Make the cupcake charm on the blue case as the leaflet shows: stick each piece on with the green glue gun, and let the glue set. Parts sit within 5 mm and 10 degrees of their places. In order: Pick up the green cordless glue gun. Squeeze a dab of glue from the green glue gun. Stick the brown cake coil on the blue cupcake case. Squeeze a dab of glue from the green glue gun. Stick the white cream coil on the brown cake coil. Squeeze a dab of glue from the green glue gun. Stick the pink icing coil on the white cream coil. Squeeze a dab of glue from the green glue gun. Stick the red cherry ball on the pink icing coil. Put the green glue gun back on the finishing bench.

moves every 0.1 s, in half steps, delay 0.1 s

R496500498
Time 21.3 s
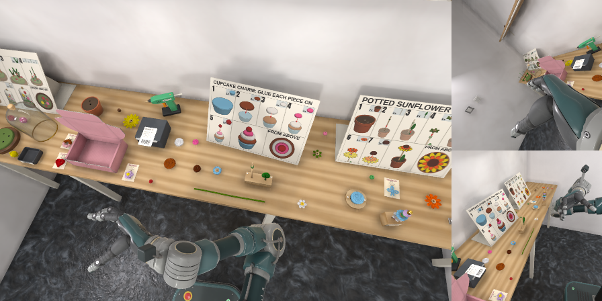C564 R411646266405514473474509596096t515488623i521606624m504606625r487607622l472604602e513701271

hold
Ri501500500r500489501l500498501
R498500498i502500500m501500500r500458494l502476507
Rm502500500r502437467l506446496
Rm502500500r503449447l507439468
Ri501500500r502476456l505461455
Rr501496479l501489465
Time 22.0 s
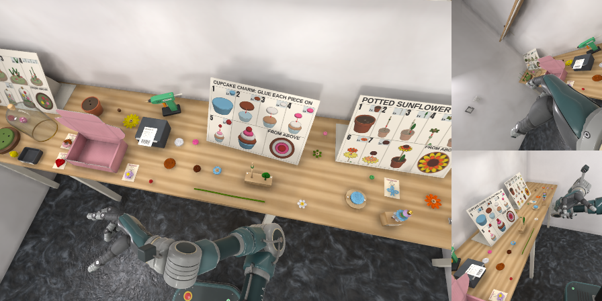C564 R411646266405514473474509596096t515488623i523606624m506606625r490540581l478542587e513702271

Rl500501483
Rr500500498
Rr500501496l501500497 B503502501
B509508505
Rr500500498 B518517509
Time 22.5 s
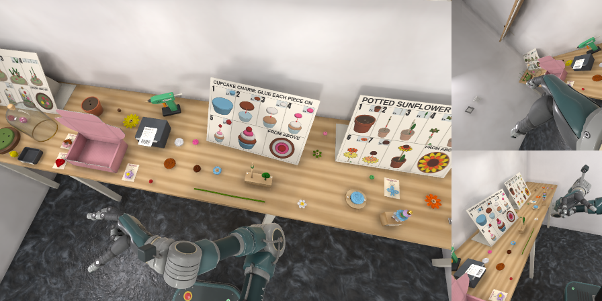C564 R411645266405514473474509596096t515488623i524605624m506606625r490540569l479539560e513702271

Rr500500499 B528525514
B536532517
B542538520
B545542522
B547543524
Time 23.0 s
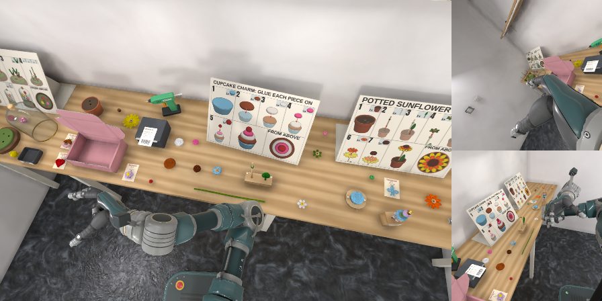C564 R394646281406514468469509595096t515488623i524605624m506606625r490540566l479539560e496702291

B548544524
B547543523
B543540522
B538535520
B532529516
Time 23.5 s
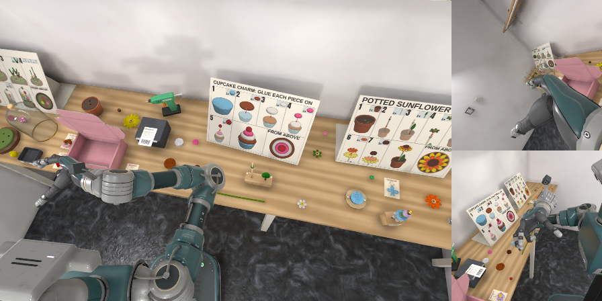C564 R362646306410514459460509591096t515488623i524605624m506606625r490540566l479539560e460701327

B524522512
B516514508
hold
hold
hold
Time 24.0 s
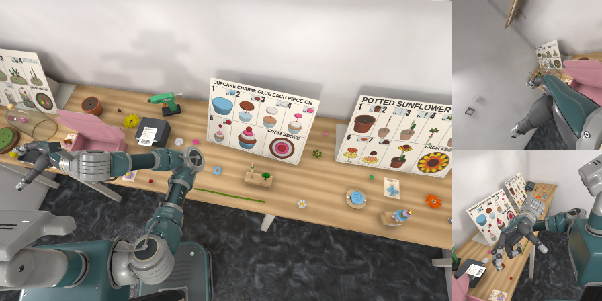C564 R350646313411514456457509590096t515488623i524605624m506606625r490540566l479539560e451701336

hold
hold
hold
hold
hold
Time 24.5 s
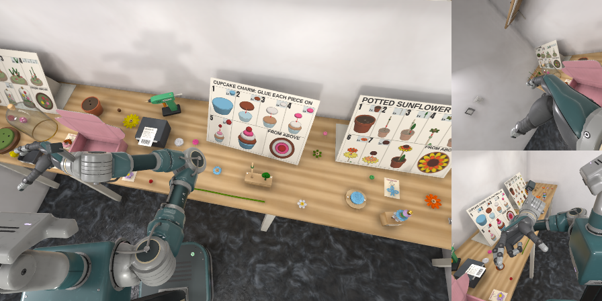C564 R351646313411514457457509590096t515488623i524605624m506606625r490540566l479539560e451702335

R498514496494500495500t500502501i500495501m500498500
R500530496485498488500t500507501i500489501m500492500
R504552496474498479500t500511501i500486501m500488500
R508568499466498474500t500512501i500488500m500488500
R514584497455498469500t500512500i500489500m500488500
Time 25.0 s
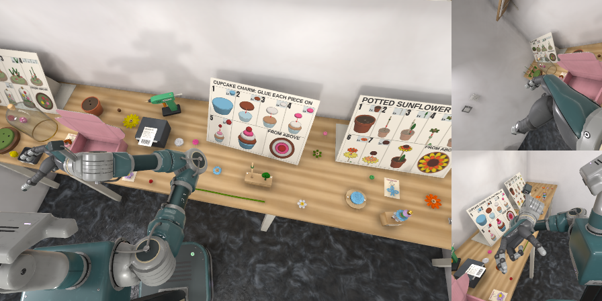C564 R352652313413516454458522588087t515495624i524594626m506599625r490540566l479539560e453703335

R522594498447498464500t500512500i500491500m500488500
R530592501443502464500t500510500i500496500m500490500
R536586502443506466500t500505500i500497500m500495500
R540580500443508468500t500501500i500499500m500499500
R544572499441510470500t500509499i500494499m500496499r500500498l500500499e540530468
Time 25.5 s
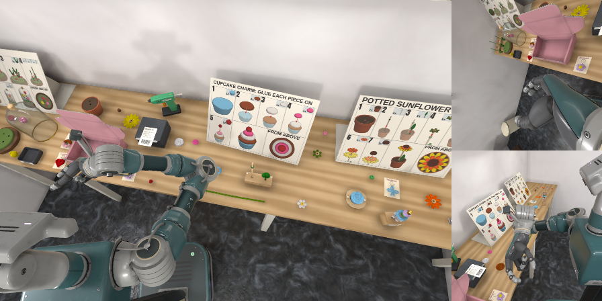C564 R360678313417517446475575561057t515511624i524582626m506583625r490540566l479539560e464711328

R549564497441514472500t500501500i500499500m500499500r500500499
R549556497443516472500t500507500i500496500m500495500
R551548497442518474500t500497500i500502500m500501500r500500501
R551542497440518478500l500500501
R551538495440520480500
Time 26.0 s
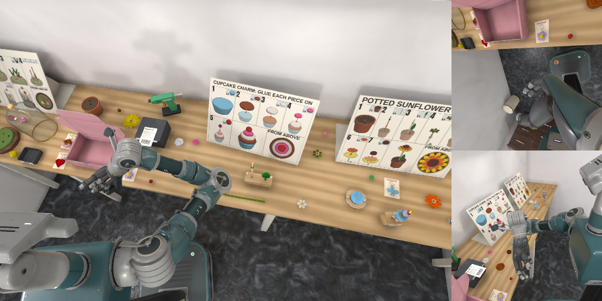C564 R373692313414510451501598518048t515516624i524579625m506579625r490540565l479539559e474716320

R549532495440522480500
R549524497442524482500
R548520499441526484500
R548514499441528486500
R548510501441528488500
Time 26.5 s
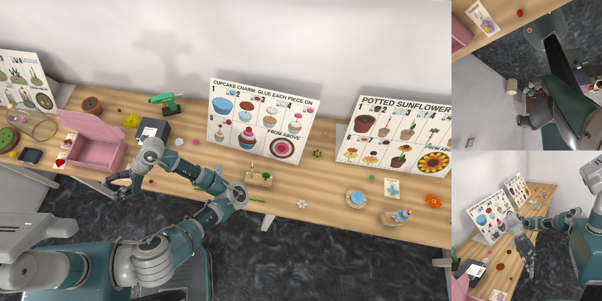C564 R388700314405501470515588455054t515512624i524581625m506581625r490540566l479539560e492718304

R546508505441528490500
R546506507441530492500
R546502507442530494500
R547498509442532496500
R549496513442532498500
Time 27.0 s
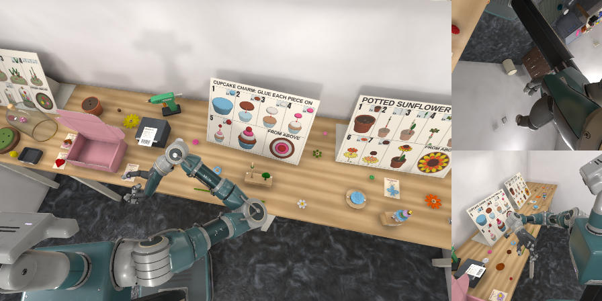C564 R401702317400500498502549413054t515512624i524581625m506581625r490540566l479539560e507713287

R549496515444532500500
R550496517443534504500
R550494521445536506500e542446428
R541490528449536511500e533448439
R528486535452538515500e523452454
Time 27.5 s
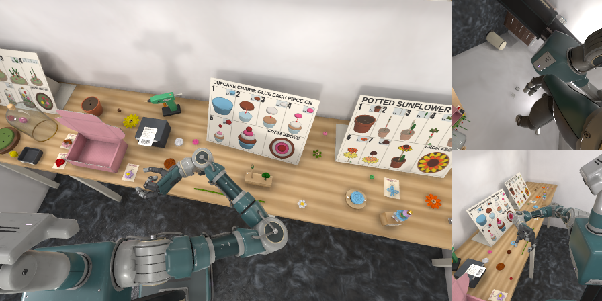C564 R415700323404505529471497404054t515512624i524581625m506581625r490540566l479539560e518700269

R511478549458544518500e512476465
R493470564466548521500e501508476
R478466578471552525500e489538493
R469464589473556527500e477560508
R472468596471556525500
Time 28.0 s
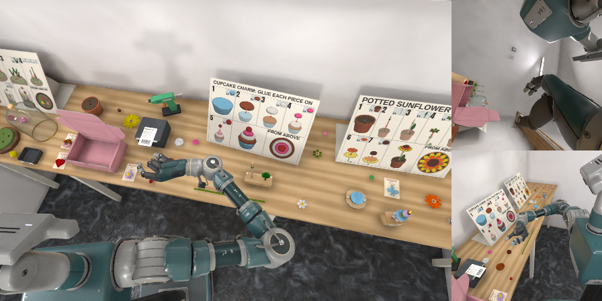C564 R416694342424504565440457432054t515512624i524581625m506581625r490540566l479539560e517703266

R479474600469554525500
R489486603465552525500
R493494606461550522500
R497506606458548520500
R497516608454546517500
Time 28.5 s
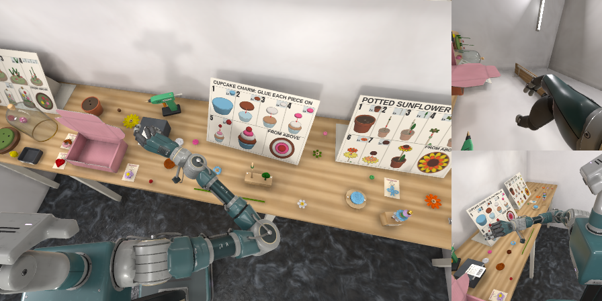C564 R415690368456516588431431479054t515512624i524581625m506581625r490540566l479539560e510714276

R495526610450542513500
R491532610449540511500
R487536609447538509500
R481538607443536506500
R477536604444534500500
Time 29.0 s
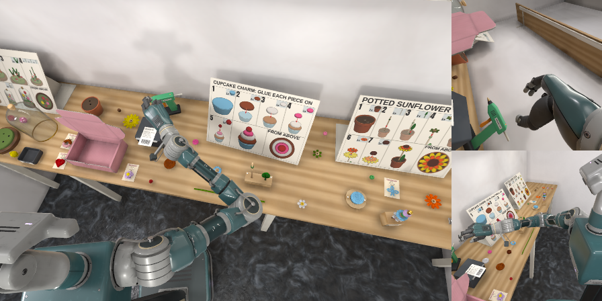C564 R415702401488560579445430545054t515512624i524581625m506581625r490540566l479539560e493716306

R473530600444534498500
R474520592442534494500
R475508582443534492500
R481494570447532492500
R486486559453532491500
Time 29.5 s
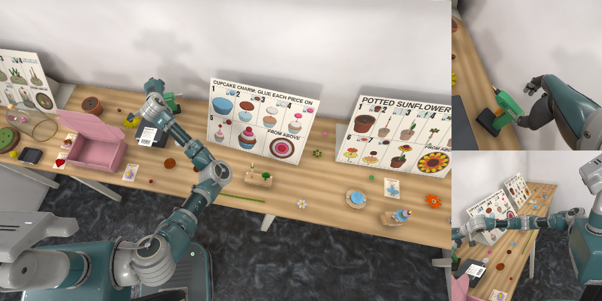C564 R410711425510593536465469588054t515512624i524581625m506581625r490540566l479539560e465702332

R492484541461526492500
R495488528470520495500
R499494514482512498500
R497500506490504499500
R496502500
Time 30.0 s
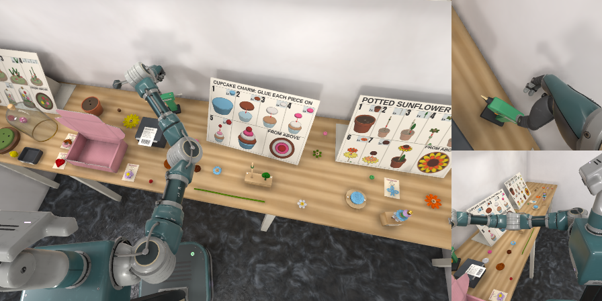C564 R410711432517598504482499598054t515512624i524581625m506581625r490540566l479539560e448689339

R496500500500498500500
R498500498
hold
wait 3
R496498496
hold
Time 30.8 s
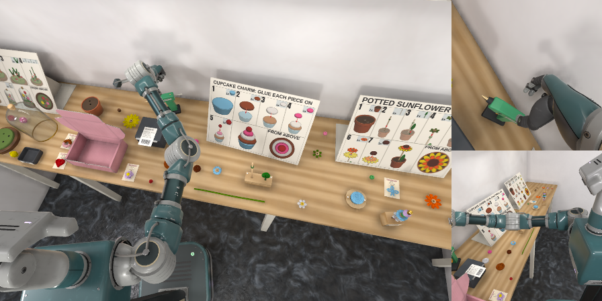C564 R410711433517598503481500598054t515512624i524581625m506581625r490540566l479539560e448689339

R498498496
hold
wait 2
R501500490t500503500i500499500
R504504484500498500500t500510500i500496500m500496500r500500498l500500498
R508512481t500503500i500499500m500499500r500501500l500500499
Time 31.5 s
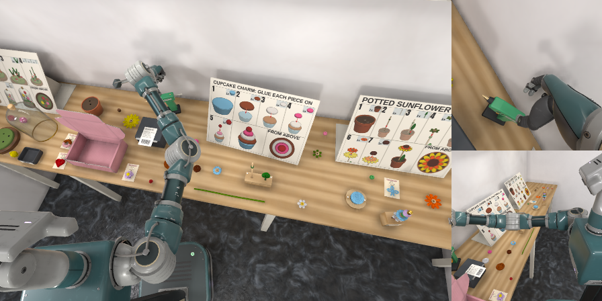C564 R410711431517598504481500598052t515514624i524581625m506581625r490540566l479539560e450690339

R508520479500496500500t500509499i500495500m500495500r500500498l500500499
R508526483t500496500i500501500m500500501r500500501l501500501
R505530488t500498500i500499500m500498500
R505532494
R504534498
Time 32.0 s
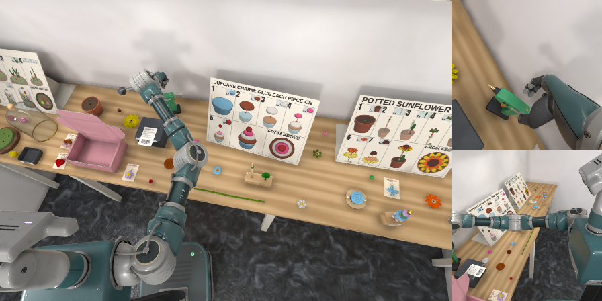C564 R412718428517598504479500598046t515517624i524578625m506578625r490540566l479539560e454696337

R504530500
R504526498
R502518496
R500510498
hold
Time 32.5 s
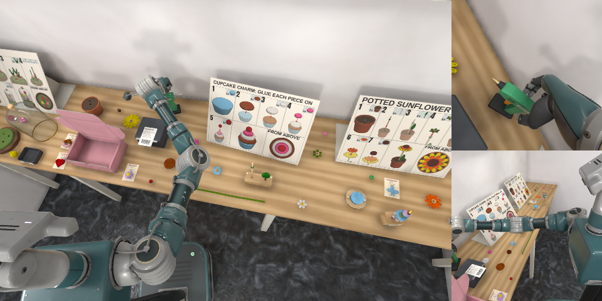C564 R414725428517598504479500598046t515517624i524578625m506577625r490540566l479539560e455699335

hold
Rt500502500i500498500m500498500
Rt500504500i500496500m500496500
Ri500496500m500496500
Rt500504500i500495500m500496500
Rt500503500i500496500m500496500
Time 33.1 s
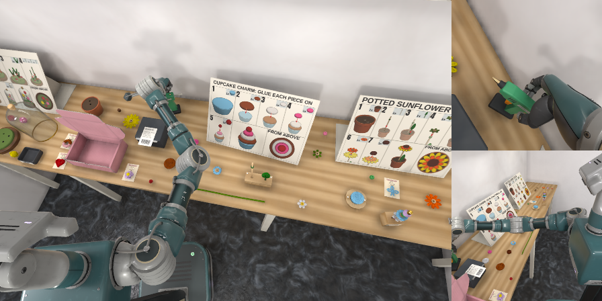C564 R414725428517598504479500598039t515520624i524574625m506574625r490540566l479539560e455700335

Rt500503500i500496500m500496500
Rt500503500i500496500m500496500
Rt500503500i500496500m500496500
Rt500503500i500496500m500496500
Rt500504500i500496500m500496500
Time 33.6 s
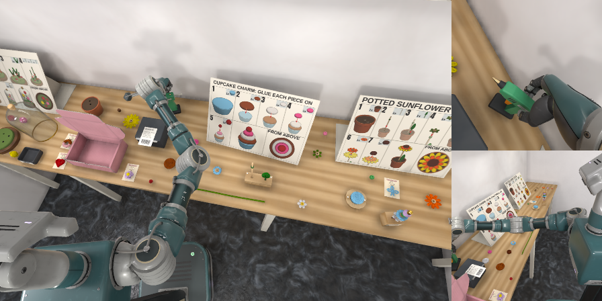C564 R414725428517598504479500598028t515524624i524568625m506568625r490540566l479539560e455699335

Ri500496500m500501500
Rt500505499i500498499m500498499
Rt501518495i499492498m500491497r500500498l500500498
Rt503529489i498485495m500485494r500500497
Rt503532487i498483494m499484493l501500497
Rt503532487i497482494m499483493r500500497
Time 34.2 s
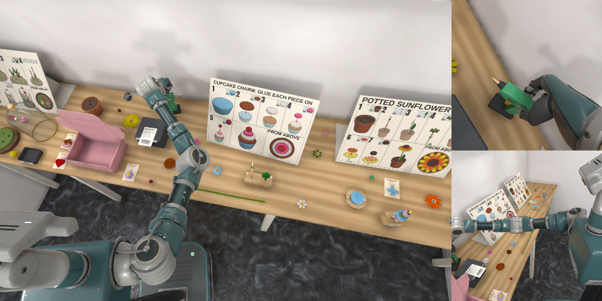C564 R414725428517598504479500598022t516528624i524565625m506565625r490540564l479539557e455700335

Rr500500497l501500497
Rr500500497
Rr500500497l500500498
Rr500500497l500500498
R498490498
R500480496r500501498l500501498
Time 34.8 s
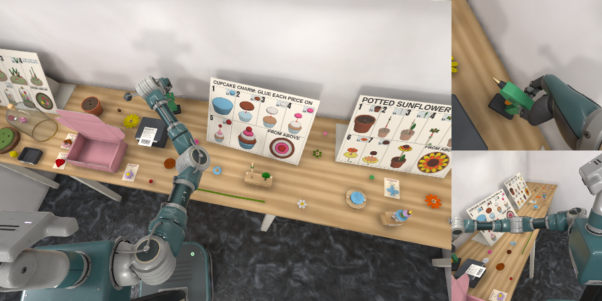C564 R414725428517598504478500598022t515528624i523565625m506565625r490540559l479539554e455700335

R507460491e512480503
R516442484
R531420473t503532487r499501499l500501499
R544410462
R559402454
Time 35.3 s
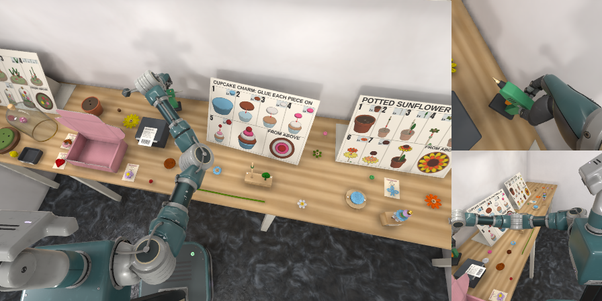C564 R419712424517598504479500598022t515528624i523565625m506565625r490541557l479541552e463694335

R566398449r500501499l500501499
R566396443504500502500
R565396438507500507500
R568400431509502509500e567476471
R570404427513504511500e570484463
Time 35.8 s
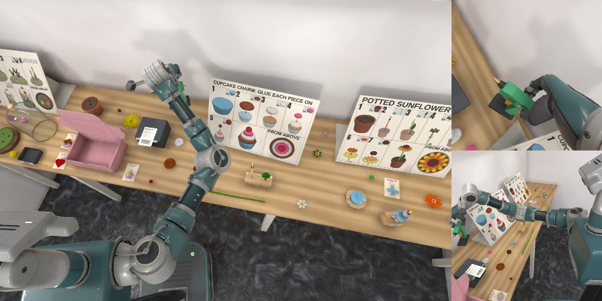C564 R437685410514599508479495598022t515528624i523565625m506565625r490542556l478542551e479687330

R575416421517506514500e575496452
R581430418519508514500e581502440
R591448419519512512500
R599464420517514510500
R607482423513518507500
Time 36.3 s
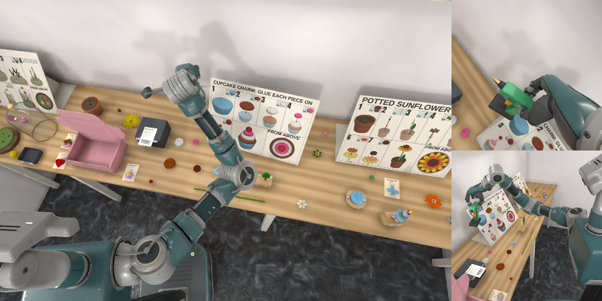C564 R459668390504597524488476596022t515528624i523565625m506565625r490542556l478542551e501688312

R608494425510520505500
R604508432506520503500
R599516440504520500500
R590522449500518498500e545492394
R581524454496516498500e524512424
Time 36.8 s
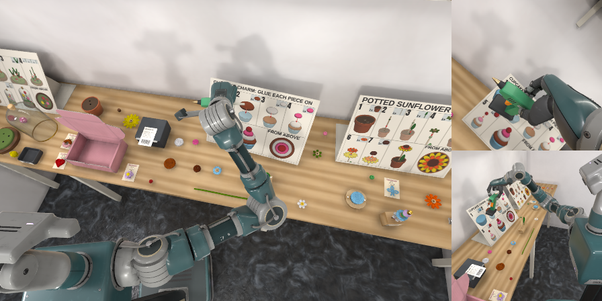C564 R488669373506595530506469595022t515528624i523565625m506565625r490542556l478542551e518688283

R579528458496516498500e505542452
R589538455492518497500
R600548448488520495500
R606554445486520495500
R606556445485520494500
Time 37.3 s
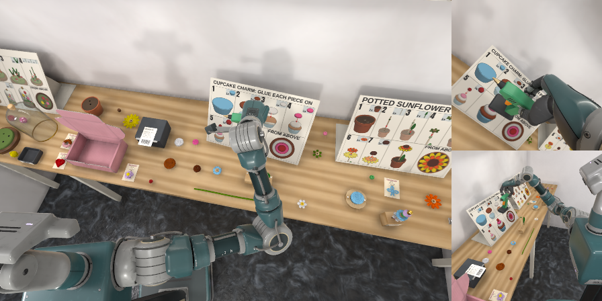C564 R510679362511596524519474595022t515528624i523565625m506565625r490542556l478542551e517699275

R602558444481520494500
R600560444479518492500
R598562444479516492500
R594564444479516494500
R582566446480514496500
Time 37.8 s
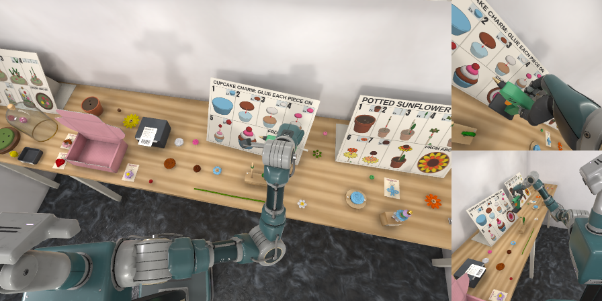C564 R541697345520598503535490593022t515528624i523565625m506565625r490542556l478542551e513712266

R567566455484512498500
R548564467490510503500
R531558477495510506500
R513546487
R501532494502504504500
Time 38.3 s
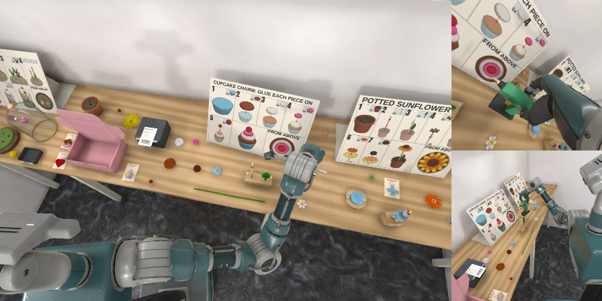C564 R556713335518598492544499590022t515528624i523565625m506565625r490542556l478542551e510718262

R498518498
R498508498
R498502498500500500500
hold
hold
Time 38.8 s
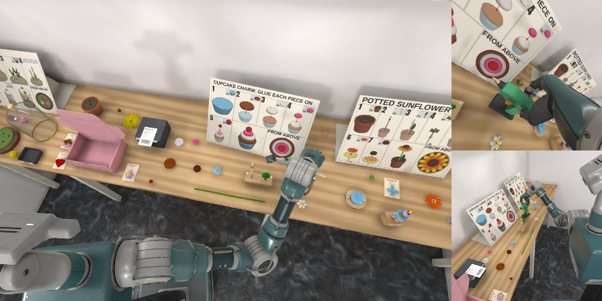C564 R556718335516598492546500589022t515528624i523565625m506565625r490542556l478542551e508721261

hold
R496502500
R498508500e501500494
R498516500
R498522498t502532487i499482494r500501500
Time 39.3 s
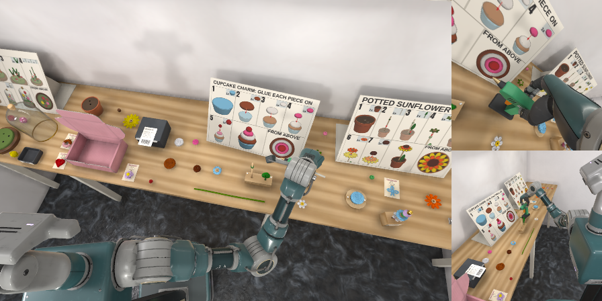C564 R556720335516598492546500589022t515528624i523565625m506565625r490542556l478542551e508722260

R498522498
R498518500
R498512500
R496506498
R496500498
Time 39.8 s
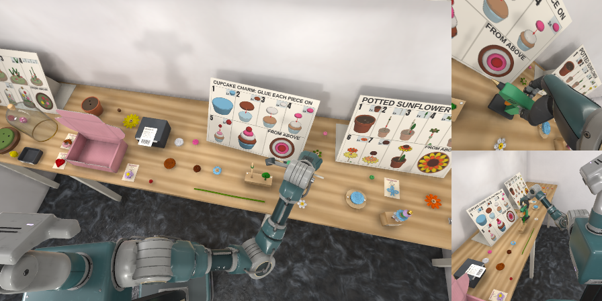C564 R556726335516598492546500589022t515528624i524564625m506565625r490543556l478542551e506724259

R498498498
hold
hold
R498498498
hold
R496500498
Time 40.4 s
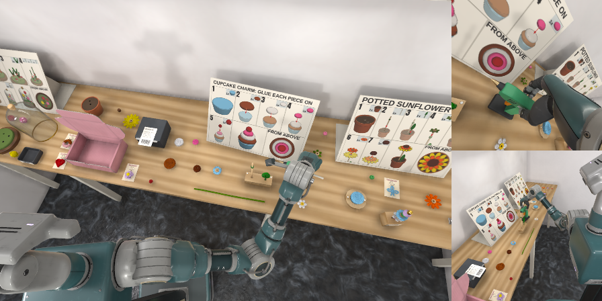C564 R556726335516598492546500589022t515528624i524564625m506565625r490543556l478542551e506725259

R496500498
R498500498
hold
Rt504532487i497483494
hold
R498502500t503525491i498487496m499487495
R498498500t501509498i499496499m500496499
R498496498t500499500i500501500m500501500
Rt500499500i500501500m500501500
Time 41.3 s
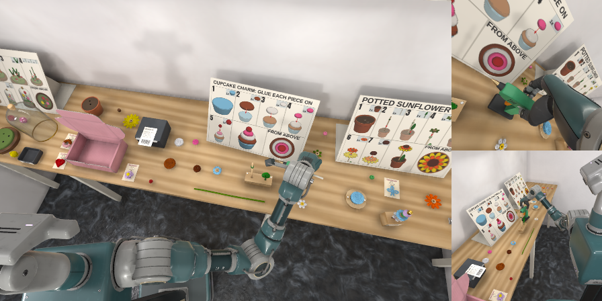C564 R556726335516598492546500589023t514527624i524565625m506566625r490543556l478542551e506725259

Rt500499500i500502500m500502500
Rt500498500i500502500m500502500
R498496498t500495500i500506500m500505500r500499501l500499501
R496490500t500490500i500510500m500510500r500498504
R496482500t500489500i500512500m500511500r500499504l501498505
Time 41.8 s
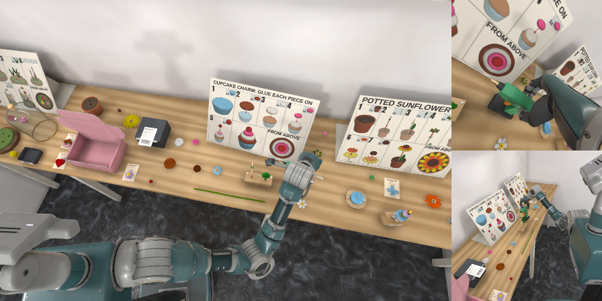C564 R556726335516598492546500589033t514522624i524570626m506570626r490542557l478541551e506725259

R494472501r500499507l500499504
R492464501t501500500i499500500m500500499l501499506
R492456501498500498500t501497500i499503500m500503500r500499505
R496452502496500496500t501492500i500508500m500509500r500500502l501499503
R500454504495500491500t500486500i500515500m500515500r500500501
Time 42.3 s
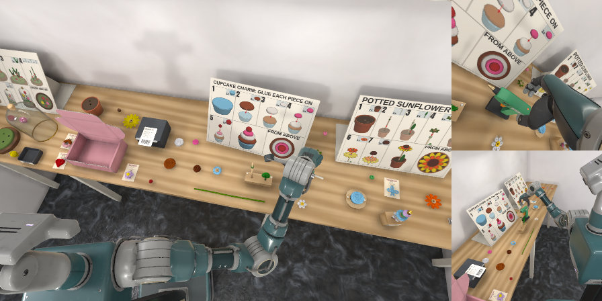C564 R555716336517598491546500589055t515512624i524582626m506582625r490540565l479539558e510719261

R504462502493500487500t500483500i500517500m500517500r500500501l500500501
R506472501494500485500t500483500i500513500m500516500
R506482501495500487500
R504490500497500492500i500505499
R502494498497500494500
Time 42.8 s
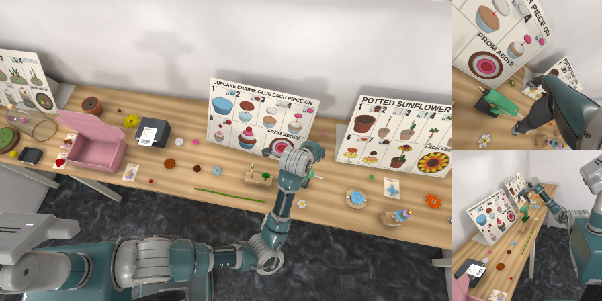C564 R557709337527595486546500589096t515490624i524601626m506603626r490540566l479539559e513714262

hold
hold
hold
B497499502
B490498509
B479495519
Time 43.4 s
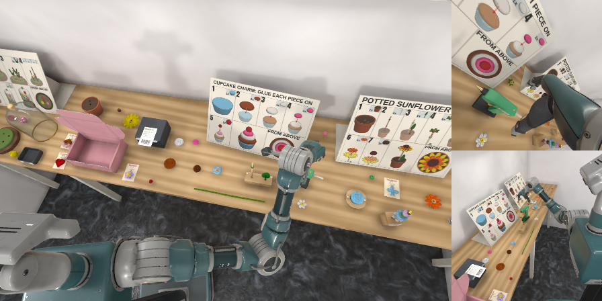C564 R557709337529595485545500589096t515490624i524603625m506603625r490540566l479539559e513713261

B469492529
B459490537
B451488544
B445486550
B441484555
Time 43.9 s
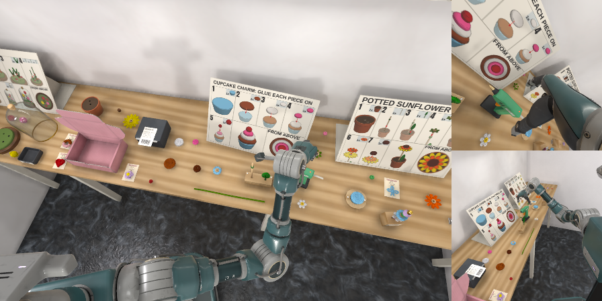C564 R550709337531595489534500594096t515490624i524603625m506603625r490540566l479539559e516714257

B438484557
B437483558
B439483557
B442484554
B447486550
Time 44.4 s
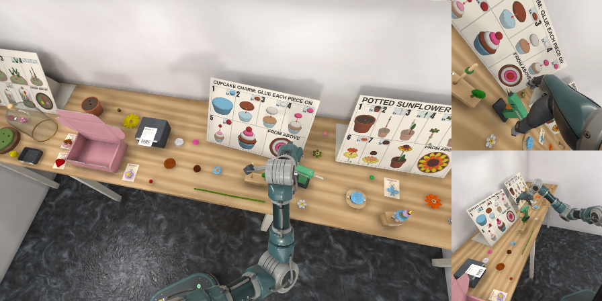C564 R538709335532595496511500599096t515490624i524603625m506603625r490540566l479539559e523713249

B453488544
B461490536
B470493527
B481496518
B492498509
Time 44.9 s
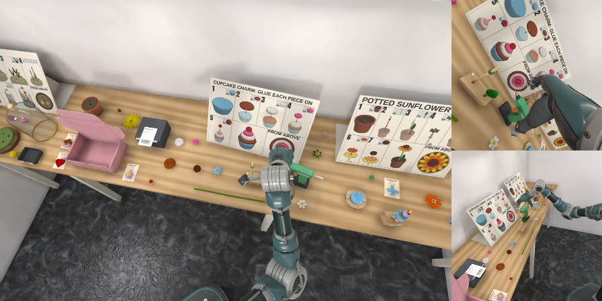C564 R532709332532595501498500600096t515490624i524603625m506603625r490540566l479539559e528713246

hold
hold
hold
hold
hold
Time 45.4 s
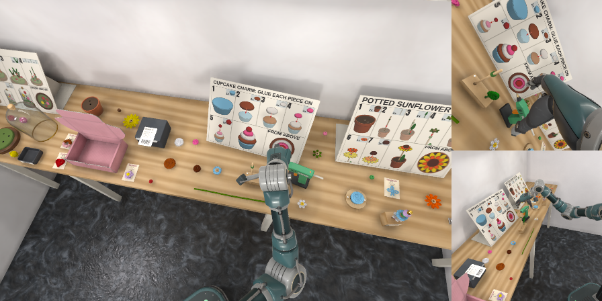C564 R531709333532595500498500600096t515490624i524603625m506603625r490540566l479539559e528713246

R503498492502508500500
R505498486506518501500
R510498481510528501500
R516498478516538502500
R521502476520548502500
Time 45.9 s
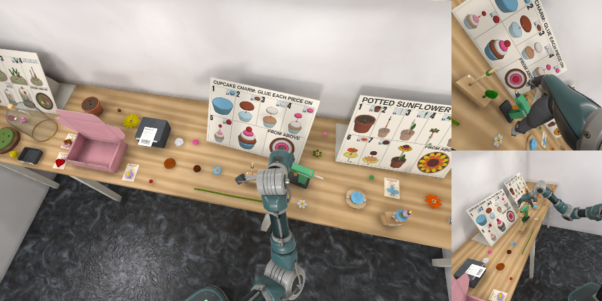C564 R534709330532595501518493598096t515490624i524603625m506603625r490540566l479539559e527717244

R523506476524556502500
R522506478530558505500
R520506480533556508500
R520506480535552508500
R520506480537550508500e476536483
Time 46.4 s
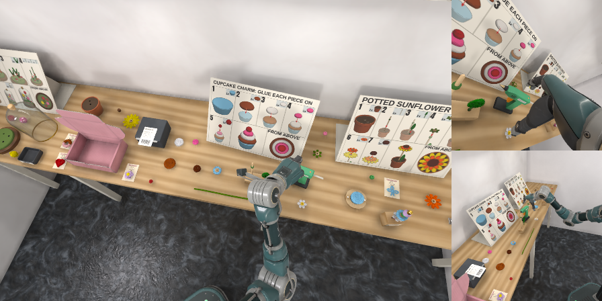C564 R539711325529595510561474575096t515490624i524603625m506603625r490540566l479539559e522725241

R518506482541548508500
R516508482543546509500
R514508483547544509500
R514510483549542509500
R514510483551538509500e452542481
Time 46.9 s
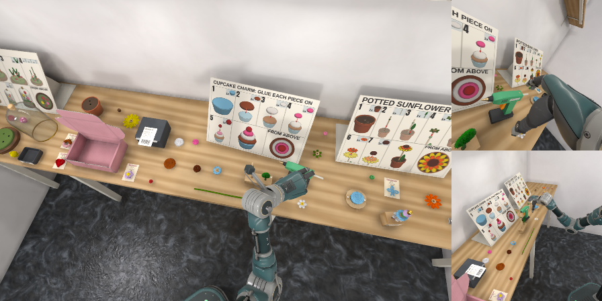C564 R544713321531587539588459522096t515490624i524603625m506603625r490540566l479539559e510738236

R512512483553536510500e450540479
R510514483555532510500e444540478
R506516483555530510500e438540475
R504518484557526510500e436538473
R499522486559522512500e433534471
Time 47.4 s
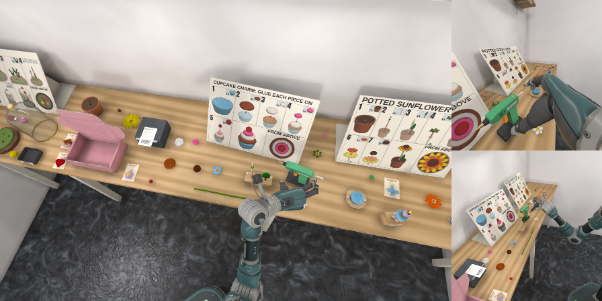C564 R547716319538566565592467480096t515490624i524603625m506603625r490540566l479539559e498747231

R495526485559518512500e431532469
R491528487559514512500e433528467
R491532489553510510500e441522466
R491532491544506507500
R493528493532504501500
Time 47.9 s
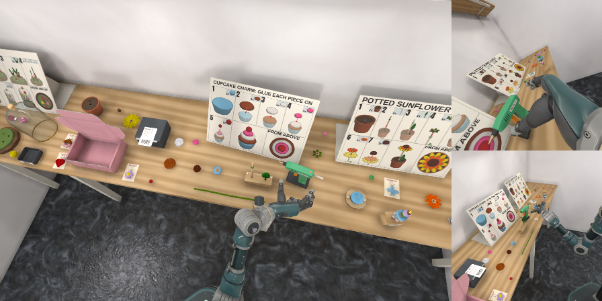C564 R545723317543528586590496456096t515490624i524603625m506603625r490540566l479539559e477756221

R494522495522502500500
R498514498514500499500
R500508498
R498504498502500498500
hold
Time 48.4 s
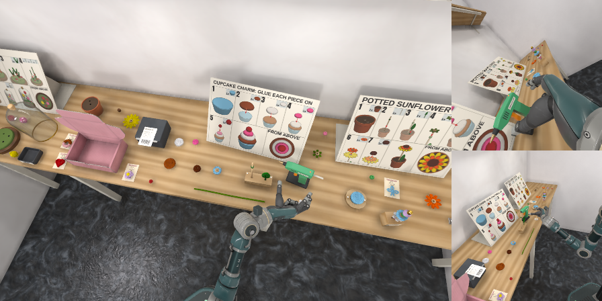C564 R545726317544518588589500455096t515490624i524603625m506603625r490540566l479539559e473757218

hold
R500498498
hold
hold
hold
R498498500
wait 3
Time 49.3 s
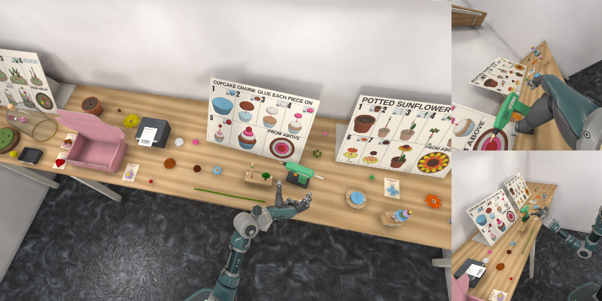C564 R545726317544517588589500455096t515490624i524603625m506603625r490540566l479539559e473757218

R504506504t500507501i500493501m500495500
R509516511t500513501i500487501m500489500
R518526522t500513500i500487500m500488500
R523528531t500510500i500490500m500488500
R524526537t500509500i500490500m500488500e519492528
R524520541t500503500i500499500m500499500e523490533
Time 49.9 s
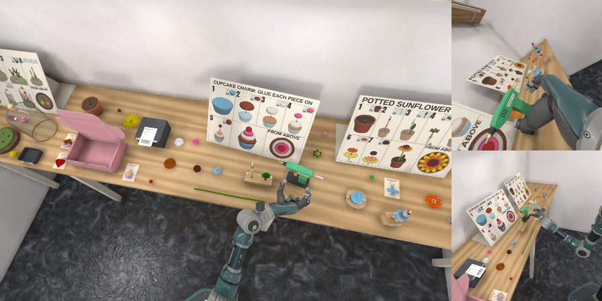C564 R548732322544517588589500455070t515504625i524589626m506590625r490540566l479539559e474756221

R522512539t500507500i500497500m500498500r500500498l500500498
R517506534t500502500i500498500m500496500r499500500l500500501
R513504526t500503500i500496500m500495500l500500501
R510502519i500499500m500499500r500500501
R507500513t500506499i500497499m500498499r500500498l500500499
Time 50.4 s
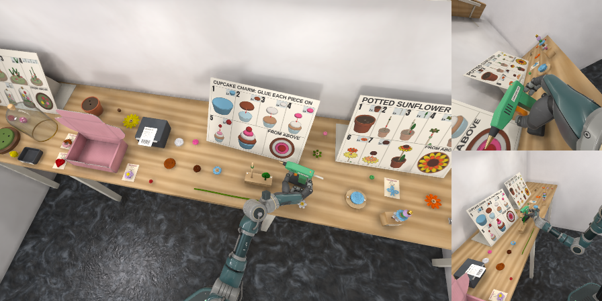C564 R554736333544517588589500455056t515511625i524582626m506582626r490540566l479539560e479753231

R503500508t500501500i500499500m500499500r501500500l501500500
R502498504t500502500i500498500m500497500
R500498500t500498500i500500501m500499500r500500501
Ri501500500
Rt500502500i500497500
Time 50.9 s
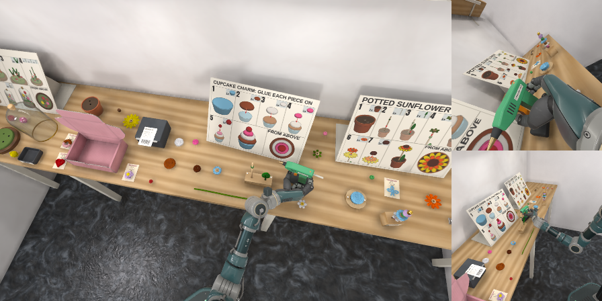C564 R555736335544517588589500455053t515513624i524581626m506581625r490540566l479539560e479753232

Rt500505500i500495499
Ri500495500
Rt500499500i500495500
Rt500502500i500499500m500499500
Rt500507499i500497499m500497499r500500498l500500498
Rt500509499r500500497
Rm500497500l500500497
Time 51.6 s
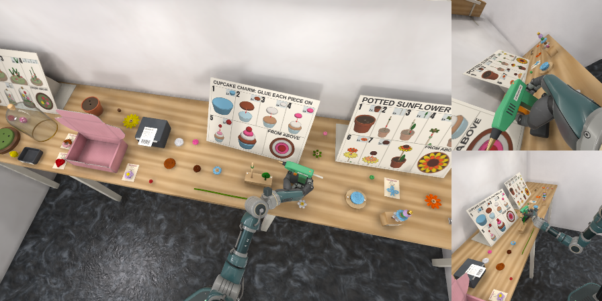C564 R555736335544517588589500455049t515515625i524577625m506580625r490540566l479539559e479753232

Ri500497500r500500497
Rr500500497l501500498
Rl501501498
R500496496r500500497l500501498
R500488496
R500476496r500501498l500500498
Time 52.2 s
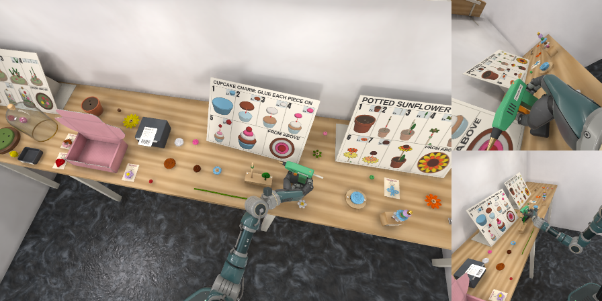C564 R555735334544518588589500455048t514516624i524577625m506580625r490540560l479540554e479753232

R503464492498504496500
R509458487493510491500e513492513
R518462478487516487500t503507499m500496499r500501499l500501499
R527472469484522482500
R536480462480526480500
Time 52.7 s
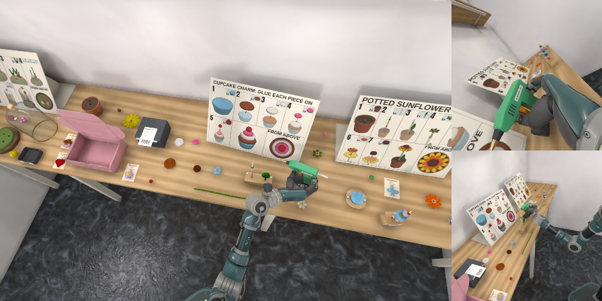C564 R560727330555520581583488446048t514516624i524577625m506579625r490541558l478541552e481751234

R543484458476528479500
R549488455474530481500
R551490451472530483500
R556490450471528485500
R558492450471528487500e540488500
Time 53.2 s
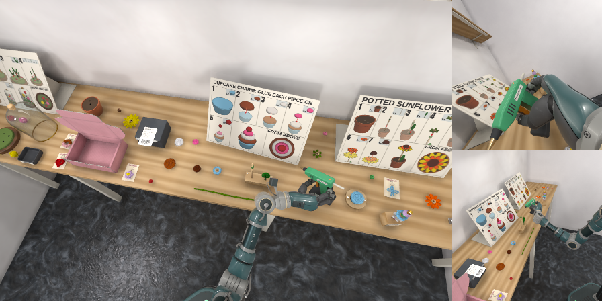C564 R574725317578527557563460434048t515515624i524577625m506579625r490542558l478541552e487749236

R560494450469528489500
R562496448467528490500
R562498448466528494500
R559502452466526496500
R557502456468526499500
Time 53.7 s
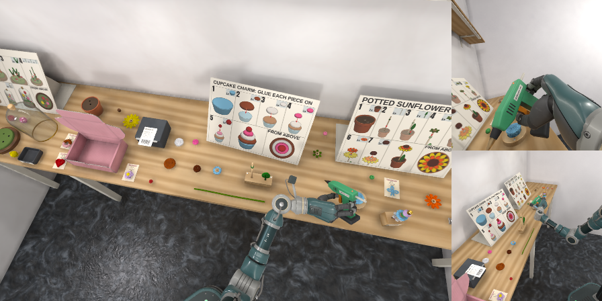C564 R590725304590533529544437436048t516515624i524577625m506579625r490542558l478541552e495747236

R555504459468526501500
R548506465470524503500
R539506472472522503500
R528504479477518504500
R520502486486512503500
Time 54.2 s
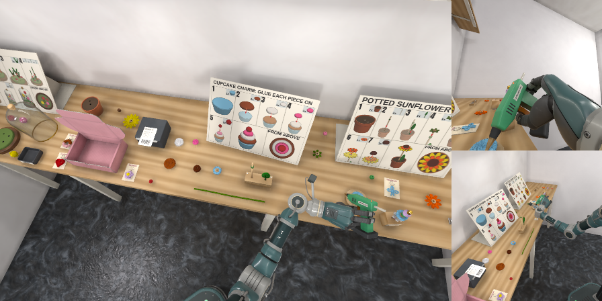C564 R604728294592539497532420448048t516515624i524577625m506579625r490542558l478541552e505740239

R509500491492506503500
R503498494496502502500
hold
hold
hold
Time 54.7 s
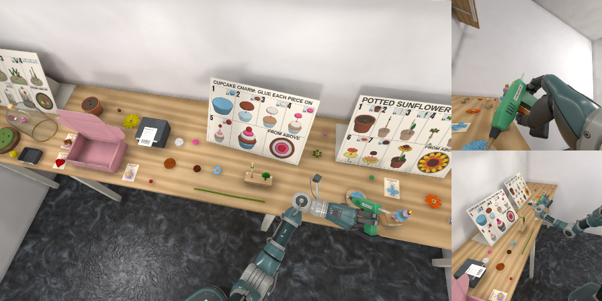C564 R605728293592540493531419451048t516515624i524577625m506578625r490542558l478541552e506739240

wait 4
Rt499508500m500499500r499501499
hold
hold
R502500498
R508502499
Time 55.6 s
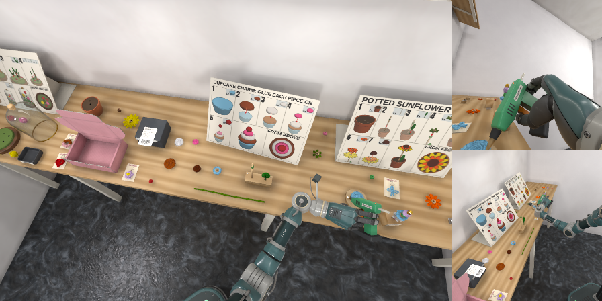C564 R605729293592540493531419451048t515515625i524577625m506579625r490542557l478541552e506739240

R516504498
R521504496
R524506497
R526508497
R526510497
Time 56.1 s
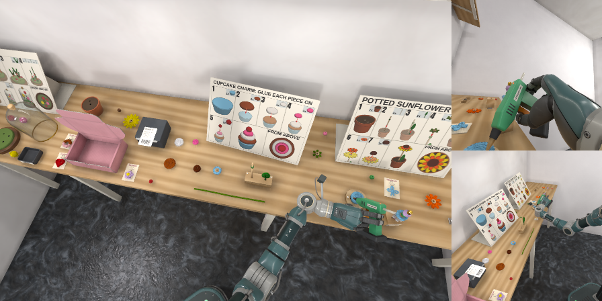C564 R612731293592540493531419451048t515515625i524577625m506579625r490542557l478541552e509736241

R524506497
R516504498
R510502497
hold
hold
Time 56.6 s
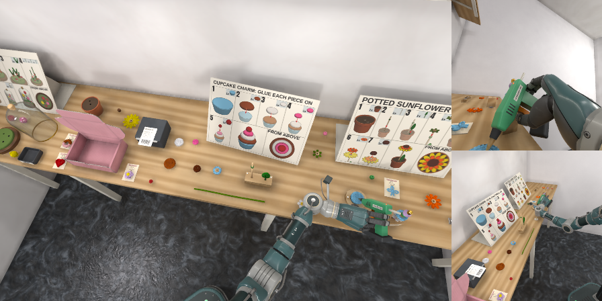C564 R616733293592540493531419451048t515515625i524577625m506579625r490542557l478541552e512733242

R498496498
hold
Rt500511498i500497499m500497499
Rt500517497i500494499m500494499
Rt501520496i499492499m500492498
Rt501520496i499491499m500491498l500500499
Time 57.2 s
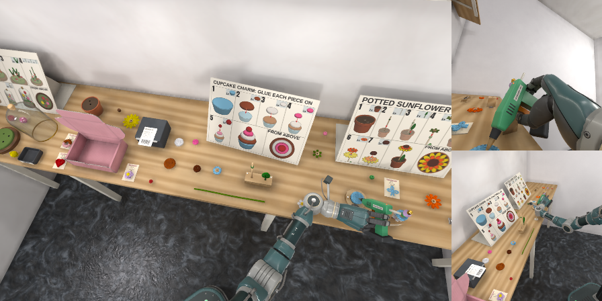C564 R616733293592540493531419451045t515517624i524576625m506578625r490542557l478541552e512733242

Rt501519496i500491499r500501499
Ri500491499
Rl500501499
hold
hold
R498496498t500510498i500496499m500497499
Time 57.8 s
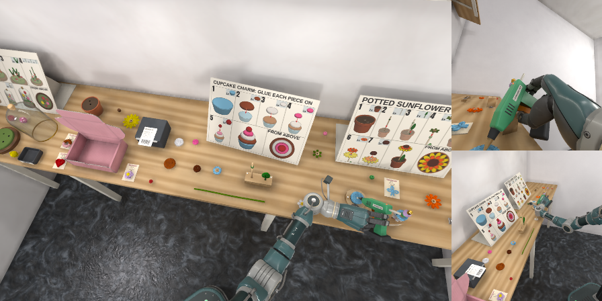C564 R616733293592540493531419451041t515519624i524574625m506575624r490543556l478542551e512733242

R498494498t500501500i500501500m500500501l500499500
Rt500499500m500501500
R496492498t500501500i500501500m500501500
R492486499502498498500
R488482503506496499500r500497510l502498509
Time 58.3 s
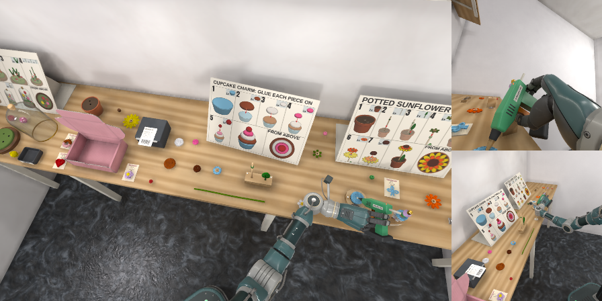C564 R616731293592539494531419450049t515513624i523576625m506578625r490543556l477541551e512734242

R475480509514490497500t500509500i500497500m500497500r500497508l502498507
R460478516521484496500t500510499m500496500r500499503l501500503
R445478524527478495500r500500497l500500498
R437484530531476495500l500500498
R432488535532474497500r500500497l500501498
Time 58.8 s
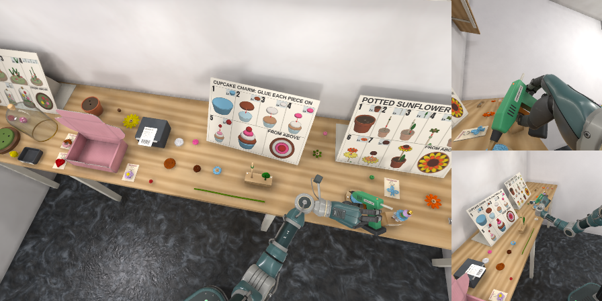C564 R605727299592536516538429440047t515514624i523575625m506577625r490540561l479539555e505741238

R430490539532474501500l501501498
R427492543532474503500
R425496544532474505500t501510499r500501498l500501498
R425496546531474507500
R425498546531474509500
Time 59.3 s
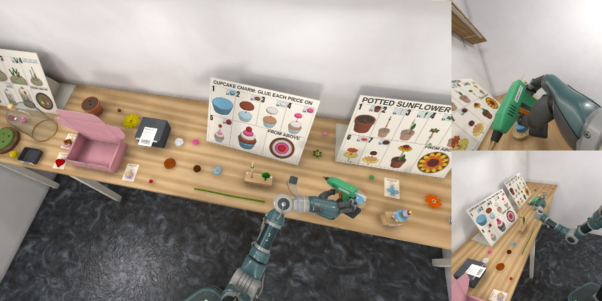C564 R585725313583529547556451433047t514514624i523575625m506577625r490541558l478541552e493747236

R427500545531474511500
R431502543529472513500
R435502541527472515500
R438504540526472517500
R444506538526472519500t503509499r500501499
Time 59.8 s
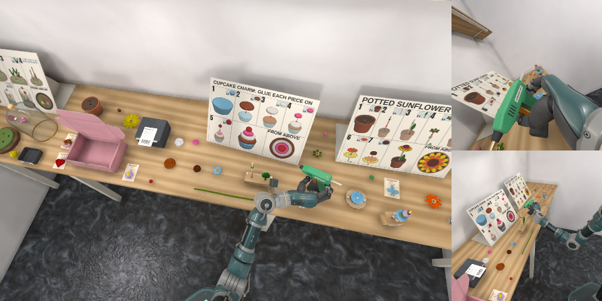C564 R566726326564523573577478440047t514514624i523575625m506577625r490542558l478541552e483750236

R450510535524472519500e485506492
R461514528520476518500e491506489
R470522519514480516500
R481530512509486509500
R489532505506494505500
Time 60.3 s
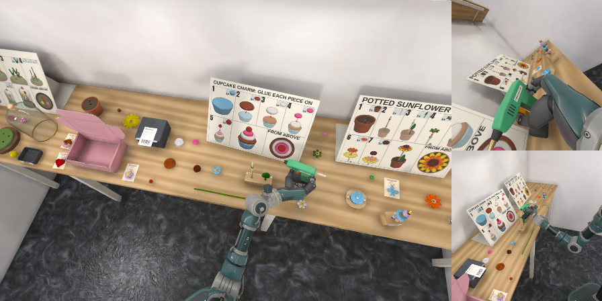C564 R555732334545518587589499454047t515514624i523575625m506577625r490542557l478541552e479752233

R496526500502498502500
R500514498t502507500m500497499
R501506494t501502500i500499500m500499500
R499498492t500499500i500501500m500501500
R497496492t500499500i500502500
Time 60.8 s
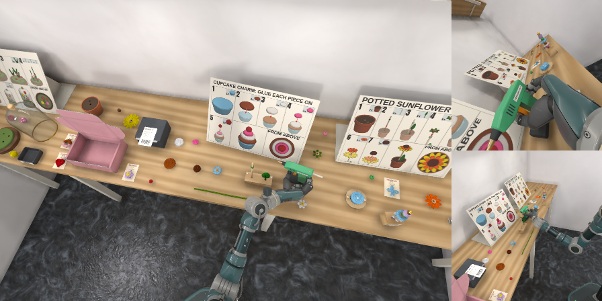C564 R555736334544517588589500455049t515513624i523576626m506578626r490542557l478541552e478753232

R495496491t500498500i500502500m500502500
R495498491t500498500i500503500m500503500
R495496489t500495500i500508500m500506500r500499501l500499501
R492496481t500493500i501513500m500509500r500498503l500499504
R487494472i501512500r500497504
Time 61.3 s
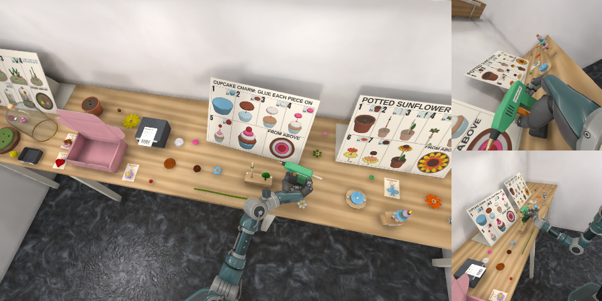C564 R553735332544517588589500455062t515508625i523585626m506585626r490541558l478541553e477754230

R482492464t500497500i501505500r500499506l500500503e495510469
R480492460i500499500
R482492462r500501503l500500502
R485494468r500500502
R490494479r500500502
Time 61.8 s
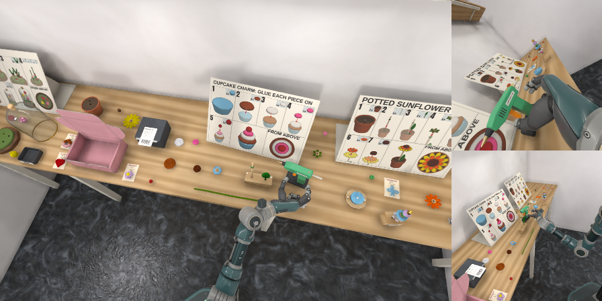C564 R549733323544518588589500455069t515505624i524589626m506589626r490540564l478540557e474756222

R495496489l501500501
R498498496l501499502
hold
Rl500499501
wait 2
Rt500498500i499502500m499494499
Rt500493500i496508500m499478490
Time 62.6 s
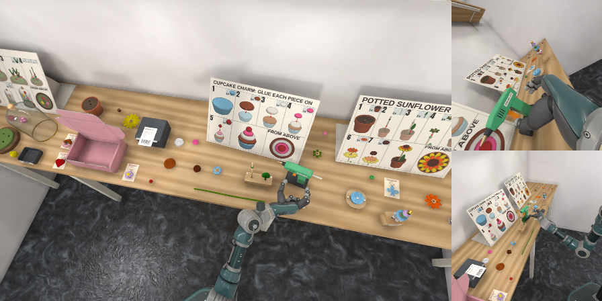C564 R548733321544517588589500455069t515505625i523589626m506588625r490540566l478539560e473756221

Rt500487499i493514499m499463472
Rt500486499i493514498m500463459
Rt500489498i496509498m499479462
Ri498504498m501491477
Ri498501500
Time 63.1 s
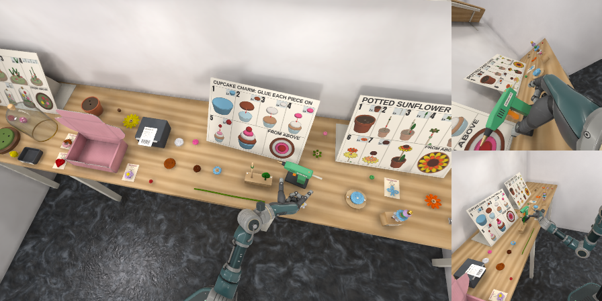C564 R548733321544517588589500455072t515488623i516605624m505544580r490540566l478539560e473756221

Rm501499496
Rm500500498
hold
R496498496498498500500t500510502i500490502
R486498495494494503500t500515502i500485502
R473498491487488507500t500508502i500492502l501500500
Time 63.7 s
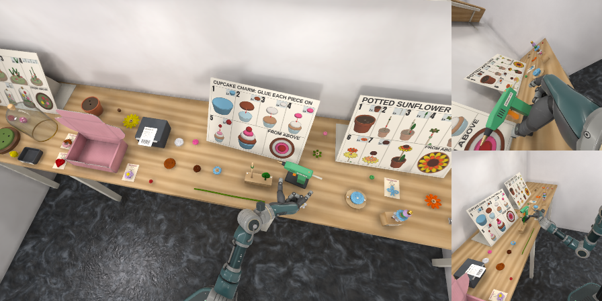C564 R548733321544518588590500455069t515489623i515604624m506543574r490540566l478539560e473756221

R453500489477482508500t500508501i500494501m500500498r500500499l501500499e517502474
R435500489469474511500t500502500i500498500m500501500r500500501l501500500e532500467
R414500491467466511500m500500501r500500501e563494458
R398502495469462509500t500502499i500499499m500500501e583486458
R383508500471460505500t500503500i500497500e561488470
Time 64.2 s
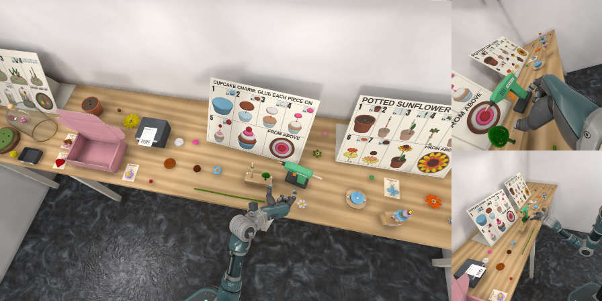C564 R530734319521543588597499477051t515501625i515591626m506544575r490540567l479539559e485756211

R373510505477458504500t500501500i500501500r500500499e526494485
R368510512484458500500t500505500i500495500m500500499e505500494
R369510518490458499500t500502500i500499500m500500499e498502502
R369510522494460501500t500503500i500497500e493502509
R369512526498460502500t500499500i500501500m500500501e490502515
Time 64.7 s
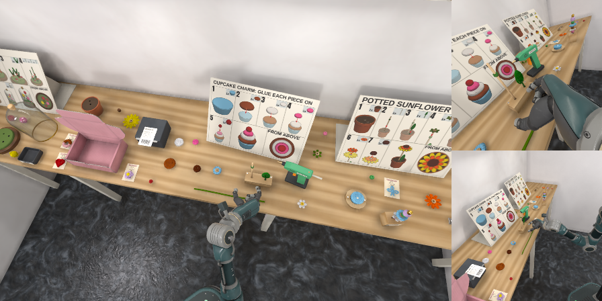C564 R495738322488557582599499515045t515506625i515588626m506544574r490540566l479539559e486755209

R370512533500460500500m500500501e492500521
R373512537500460500500e493498531
R375510541498460500500e480500540
R377510545496460498500e474498552
R380508552494458495500e485492565
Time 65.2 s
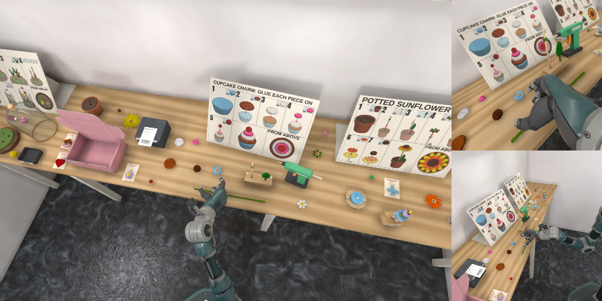C564 R463741330463558573589500546046t515505625i515588626m506544575r490540566l479539559e483756216

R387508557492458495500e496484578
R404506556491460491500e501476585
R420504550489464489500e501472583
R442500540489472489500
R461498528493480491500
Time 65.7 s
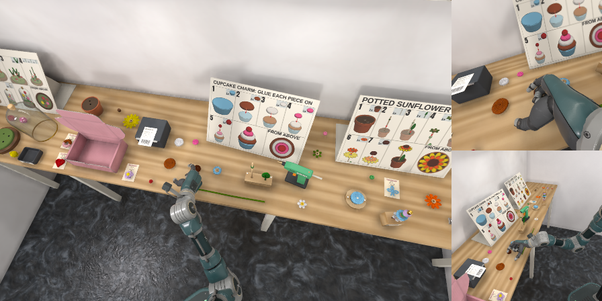C564 R434744344444566550567499575046t515505625i515588626m506544575r490540566l479539559e480751236

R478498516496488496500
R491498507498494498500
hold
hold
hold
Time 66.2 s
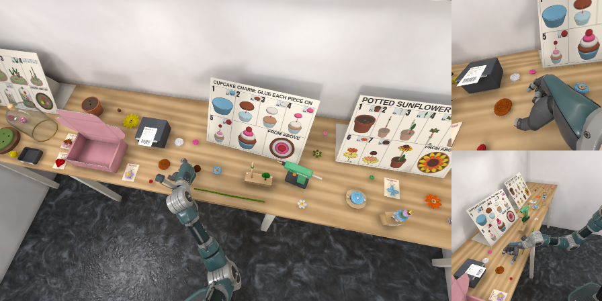C564 R428744348443571541558500581046t515505625i515588626m506544575r490540566l479539559e479748243

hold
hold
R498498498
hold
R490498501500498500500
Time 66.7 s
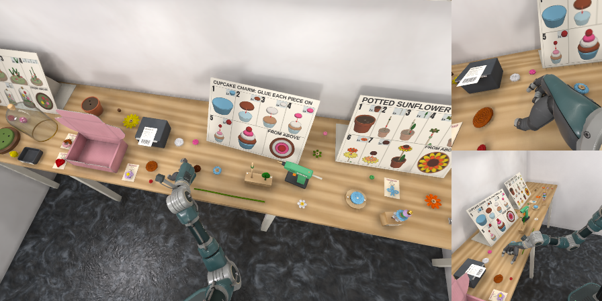C564 R428744348443571541558500581046t515505625i515588626m506544575r490540566l479539559e479748243

R475498505500494500500
R454500513500488500500
R438500520500484500500
R427502521500482500500
R427504521500482500500
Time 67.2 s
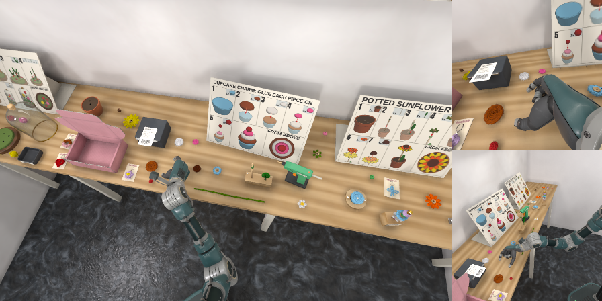C564 R419744351440571536552500586046t515505625i515588626m506544575r490540566l479539559e475746247

R440512516500484500500
R459520512500490500500
R477524506
R488522501502498500500
R494516499
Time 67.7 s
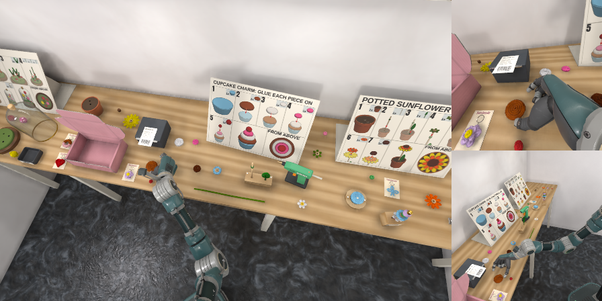C564 R405749355436571529541500591046t515505625i515588626m506544575r490540566l479539559e468744252

R498512500500500500500
R498506500
hold
R498504498500500500500t499501500
Rt499502500i500498500
Rt499506500i500494500m500500498r500500499l500500499
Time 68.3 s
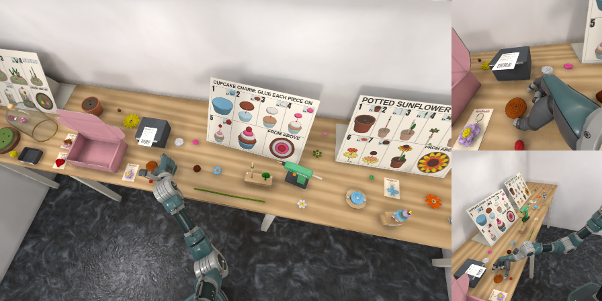C564 R404751356435571529541500591046t516505624i515588626m506544575r490540566l479539559e468744252

R498498498t499511500i500489500m500500497r500500497l500500497e506496505
R498488498t499511500m500500497
R505474494t499505500i500496500m500500497r500500497l501500497
R511462491t500494500i500507500m500500502r500500502l500500502
R515468490t500491500i500510500m500500503r500500502l500500502
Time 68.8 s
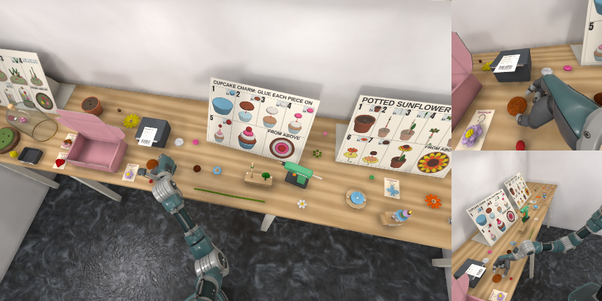C564 R404748355435571529541500591032t515514625i515579626m506544571r490540563l479539556e469744253

Rl500500503
Rr500500502
R500498498r500500501
R500498498
R494502499
R477510504
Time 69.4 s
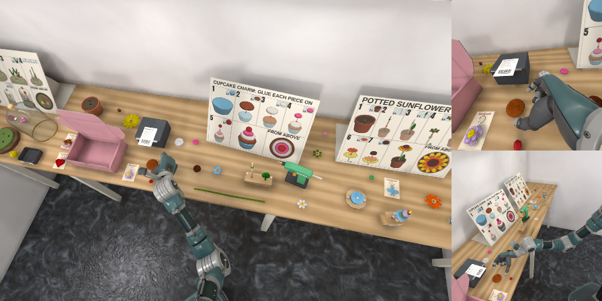C564 R406745355435571529541500591045t515506625i515588626m506544574r490540566l479539559e470743253

R465514508
R467518509
R476520503t500503500i500497500
R488514501t500504500i500496500
R494508497i500496500
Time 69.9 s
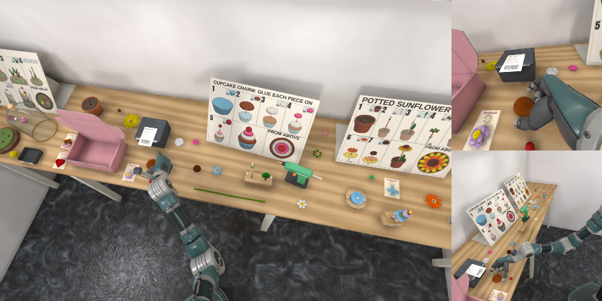C564 R399750357435571529541500591044t515507625i515587626m506544574r490540566l479539559e464743254

R498504498t500504500i500496500
Ri500496500
Rt500504500i500495500
Ri500495500
Rt500503500i500495500
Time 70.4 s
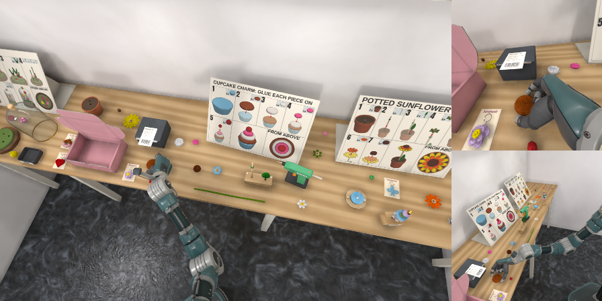C564 R399751357435571529541500591036t516511625i515581626m506544574r490540566l479539559e464743254

R500496496t500504500i500495500
R500486496t500502500i500497500
R507476491502502500500t500507499i500494499m500500498r500501498l500500499
R522470478504510502500t500511499i501490498m500500497r500500497l500500497
R544470460504518504500t500511499i501489498m500500497l501500497
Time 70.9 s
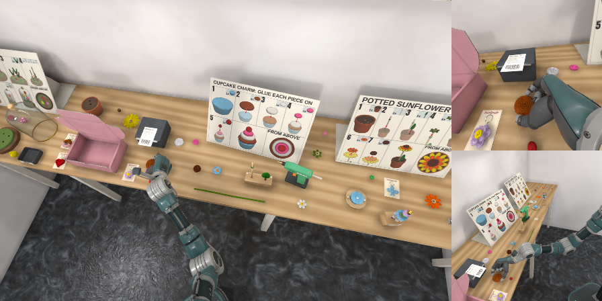C564 R400747356436570530542500591033t515513624i515577625m506544573r490540565l479539559e465744252

R569476439505528509500t500513498i501488498m500500497r500500497
R588484425507536511500m500500497r500500497l501501498e532540421
R601490420507540509500t501513499m500500497l500500498
R606490425505538507500t501512499m500500497r500500497l500500498
R610492429505536507500m500500497l500500498
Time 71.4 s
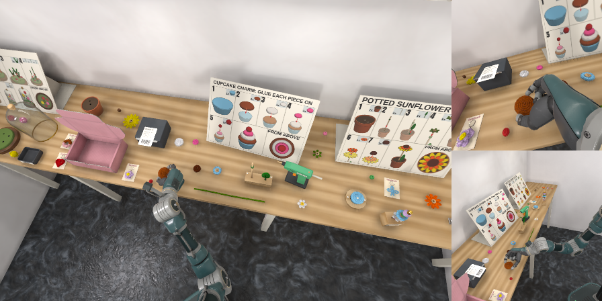C564 R422742339443564552567499574032t515514624i515577625m506544568r491540561l479540555e472754231

R614494433506536505500m500500497r500501497l500501498e542514424
R615494438504536502500e557504434
R617494442504534502500m500501497l500501498e561498440
R618494446504532502500r499501498e547498437
R620494450504532500500e535496437
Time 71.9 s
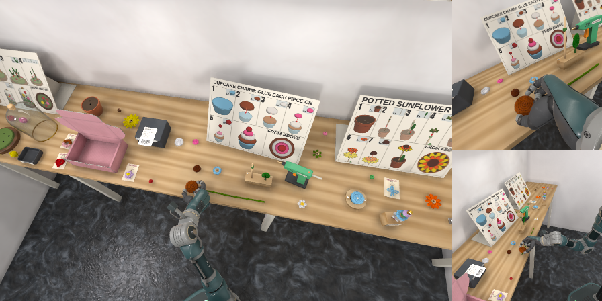C564 R454740324460559570587500549032t515514624i515577625m506544564r491541557l479541552e485755212

R620494452502532500500e529494439
R620494452502532500500r500502499l500501499e540486446
R621494456502532500500e549482455
R623494461502532500500e548480461
R623496463500532500500e536482466
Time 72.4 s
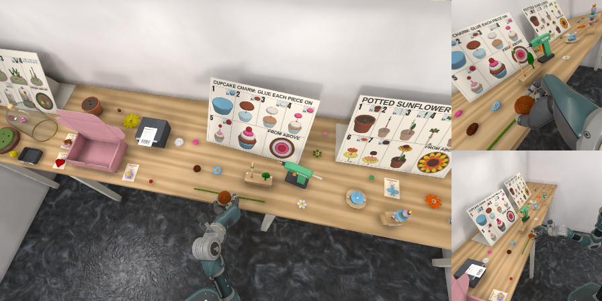C564 R488739312482557580598500522032t515514624i515577625m506545563r490543556l478542551e496752198

R622496465500532500500e523486472
R622496469498532500500e518490482
R624494473498532500500e507496495
R625494475498534500500e499500506
R623496477496534500500e506498515
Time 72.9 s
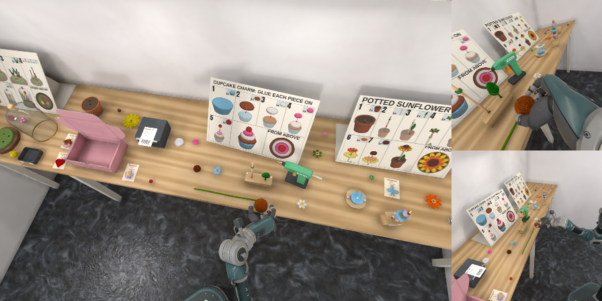C564 R523738304505558581600501493032t515514624i515577625m506545563r490543556l478542551e500750193

R625498481496534500500e519494526
R626498485496534500500e526492537
R626496491494536501500e531488548
R625496495494538501500e534484562
R625496501492540503500e537480572
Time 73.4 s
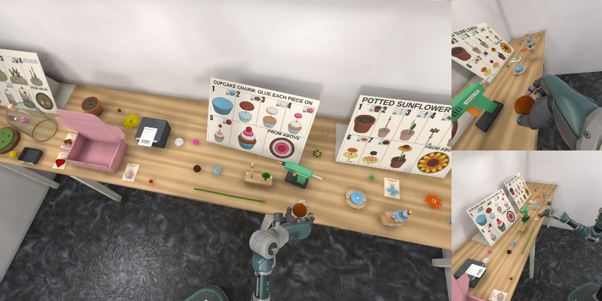C564 R558738299529562573593501462032t515514624i515577625m506545563r490543556l478542550e507747203

R620498507491540505500e540472583
R611498512491540505500e539464587
R597498514491536505500e536460582
R573496512492528503500
R549496509494520503500
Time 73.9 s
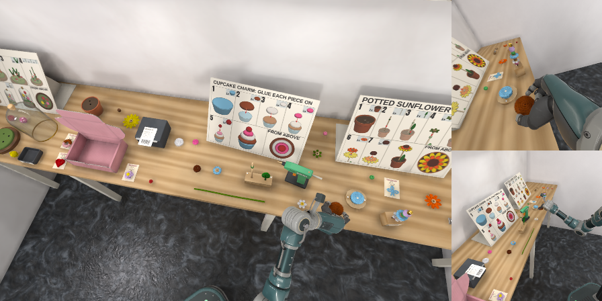C564 R589738301548569555575501433032t515514624i515577625m506545563r490543556l478542550e517738223

R528496505
R512498501500506500500
hold
hold
R498498500
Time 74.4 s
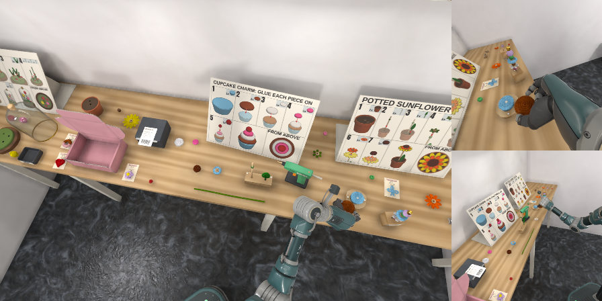C564 R595738302551570549569501428032t515514624i515577625m506545563r490543556l478542550e518736227

hold
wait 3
R507500507
R519502514
R536506524
R545510531
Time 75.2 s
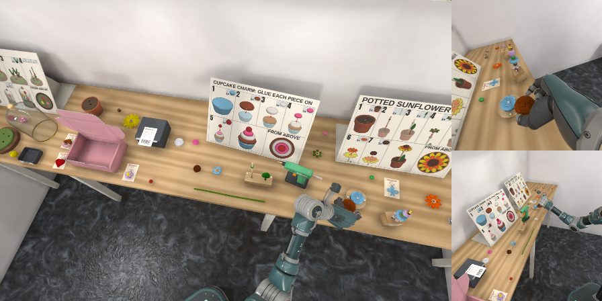C564 R597738303551570549569500428032t515514624i515577625m506545563r490543556l478542550e519735229

R549510535e522462537
R545512533
R532516521
R519520512
R508516505
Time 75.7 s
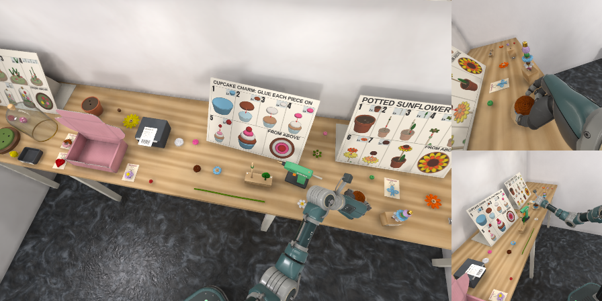C564 R609743312551571549569500428032t515514624i515577625m506545563r490543556l478542550e523726238

R502510500
R498506498
hold
Rt499513499
hold
Rt499510499i501491499
R498500498t500503500i501497500
R498498498t500499500i500501500
Rt500499500i500501500
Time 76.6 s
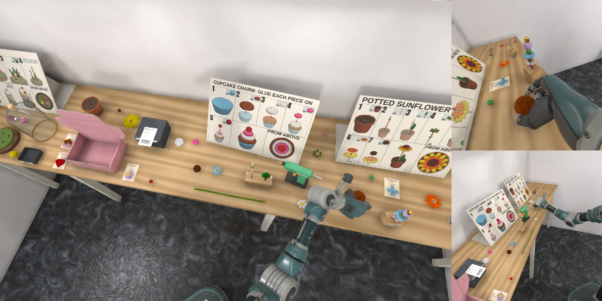C564 R610745313551570549569501428035t516512625i515579625m506545563r490543556l478542550e523726238

Rt500498500i500502500
Rt500498500i500502500
Rt500494500i500506500m500500502r500499501l500499501
R498496500t499490500i499511500m500499506r500499502l501497503
Rt499486500i499516500r500498506l500499504
R496488498t499484499i500515500m500500506r500499504l501498504
R495478491t500498500i501504500m500500506r500497504l500499505
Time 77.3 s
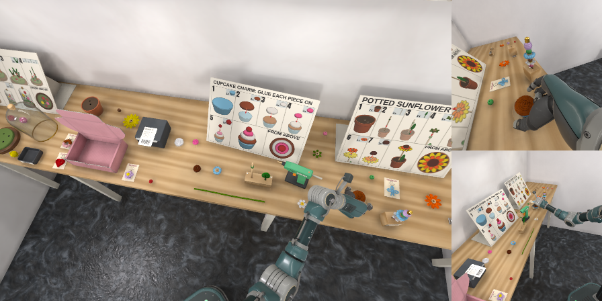C564 R610745313551571549569500428055t515499625i514593626m506544568r490541560l478540554e523726238

R486468478500498498500t500499500i500502500r500498503
R476464461502496496500t500501500i500502500r500499503l500500503
R459466435507494495500i500503500m500500501r500500502e489542432
R445474414509494491500r500500502l501500502e478556407
R430482398511492489500t500499500r500500502e461564391
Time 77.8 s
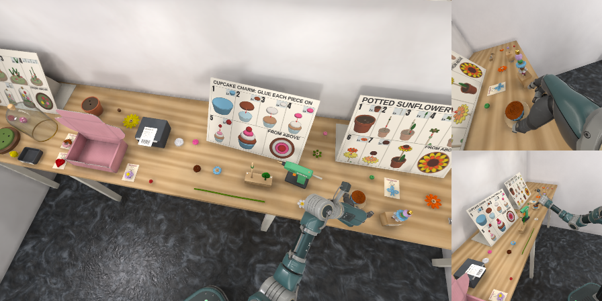C564 R601736300552566554572500431062t515495624i515599626m506544574r490539564l478539559e520735224

R418486397513490487500r500501501e446562384
R405488412518488486500r500501501e433554386
R393490430520486484500e424546396
R383492462520486482500e420538415
R382494496522484482500e422530442
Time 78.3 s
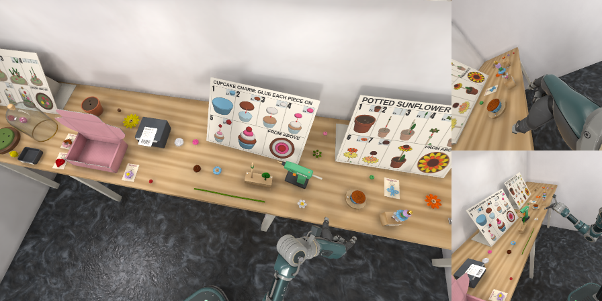C564 R578732280553551567578500438062t515494625i515599626m506544574r490540566l479539560e506747199

R391500541524484484500e430526481
R406504575524484484500e444522516
R425508601522484486500e461518546
R444508613519486488500e477514566
R462508613517490490500e488508573
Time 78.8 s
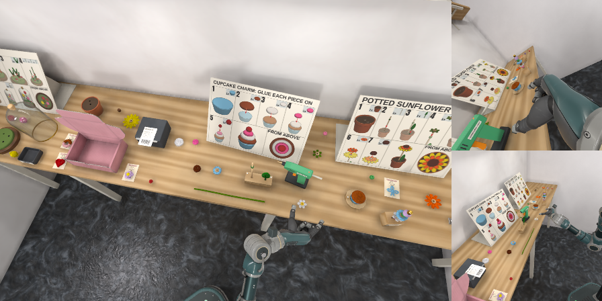C564 R552732300548527584587500450062t515494625i515599626m506544574r490540566l479539560e488755201

R475508602513492493500e496502572
R484506579511492495500e500498556
R490502555506494497500e502496540
R495502530504496498500
R497500514
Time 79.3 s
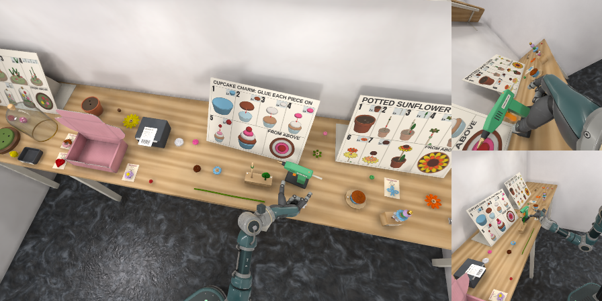C564 R548733320544518588589500455062t515494625i515599626m506544574r490540566l479539560e487755214

hold
R500498500
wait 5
R500498496
hold
hold
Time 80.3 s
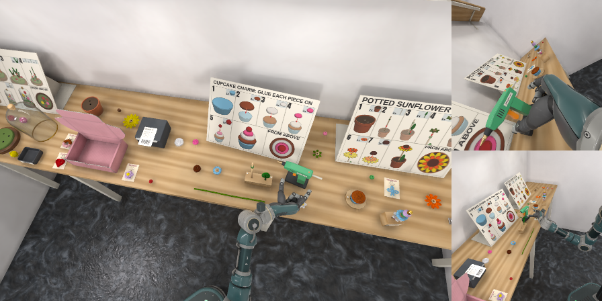C564 R548733321544518588590500456062t515494625i515599626m506544574r490540566l479539560e487754215

hold
Ri500501500m500500501
Rt500498500i502502500m499501512
Rt500496499i505504499m499509532
Rt500495499i507505499m499537547
Rt500495499i506505499m501559538
Rm501546518
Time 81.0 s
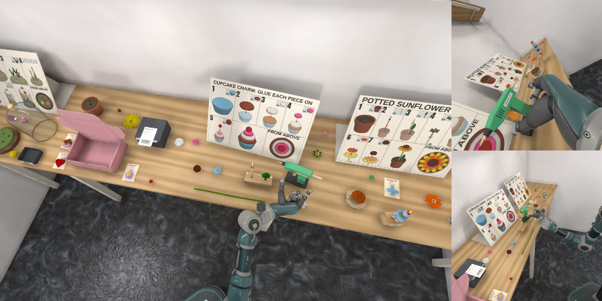C564 R548733321544518588590500456078t515490624i521602625m505564617r490540566l479539560e487754215

Rm501529502
Rm501511499
hold
R500500502t500507502i501494501m500492500
R503502508t500512502i501488501m500488500
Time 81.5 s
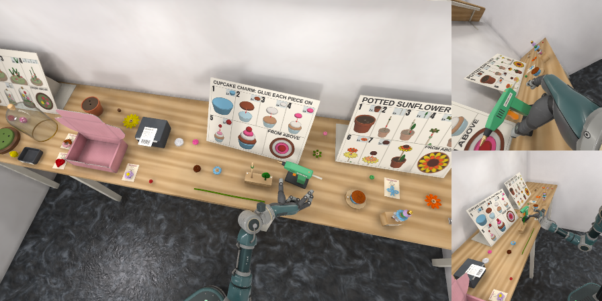C564 R548733321544518588590500456096t515488623i523605625m507605625r490540566l479539560e487754215

R508504521t500516501m500488500
R513506532500502500500i500494499m500489500
R514506536t500509499i500493499m500488500
R514506536i500490500m500489500
R515506530t500506500i500490500m500495500
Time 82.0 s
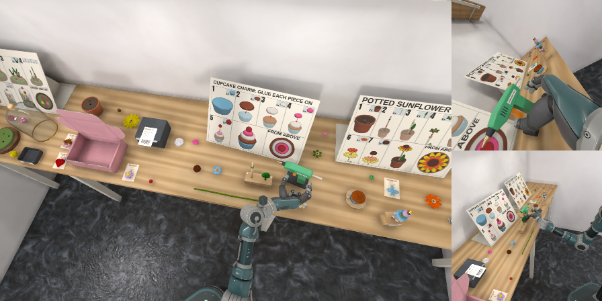C564 R551735328544518588589500455069t515505624i524591626m506587625r490540566l479539560e488753221

R512504523t500506500i500496500m500497500e514490524
R508502515t500502501i500501500
R505500509t500506500i500499499m500496499r500500499l500501498
R502500504t500501500i500499500m500499500r499500500l500500499
R500498502t500505500i500497500m500498500r500500499l500500499
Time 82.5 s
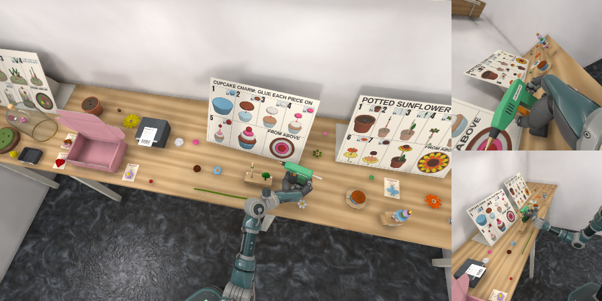C564 R554736334544518588589500455055t515512625i524583626m506580625r490540566l479539560e490751227

Rt500499500i500499500m500501500r500500501l500500501
hold
Rt500499500i500497500
Ri500495500
Ri500495500
Rt500501500i500499500
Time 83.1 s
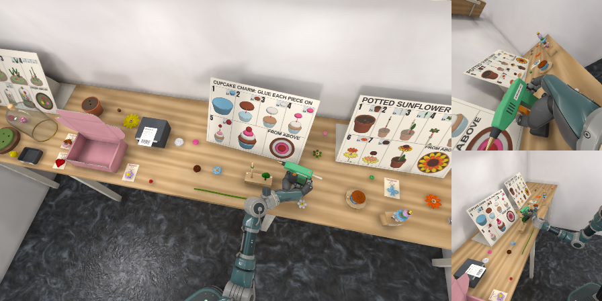C564 R554736334544518588589500455051t515513625i524578625m506581625r490540566l479539560e490751227

Rt500505500i500499500m500498500r500500499l500500499
Rt501508499i499498499m500496499r500500497l501500497
hold
Rt500507499i500495499m500496499r500500497
Ri500495500r500500497l500500498
Rm500497500l500500498
Rr500500497l500500498
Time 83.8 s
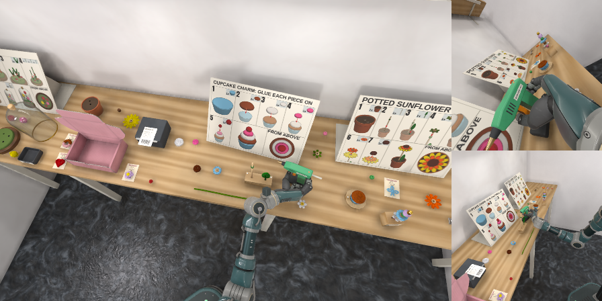C564 R554736334544518588589500455048t515515624i524577625m507579625r490540561l479539555e490751227

Rl500501498
R498488496
R500476496500500498500r500501498l500501498
R505462494498504496500
R511452493495510493500t503507500l500501499
R520452486491518489500r499501499
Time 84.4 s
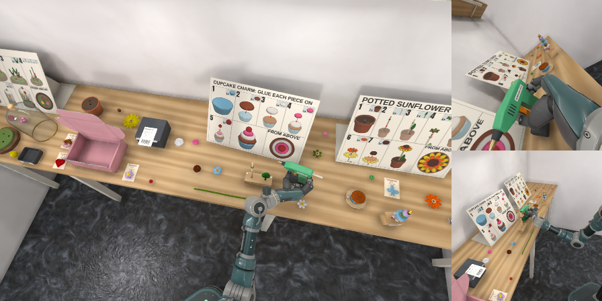C564 R555731334546518587588498453048t513515624i524576625m507579625r490541558l478541553e491750230

R530460481486524484500e519484526
R541466474482528482500
R549472469478530482500
R554478461476530483500
R557480458475530485500
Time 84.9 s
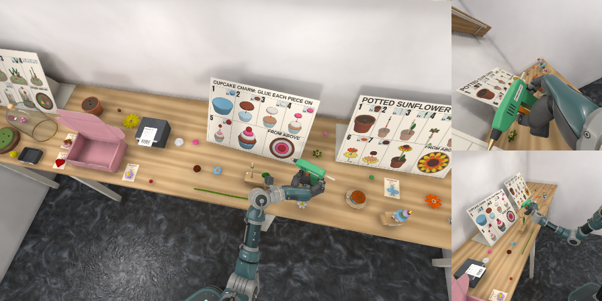C564 R565723328566522572575479438048t514515625i524576625m507579625r490541558l478541552e495747235

R561484452475530487500
R564488448473530489500
R564494446473532491500e536480504
R564498444473532493500
R564502442470530495500
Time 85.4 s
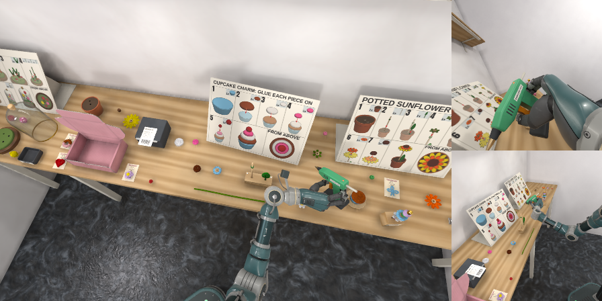C564 R582721315585529544552455428048t515515625i524576625m507579625r490541558l478541552e502743237

R562506442470530497500
R558510444470530499500
R556514446472528501500
R548518449474526503500
R539518454476524503500
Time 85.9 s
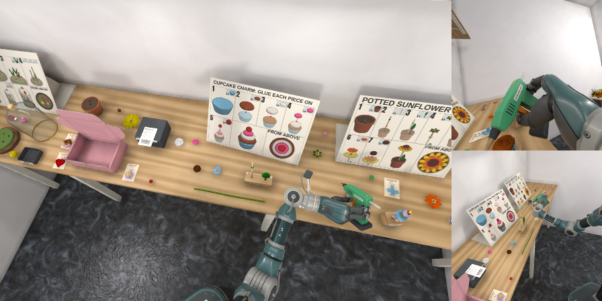C564 R601724298594535507530432433048t515514625i524576625m507578625r490541558l478541552e511737238

R528516467481520504500
R518512478487514505500
R507506487492508503500
R503500492
hold
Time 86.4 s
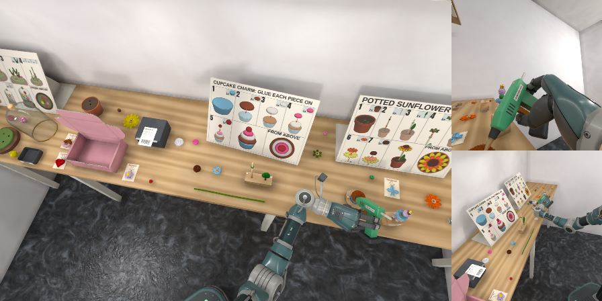C564 R607729290592537490524424439048t516514625i523576625m507578625r490541558l478541552e513734239

hold
hold
hold
hold
R502500496t499508499i500498500r500501500
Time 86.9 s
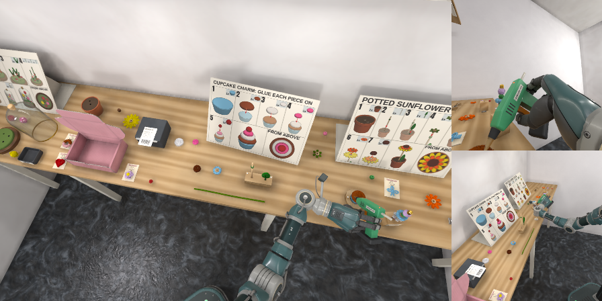C564 R607729290592537490524424439048t516514625i523576625m507578625r490541558l478541552e513734239

R506502497
R514504497
R520508498
R522510498
R520508498
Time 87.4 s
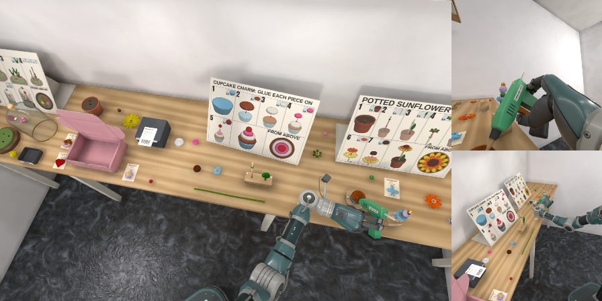C564 R612731290592537490524424439048t515515625i523576626m507578625r490542558l478541552e515732241

R516506498
R510502497
hold
R498498498
hold
hold
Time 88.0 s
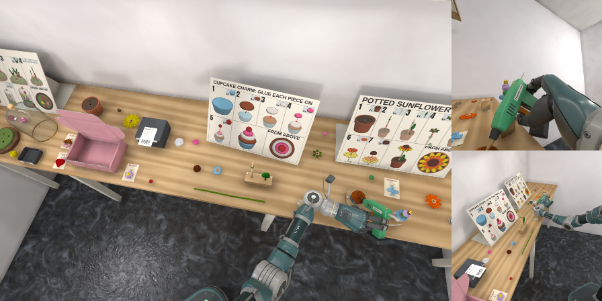C564 R615732290592537490524425439048t514515625i523576626m507578625r490542558l478541552e516730242

Rt501510499i500496500m499497500
Rt501517497i500493499m499495499
Rt502520496i500492498m499493498r500501499l500500499
Rt502522496i500490498m500491498
hold
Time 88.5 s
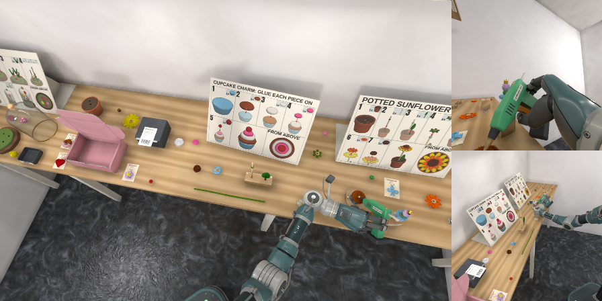C564 R615732290592537490524425439041t515519624i524574625m506575624r490543557l478541552e516730242

Rt501518497i500491499r500500499
hold
hold
hold
R498496498t501514498i499494499m500495499
R498494498t500505500i500498500m500498500
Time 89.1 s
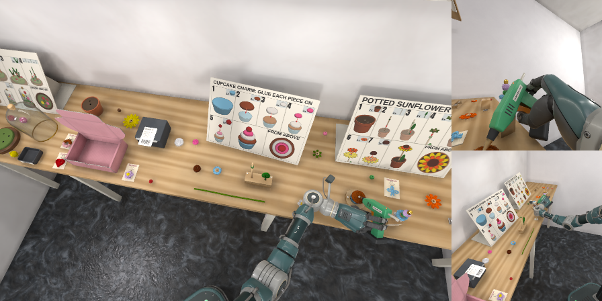C564 R615733290592537490524424439041t515518624i524573625m506575625r490543556l478541551e516730242

R498492498t500499500i500501500m500501500
R498492498i500501500m500501500
R494486501502498498500t500502500i500502500m500501500
R485478508506494499500t501505500i500499500r500498510l501498508
R472470521514486497500t501510499i500496500m500497500r500498508l501498507
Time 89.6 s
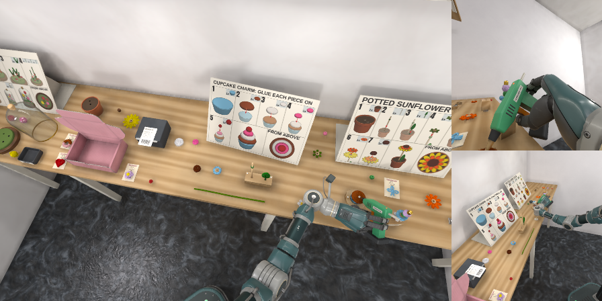C564 R614730291592537491524425438049t514512625i524575626m506577625r490543557l478541552e516731241

R458464534521478494500t501512498i500495499m500496499r500499503l501499503
R445464545527474495500r500500497l501500498
R434472551530470497500t501511499
R426478557532468497500r500500497l500500498
R424484558532468499500l500501498
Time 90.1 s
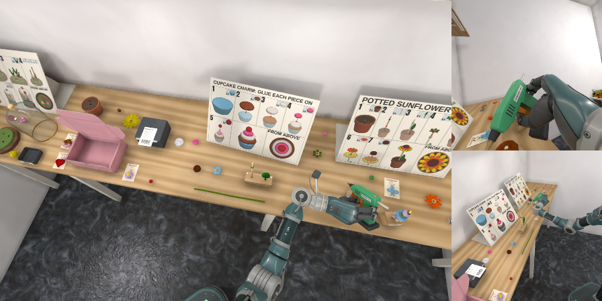C564 R601723304592533521537440430046t514514624i524574625m506575625r490541561l479539555e509738238

R422490556532468503500
R420494554530468505500r500501498l500501498e470520495
R420498552529468509500e471518493
R420502550529466511500e468518495
R423508546529466513500e467520492
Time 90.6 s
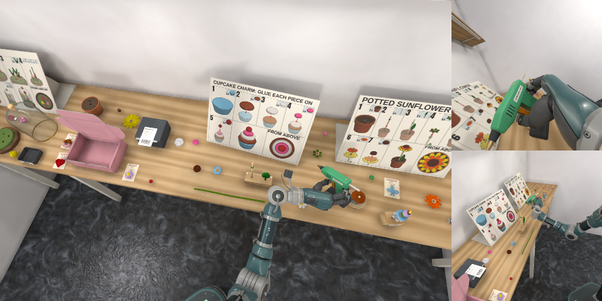C564 R579721321579526555561463430046t514514624i524574625m506576625r490541558l478541552e500744237

R427514541527468515500e469520489
R434518535526468517500e474518483
R441522530524466519500
R452528521520470518500
R460536514516476516500t503510500r500501499
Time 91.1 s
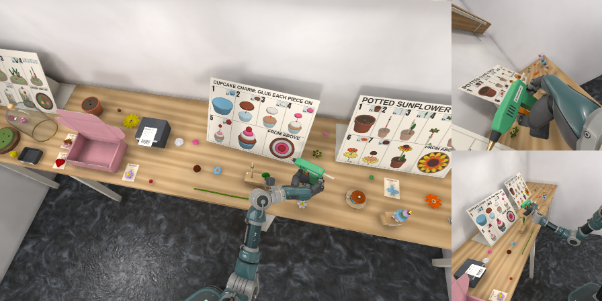C564 R560726332555520581584490446046t513514624i524574625m506576625r490541558l478541552e492749232

R475540507511482509500
R488538503506490505500
R496528500502496502500
R498516498t503507499i500497500m500497500
R498506496t501502500i500499500m500499500
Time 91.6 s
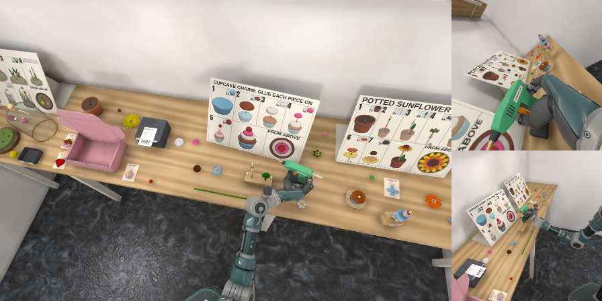C564 R555736335544517588589500455046t514514625i524574625m506576625r490542557l478541552e489751228

R497500492t500499500i500501500m500501500
R497498492t499499500m500501500
R497498492t499499500i500502500m500502500
R497496492t499498500i500502500m500503500
R495496487t500495500i500508500m500506500r500499501l500500501
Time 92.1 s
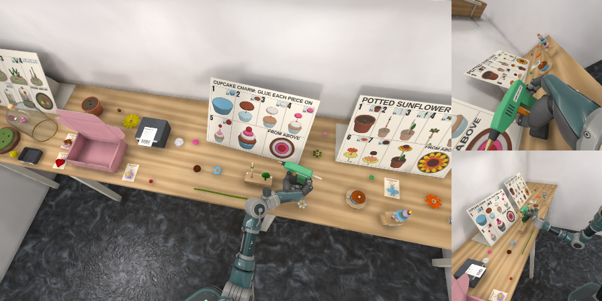C564 R555736334544517588589499455050t514512625i524576625m506578625r490542557l478541552e489752227

R490496481t501492500i500512500m500509500r500499502e504504484
R487494472t501495499i500511500r500498506l501499505
R484492464i500505500
R480492460m500502500r500500504l500500503
R480492464r500500503l500500502
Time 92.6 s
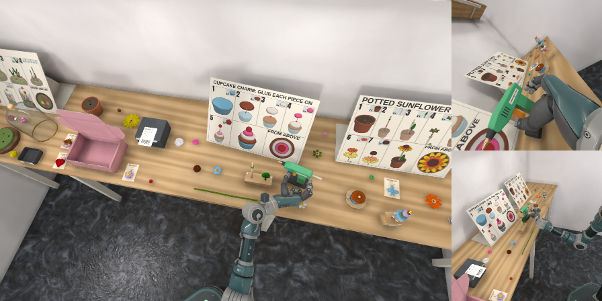C564 R551735327544518588589500455068t514505624i524588625m506588625r490540563l479540557e487754220

R485492470l500500502
R490494479502500500500r500500502
R495498487
Rl500499501
R498498498
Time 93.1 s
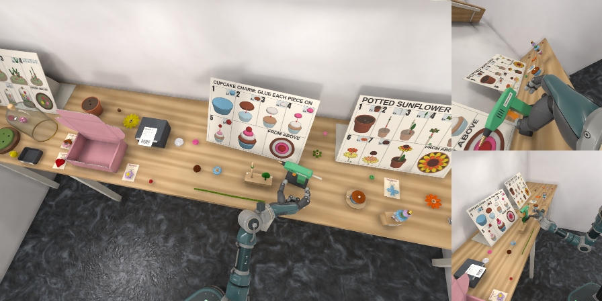C564 R549734321544517588589500455068t514505624i524588625m506588625r490540566l479539559e486755216

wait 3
Rt501498500i499503500m499495499
Rt500493501i496508501m498478491
Rt500487500i493514499m499459469
Rt500486499i493513498m500465458
Rt500490498m502479461
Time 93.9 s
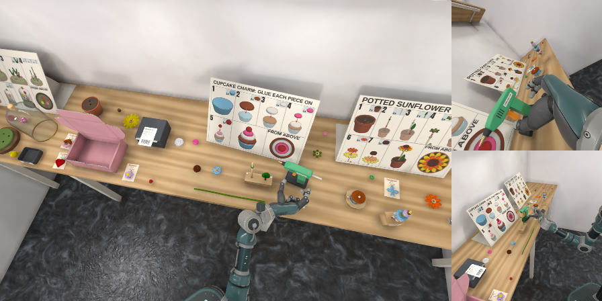C564 R548734321544517588589500455067t515495625i518600625m505555605r490540566l478539560e485755216

Ri498504499m501494479
Rm501499492
Rm500500497
hold
hold
R486500495494496503500t501511501i500495501e511498493
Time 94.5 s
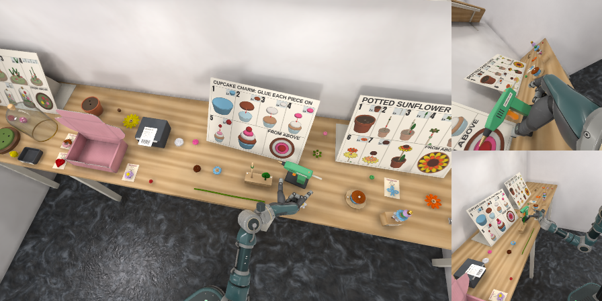C564 R548734321544517588589500455071t515488623i515605624m506544574r490540566l478539560e485755216

R473500491485490505500t501517501i500489501
R457498487477484508500t500516501i499488501
R439498486471480511500t500513500i500492499
R419500489468476513500t500507500i500491499e509498487
R406504496469472511500i500499500e509498491
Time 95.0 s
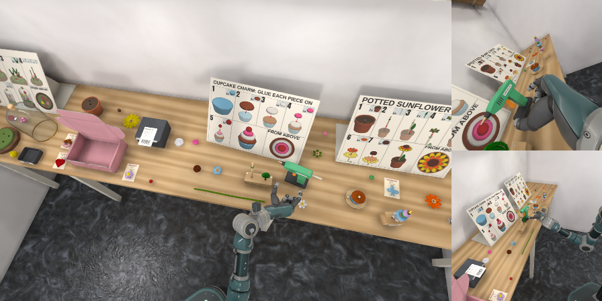C564 R537734319531536588594499467045t515508624i515590625m506544574r490540566l478539560e488755211

R395506505473470507500t500509500i500493500m500500498r500500499l500500498e502500500
R386508514479468504500t500501500i500496500m500499500r500500501l501500500e493502507
R383508522484468502500t500503500i500495500r499500500e486502515
R384508530488470501500t500496500i500499500m500500501r500500501l500500501e484502520
R386510536494472501500e481502526
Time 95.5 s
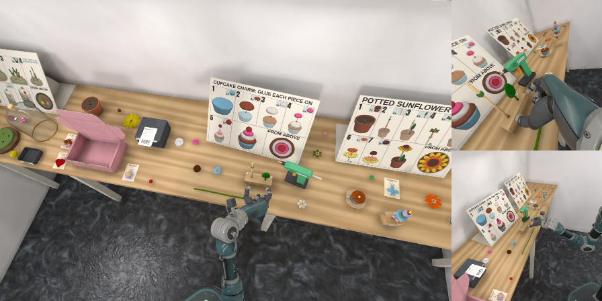C564 R510737321507554584600499492035t515513624i515583625m506543574r490540566l479539559e486755212

R387510542496472502500e479502530
R388510549498472500500t500499500e478500534
R392510553500472500500e478498538
R395510557500472500500e477496544
R399508562500472500500e477492550
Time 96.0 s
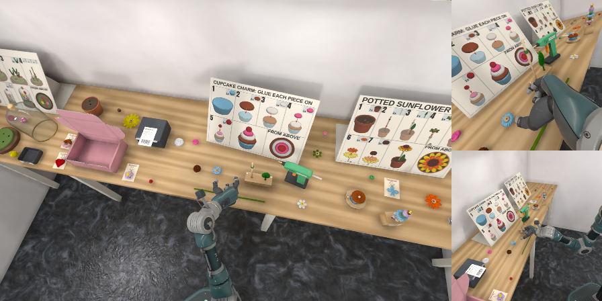C564 R476740335484557580598500520038t515510624i515583625m506544574r490540566l478539560e478755224

R402508568498472500500e478488558
R406508573496470500500e479482564
R409506579494470497500e478476574
R417504582490472495500e478468580
R429504583489472493500e479460584
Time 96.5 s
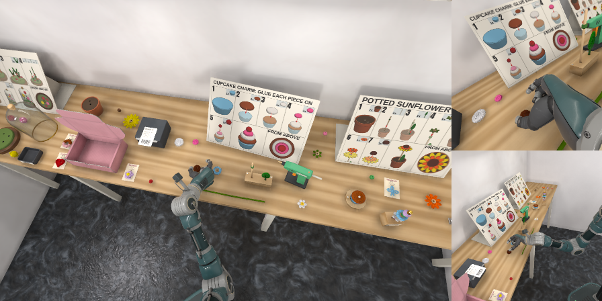C564 R449743355464561571589499545038t515510624i515583625m506544574r490540566l478539560e471750242

R440502578487474493500e482456581
R455500562489480493500
R469498543490486495500
R483498524494492497500
R493498511498496498500
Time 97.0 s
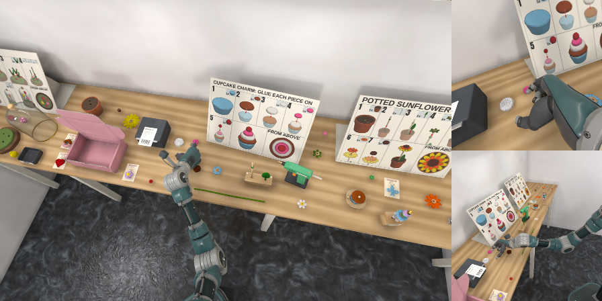C564 R435744372456570557579500561038t515510624i515583625m506544574r490540566l478539560e467741257

hold
hold
hold
R495500506
R486504515
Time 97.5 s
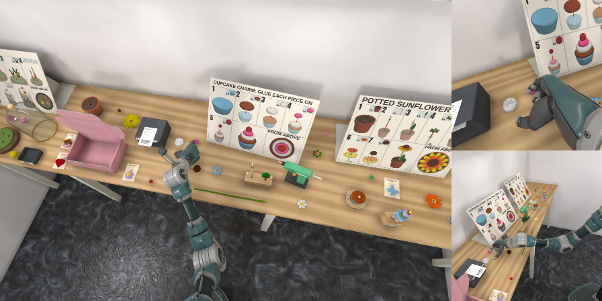C564 R434744373456571556578499562038t515510624i515583625m506544574r490540566l478539560e466740258

R477508526
R472510533
R472514533
R477518528500500500500
R484518518
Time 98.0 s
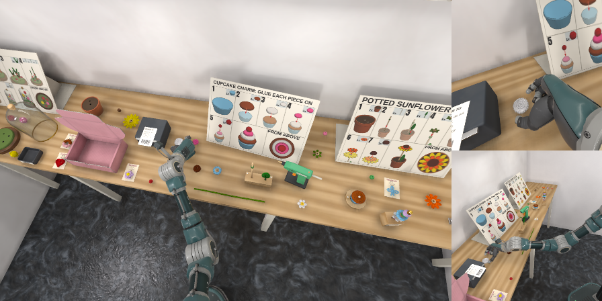C564 R428748381456571556578500562038t515510624i515583625m506544574r490540566l478539560e461736263

R491518509500500500500
R494514503
R496508502
hold
R498506498t498501500
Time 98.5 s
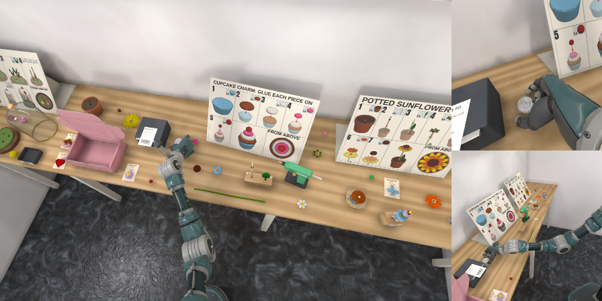C564 R426751384456570556578500562038t516510624i515583625m506544574r490540566l478539560e458734265

Ri500501500
hold
Rt498503500i500497500
R501502494t499505500i500495500
R503498492
R503496492t499505500i500495500
Rt499504500i500495500
Rt499504500i500495500
Ri500495500
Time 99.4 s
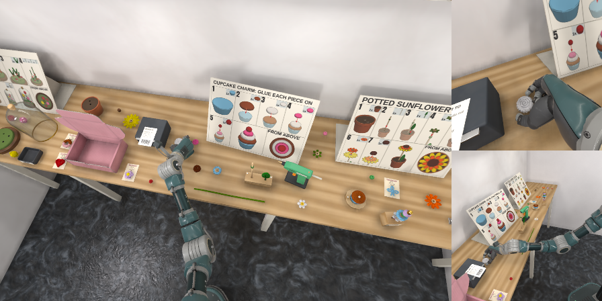C564 R426751383456571555578500562029t516516624i515576625m506544574r490540566l478539560e458734264

Rt499504500i499495500
Rt499504500i499495500
R500488496t499503500i500497500
R503478492500502500500t500507499i501493499m500500498r500500498l501501498
R516468478504506502500t501509499i502490498m500500497r500500497e515508492
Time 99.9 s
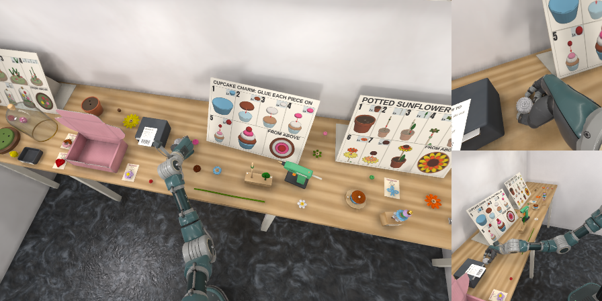C564 R427749383456571556579500562026t515518624i515573626m506544574r490540566l479539559e458734264

R533466457506512503500t501505499i501494498m500500497l501500497e525524474
R555472431508520505500i501496499m500500497r500500497l500500497e533540453
R571480413510526505500t500506499i500495499m500500497r500500497e535550435
R584486406510528505500t500508499i500494499m500500497l500500498e538550428
R590488407510530505500i500492499m500500497r500500497l500501498e538544426
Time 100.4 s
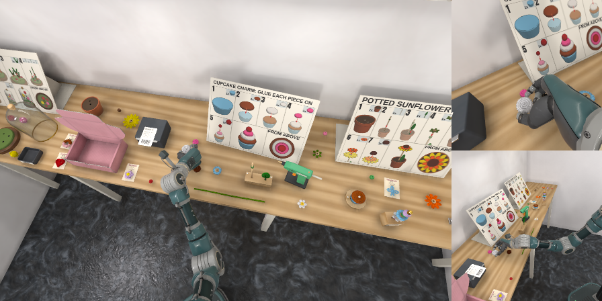C564 R441743368464566566588500548025t515518624i515572625m506544569r491540561l479540555e465743254

R596490409508530503500t501509499i501491499m500500497l501501498e538538428
R601490414508528503500t501510498i501490498m500500497r500500497l500501498e538530430
R605490418506528503500m500500497r499501498l500501498e539524434
R607490421506528501500t501513498i501488497m500501498r499501498e537518437
R606492425504526500500m500501498l500501498e537514439
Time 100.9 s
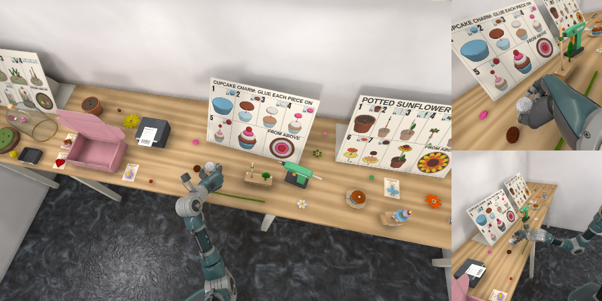C564 R471739343483559579598500521024t515518624i515572625m506544564r490541558l478541552e478753231

R610492427504526500500e536508441
R612490431502526500500i502488498r500501499e534504445
R614490433502526498500e533502451
R615492436502526498500e533500455
R617492440500526500500e530498461
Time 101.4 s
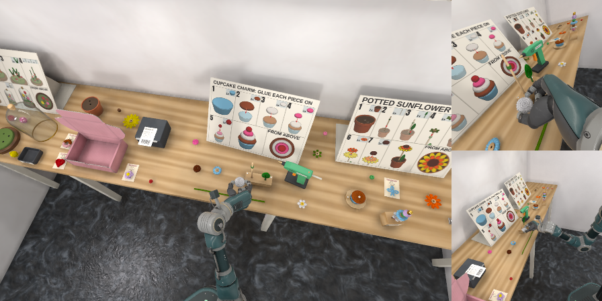C564 R502738325502558582600500498025t515519624i515572625m506545563r490542556l478542551e487755216

R616492444500526500500t501510499i501489498r500501499e529494469
R618492446500526500500t501511499i501488498e529492473
R620492448498526500500t501512498e528492483
R620492452496528500500e529490491
R621494456496528500500e532488501
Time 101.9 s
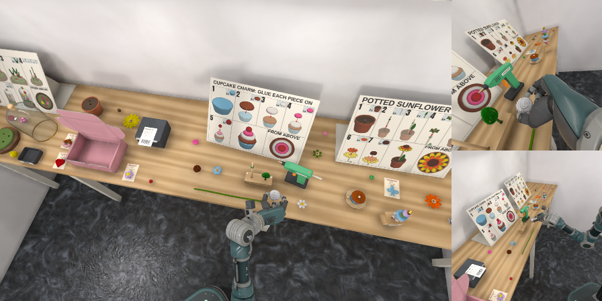C564 R532736312518559579597500477025t515519624i515572625m506545563r490543556l478542551e493753210

R623494461496528502500e533486510
R622494467496530502500e536482520
R624494471494532501500e539478530
R625494479494532503500e542474545
R622496487491532505500e544468557
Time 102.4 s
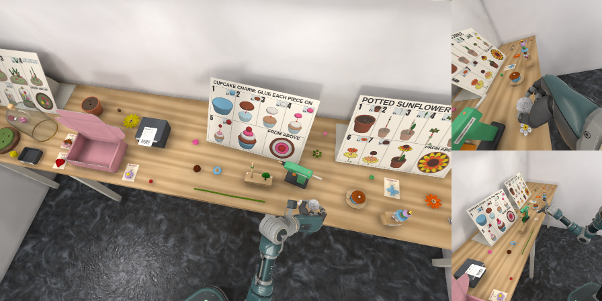C564 R570735302539563567586501449025t515519624i515572626m506545563r490543556l478542551e505747216

R615496494491532505500e546460563
R602496501491532505500e543454565
R580496502491526505500
R554496504493518505500
R530496501496512502500
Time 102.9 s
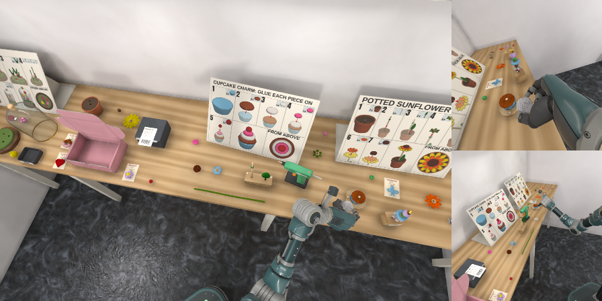C564 R596735302550570551571500430025t515519624i515572626m506545563r490543556l478542551e515737230

R514498501t500510499i502489498
R504500500500502500500t500506499i502493498
Rt500505499i501494499m500500502r500500502l500499502
hold
Rm500500503r500499503l501499502
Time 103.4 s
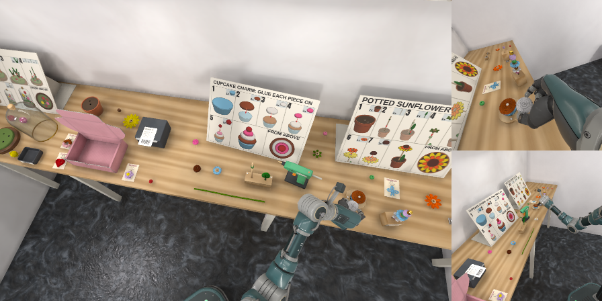C564 R598735302551571549569500428026t515518624i515572625m506545564r490543557l478541551e516736232

Rl501500502
hold
hold
R508500505
R517502514
R528506523
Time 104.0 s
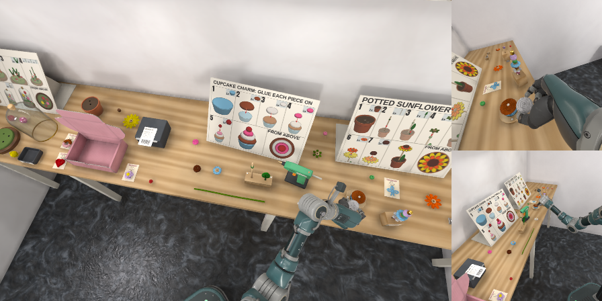C564 R600736304551571549569500428026t515518624i515572625m506545566r490542559l479541554e516735233

R537510532
R539514532t500507500
R533516528t501508499i501492498e519468526
R522518518t501509499i501491498m500500499r500501499l500500499
R513518509t501510498i501490498m500500498r500501498l500500498
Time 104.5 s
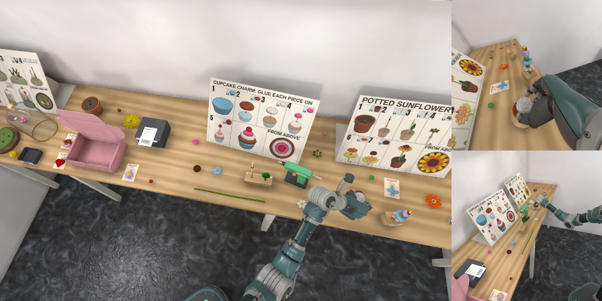C564 R609740311551571549569500428025t515518624i515572625m506545566r490542559l479541554e520729239

R504514504i501492499
R500508502t500506499i500495499
R500506500m500500501r500500501l500500501
Ri501493499
Rt500507499i501492499
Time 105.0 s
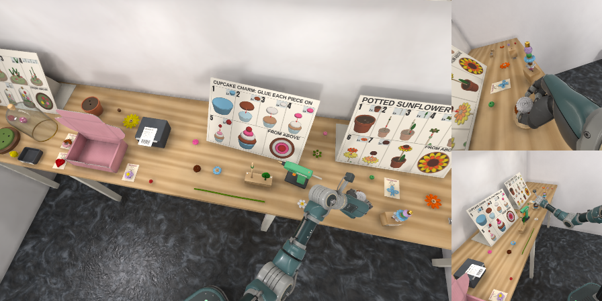C564 R610742312551570549569500428025t516518624i515572625m506545565r490542558l478541553e520727241

Rt500509499i501491499r500500499l501500500
Rt500510499i501490498m500500499l500500499
R498502498t500507499i501492499
R498500498t500502500i500498500r500500501
R498498498t500499500i500501500m500500501r500500501l500500501
Rt500498500i500502500m500500501
Rt500498500i500502500
Rt500498500i500503500
Rt500494500i500507500m500500502r500499501l500500501
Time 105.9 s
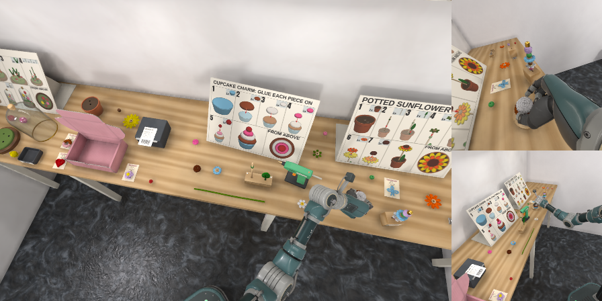C564 R610742312551571549569500428029t516516624i515575625m506545565r490542558l478541553e520727241

R498496498t500489500i500512500m500499505r500500503l501498503
R498494498t500485500i500516500m500500506r499501504
R498486498t500483500i500518500m500500505r499501504l500500502
R492476495t499500500i499500500m500500504r500500502l500500502
R475466489505496494500t499500500i500499500r500500501l501499502
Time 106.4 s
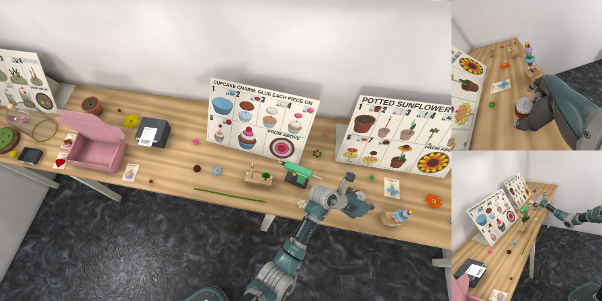C564 R610740312551571549569500428057t516498625i515596626m506544572r490543563l478540556e520727241

R453462485509492491500t500497500i500503500r500499501l501499503
R423466484516488486500t500492500i500509500e471552451
R399472485522484480500r500499501e456564437
R380484491524482478500r500499501e443566434
R369494502526482479500e438560439
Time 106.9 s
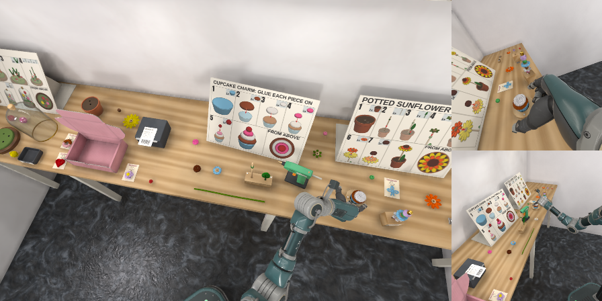C564 R591731309553557563576500435062t515494625i515599626m506544574r490542564l479539559e510742227

R368502514528482479500r500499501e435552445
R373508525528480481500e436542455
R384512532528480483500r500499501e441532464
R400516534526482485500e450524475
R424516532521486488500e465516484
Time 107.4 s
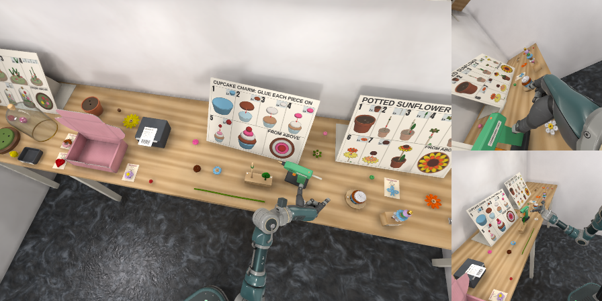C564 R558731316549529582586500449063t515494625i515599626m506544574r490540566l479539559e494752215

R449512525517488492500
R472508515511492495500
R487504505504496496500
hold
R498500498
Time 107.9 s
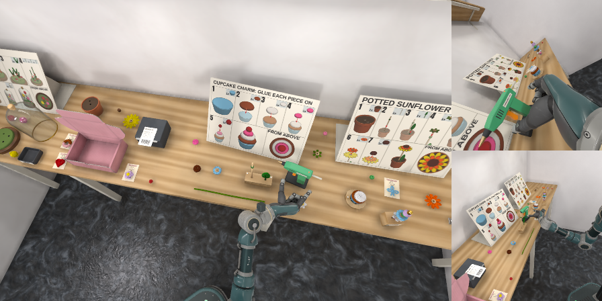C564 R548733321544518588590500456063t515494625i515599626m506544574r490540566l479539559e491754214

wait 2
Rm500500501
Rt500499500i502501500m500500506
Rt500497499i505504499m499503523
Rt500495499i507506499m498526543
Rt500495499i507506499m500550543
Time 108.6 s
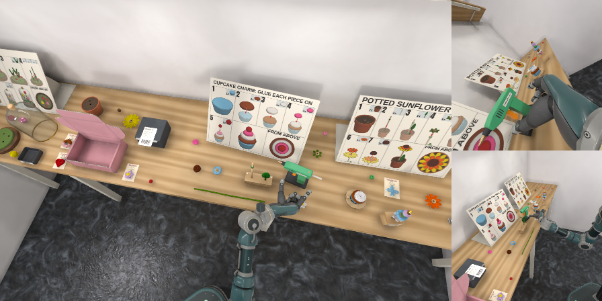C564 R548734321544518588590500456065t515492624i518600626m506544589r490540566l479539559e491754214

Rm501558526
Rm502536507
Rm501518500
hold
hold
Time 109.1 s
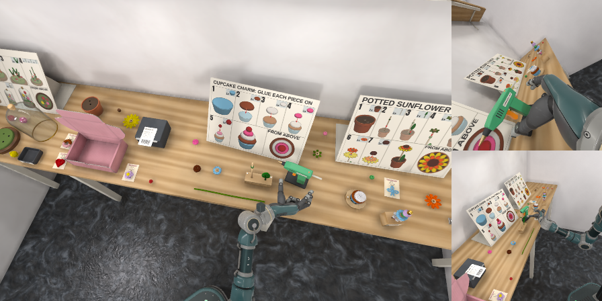C564 R548734321544518588590500456096t515488623i524606624m506605625r490540566l479539559e491754214

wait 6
R501500506t500506501i500494501m500498500
R506502515t500512501i500489501m500492500
R511504527502502500500t500515501i500485501m500488500
R515506534t500513500i500488500m500488500
R514504536t500512500i500488500m500488500
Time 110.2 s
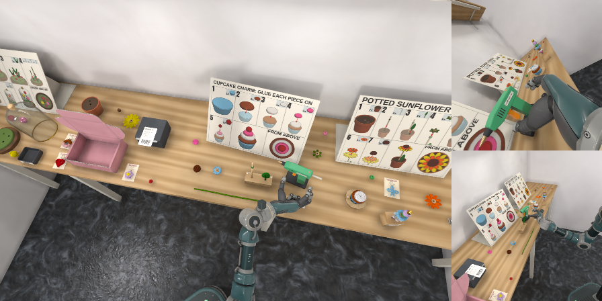C564 R550734325544517588589500455078t515501624i524592626m506597625r490540566l479539559e491753219

R515504534t500507500i500495500m500488500
R511504527t500506500i500495500m500489500e511488529
R510502519i500496500m500495500e512490521
R507500511500502500500i500499500m500501500e508494515
R503500506t500507500i500497500m500499500r500501498l500501498e505496513
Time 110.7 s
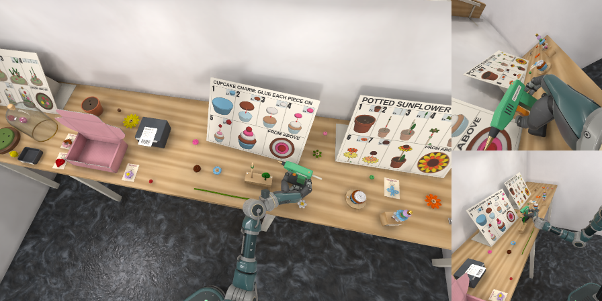C564 R554736333545517588589500455055t515512624i524582625m506582625r490540566l479539559e493751226

Rt500501500i500499500r500501500l500501500e501498506
R500498500t500504500i500496500m500496500r500500499l500500499
Rt500498500i500501500m500499500r500500501l500500501
Ri500501500
Rt500499500i500497500m500497500r500500501
Ri500495500m500495500
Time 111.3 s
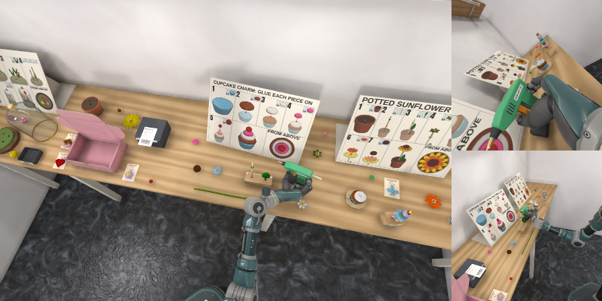C564 R554736334545517587589500454052t515513624i524581625m506581625r490541566l478539559e493750227

Ri500495500m500495500
Ri500495500m500501500
Ri500495500
Ri500499500m500499500
Rt500506499i500498499m500496499r500500499l501500499
Rt501509499i500497499m500494499r500500497l501500497
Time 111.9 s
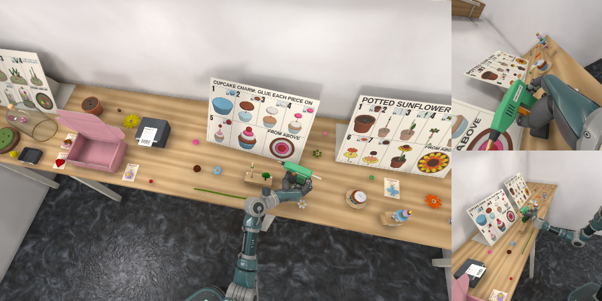C564 R554736334545517587589500454049t515513624i524575626m506578625r490540566l478539559e493750227

Rm500496499
Ri500496500r500500497
Rr500500497l500500498
Rl500500498
Rm500496499r500500497l500501498
hold
R498488498r500501498l500501498
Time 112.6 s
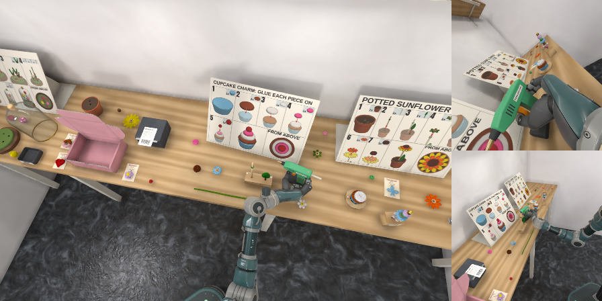C564 R554736334545517587589500454048t515514624i524575626m506577625r490540560l479540554e493750227

R500476496
R505464494496504496500
R511458491495508493500r500501499
R520460484489516489500
R531468475484522484500
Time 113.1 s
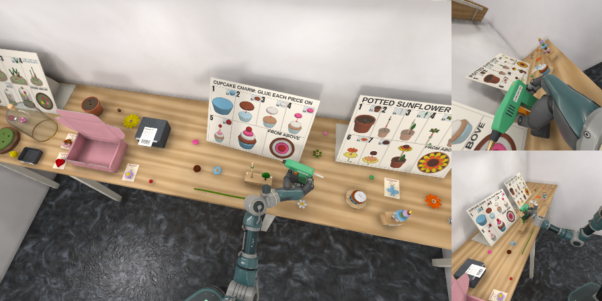C564 R555730334548518586587497452047t514514624i524575626m506577625r490541558l478541553e494750229

R542476468480526482500
R550480463478528480500e527484511
R557484460476528481500e531482507
R559484454476528483500e531482507
R562486450473530485500e532484505
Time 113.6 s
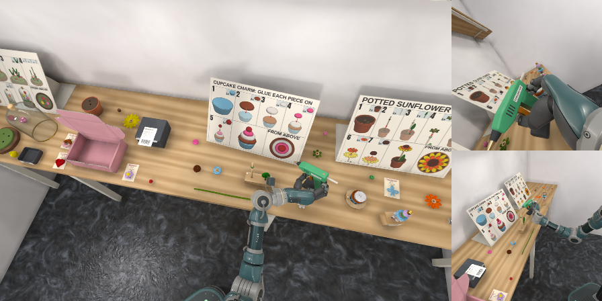C564 R570724324572524565570470435047t514513624i524575626m506577625r490542558l478541553e501745232

R564488448471528487500e532482505
R568490449471528489500e532480503
R568492447471528491500e534478504
R566492445470528495500e534478504
R566494445470528497500
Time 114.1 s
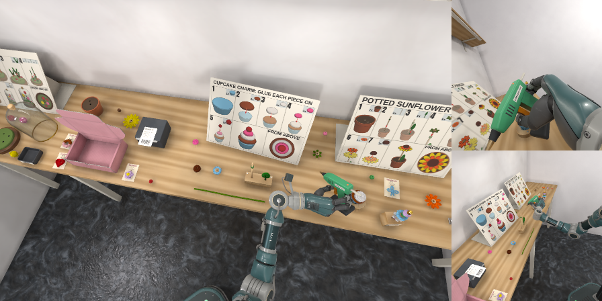C564 R589723309588530537548445431047t515513624i524574626m506577625r490542558l478541553e509741232

R562498448468528497500
R557500452468526499500
R551502455472524503500
R542502462476522503500
R529502473480518502500
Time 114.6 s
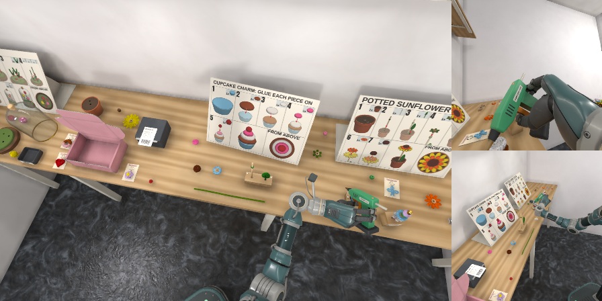C564 R604723296593535508533428439047t515513624i524574626m506576625r490542558l478541553e515736233

R518502482486512503500
R509498489492508503500
R503498492496504502500
hold
hold
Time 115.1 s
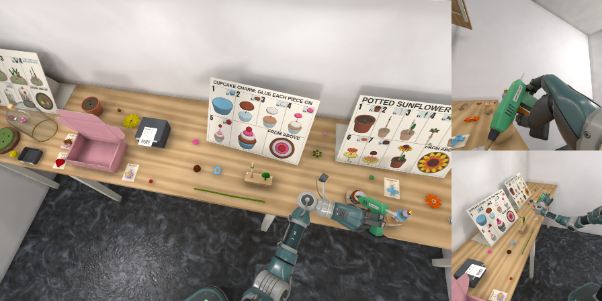C564 R609724291592538494528422445047t515513624i524574626m506576625r490542558l478541553e517733234

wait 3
R502498498
R506500499
R512502497
R516506498
R520506498
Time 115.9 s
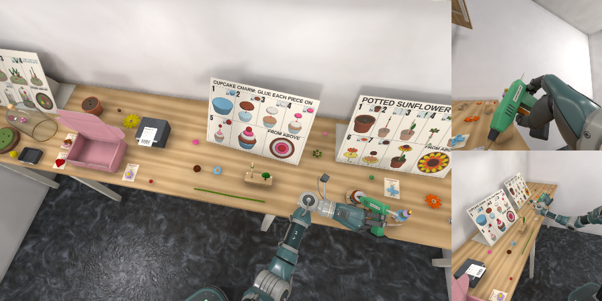C564 R612725291592538494528422445047t516513624i524574626m506576625r490542558l478541553e518732235

R518506498i499497499m500498500r500501499
R514502497
R508500499
hold
R498498498
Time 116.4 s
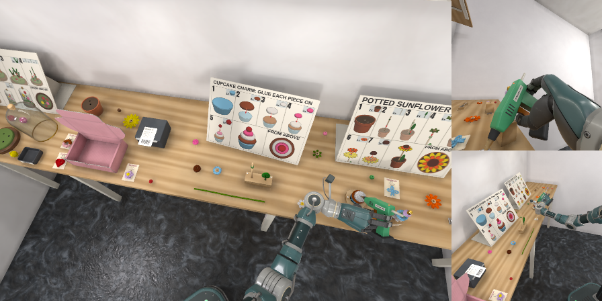C564 R616727291593538494528422445047t516513624i523574625m506576625r490543557l478541553e519730237

hold
R498498498
Rt500511499
Rt500517498i500493499m500494499
Rt500521497i500492498m500493498l500501499
Ri500490498m500491498r499500499
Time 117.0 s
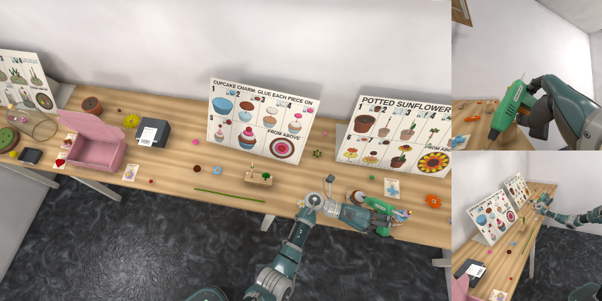C564 R616727291592538494529422445043t515516624i523573625m506575625r490543557l478541552e519730237

Rt501520496i500490498
Rm500492499l500500499
Rt501519497
hold
hold
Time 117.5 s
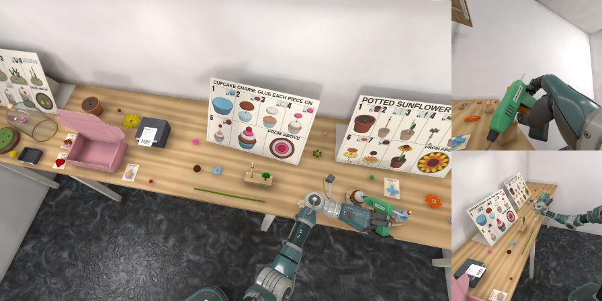C564 R616727291592538494528422445041t515517624i524571625m507573625r489543556l478542551e519730237

hold
R498496498t501515497i499494499m499495498
R498494498t500505500i500498500m500498500
Rt500499500i500501500m500501500
R496492498t500499500i500501500
R492488501502498498500t500502500i500502500m500501500
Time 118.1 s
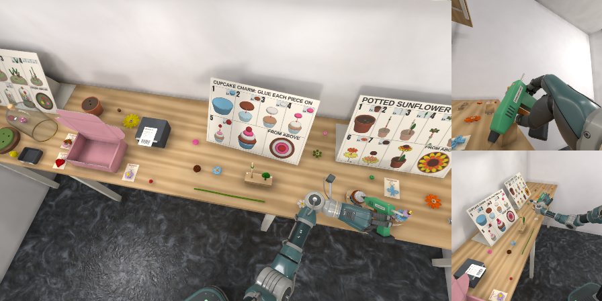C564 R616727291592538494528422445048t515511625i523573625m507575626r489543556l478542551e519730237

R485482506506494499500t501505499i500501500m500498499r501498510l501497508
R472480517514486497500t501510499i500498500m500496499r501498508l501498507
R459480528523480496500t501512499i500496500r500499503l501499503
R442486538528476497500r500500497l501501498
R431490547532472497500
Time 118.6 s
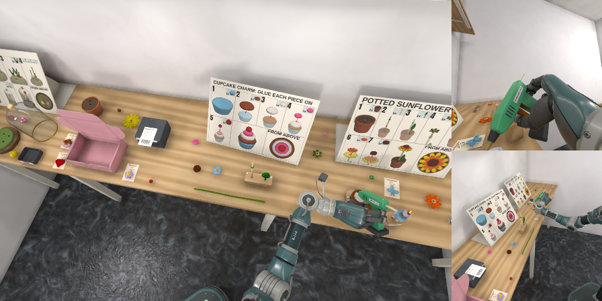C564 R607722298593535513535430437047t515512624i523573625m507574625r490541562l479540556e516735234

R424496550534470500500r500500497l500501498
R422500552534470502500l500501498e472522497
R420502554534470506500e470520499
R418504554531470507500m499496499r500501498l500501498e468522503
R418506552531470509500e466522502
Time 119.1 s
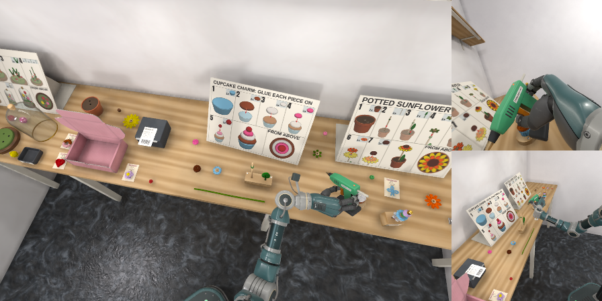C564 R586723314583528548555453431047t514512624i523573625m507574625r490541559l479541553e507742233

R420508550531470513500e466520500
R425508548529470515500e468516499
R427510545528468517500
R434512539526468519500
R438516534524470521500
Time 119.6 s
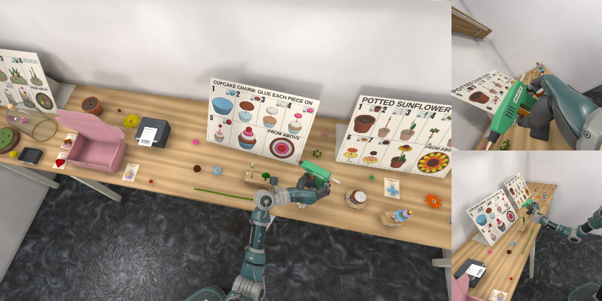C564 R565726329562522575579481441047t514512624i523573625m506574625r490542558l478542552e497747232

R449520527522472518500
R462526518518476516500
R477532510511484511500e498508482
R487534505505490507500e501504486
R496528500e499502492
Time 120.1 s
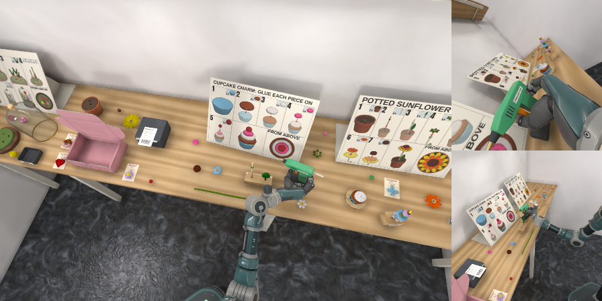C564 R555732334545518587589499454047t513512624i523573625m506574625r490542558l478542552e494750228

R498516498t502508500i500498500m500497500r500501500e498500496
R498506496t501503500i500499500m500499500r500501500
R497500494t500499500i500501500m500501500r500499500
R497498492t499499500i500501500r500499500
R497498492t499498500i500502500m500502500
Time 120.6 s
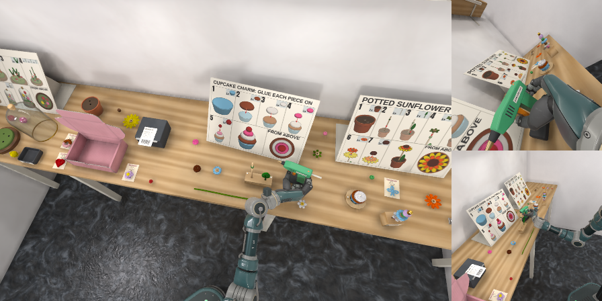C564 R555736334544517588590500455049t514510624i523574625m506576625r490541558l478542552e493750226

R497498490t500498500i500503500m500502500
R495498487t500495500i500508500m500507500r500500501l500499501
R490496481t501492500i500513500m500511500r500498503l500498503
R487494472t501495500m500510500r500499506l500499503
R484492464t501499500l501498503
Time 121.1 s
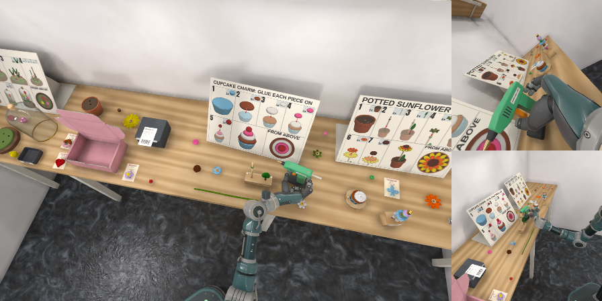C564 R553735330544518588590499455068t514503625i523587626m506586626r491540561l478540554e492752222

R480492460t501502500l501498503
R482492464i501500500r500500502l501499503e497508470
R485492470r500500502e501504476
R490494481
R493496489502500500500l500500501
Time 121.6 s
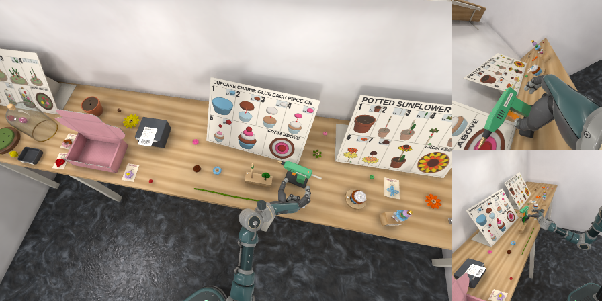C564 R549733322544518588589500455068t515505625i524588626m506588625r491540565l479539558e490754215

R497498494l500500501
hold
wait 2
Ri499501500m500499500
Rt500496500i498506500m499487496
Rt500490500i495512500m499465480
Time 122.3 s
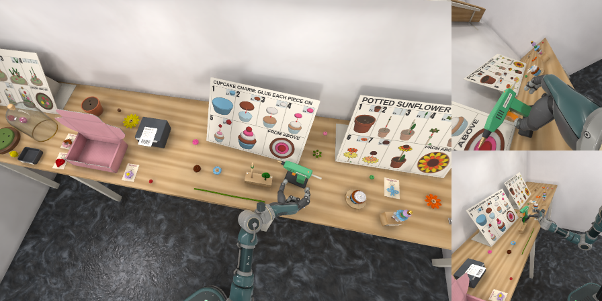C564 R549733321544517588589500455068t515504625i523590626m506585625r491540566l479539559e490754214

Rt500485499i493515499m500460462
Rt500487498i493511498m501471459
hold
hold
Rm500499494
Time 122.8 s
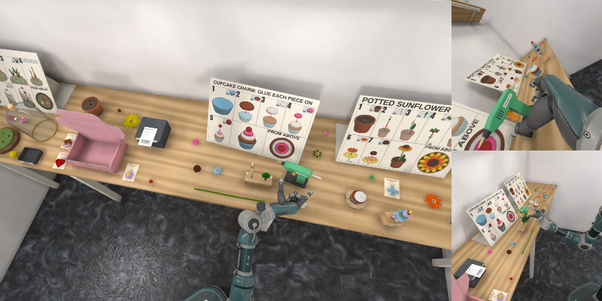C564 R549733321544517588589500455071t515488623i515606624m506543579r491540566l479539559e490754214

Rm500500495
hold
Rt500504501i500499500
R489496493494498501500t500513502i500494502
R475492485487496505500t500517502i500489502
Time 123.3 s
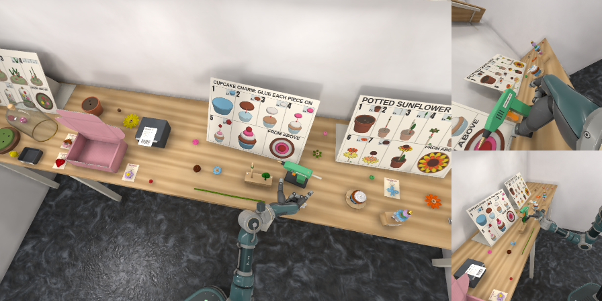C564 R548733321543519588590500456066t515492624i515604624m506543574r491540566l479539559e490754214

R453486473479492510500t500515501i500485501e499502488
R429482464468490515500t500511500i500488500e497502490
R409480464464488514500t500511499i500491499e490502501
R392482473467484513500t500506500i500489500e481504512
R381488488473484511500t500506500i500489500e471506523
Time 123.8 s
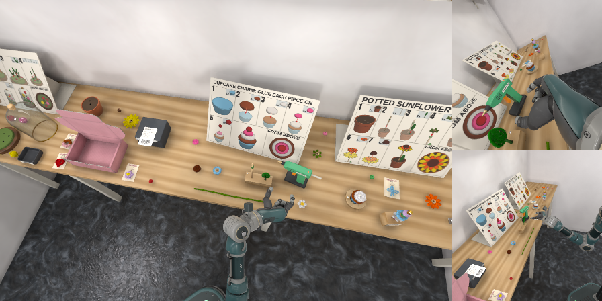C564 R527730313531546583594499465036t515513624i515584625m506543574r491540566l479539559e487755213

R373492501479484508500t500504500i500495500e464506532
R372498517485484505500t500503500i500496500e456504536
R374504531492484503500t500502500e462502538
R377508543496484502500i500495500e473496543
R382510552498484500500t500499500i500499500e481492550
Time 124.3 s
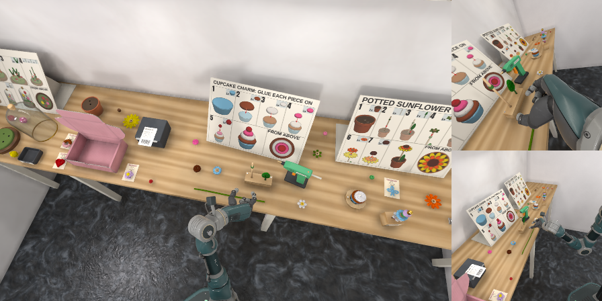C564 R493730319517557580598500479028t515516624i515576625m506543574r491540566l479539559e477755223

R389514563498484500500t500501500e468492553
R394518571500484502500e454490554
R399520578498484502500i500501500e450486555
R405522585496484502500e452480559
R414524592494486501500e453472565
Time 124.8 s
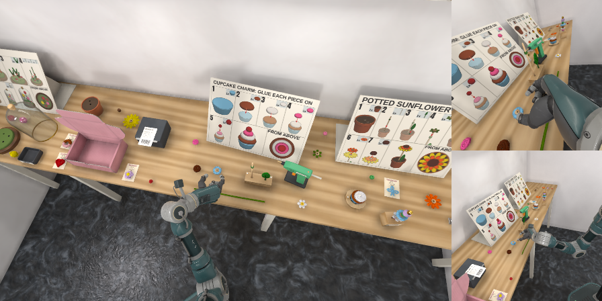C564 R464736339506559581600500493028t515517624i515576625m506543574r491540566l479539559e466752238

R425524599490486501500
R437524598488486501500
R448524593486486501500
R462518576486488501500
R476512558488492501500
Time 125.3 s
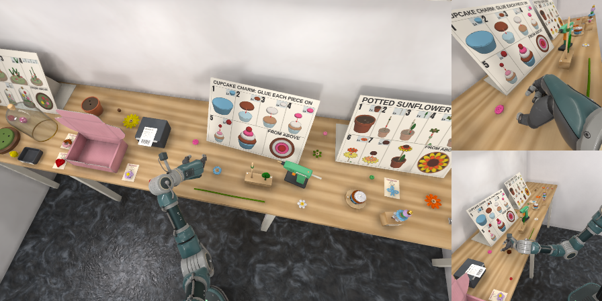C564 R448743364497568573600499505028t515517624i515576625m506543574r491540566l479539559e454741256

R486508535492496501500
R492504517
R497500506
R500498500500498500500
hold
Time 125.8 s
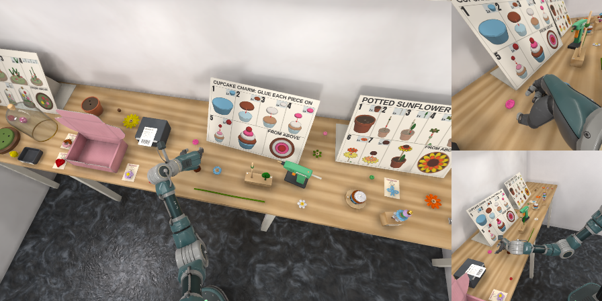C564 R445744370495571571600500507028t515517624i515576625m506543574r491540566l479539559e452737260

hold
R499502506
R498506518
R499508532
R500510542
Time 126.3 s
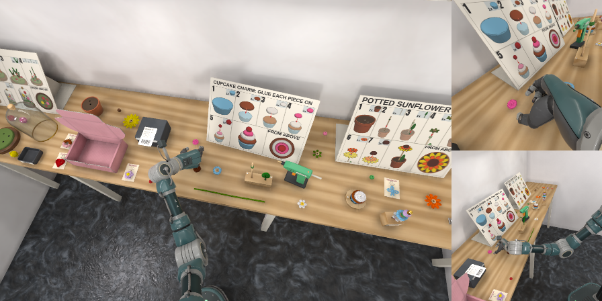C564 R445746374495571571600500507028t515517624i515576625m506543574r491540566l479539559e451734263

R500514542
R500518534
R500518522
R499516512
R500512504
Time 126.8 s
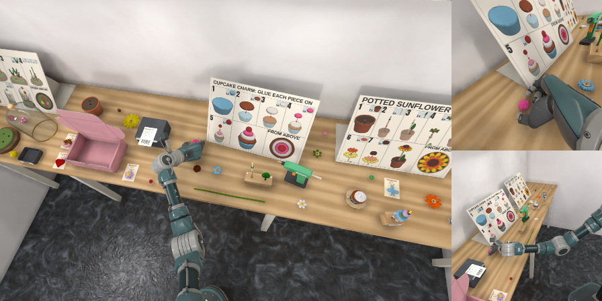C564 R445751383495571571600500507028t515517624i515576625m506543574r491540566l479539559e449728268

R500508502
R500508500
hold
Rt498500500
hold
Rt498503500i500497500
R498502496t499505500i500495500
R498498496
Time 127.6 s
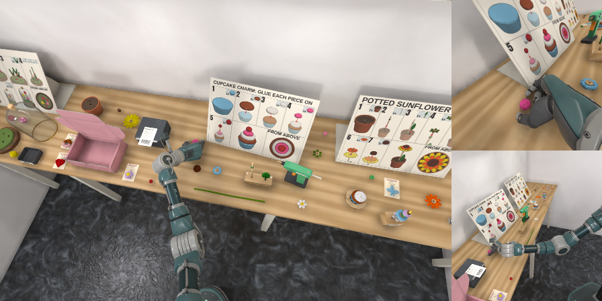C564 R445751383495570571600500508027t516518625i515576625m506543574r491540566l479539559e449728269

R498498496t499505500i500495500
Rt499505500i500495500
Ri500495500
Rt499505500i500495500
Rt499505500i500495500
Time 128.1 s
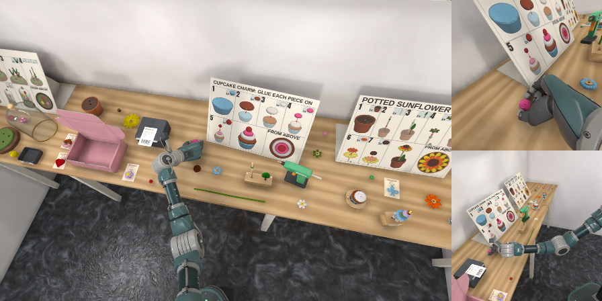C564 R445751383495571571600500507016t517524625i515568626m506543574r491540566l479539559e449728268

R500496496t499506500i500495500
R500488496t499504499i500496499
R501478492500502500500t499508498i501492498m500500498r500500498l500501499
R510466477502504500500t500506498i501493498m500500497r500500497l501500497e513512493
R523462454506506501500t500505498i500495498m500500497e525532476
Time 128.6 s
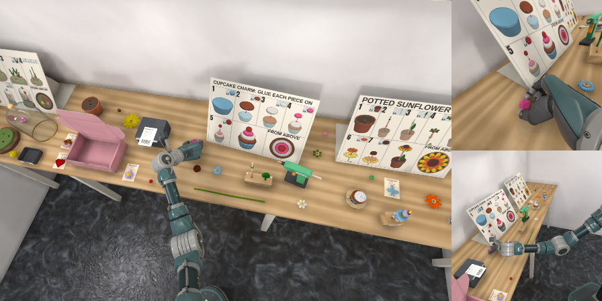C564 R446747381496570571600500506014t515526625i515566626m506543573r491540564l479539558e450729268

R538466428508510499500t501505498m500500497r500500497l500500497
R550474405510514499500t501507498i501494498m500500497r500500497
R561480394510516499500t501508498i501492498m500500497l500501498
R567480394510516499500t500509498i501491498m500500497r499500497l501501498
R575482397510516499500t501510498i501490498m500500497l501501498e551544435
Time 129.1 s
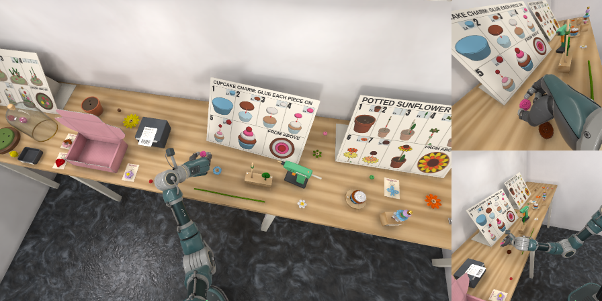C564 R461740357504564577600500494014t516526624i515566625m507544568r490540560l479540554e460745251

R581484400508516499500t501511498i502489498m500500497r500501498l500501498e555538437
R588484405506518499500i502489497m500500497r500501498e553530439
R590484409506518499500l500501499e549524439
R595484415504516498500m500501498r500501499l500501499e550518441
R599486420504516498500e550514443
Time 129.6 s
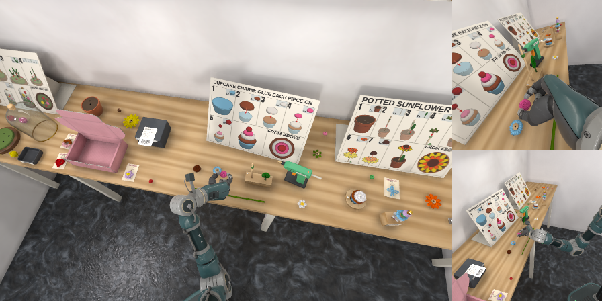C564 R482736335515560579598500481014t516526624i515565625m507544564r490541557l479541552e471752237

R603486422504516498500e550510445
R602486424502516498500t501512497m500501499r499501499e548506447
R606486431502518500500t501510498i501492498e545500450
R609488437502518500500t501506499i501495499r499501499e543496454
R611490441500516498500t501505499i500496499m500499502r500500501l500500501e541496458
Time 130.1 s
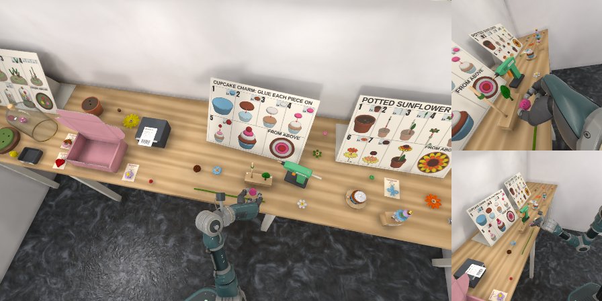C564 R514732314528558577594501466015t516526624i515566625m507545562r490542556l478542551e487754219

R613490443498516500500m500499503r500500502l500499502e540494464
R616490450498518500500m500499503e539490474
R617490456498518500500i501494499l501499501e538488482
R619492462498518502500t500507499i501493499e537486492
R620494468496518502500t500508498i501492498l501500499e540484502
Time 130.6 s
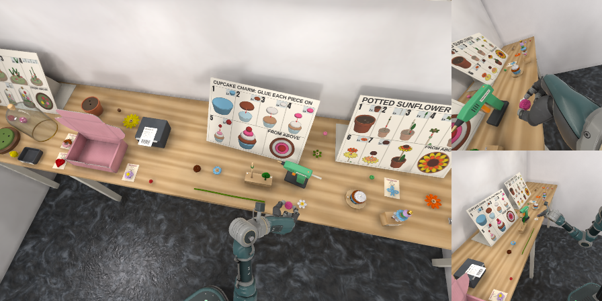C564 R543731302538559571588500453015t516526624i515566625m507544565r490542558l478541553e495752213

R623496477496518502500t500509498i501491498m500501499r500501499l500501499e543480515
R624496485494520503500t500510498i501490497m500501498r500501498l500501498e545476527
R623498497493520505500t501511498i502489497e548468543
R620500511491520505500m500500498e549460553
R611502520491520505500r500500499e548454563
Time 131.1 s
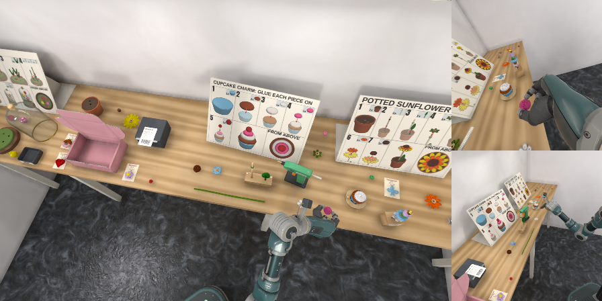C564 R580731298547565559578500437014t516526624i515566625m507545563r490543557l478542551e510744220

R598502524491518507500e543450565
R574502524493514505500e536456556
R550500519496510504500e526464543
R529500511496508502500e515476528
R514500505
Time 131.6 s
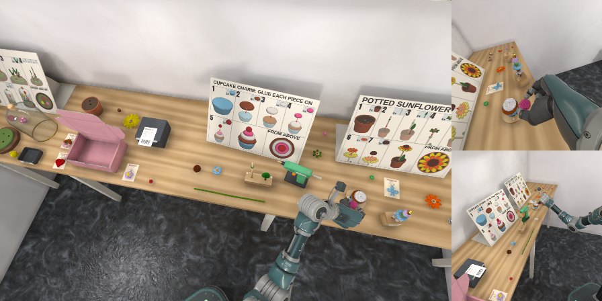C564 R599732303550570550570500429014t516526625i515566625m507545563r490543556l478541551e517735231

Rt500509498i501491498
Rt500506499i500494499
R498498498t500505499i500496499m500500502r500500501l501500501
Rm500500503r500499502l501499502
Rt500505499i501495499
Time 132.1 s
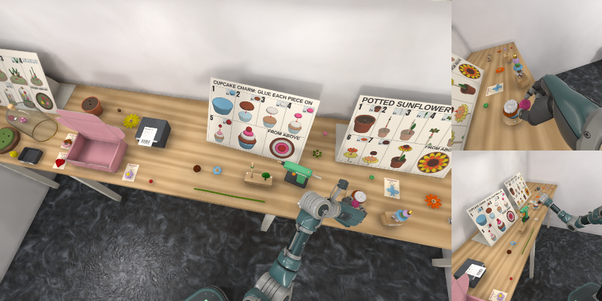C564 R600732303551571549570500428015t516526625i515566625m507545564r490543557l478541551e518733233

Rm500500502r500499502
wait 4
R498498500
hold
hold
hold
R506502505
R513504513
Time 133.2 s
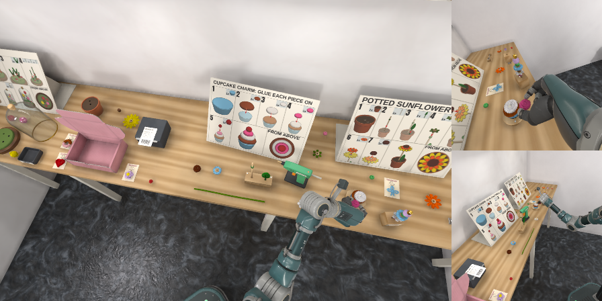C564 R600732304551571549570500428015t516526625i515567626m507544566r490541559l479540553e518733234

R524508523
R533510530
R535516532i501494499m500500501l500500501
R529516527t500506498i501492498
R518518518t500507498m500500499r500501499l500501499
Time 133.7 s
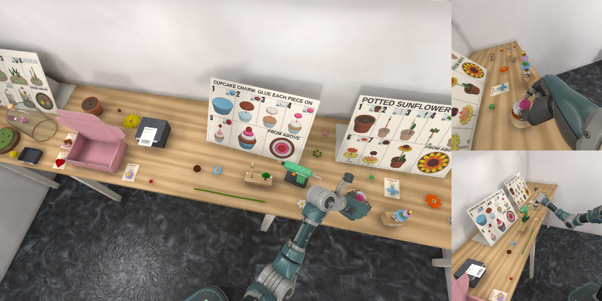C564 R608736311551571549570500428015t516526625i515567626m507544566r490541559l479540554e521727240

R509518509t500509498i501490497m500500498r500501498
R504514502t500508499i501492498m500500497l500501498
R502508500t500505499i500496499m500500499
R498506498m500500501r500500501l501500501
R498506498t501507499i501495499l501499501
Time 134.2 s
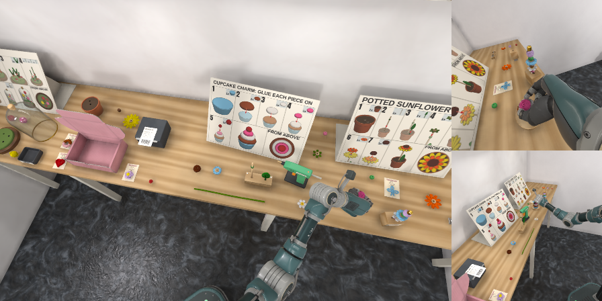C564 R610739313551570549570500428015t516525624i515565625m507544564r490542557l478542552e521726242

Rt501508498i501493498
R500506498500500502500t500509498i501492498m500500499r500500499l500500499
R498504498t500507499i501494499
R498502498t500502500i500498500m500500499r500500499l500501500
R498498498t500499500i500501500m500500501r500500501l500500501
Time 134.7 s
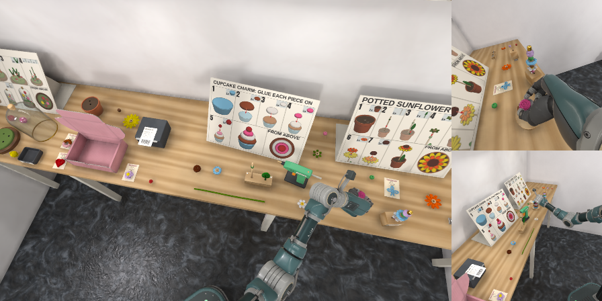C564 R610739313551570549570500428015t517526624i516566625m507544564r490542557l478541552e521726242

Rt500499500i500502500
R498498498t500498500i500502500
Rt500498500i500503500
Rt500494500i500507500m500500501r500500501l501499501
Rt499490500i499512500m500499505r500498503l501498503
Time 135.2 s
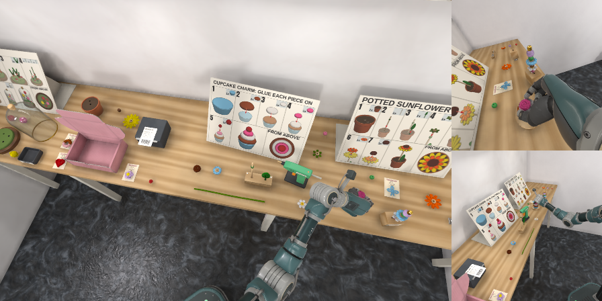C564 R610739313551571549570500428019t516523625i516569625m507544565r490542559l478541553e521726242

R498496498t499485500i500515500m499500506r500499504l500499504
R496488496t499483500i500517500m499500506r500499505l500499504e508492499
R494478495t499501500i500499500m500500504r500499504l500500503
R487464493502498498500t500501500i500499500r500500502
R473454489505496494500t500497500i500503500r500500502l500500502
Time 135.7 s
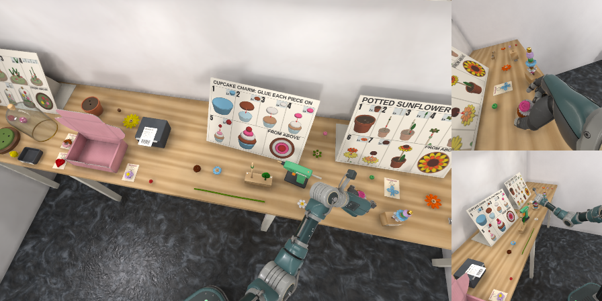C564 R609736313551571550570500428040t515509625i515584626m506544573r490540565l479539558e521726241

R447450484511492489500t500488500i500513500m500500501
R423452484518488486500t500485500i500515500
R403462488520484482500e465556448
R390474495522484480500e459554445
R385488502524484480500e453552449
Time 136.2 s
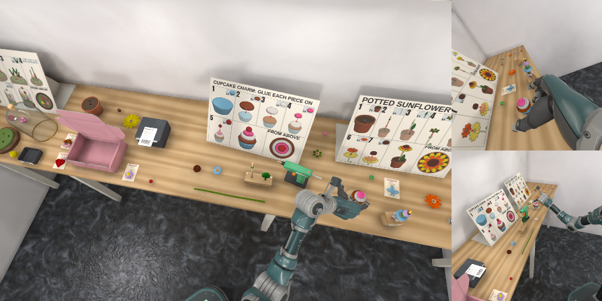C564 R591724310553557563577500436062t515494625i515599626m507544574r490540566l478539560e513739229

R382500510524484482500e446550454
R385516518524482482500e444546456
R391528525524482482500e444540458
R403538528524484484500e448532462
R417540527524486486500e455524469
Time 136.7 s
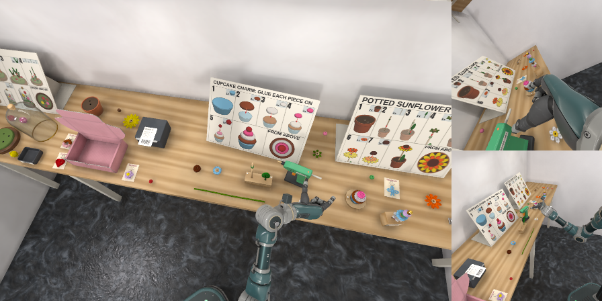C564 R564725314550535579585500447062t515494625i515599626m507544574r490540566l478539560e502749219

R439538524519488490500
R460530518513490493500
R477518512508494497500
R489510505504496498500
hold
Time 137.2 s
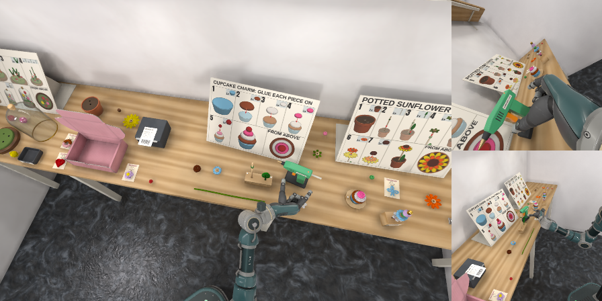C564 R548733321544518588589500455062t515494625i515599626m507544574r490540566l478539560e493753214

R498500498
hold
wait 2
Ri501501500m499500504
Rt500498499i504503499m499505522
Rt500495499i507505499m498528544
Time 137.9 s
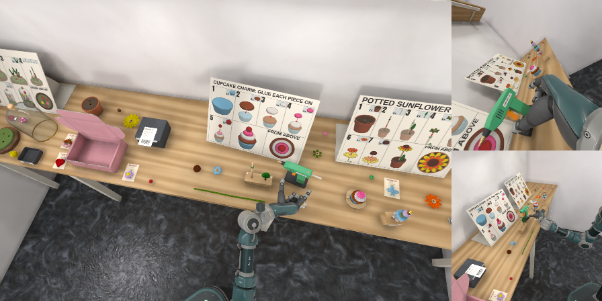C564 R548734321544518588590500456063t515494625i516600625m506543581r490540566l478539560e493753213

Rt500494498i507505499m499554544
Ri505504499m499550528
Rm503537507
Rm502517500
hold
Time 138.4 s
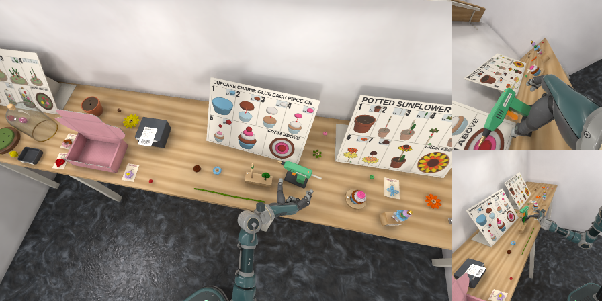C564 R548733321544518588590500456096t515488623i524606624m506603626r490540566l478539560e493753213

hold
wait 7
R501500506t500509502i500492502m500497500
R506502515t500514502i500487502m500491500
R511504527500502500500t500516501i500485501m500488500
R512504535t500512500i500489500m500488500
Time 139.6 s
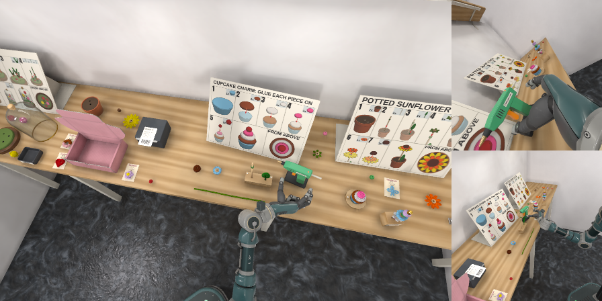C564 R549734323544518588589500455085t515498625i524596626m506601625r490540566l478539560e493753217

R512506539t500510500i500491500m500488500e510488539
R512504535i500491500m500488500e512488535
R513504528t500506500i500497500m500490500e507490529
R510502519i500497500m500495500e506492523
R507500513t500501500m500499500
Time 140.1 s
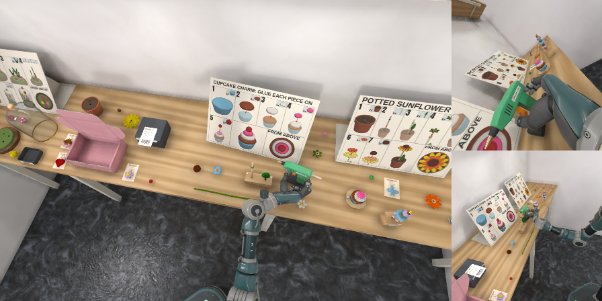C564 R553736333545518588589500455056t515511625i524583626m506583625r490540566l478539560e495750225

R503500506t500506499i500495499m500498499r500500498l501500498
R502500502502502500500t499500500i500500499m500499500r499500500l501500500
Rt500505500i500498500m500496500r500500499l500500499
R498498498500500500500t500498500i500501500m500500501r500500501l500500501
hold
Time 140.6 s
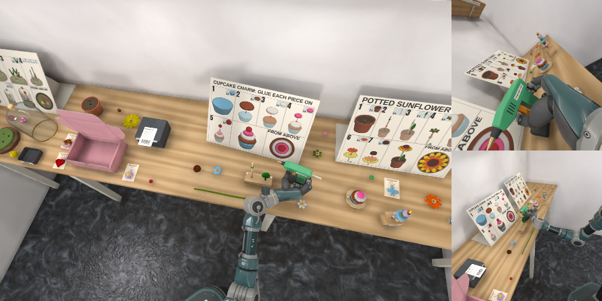C564 R554736335545517587589500454051t515515624i524580625m506581625r490540565l479539559e495750227

Rt500499500i500495500
hold
hold
Ri500500501m500499499
Rt500505500i500498500m500497499r500500499l500500499
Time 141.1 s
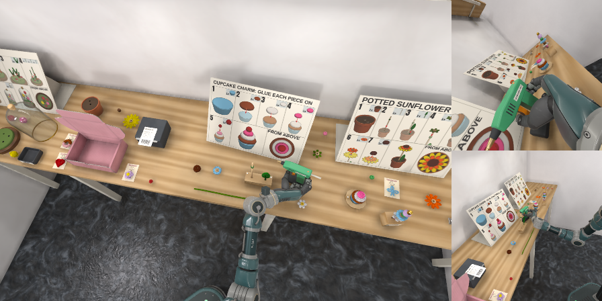C564 R554736335545517588589500454050t515514624i524578626m506580625r490540566l479539560e495750227

Rt500508499i500497499m500496499r500500497l500500497
Rl501500497
Rt500508499i500496499m500496499r500500497
Rr500500497l501501498
Rl500500498
Rr500500497l500500498
Rr500500497l500500498
hold
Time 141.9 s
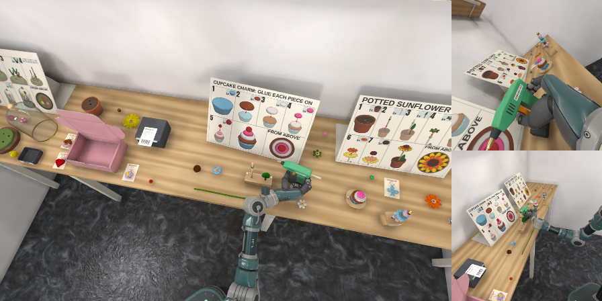C564 R554736335545517588589500454048t515516624i524577625m506579625r490540560l479539555e495750227

R500496496
Rr499501499l500501499
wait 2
R500488496t501507499m500497500r500501499l500501499
R500476496
R503464492498504496500
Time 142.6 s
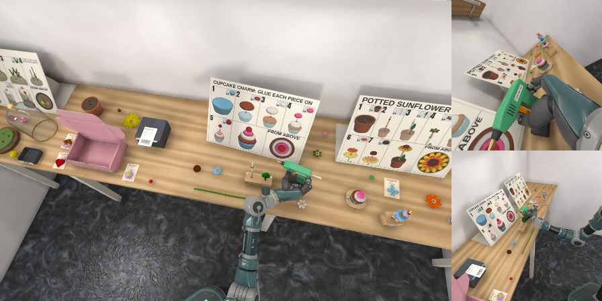C564 R554734335545518588589500454048t514516624i524577625m506579625r490542558l478541552e495750227

R510458485495510491500
R521458474489516487500e517490512
R530464467484522484500e521488510
R539470458480526482500
R547476453478528482500t503507500m500496499r500501500
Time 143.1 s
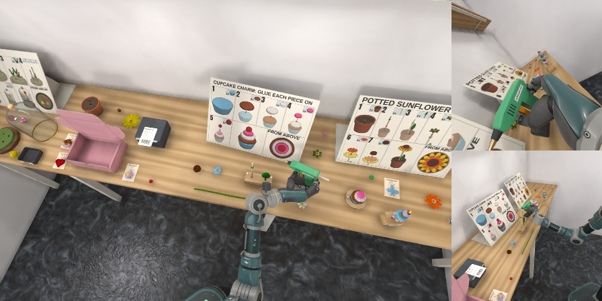C564 R561725327561521577580484442048t514515624i524577625m506579625r490542557l478541552e498748229

R554478449476530481500
R558482448474530483500e530484501
R562482446473528485500e534482500
R566484445473528487500e534482500
R566486445471530491500e534482502
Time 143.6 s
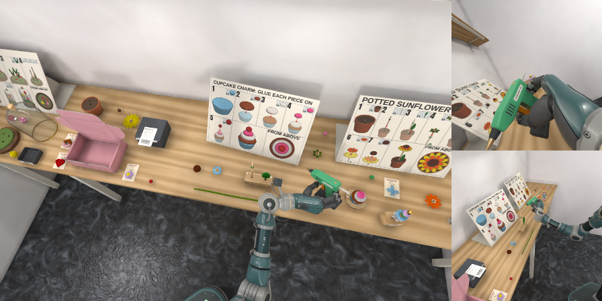C564 R578721313581527552558457431048t515515625i524576625m506578625r490543557l478541552e506744228

R568488447469530493500
R568490449469528493500
R565492453470528495500
R563494456470528499500
R560496460470526501500
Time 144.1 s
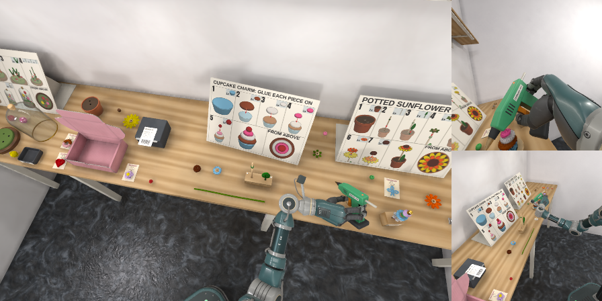C564 R597720299592533519537435434048t516514625i524576625m506578625r490543557l478541552e514738230

R554500467472524503500
R545502473474522503500
R530502481480518502500t500509499i500498500m500498500
R519502488486512503500
R509500493492508501500
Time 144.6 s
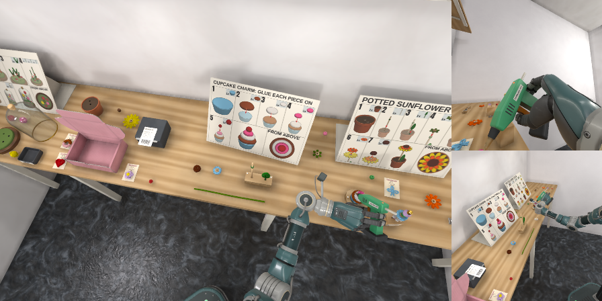C564 R609721292593537495528422444048t516515625i524576625m506578625r490543557l478541552e519733234

R504498496496504502500
hold
hold
Rt499508499
hold
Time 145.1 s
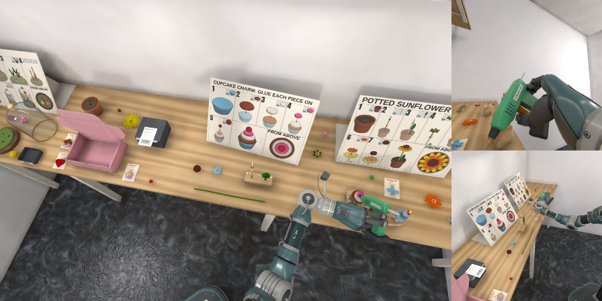C564 R609721291592538493528421445048t516515625i524576625m506578625r490543557l478541552e519732235

hold
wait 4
R500498500
R504502500
R512504499
R516506498
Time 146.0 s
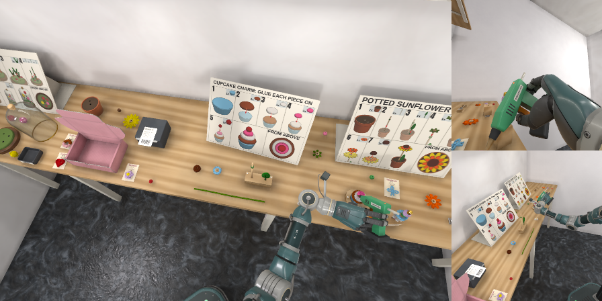C564 R610722292592538493528421445048t515515624i524576625m506578625r490543557l478541552e519731235

R518506500
R518506500
R514504499
R508502499
hold
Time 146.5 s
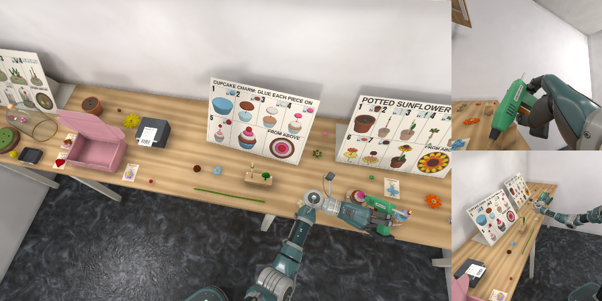C564 R615725292592538493528421445048t515515624i524576625m506578625r490543557l478541552e521729237

hold
hold
R498498498t500514498i500495500m500495499
Rt501520496i499492499m500492498
Rt501520496r500500499
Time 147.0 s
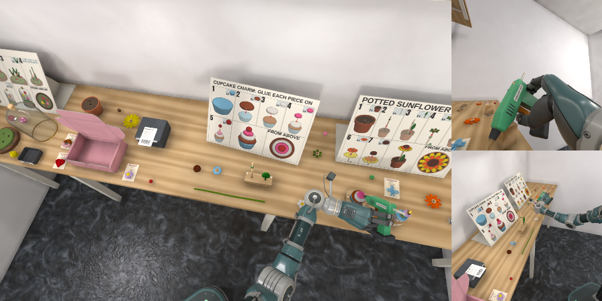C564 R616725292592538493528422445044t515517624i524575625m506577625r490543557l478541552e521729238

Rt501521496i499491499m500491498l500500499
Ri500491499
Rr500501499
hold
hold
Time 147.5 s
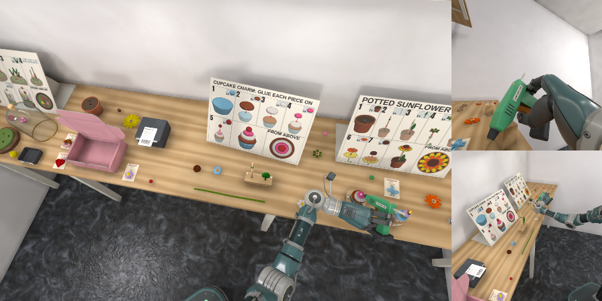C564 R616725292592538493528421445041t515518624i524573625m506575625r490543556l478541551e521729238

R498496498t500510498i500496499m500496499
R498494498t500501500i499500500m499500500r500499500
Rt500499500i500501500m500501500
R496492498t500501500i500502500m500501500
R492488499502498498500t500503500
R486482503506494497500t500504500i500499500r500498510l501498509
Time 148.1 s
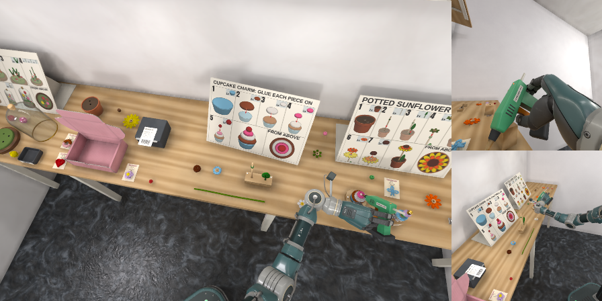C564 R616724292592538493528421445049t515512624i523575625m506577625r490542556l478541551e521729237

R471480509515486495500t501509500i500496500m500498500r500498508l501498507
R454480517523480496500t501511499m500497500r500500503l501499503e488520477
R439486524528474497500r500500497l501501498
R430492533532472497500r500500497
R424500538534470500500i500496499r500500497l500500498
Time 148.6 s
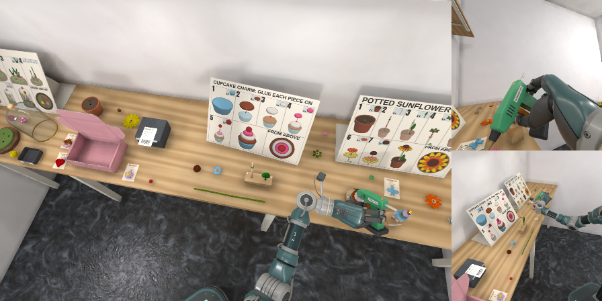C564 R605720298593534516536432436047t515513624i523574626m506576625r490541561l479540556e516736231

R421500546534470502500l500500498
R419504548534470506500
R418506550531470507500r499501498l500501498e468522499
R418510552531470509500e470520499
R420510552531470513500e468518501
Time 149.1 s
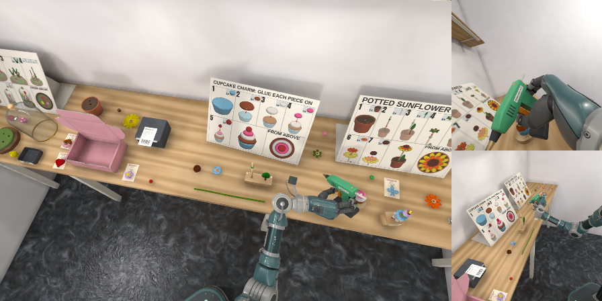C564 R583721312582527550557456431047t514513624i523574625m506576625r490541558l478541553e506743229

R424514550529468515500e468518501
R428514551528468517500e470516499
R437518548526468519500e474514499
R443520546524468519500e478512498
R452524537522472518500e483510494
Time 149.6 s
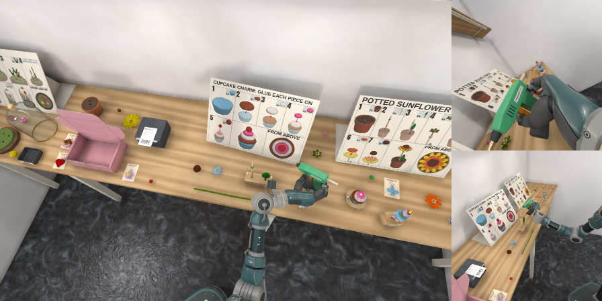C564 R563725328560521577580484443047t513513624i523574625m506577625r490542558l478541552e498748229

R463530530518476518500e489508491
R476534518511484511500
R489536509505490507500t503509500m500496499r500501500
R496528502
R498516498t503507500i500497500m500497500
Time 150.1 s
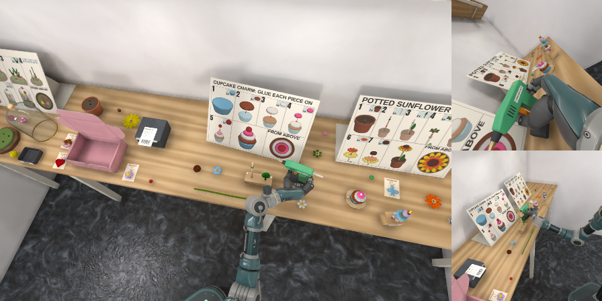C564 R555734335544517588589500455047t513513624i523574625m506577625r490542558l478541552e496750227

R499506494t501503500i500499500m500499500
R497500494t499500500i500501500m500501500r500499500
R497498492t499499500i500501500m500502500
R497498492t499498500i500502500m500502500
R497496490t499497500i500502500m500503500
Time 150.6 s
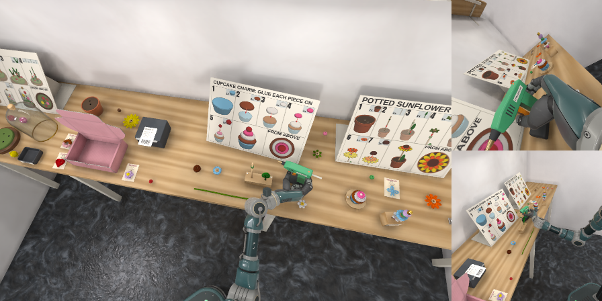C564 R555736334544517588589500455050t514512625i523576625m506578625r490541558l478541552e495750225

R495496489t500495499i500507500m500506500r500500501l500500501
R492496481t501493499i500511500m500509500r500498503
R487494472t501496500r500499506l501497503
R482492464t501498500l501498504e497506470
R480492460e498506466
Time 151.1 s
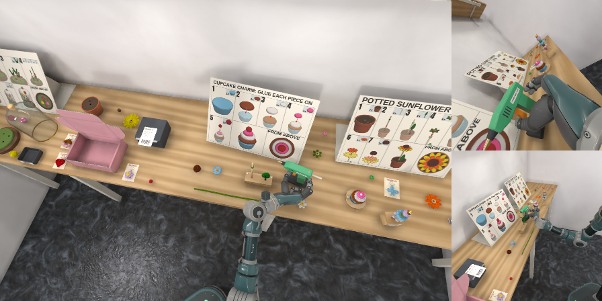C564 R552735329544518588590500455067t514505624i523587625m506587625r490540562l479539555e494752220

R482492464r500500502l500500502e495506469
R485492470r500500502l500500502
R490496479r500500502
R495498487l500500502
hold
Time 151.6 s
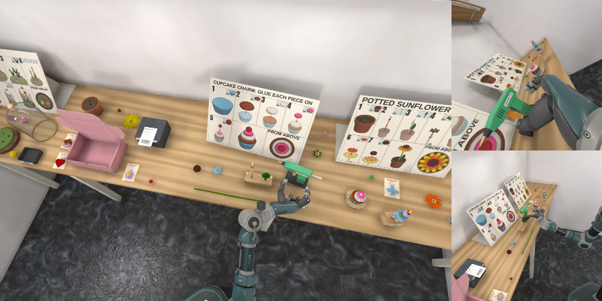C564 R549734322544518588589500455068t515505624i523588625m506588625r490540565l478539558e492753214

R498498498
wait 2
Ri500502500
Rt500496501i498506501m499489498
Rt500490500i495512500m498466480
Rt500485499i493514498m499459462
Rt501487498i494511497m501470458
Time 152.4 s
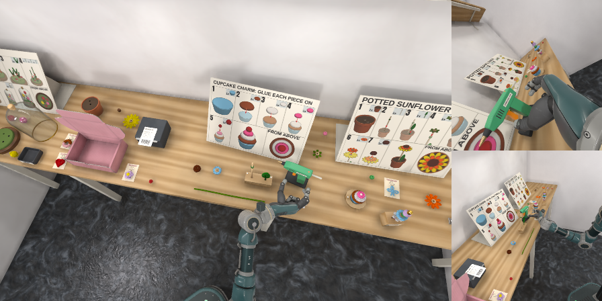C564 R548733321544518588589500455067t515499625i520597626m504563614r490540566l478539559e492753214

hold
hold
Ri500501500m500499494
Rm500500495
hold
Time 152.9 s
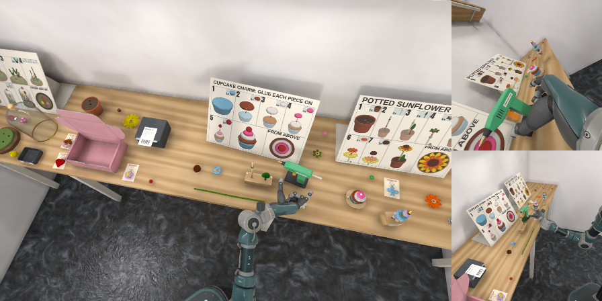C564 R548733321544518588589500455072t515488623i515606623m506543578r490540566l478539559e492753214

Rt500504501i500496501
R488498495496496502500t500512502i500486502
R475498489489492505500t500517502i500482502
R452496481481486508500t500514501i500485501e506500479
R430496475471480511500t500510500i500488500e511498473
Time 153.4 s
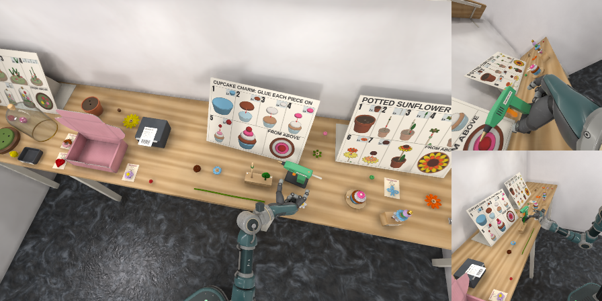C564 R546733321541521589591500458055t515498625i516593625m506543574r490540566l478539559e492753213

R412496473467476511500t499509500i499489500e509498475
R398498473469472509500t499511500i499489500e502500480
R384500478473470507500t500510500i500489500e496502483
R375504481477470506500t500509500i500494500e489504489
R373506485484470502500t500508500i500495500e483506492
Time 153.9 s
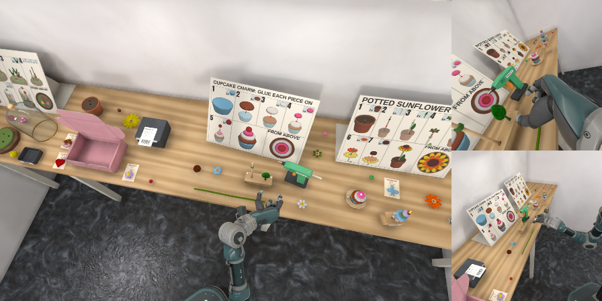C564 R517734313516549586598499482027t515516625i515574626m506543574r490540566l478539559e492754206

R370506488488470501500t500502499i500494499m500500499e479506494
R370506492492472501500i500498500m501500500e496500504
R370508496494472501500t500501500i500498500e507498513
R371510501496472500500t501507499i501495499m500501500r500500499l501500499e494502515
R369510504498472500500t500502500i500501500m499500501r500500501l501500500e476506518
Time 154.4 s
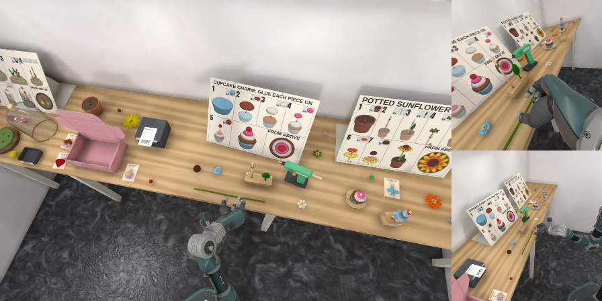C564 R486736311496557582600500506021t515520624i515570626m507543574r490540566l478539559e490754206

R368510508500472500500t500501500i500502500r500500501e466508521
R370512511500472500500r500500501e471506527
R372512515500470500500e476504538
R373512521498470500500e482500552
R377514525494468499500e476496560
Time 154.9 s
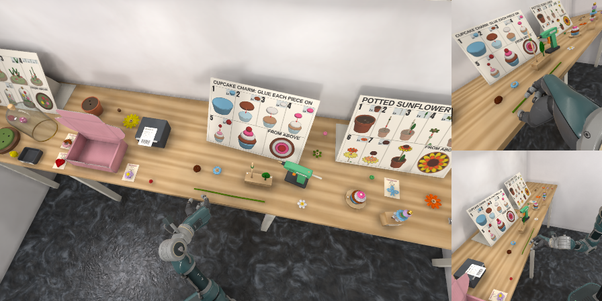C564 R446739315473558577594499533019t515523624i516570625m506543575r490540567l479539559e480756216

R378514531492468497500e464494559
R388512536490468495500e456492560
R400510538487468493500e455490562
R420508534487472491500e464488557
R441504528489478493500e473486545
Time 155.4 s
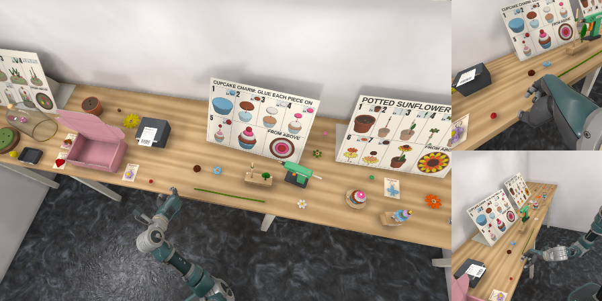C564 R415743323456566561581500559019t515523624i516570625m506543575r490540567l479539559e469754232

R466502519490486495500
R483500508
R494500501498496498500
R498498498500498500500
R500498498
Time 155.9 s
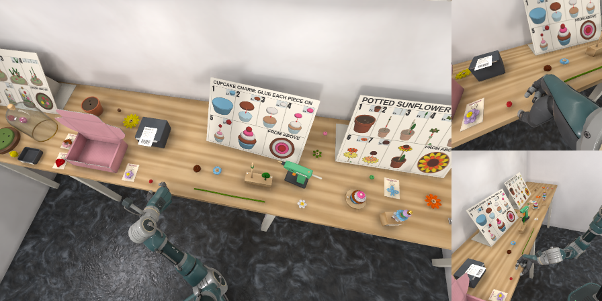C564 R408744327454571553575500566019t515523624i516570625m506543575r490540567l479539559e467752236

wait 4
R500500498
hold
hold
R494500503
R487504513
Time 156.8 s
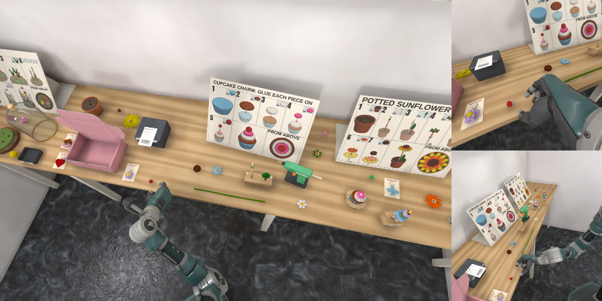C564 R408744327453571553575500566019t515523624i516570625m506543575r490540567l479539559e466752237

R477508524
R471512531
R471514531e479490524
R475516526e495488528
R486518517e502490518
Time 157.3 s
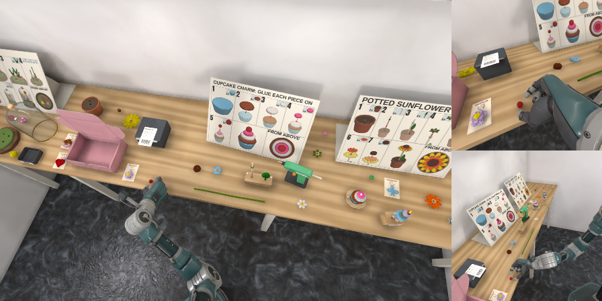C564 R401748335453571553575500566019t515523624i516570625m506543575r490540567l479539559e461750242

R491518509e499496506
R494514501
R496510500
hold
hold
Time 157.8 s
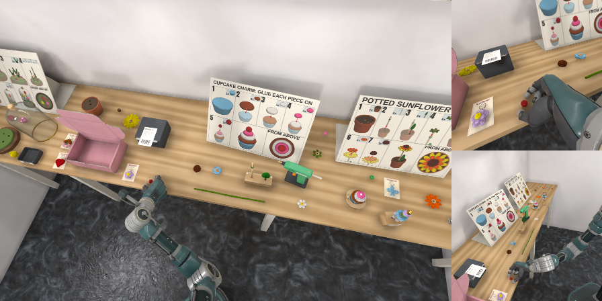C564 R400751337453570553575500566018t517524624i516570625m506543575r490540567l479539559e461749243

R498502498t498502500i499498500
R498498496t498505500i499496500
R498498496
Rt499505500i500495500
Rt499504500i500495500
Rt499504500i500495500
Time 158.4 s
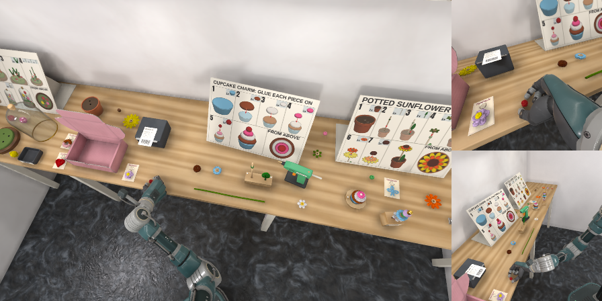C564 R400751336453571553575500566011t516528624i515566626m506543575r490540567l479539559e461749243

Rt499504500i500495500
R500498498t499504500i500494500
R500490498t499505500i501494500
R504478496500502500500t499503499i500497499r500500499
R523468492504508500500t501507497i501493497m500500498r500500498l500501499
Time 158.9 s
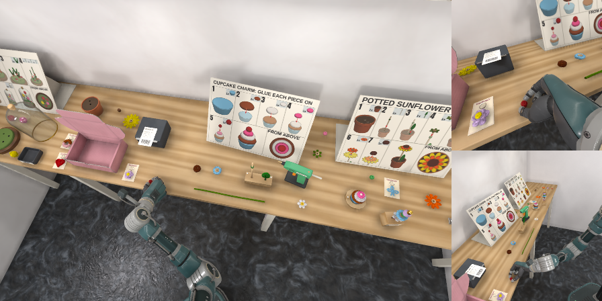C564 R400750336453571553575500566006t515531625i515561626m506543575r490540567l479539559e461749243

R546464487506514503500m500500497r500500497l500500497
R577468478508522505500t501506498i501495498r500500497e534510481
R601476474509528507500m500500497r500500497l500500497e547512471
R616482472512532505500m500500497r500500497e554514463
R620484472510532505500t501507498i501494498m500500497r500500497l501501498e554512461
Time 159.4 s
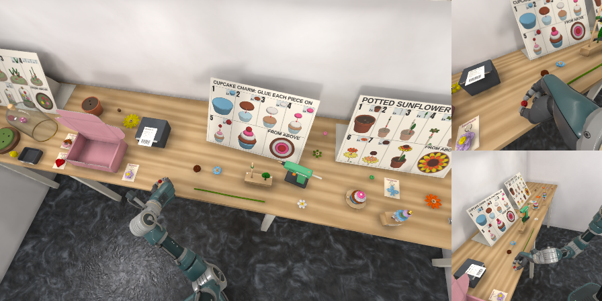C564 R416742333460566563585500553005t515532624i516560625m506543572r490540563l479539556e467751239

R622484473508530503500t501508498i501493498m500500497r500500497l501501498e554508461
R624484473508528503500t501509498i501492498m500500497l501501498e556504462
R623486475506528501500t501510497i501490497m500500497r500501497l500501498e556500462
R623486475504526500500t502511497i502489496m500500497e552498463
R623488477504526500500m500500497l500501498e552496463
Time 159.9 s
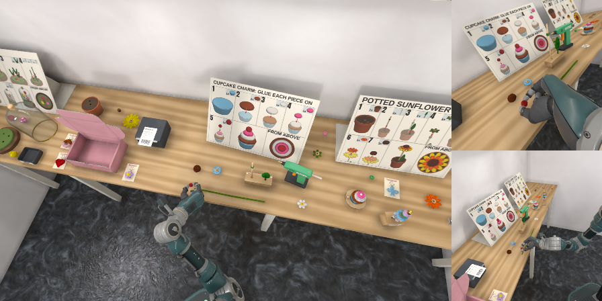C564 R453738326479560577596500526005t515533624i516560625m506544567r490540558l479541553e485753226

R623488477504526500500t501509498i501491497m500500497r500501498e550494465
R621488476504524500500t501510497i501490497m500501498l500501499e546492465
R621486476502524500500t501509498i501491498r500501499e544490466
R623488477502524498500t501508498i501492498m500501499r499502499e537488470
R623488479500524498500t501504499i501496499m500500501r499501500e535490472
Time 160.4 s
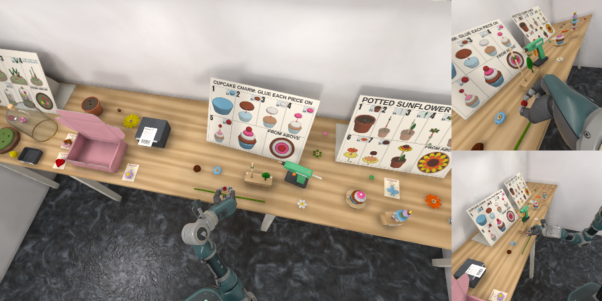C564 R488735320496558581600500504005t516533624i516560626m506545563r490542556l478542551e498751216

R623490479500524500500t501505499i501495498r500500501l500499501e533488477
R623488479500526500500t501506499i501493498m500500502e530488481
R623488479500526500500t501507498i501492497m500500501r500500501e528486487
R623488481498524500500t501509497i501491497m500500499r500501500e527486493
R623490481498524500500t501510497i501490497r500501499l500501499e526486497
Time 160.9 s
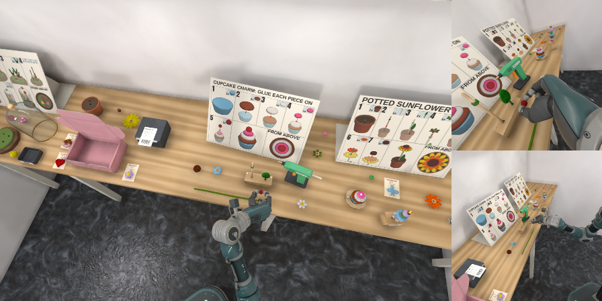C564 R522732315514558580598501482005t516532624i516560625m506545565r490542557l478541552e506747211

R623490481498526500500t501511497i501489497e526486503
R623490481496526500500e525484511
R622492483496526502500e526482519
R622492483496528502500e528478525
R622490483494528501500e531474531
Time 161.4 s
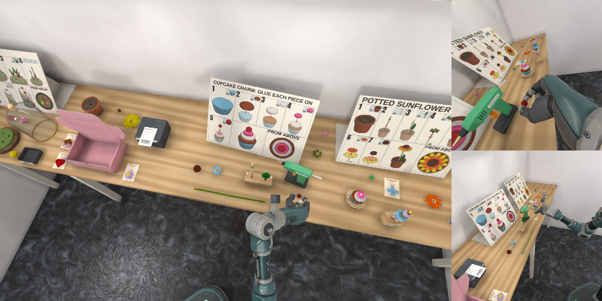C564 R557731310531561573592501460005t516533624i515560625m506545563r490543556l478542551e513743214

R620492484492530503500e532468540
R620494486491532505500e533464548
R612494490491532505500e533460552
R600494490491528505500e531458551
R577494492493524505500e524462543
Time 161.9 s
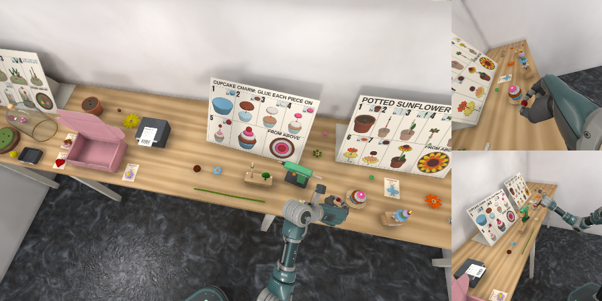C564 R590730306546568557577501437005t516533624i515560625m506545563r490543556l478542551e522733226

R553496493496518504500
R529496495496510502500
R514496497498506500500t501508498i502490497m500501499
R504498498t500505499i501494498
Rt500504499i501495498m500500502r500500501l501499501
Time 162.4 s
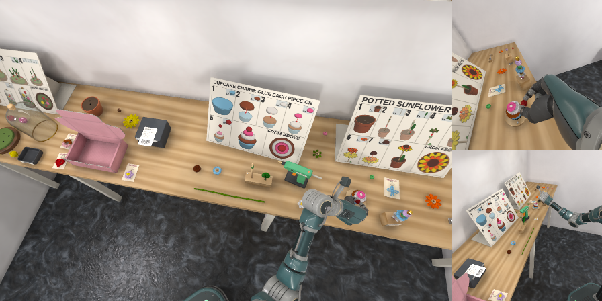C564 R601729305551571549569500428005t516532624i516560625m506545563r490543556l478542551e524728231

Rm500499503r500499502l501499502
Rm500499503
Ri500495499r500499502
hold
hold
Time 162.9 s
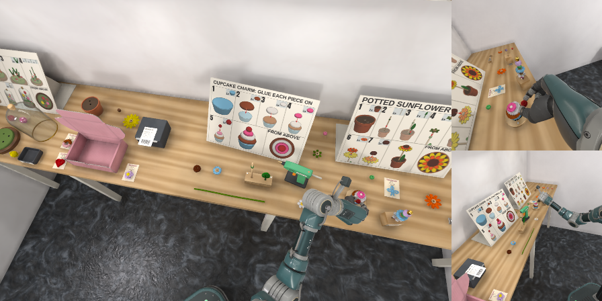C564 R601729305551571549569500428006t516532624i515561625m506544565r490542559l478541553e524728231

hold
hold
R498498500
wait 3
R504500504
R513504511
R522508520
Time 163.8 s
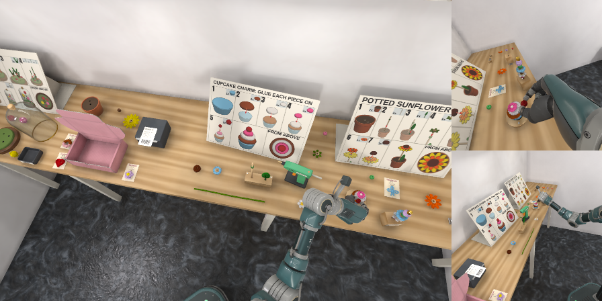C564 R602730306551571549569500428006t516532624i515561625m506544566r490542559l478541553e524728232

R529512527
R529516527
R524516523t501506498i501494498m500500501l500500501
R515516514t500507498i501492498r499500499l501500500
R508518505t500506498i501494498m500500499r499501499l500500499
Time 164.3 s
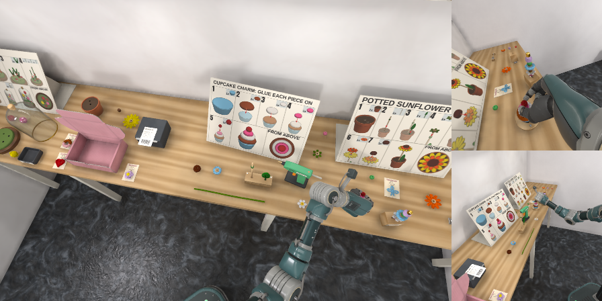C564 R609735313551571549569500428005t516532624i515561625m506544566r490542559l478541553e525723238

R502514500t500504499i501495499m500500499l500500499
R500510500m500500501l500500501
Rm500500501r500500501
Rt500505499i500494498
Rt500506499i500493498l501500500
Rt501508498i501492497m500500499r500500499l501500499
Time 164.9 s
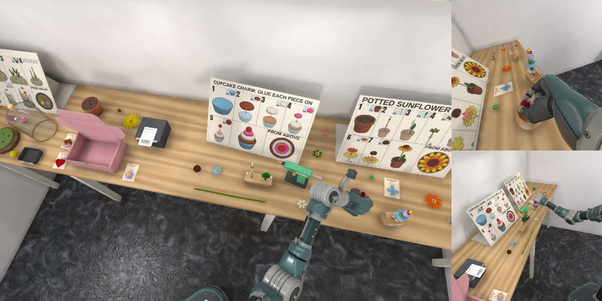C564 R610737313551570549569500428005t516532624i516560625m507544566r490542559l479541553e525723239

Rt500506498i501494498l500500499
R498500498t500502499i500498499
R498498498t500499500i500501500m500500501r500500501l500500501e506492499
Rt500498500i500502500r500500501
R498496498t500498500i500502500
Rt500497500i500502500
Rt500495500i500506500m500500501r500500501l500500501
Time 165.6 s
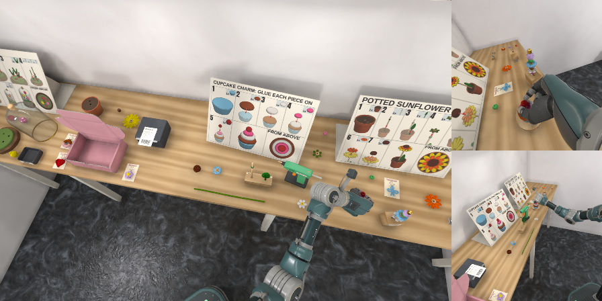C564 R610736313551571549569500428009t516530624i516562625m507544566r490542559l478541554e526722238

Rt499489500i499511500m500499503r500500502l500500502
Rt499485500i499516500m500498504
R498492498t499482500i499518500m500499504r500500502
R496482498t500488500m500501505r500500502l500500502
R494470495r500500502
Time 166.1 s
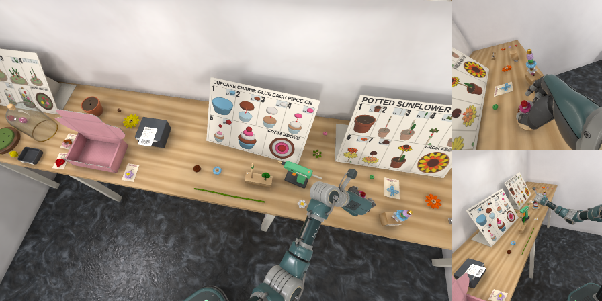C564 R610735313551571549569500428036t515512624i515582625m507543571r490542562l478541556e526722238

R493462493t500498500r500500502
R489454489l501500501
R485450486t500504500i501496500r500498503l501498502
R477448486t500506500r500498502
R471450489502500498500t500510500i501492500m500500498r500499499l501499499
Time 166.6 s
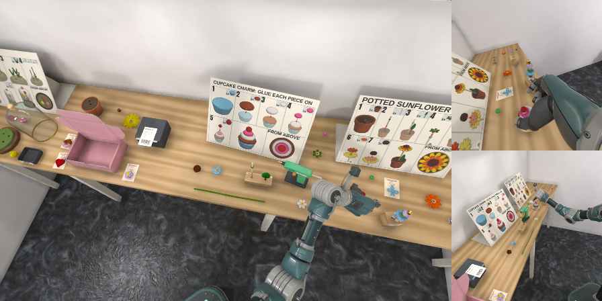C564 R607724311551571549569500428039t515510624i515584625m507544574r490541565l478540559e527721238

R465458492502500496500t500499500i500499500m499500500r500500501l501500500e503500494
R462466496502500496500t500499500m500500501r500500501
R466474500502500496500
R470484503504500496500l500500501
R480490502
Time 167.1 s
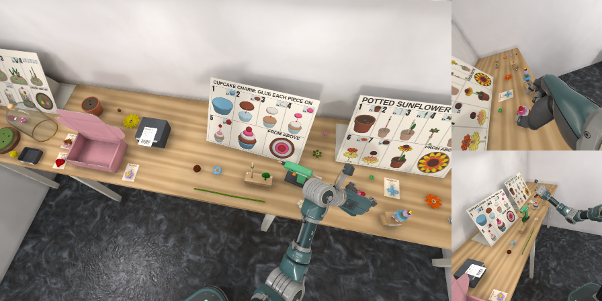C564 R599715310553568551570500428035t515512624i515581625m506544574r490540566l479539559e527722237

R488494501
hold
hold
hold
B502500498
B509502492
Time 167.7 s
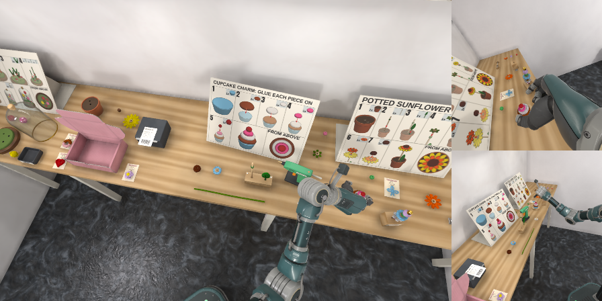C564 R596714311553567551569500428035t515512624i515581625m507544575r490540566l479539560e526723237

B519504483
B530506473
B539507465
B547508458
B553508452
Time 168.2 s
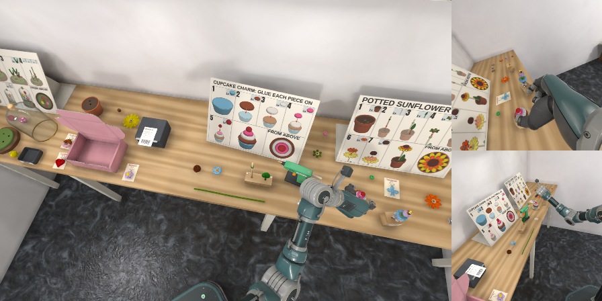C564 R599714306558567547563500422035t515512624i515581625m507544575r490540566l479539560e521723240

B557509448
B560509446
B561509445
B560509445
B558509447
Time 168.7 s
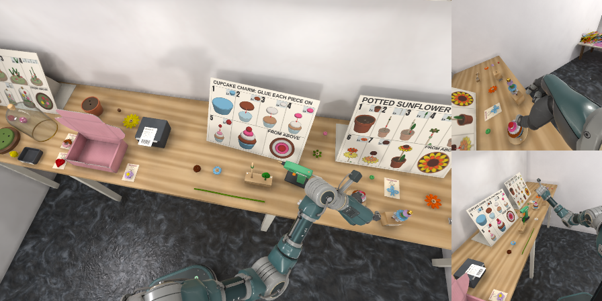C564 R602714297566567534546500411035t515512624i515581625m507544575r490540566l479539560e513723247

B554508451
B548507457
B540507463
B531506471
B522504479
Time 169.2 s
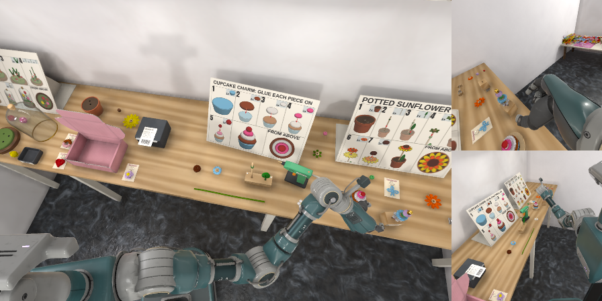C564 R604714289571567523531500405035t515512624i515581625m507544575r490540566l479539560e508723253

B512502489
hold
hold
hold
hold
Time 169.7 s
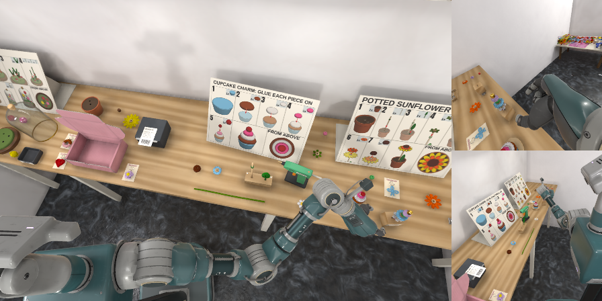C564 R605714287571567521528500404035t515512624i515581625m507544575r490540566l479539560e508723254

hold
hold
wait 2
Rt500498501i500503501m499499503
Rt500491501i503507501m499500517
Rt500484501i505517501m498519540
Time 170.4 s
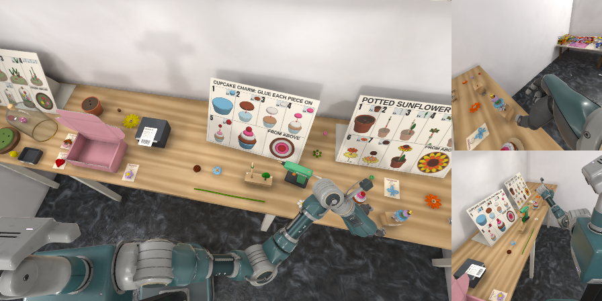C564 R605714287571567521528500404036t515512624i515582625m506544575r490540566l479539560e508723254

Rt500483499i507518499m500550545
Rt500487498m501560531
Rt500490498i504507498
Rm501520500
Ri501506498m500506499
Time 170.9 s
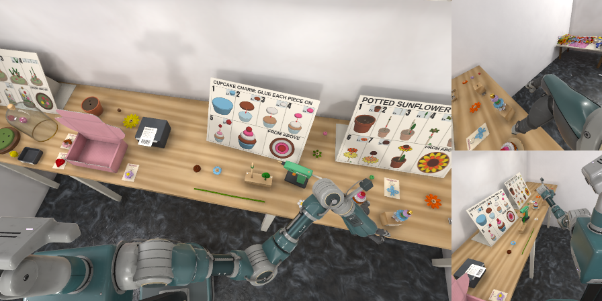C564 R605714287571567521528500404094t515491624i523600626m506600626r490540566l479539560e508723254

Rt500503501i500498500m500498500
R495498512496496504500t500509501i500491501m500491500
R491498527491490509500t500514501i500489500m500488500
R487496547484482516500t500513500m500488500
R485494565478474522500t500511500i500492499m500488500
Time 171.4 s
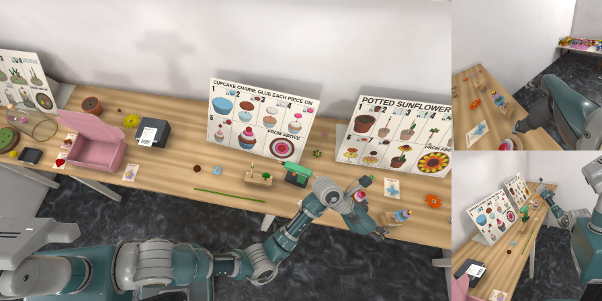C564 R604714290568570521531498405084t515497625i523595626m506597625r490540566l479539560e509722255

R484492577471466527500i500489500m500488500e530450525
R481490583466462533500t500508500i500495500m500495500e533436528
R482484575464460532500i500495500m500495500
R483482563464458532500t500503500i500499500m500499500r500500499
R483480550464456532500t500506500i500496500m500496500r500500498l500500498
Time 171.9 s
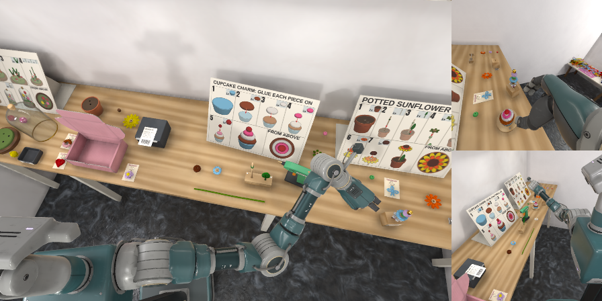C564 R598712311538591514564484425057t515511624i523584625m506583625r490540566l479539560e517705263

R480476538464454532500t500500501i500499500m500499500r500499500l501500500
R479476530469452531500t500504500i500497500m500497500r500500499l500500499
R475478526471450529500t500499500i500499500m500501500r500500501l500500501
R473482523473448525500
R470484521477446524500t500498500i500501500m500501500
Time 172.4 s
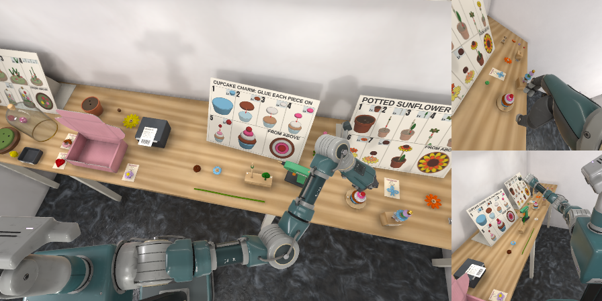C564 R592708320509599494593489465052t515514625i523581625m506581625r490540566l479539559e521691267

R465488523482442522500
R463492524486440521500
R459496526488440517500e501502494
R455498527493438513500e499512492
R449500525497436508500e495530489
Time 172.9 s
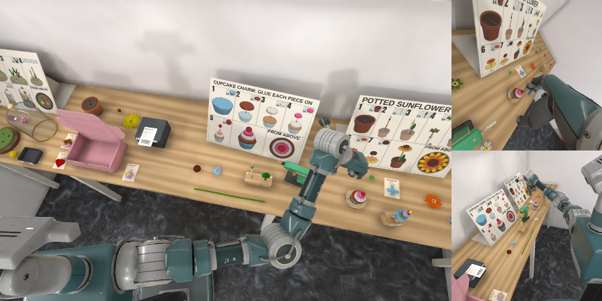C564 R583706326498598481599505514054t515513625i523581625m506581625r490540566l478539560e522690266

R447502523502436504500
R444502514504438500500
R441502506506440497500
R439506504509444495500
R437510503508450497500
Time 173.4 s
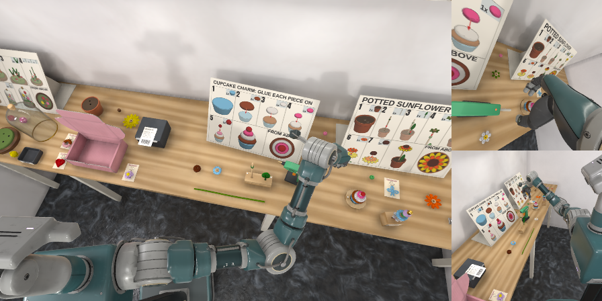C564 R568706332509598484571505571054t515513625i523581625m506581625r490540566l478539560e517706261

R441514508506462497500
R447516510502472498500
R457514512500480500500
R469510511500486500500
R481508508
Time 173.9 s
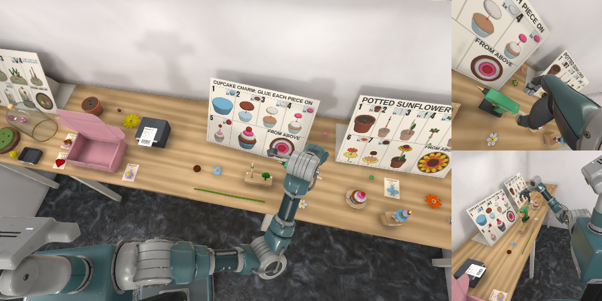C564 R555710335516598491547500588054t515513625i523581625m506581625r490540566l478539560e514714259

R490504503500498500500
hold
hold
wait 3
R498496498
hold
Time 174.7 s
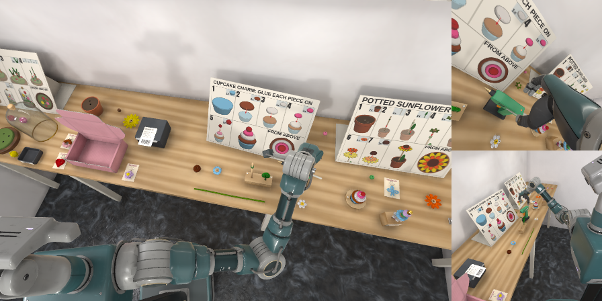C564 R553711336516598492545500589054t515513625i523581625m506581625r490540566l478539560e513714259

hold
hold
R498506498t500502500i500499500m500499500
R498516496502498500500t500510499i500495500m500495499r500500498l501500499
R500528496t500504500i500498500m500498500r500500499l501500500
R500538496t501511498i500494499m500494499r500500498l500500498
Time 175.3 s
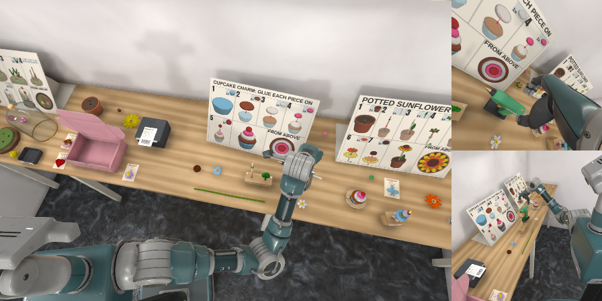C564 R553712336516598492545500589050t515515625i523580625m506580625r490540566l479539559e513715259

R500542498t500498500i500499500m500499500r500500501l500500501
R500540496t500497500l500500501e490516485
R502534496
R500528496
R500520498
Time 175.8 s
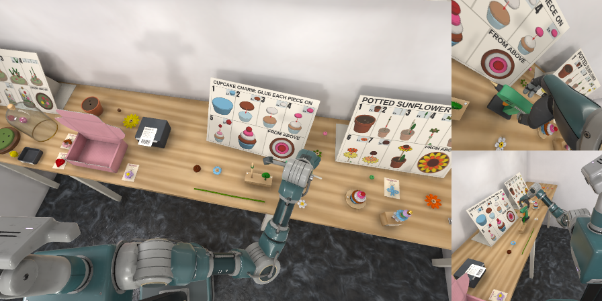C564 R554724335515599493545500590045t515517624i523577625m506577625r490540566l479539560e509721255

R500512498
hold
R498500498
Rt500503500i500497500m500498500
Rt500505500i500495500m500496500
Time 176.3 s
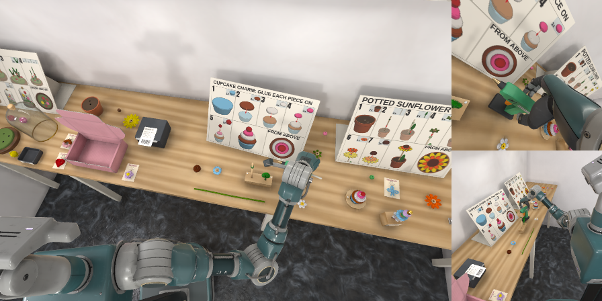C564 R554726335516598492545500590045t515517624i523577625m506577625r490540566l479539560e508722255

Ri500495500
Rt500504500i500495500m500496500
Rt500503500i500495500m500496500
Rt500503500i500495500
Rt500503500i500495500m500496501
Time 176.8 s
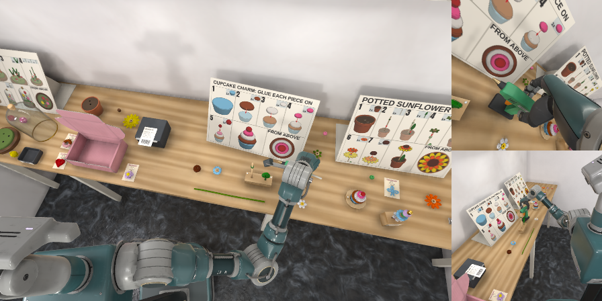C564 R554726335516598492545500590031t515523624i523568625m506570625r490540566l479539560e508722255

Rt500504500i500495500m500496501
Rt500504500i500499500m500496500
Rt500504500i500501500m500494500
Rt499500500i500498500m500499500
Rt501512497i499491498m500493497r500500499l500500499
Rt502525492i498485496m500487494r500500497l501500497
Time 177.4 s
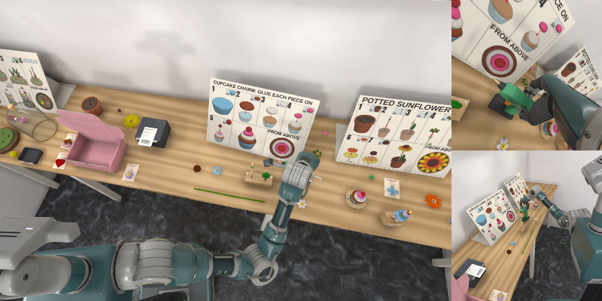C564 R554726335516598493545500590025t515526624i524566626m506566626r490540566l479539560e508722255

Rt504535486i498482494m499483492
Rm499484493r500500497
Rt504534486i498482494m499483493r500500497l501500497
hold
Rr500500497
Ri497481493r500500497l500500498
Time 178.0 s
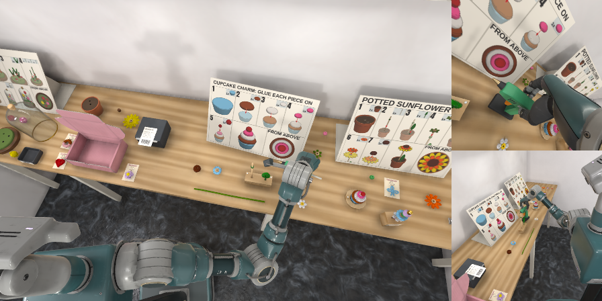C564 R555726335516598493545500589022t515528624i525565626m506565625r490540561l479539555e508722255

R498496498
R498490498
R496478500r500501498l500501498
R485462508
R472452517
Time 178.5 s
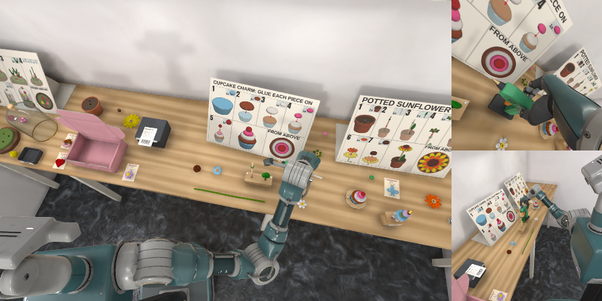C564 R554723336516598492545500590022t515528624i525565626m506565625r490540557l479540552e510720256

R452440531r499501499l500501499
R435432543
R416428554
R405432560500498500500r500502499l500501500
R397434558502496502500
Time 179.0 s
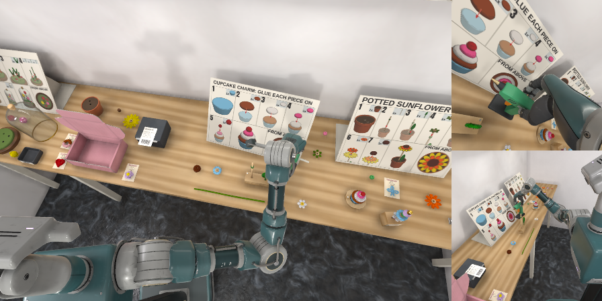C564 R535706349516598492544500590022t515528624i525564626m506565625r490542556l478541551e516708266

R394434551507492507500
R391436545511486511500e517432530
R391440541513482513500
R400448536513482511500
R410454535511480511500
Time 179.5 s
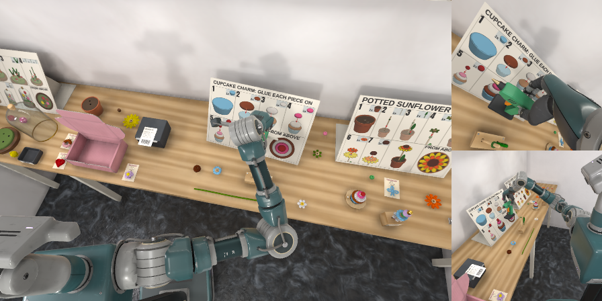C564 R507691362509600501533496594022t515528624i525564626m506565625r490543556l478542551e521688274

R416458535511480511500e496474534
R415460541511480511500e479512564
R413462545509478509500e465530585
R404462554507478507500
R395460559508476505500
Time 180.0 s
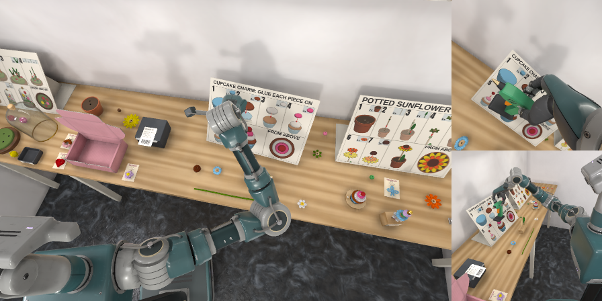C564 R487682372501600509517491598022t515528624i525564626m506565625r490543556l478542551e516688287

R387464565506474503500
R386472569504474500500
R386482571502476500500
R388492571500478498500
R388504573500480496500
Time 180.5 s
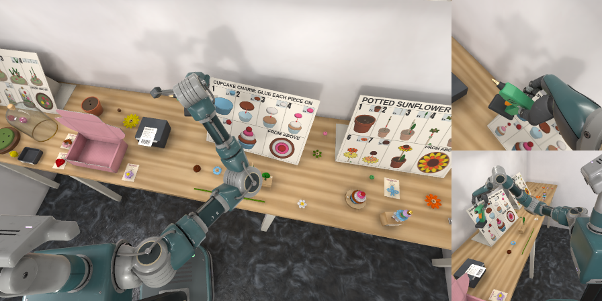C564 R453675393498599511492489599022t515528624i525564626m506565625r490543556l478542551e493688319

R390518573501484494500
R394534571499486494500
R400548572497486492500
R408566569495490489500
R417580566495492489500t505534486i496481493
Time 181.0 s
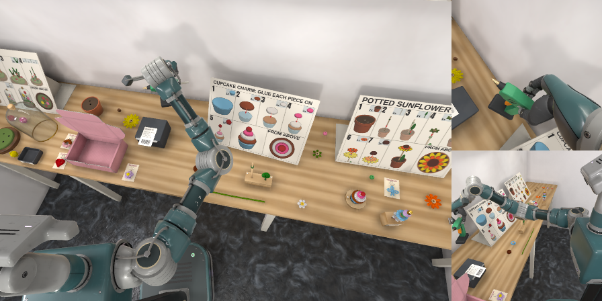C564 R428684411503600508479493597022t515528624i525564626m506565625r490543556l478542551e475687331

R431592559497494490500
R444598552497496488500
R460594540499500488500
R471586527501502490500
R484568516501504494500
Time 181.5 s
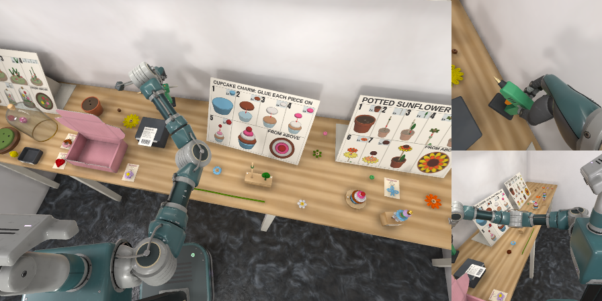C564 R412710426515599504475500597022t517528624i523565626m506564625r490543556l478542551e455692336

R493548507500504496500
R498526500
R500514496
R500504498
R498498498500502500500t502534485m500485493
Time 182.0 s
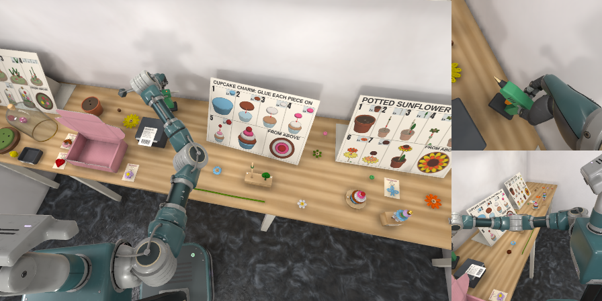C564 R411718428517599504477500597022t517528624i523565626m506564625r490543556l478542551e454695336

hold
hold
R500498498
R502504500
R504512500
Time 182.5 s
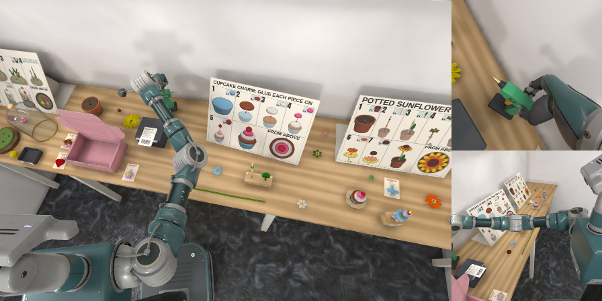C564 R412719428517599504477500597022t516528624i523565626m507564625r490543556l478542551e454695336

R506518501
R508522503
R504524502
R500522500
R498514498
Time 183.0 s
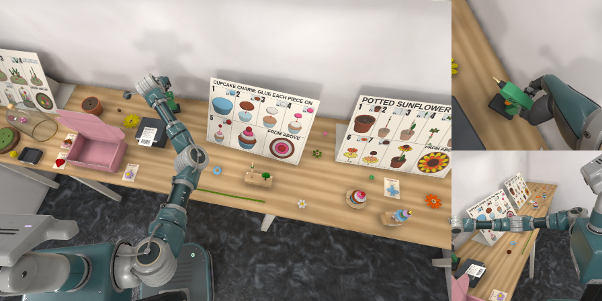C564 R413725429517599504477500597022t516528624i523565626m507564625r490543556l478542551e454698335

R498506498
R500506498
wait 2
R498504496t500518495i499490497m499492497
R498500496t500501500i500500501m500499500
R500498498t500499500i500501500m500501500
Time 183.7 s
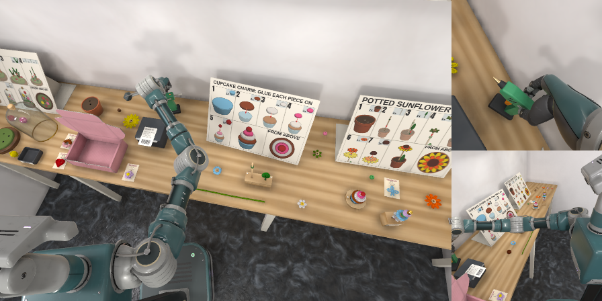C564 R413725429517599504477500597023t516527624i523565626m507565625r490543556l478542551e454698335

Rt500499500i500501500m500501500
Rt500499499i500502499m500502499
R498498496t500498500i500503500m500503500
R496490496t499493500i500508500m500508500r500499504l501498502
R494478495t499488500i500512500m500513500l501497503
R490460497t499490500r500498507l500498505
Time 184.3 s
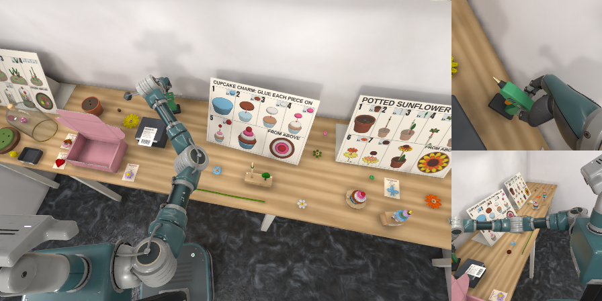C564 R413724429517599504477500597036t516521624i524572626m507572625r490542558l478541552e454697335

R489446493502500498500l500499504
R490430483504500498500r500500503
R491422469508500499500r500500502l501500502
R496424443517500496500r500500502
R498432421525500495500l501500502
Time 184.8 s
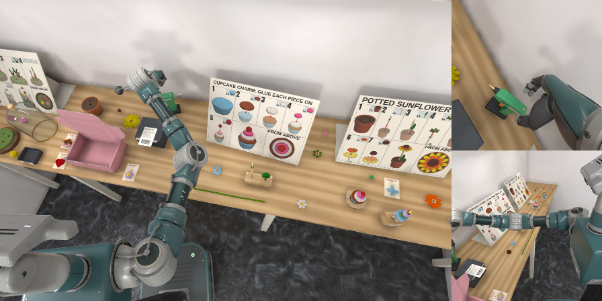C564 R411708424518598509477495597052t515513624i524580626m507580625r490541564l479539557e458694335

R502446402529500493500r500500502l500500502
R501458392531500493500e565526471
R501468394531500493500e561520470
R502474404527500493500
R500480424521500494500r500499500
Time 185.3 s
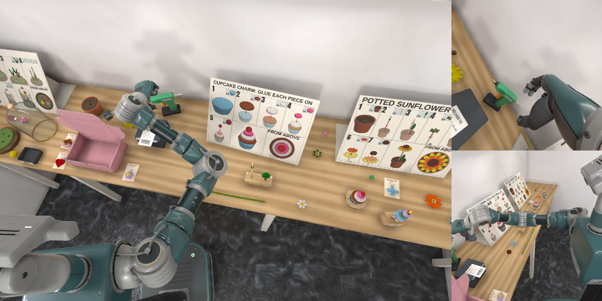C564 R412695399523590536476469592052t515513624i524580626m507580625r490541566l479539559e474700328

R500488446515500495500
R499494468508500497500
R498498484
R499498492
R498498496
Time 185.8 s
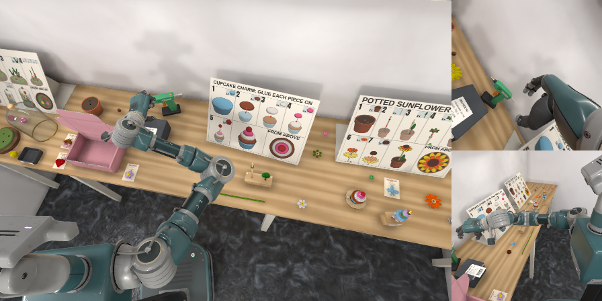C564 R413692389525586545475461589052t515513624i524580626m507580625r490540566l479539559e476701326

hold
hold
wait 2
R498500498502500500500
hold
hold
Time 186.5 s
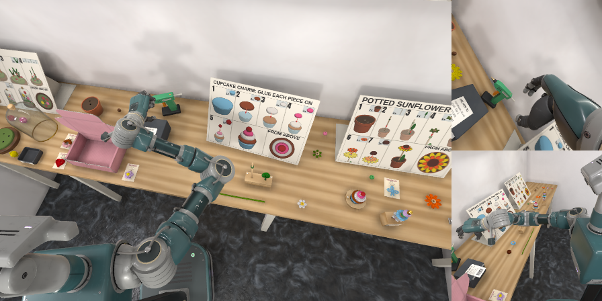C564 R413692389525585545475460588052t515513624i524580626m507580625r490540566l479539559e477701326

hold
hold
hold
hold
hold
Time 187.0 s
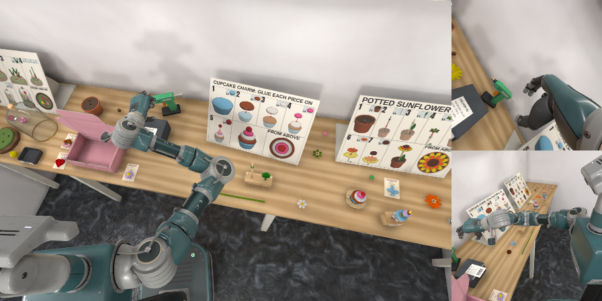C564 R413692389525585545475460588052t515513624i524580626m507580625r490540566l479539559e477701326

hold
hold
hold
hold
hold
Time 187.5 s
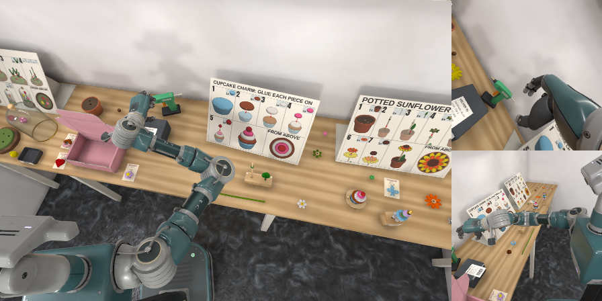C564 R413692389525585545475460588052t515513624i524580626m507580625r490540566l479539559e477701326

done
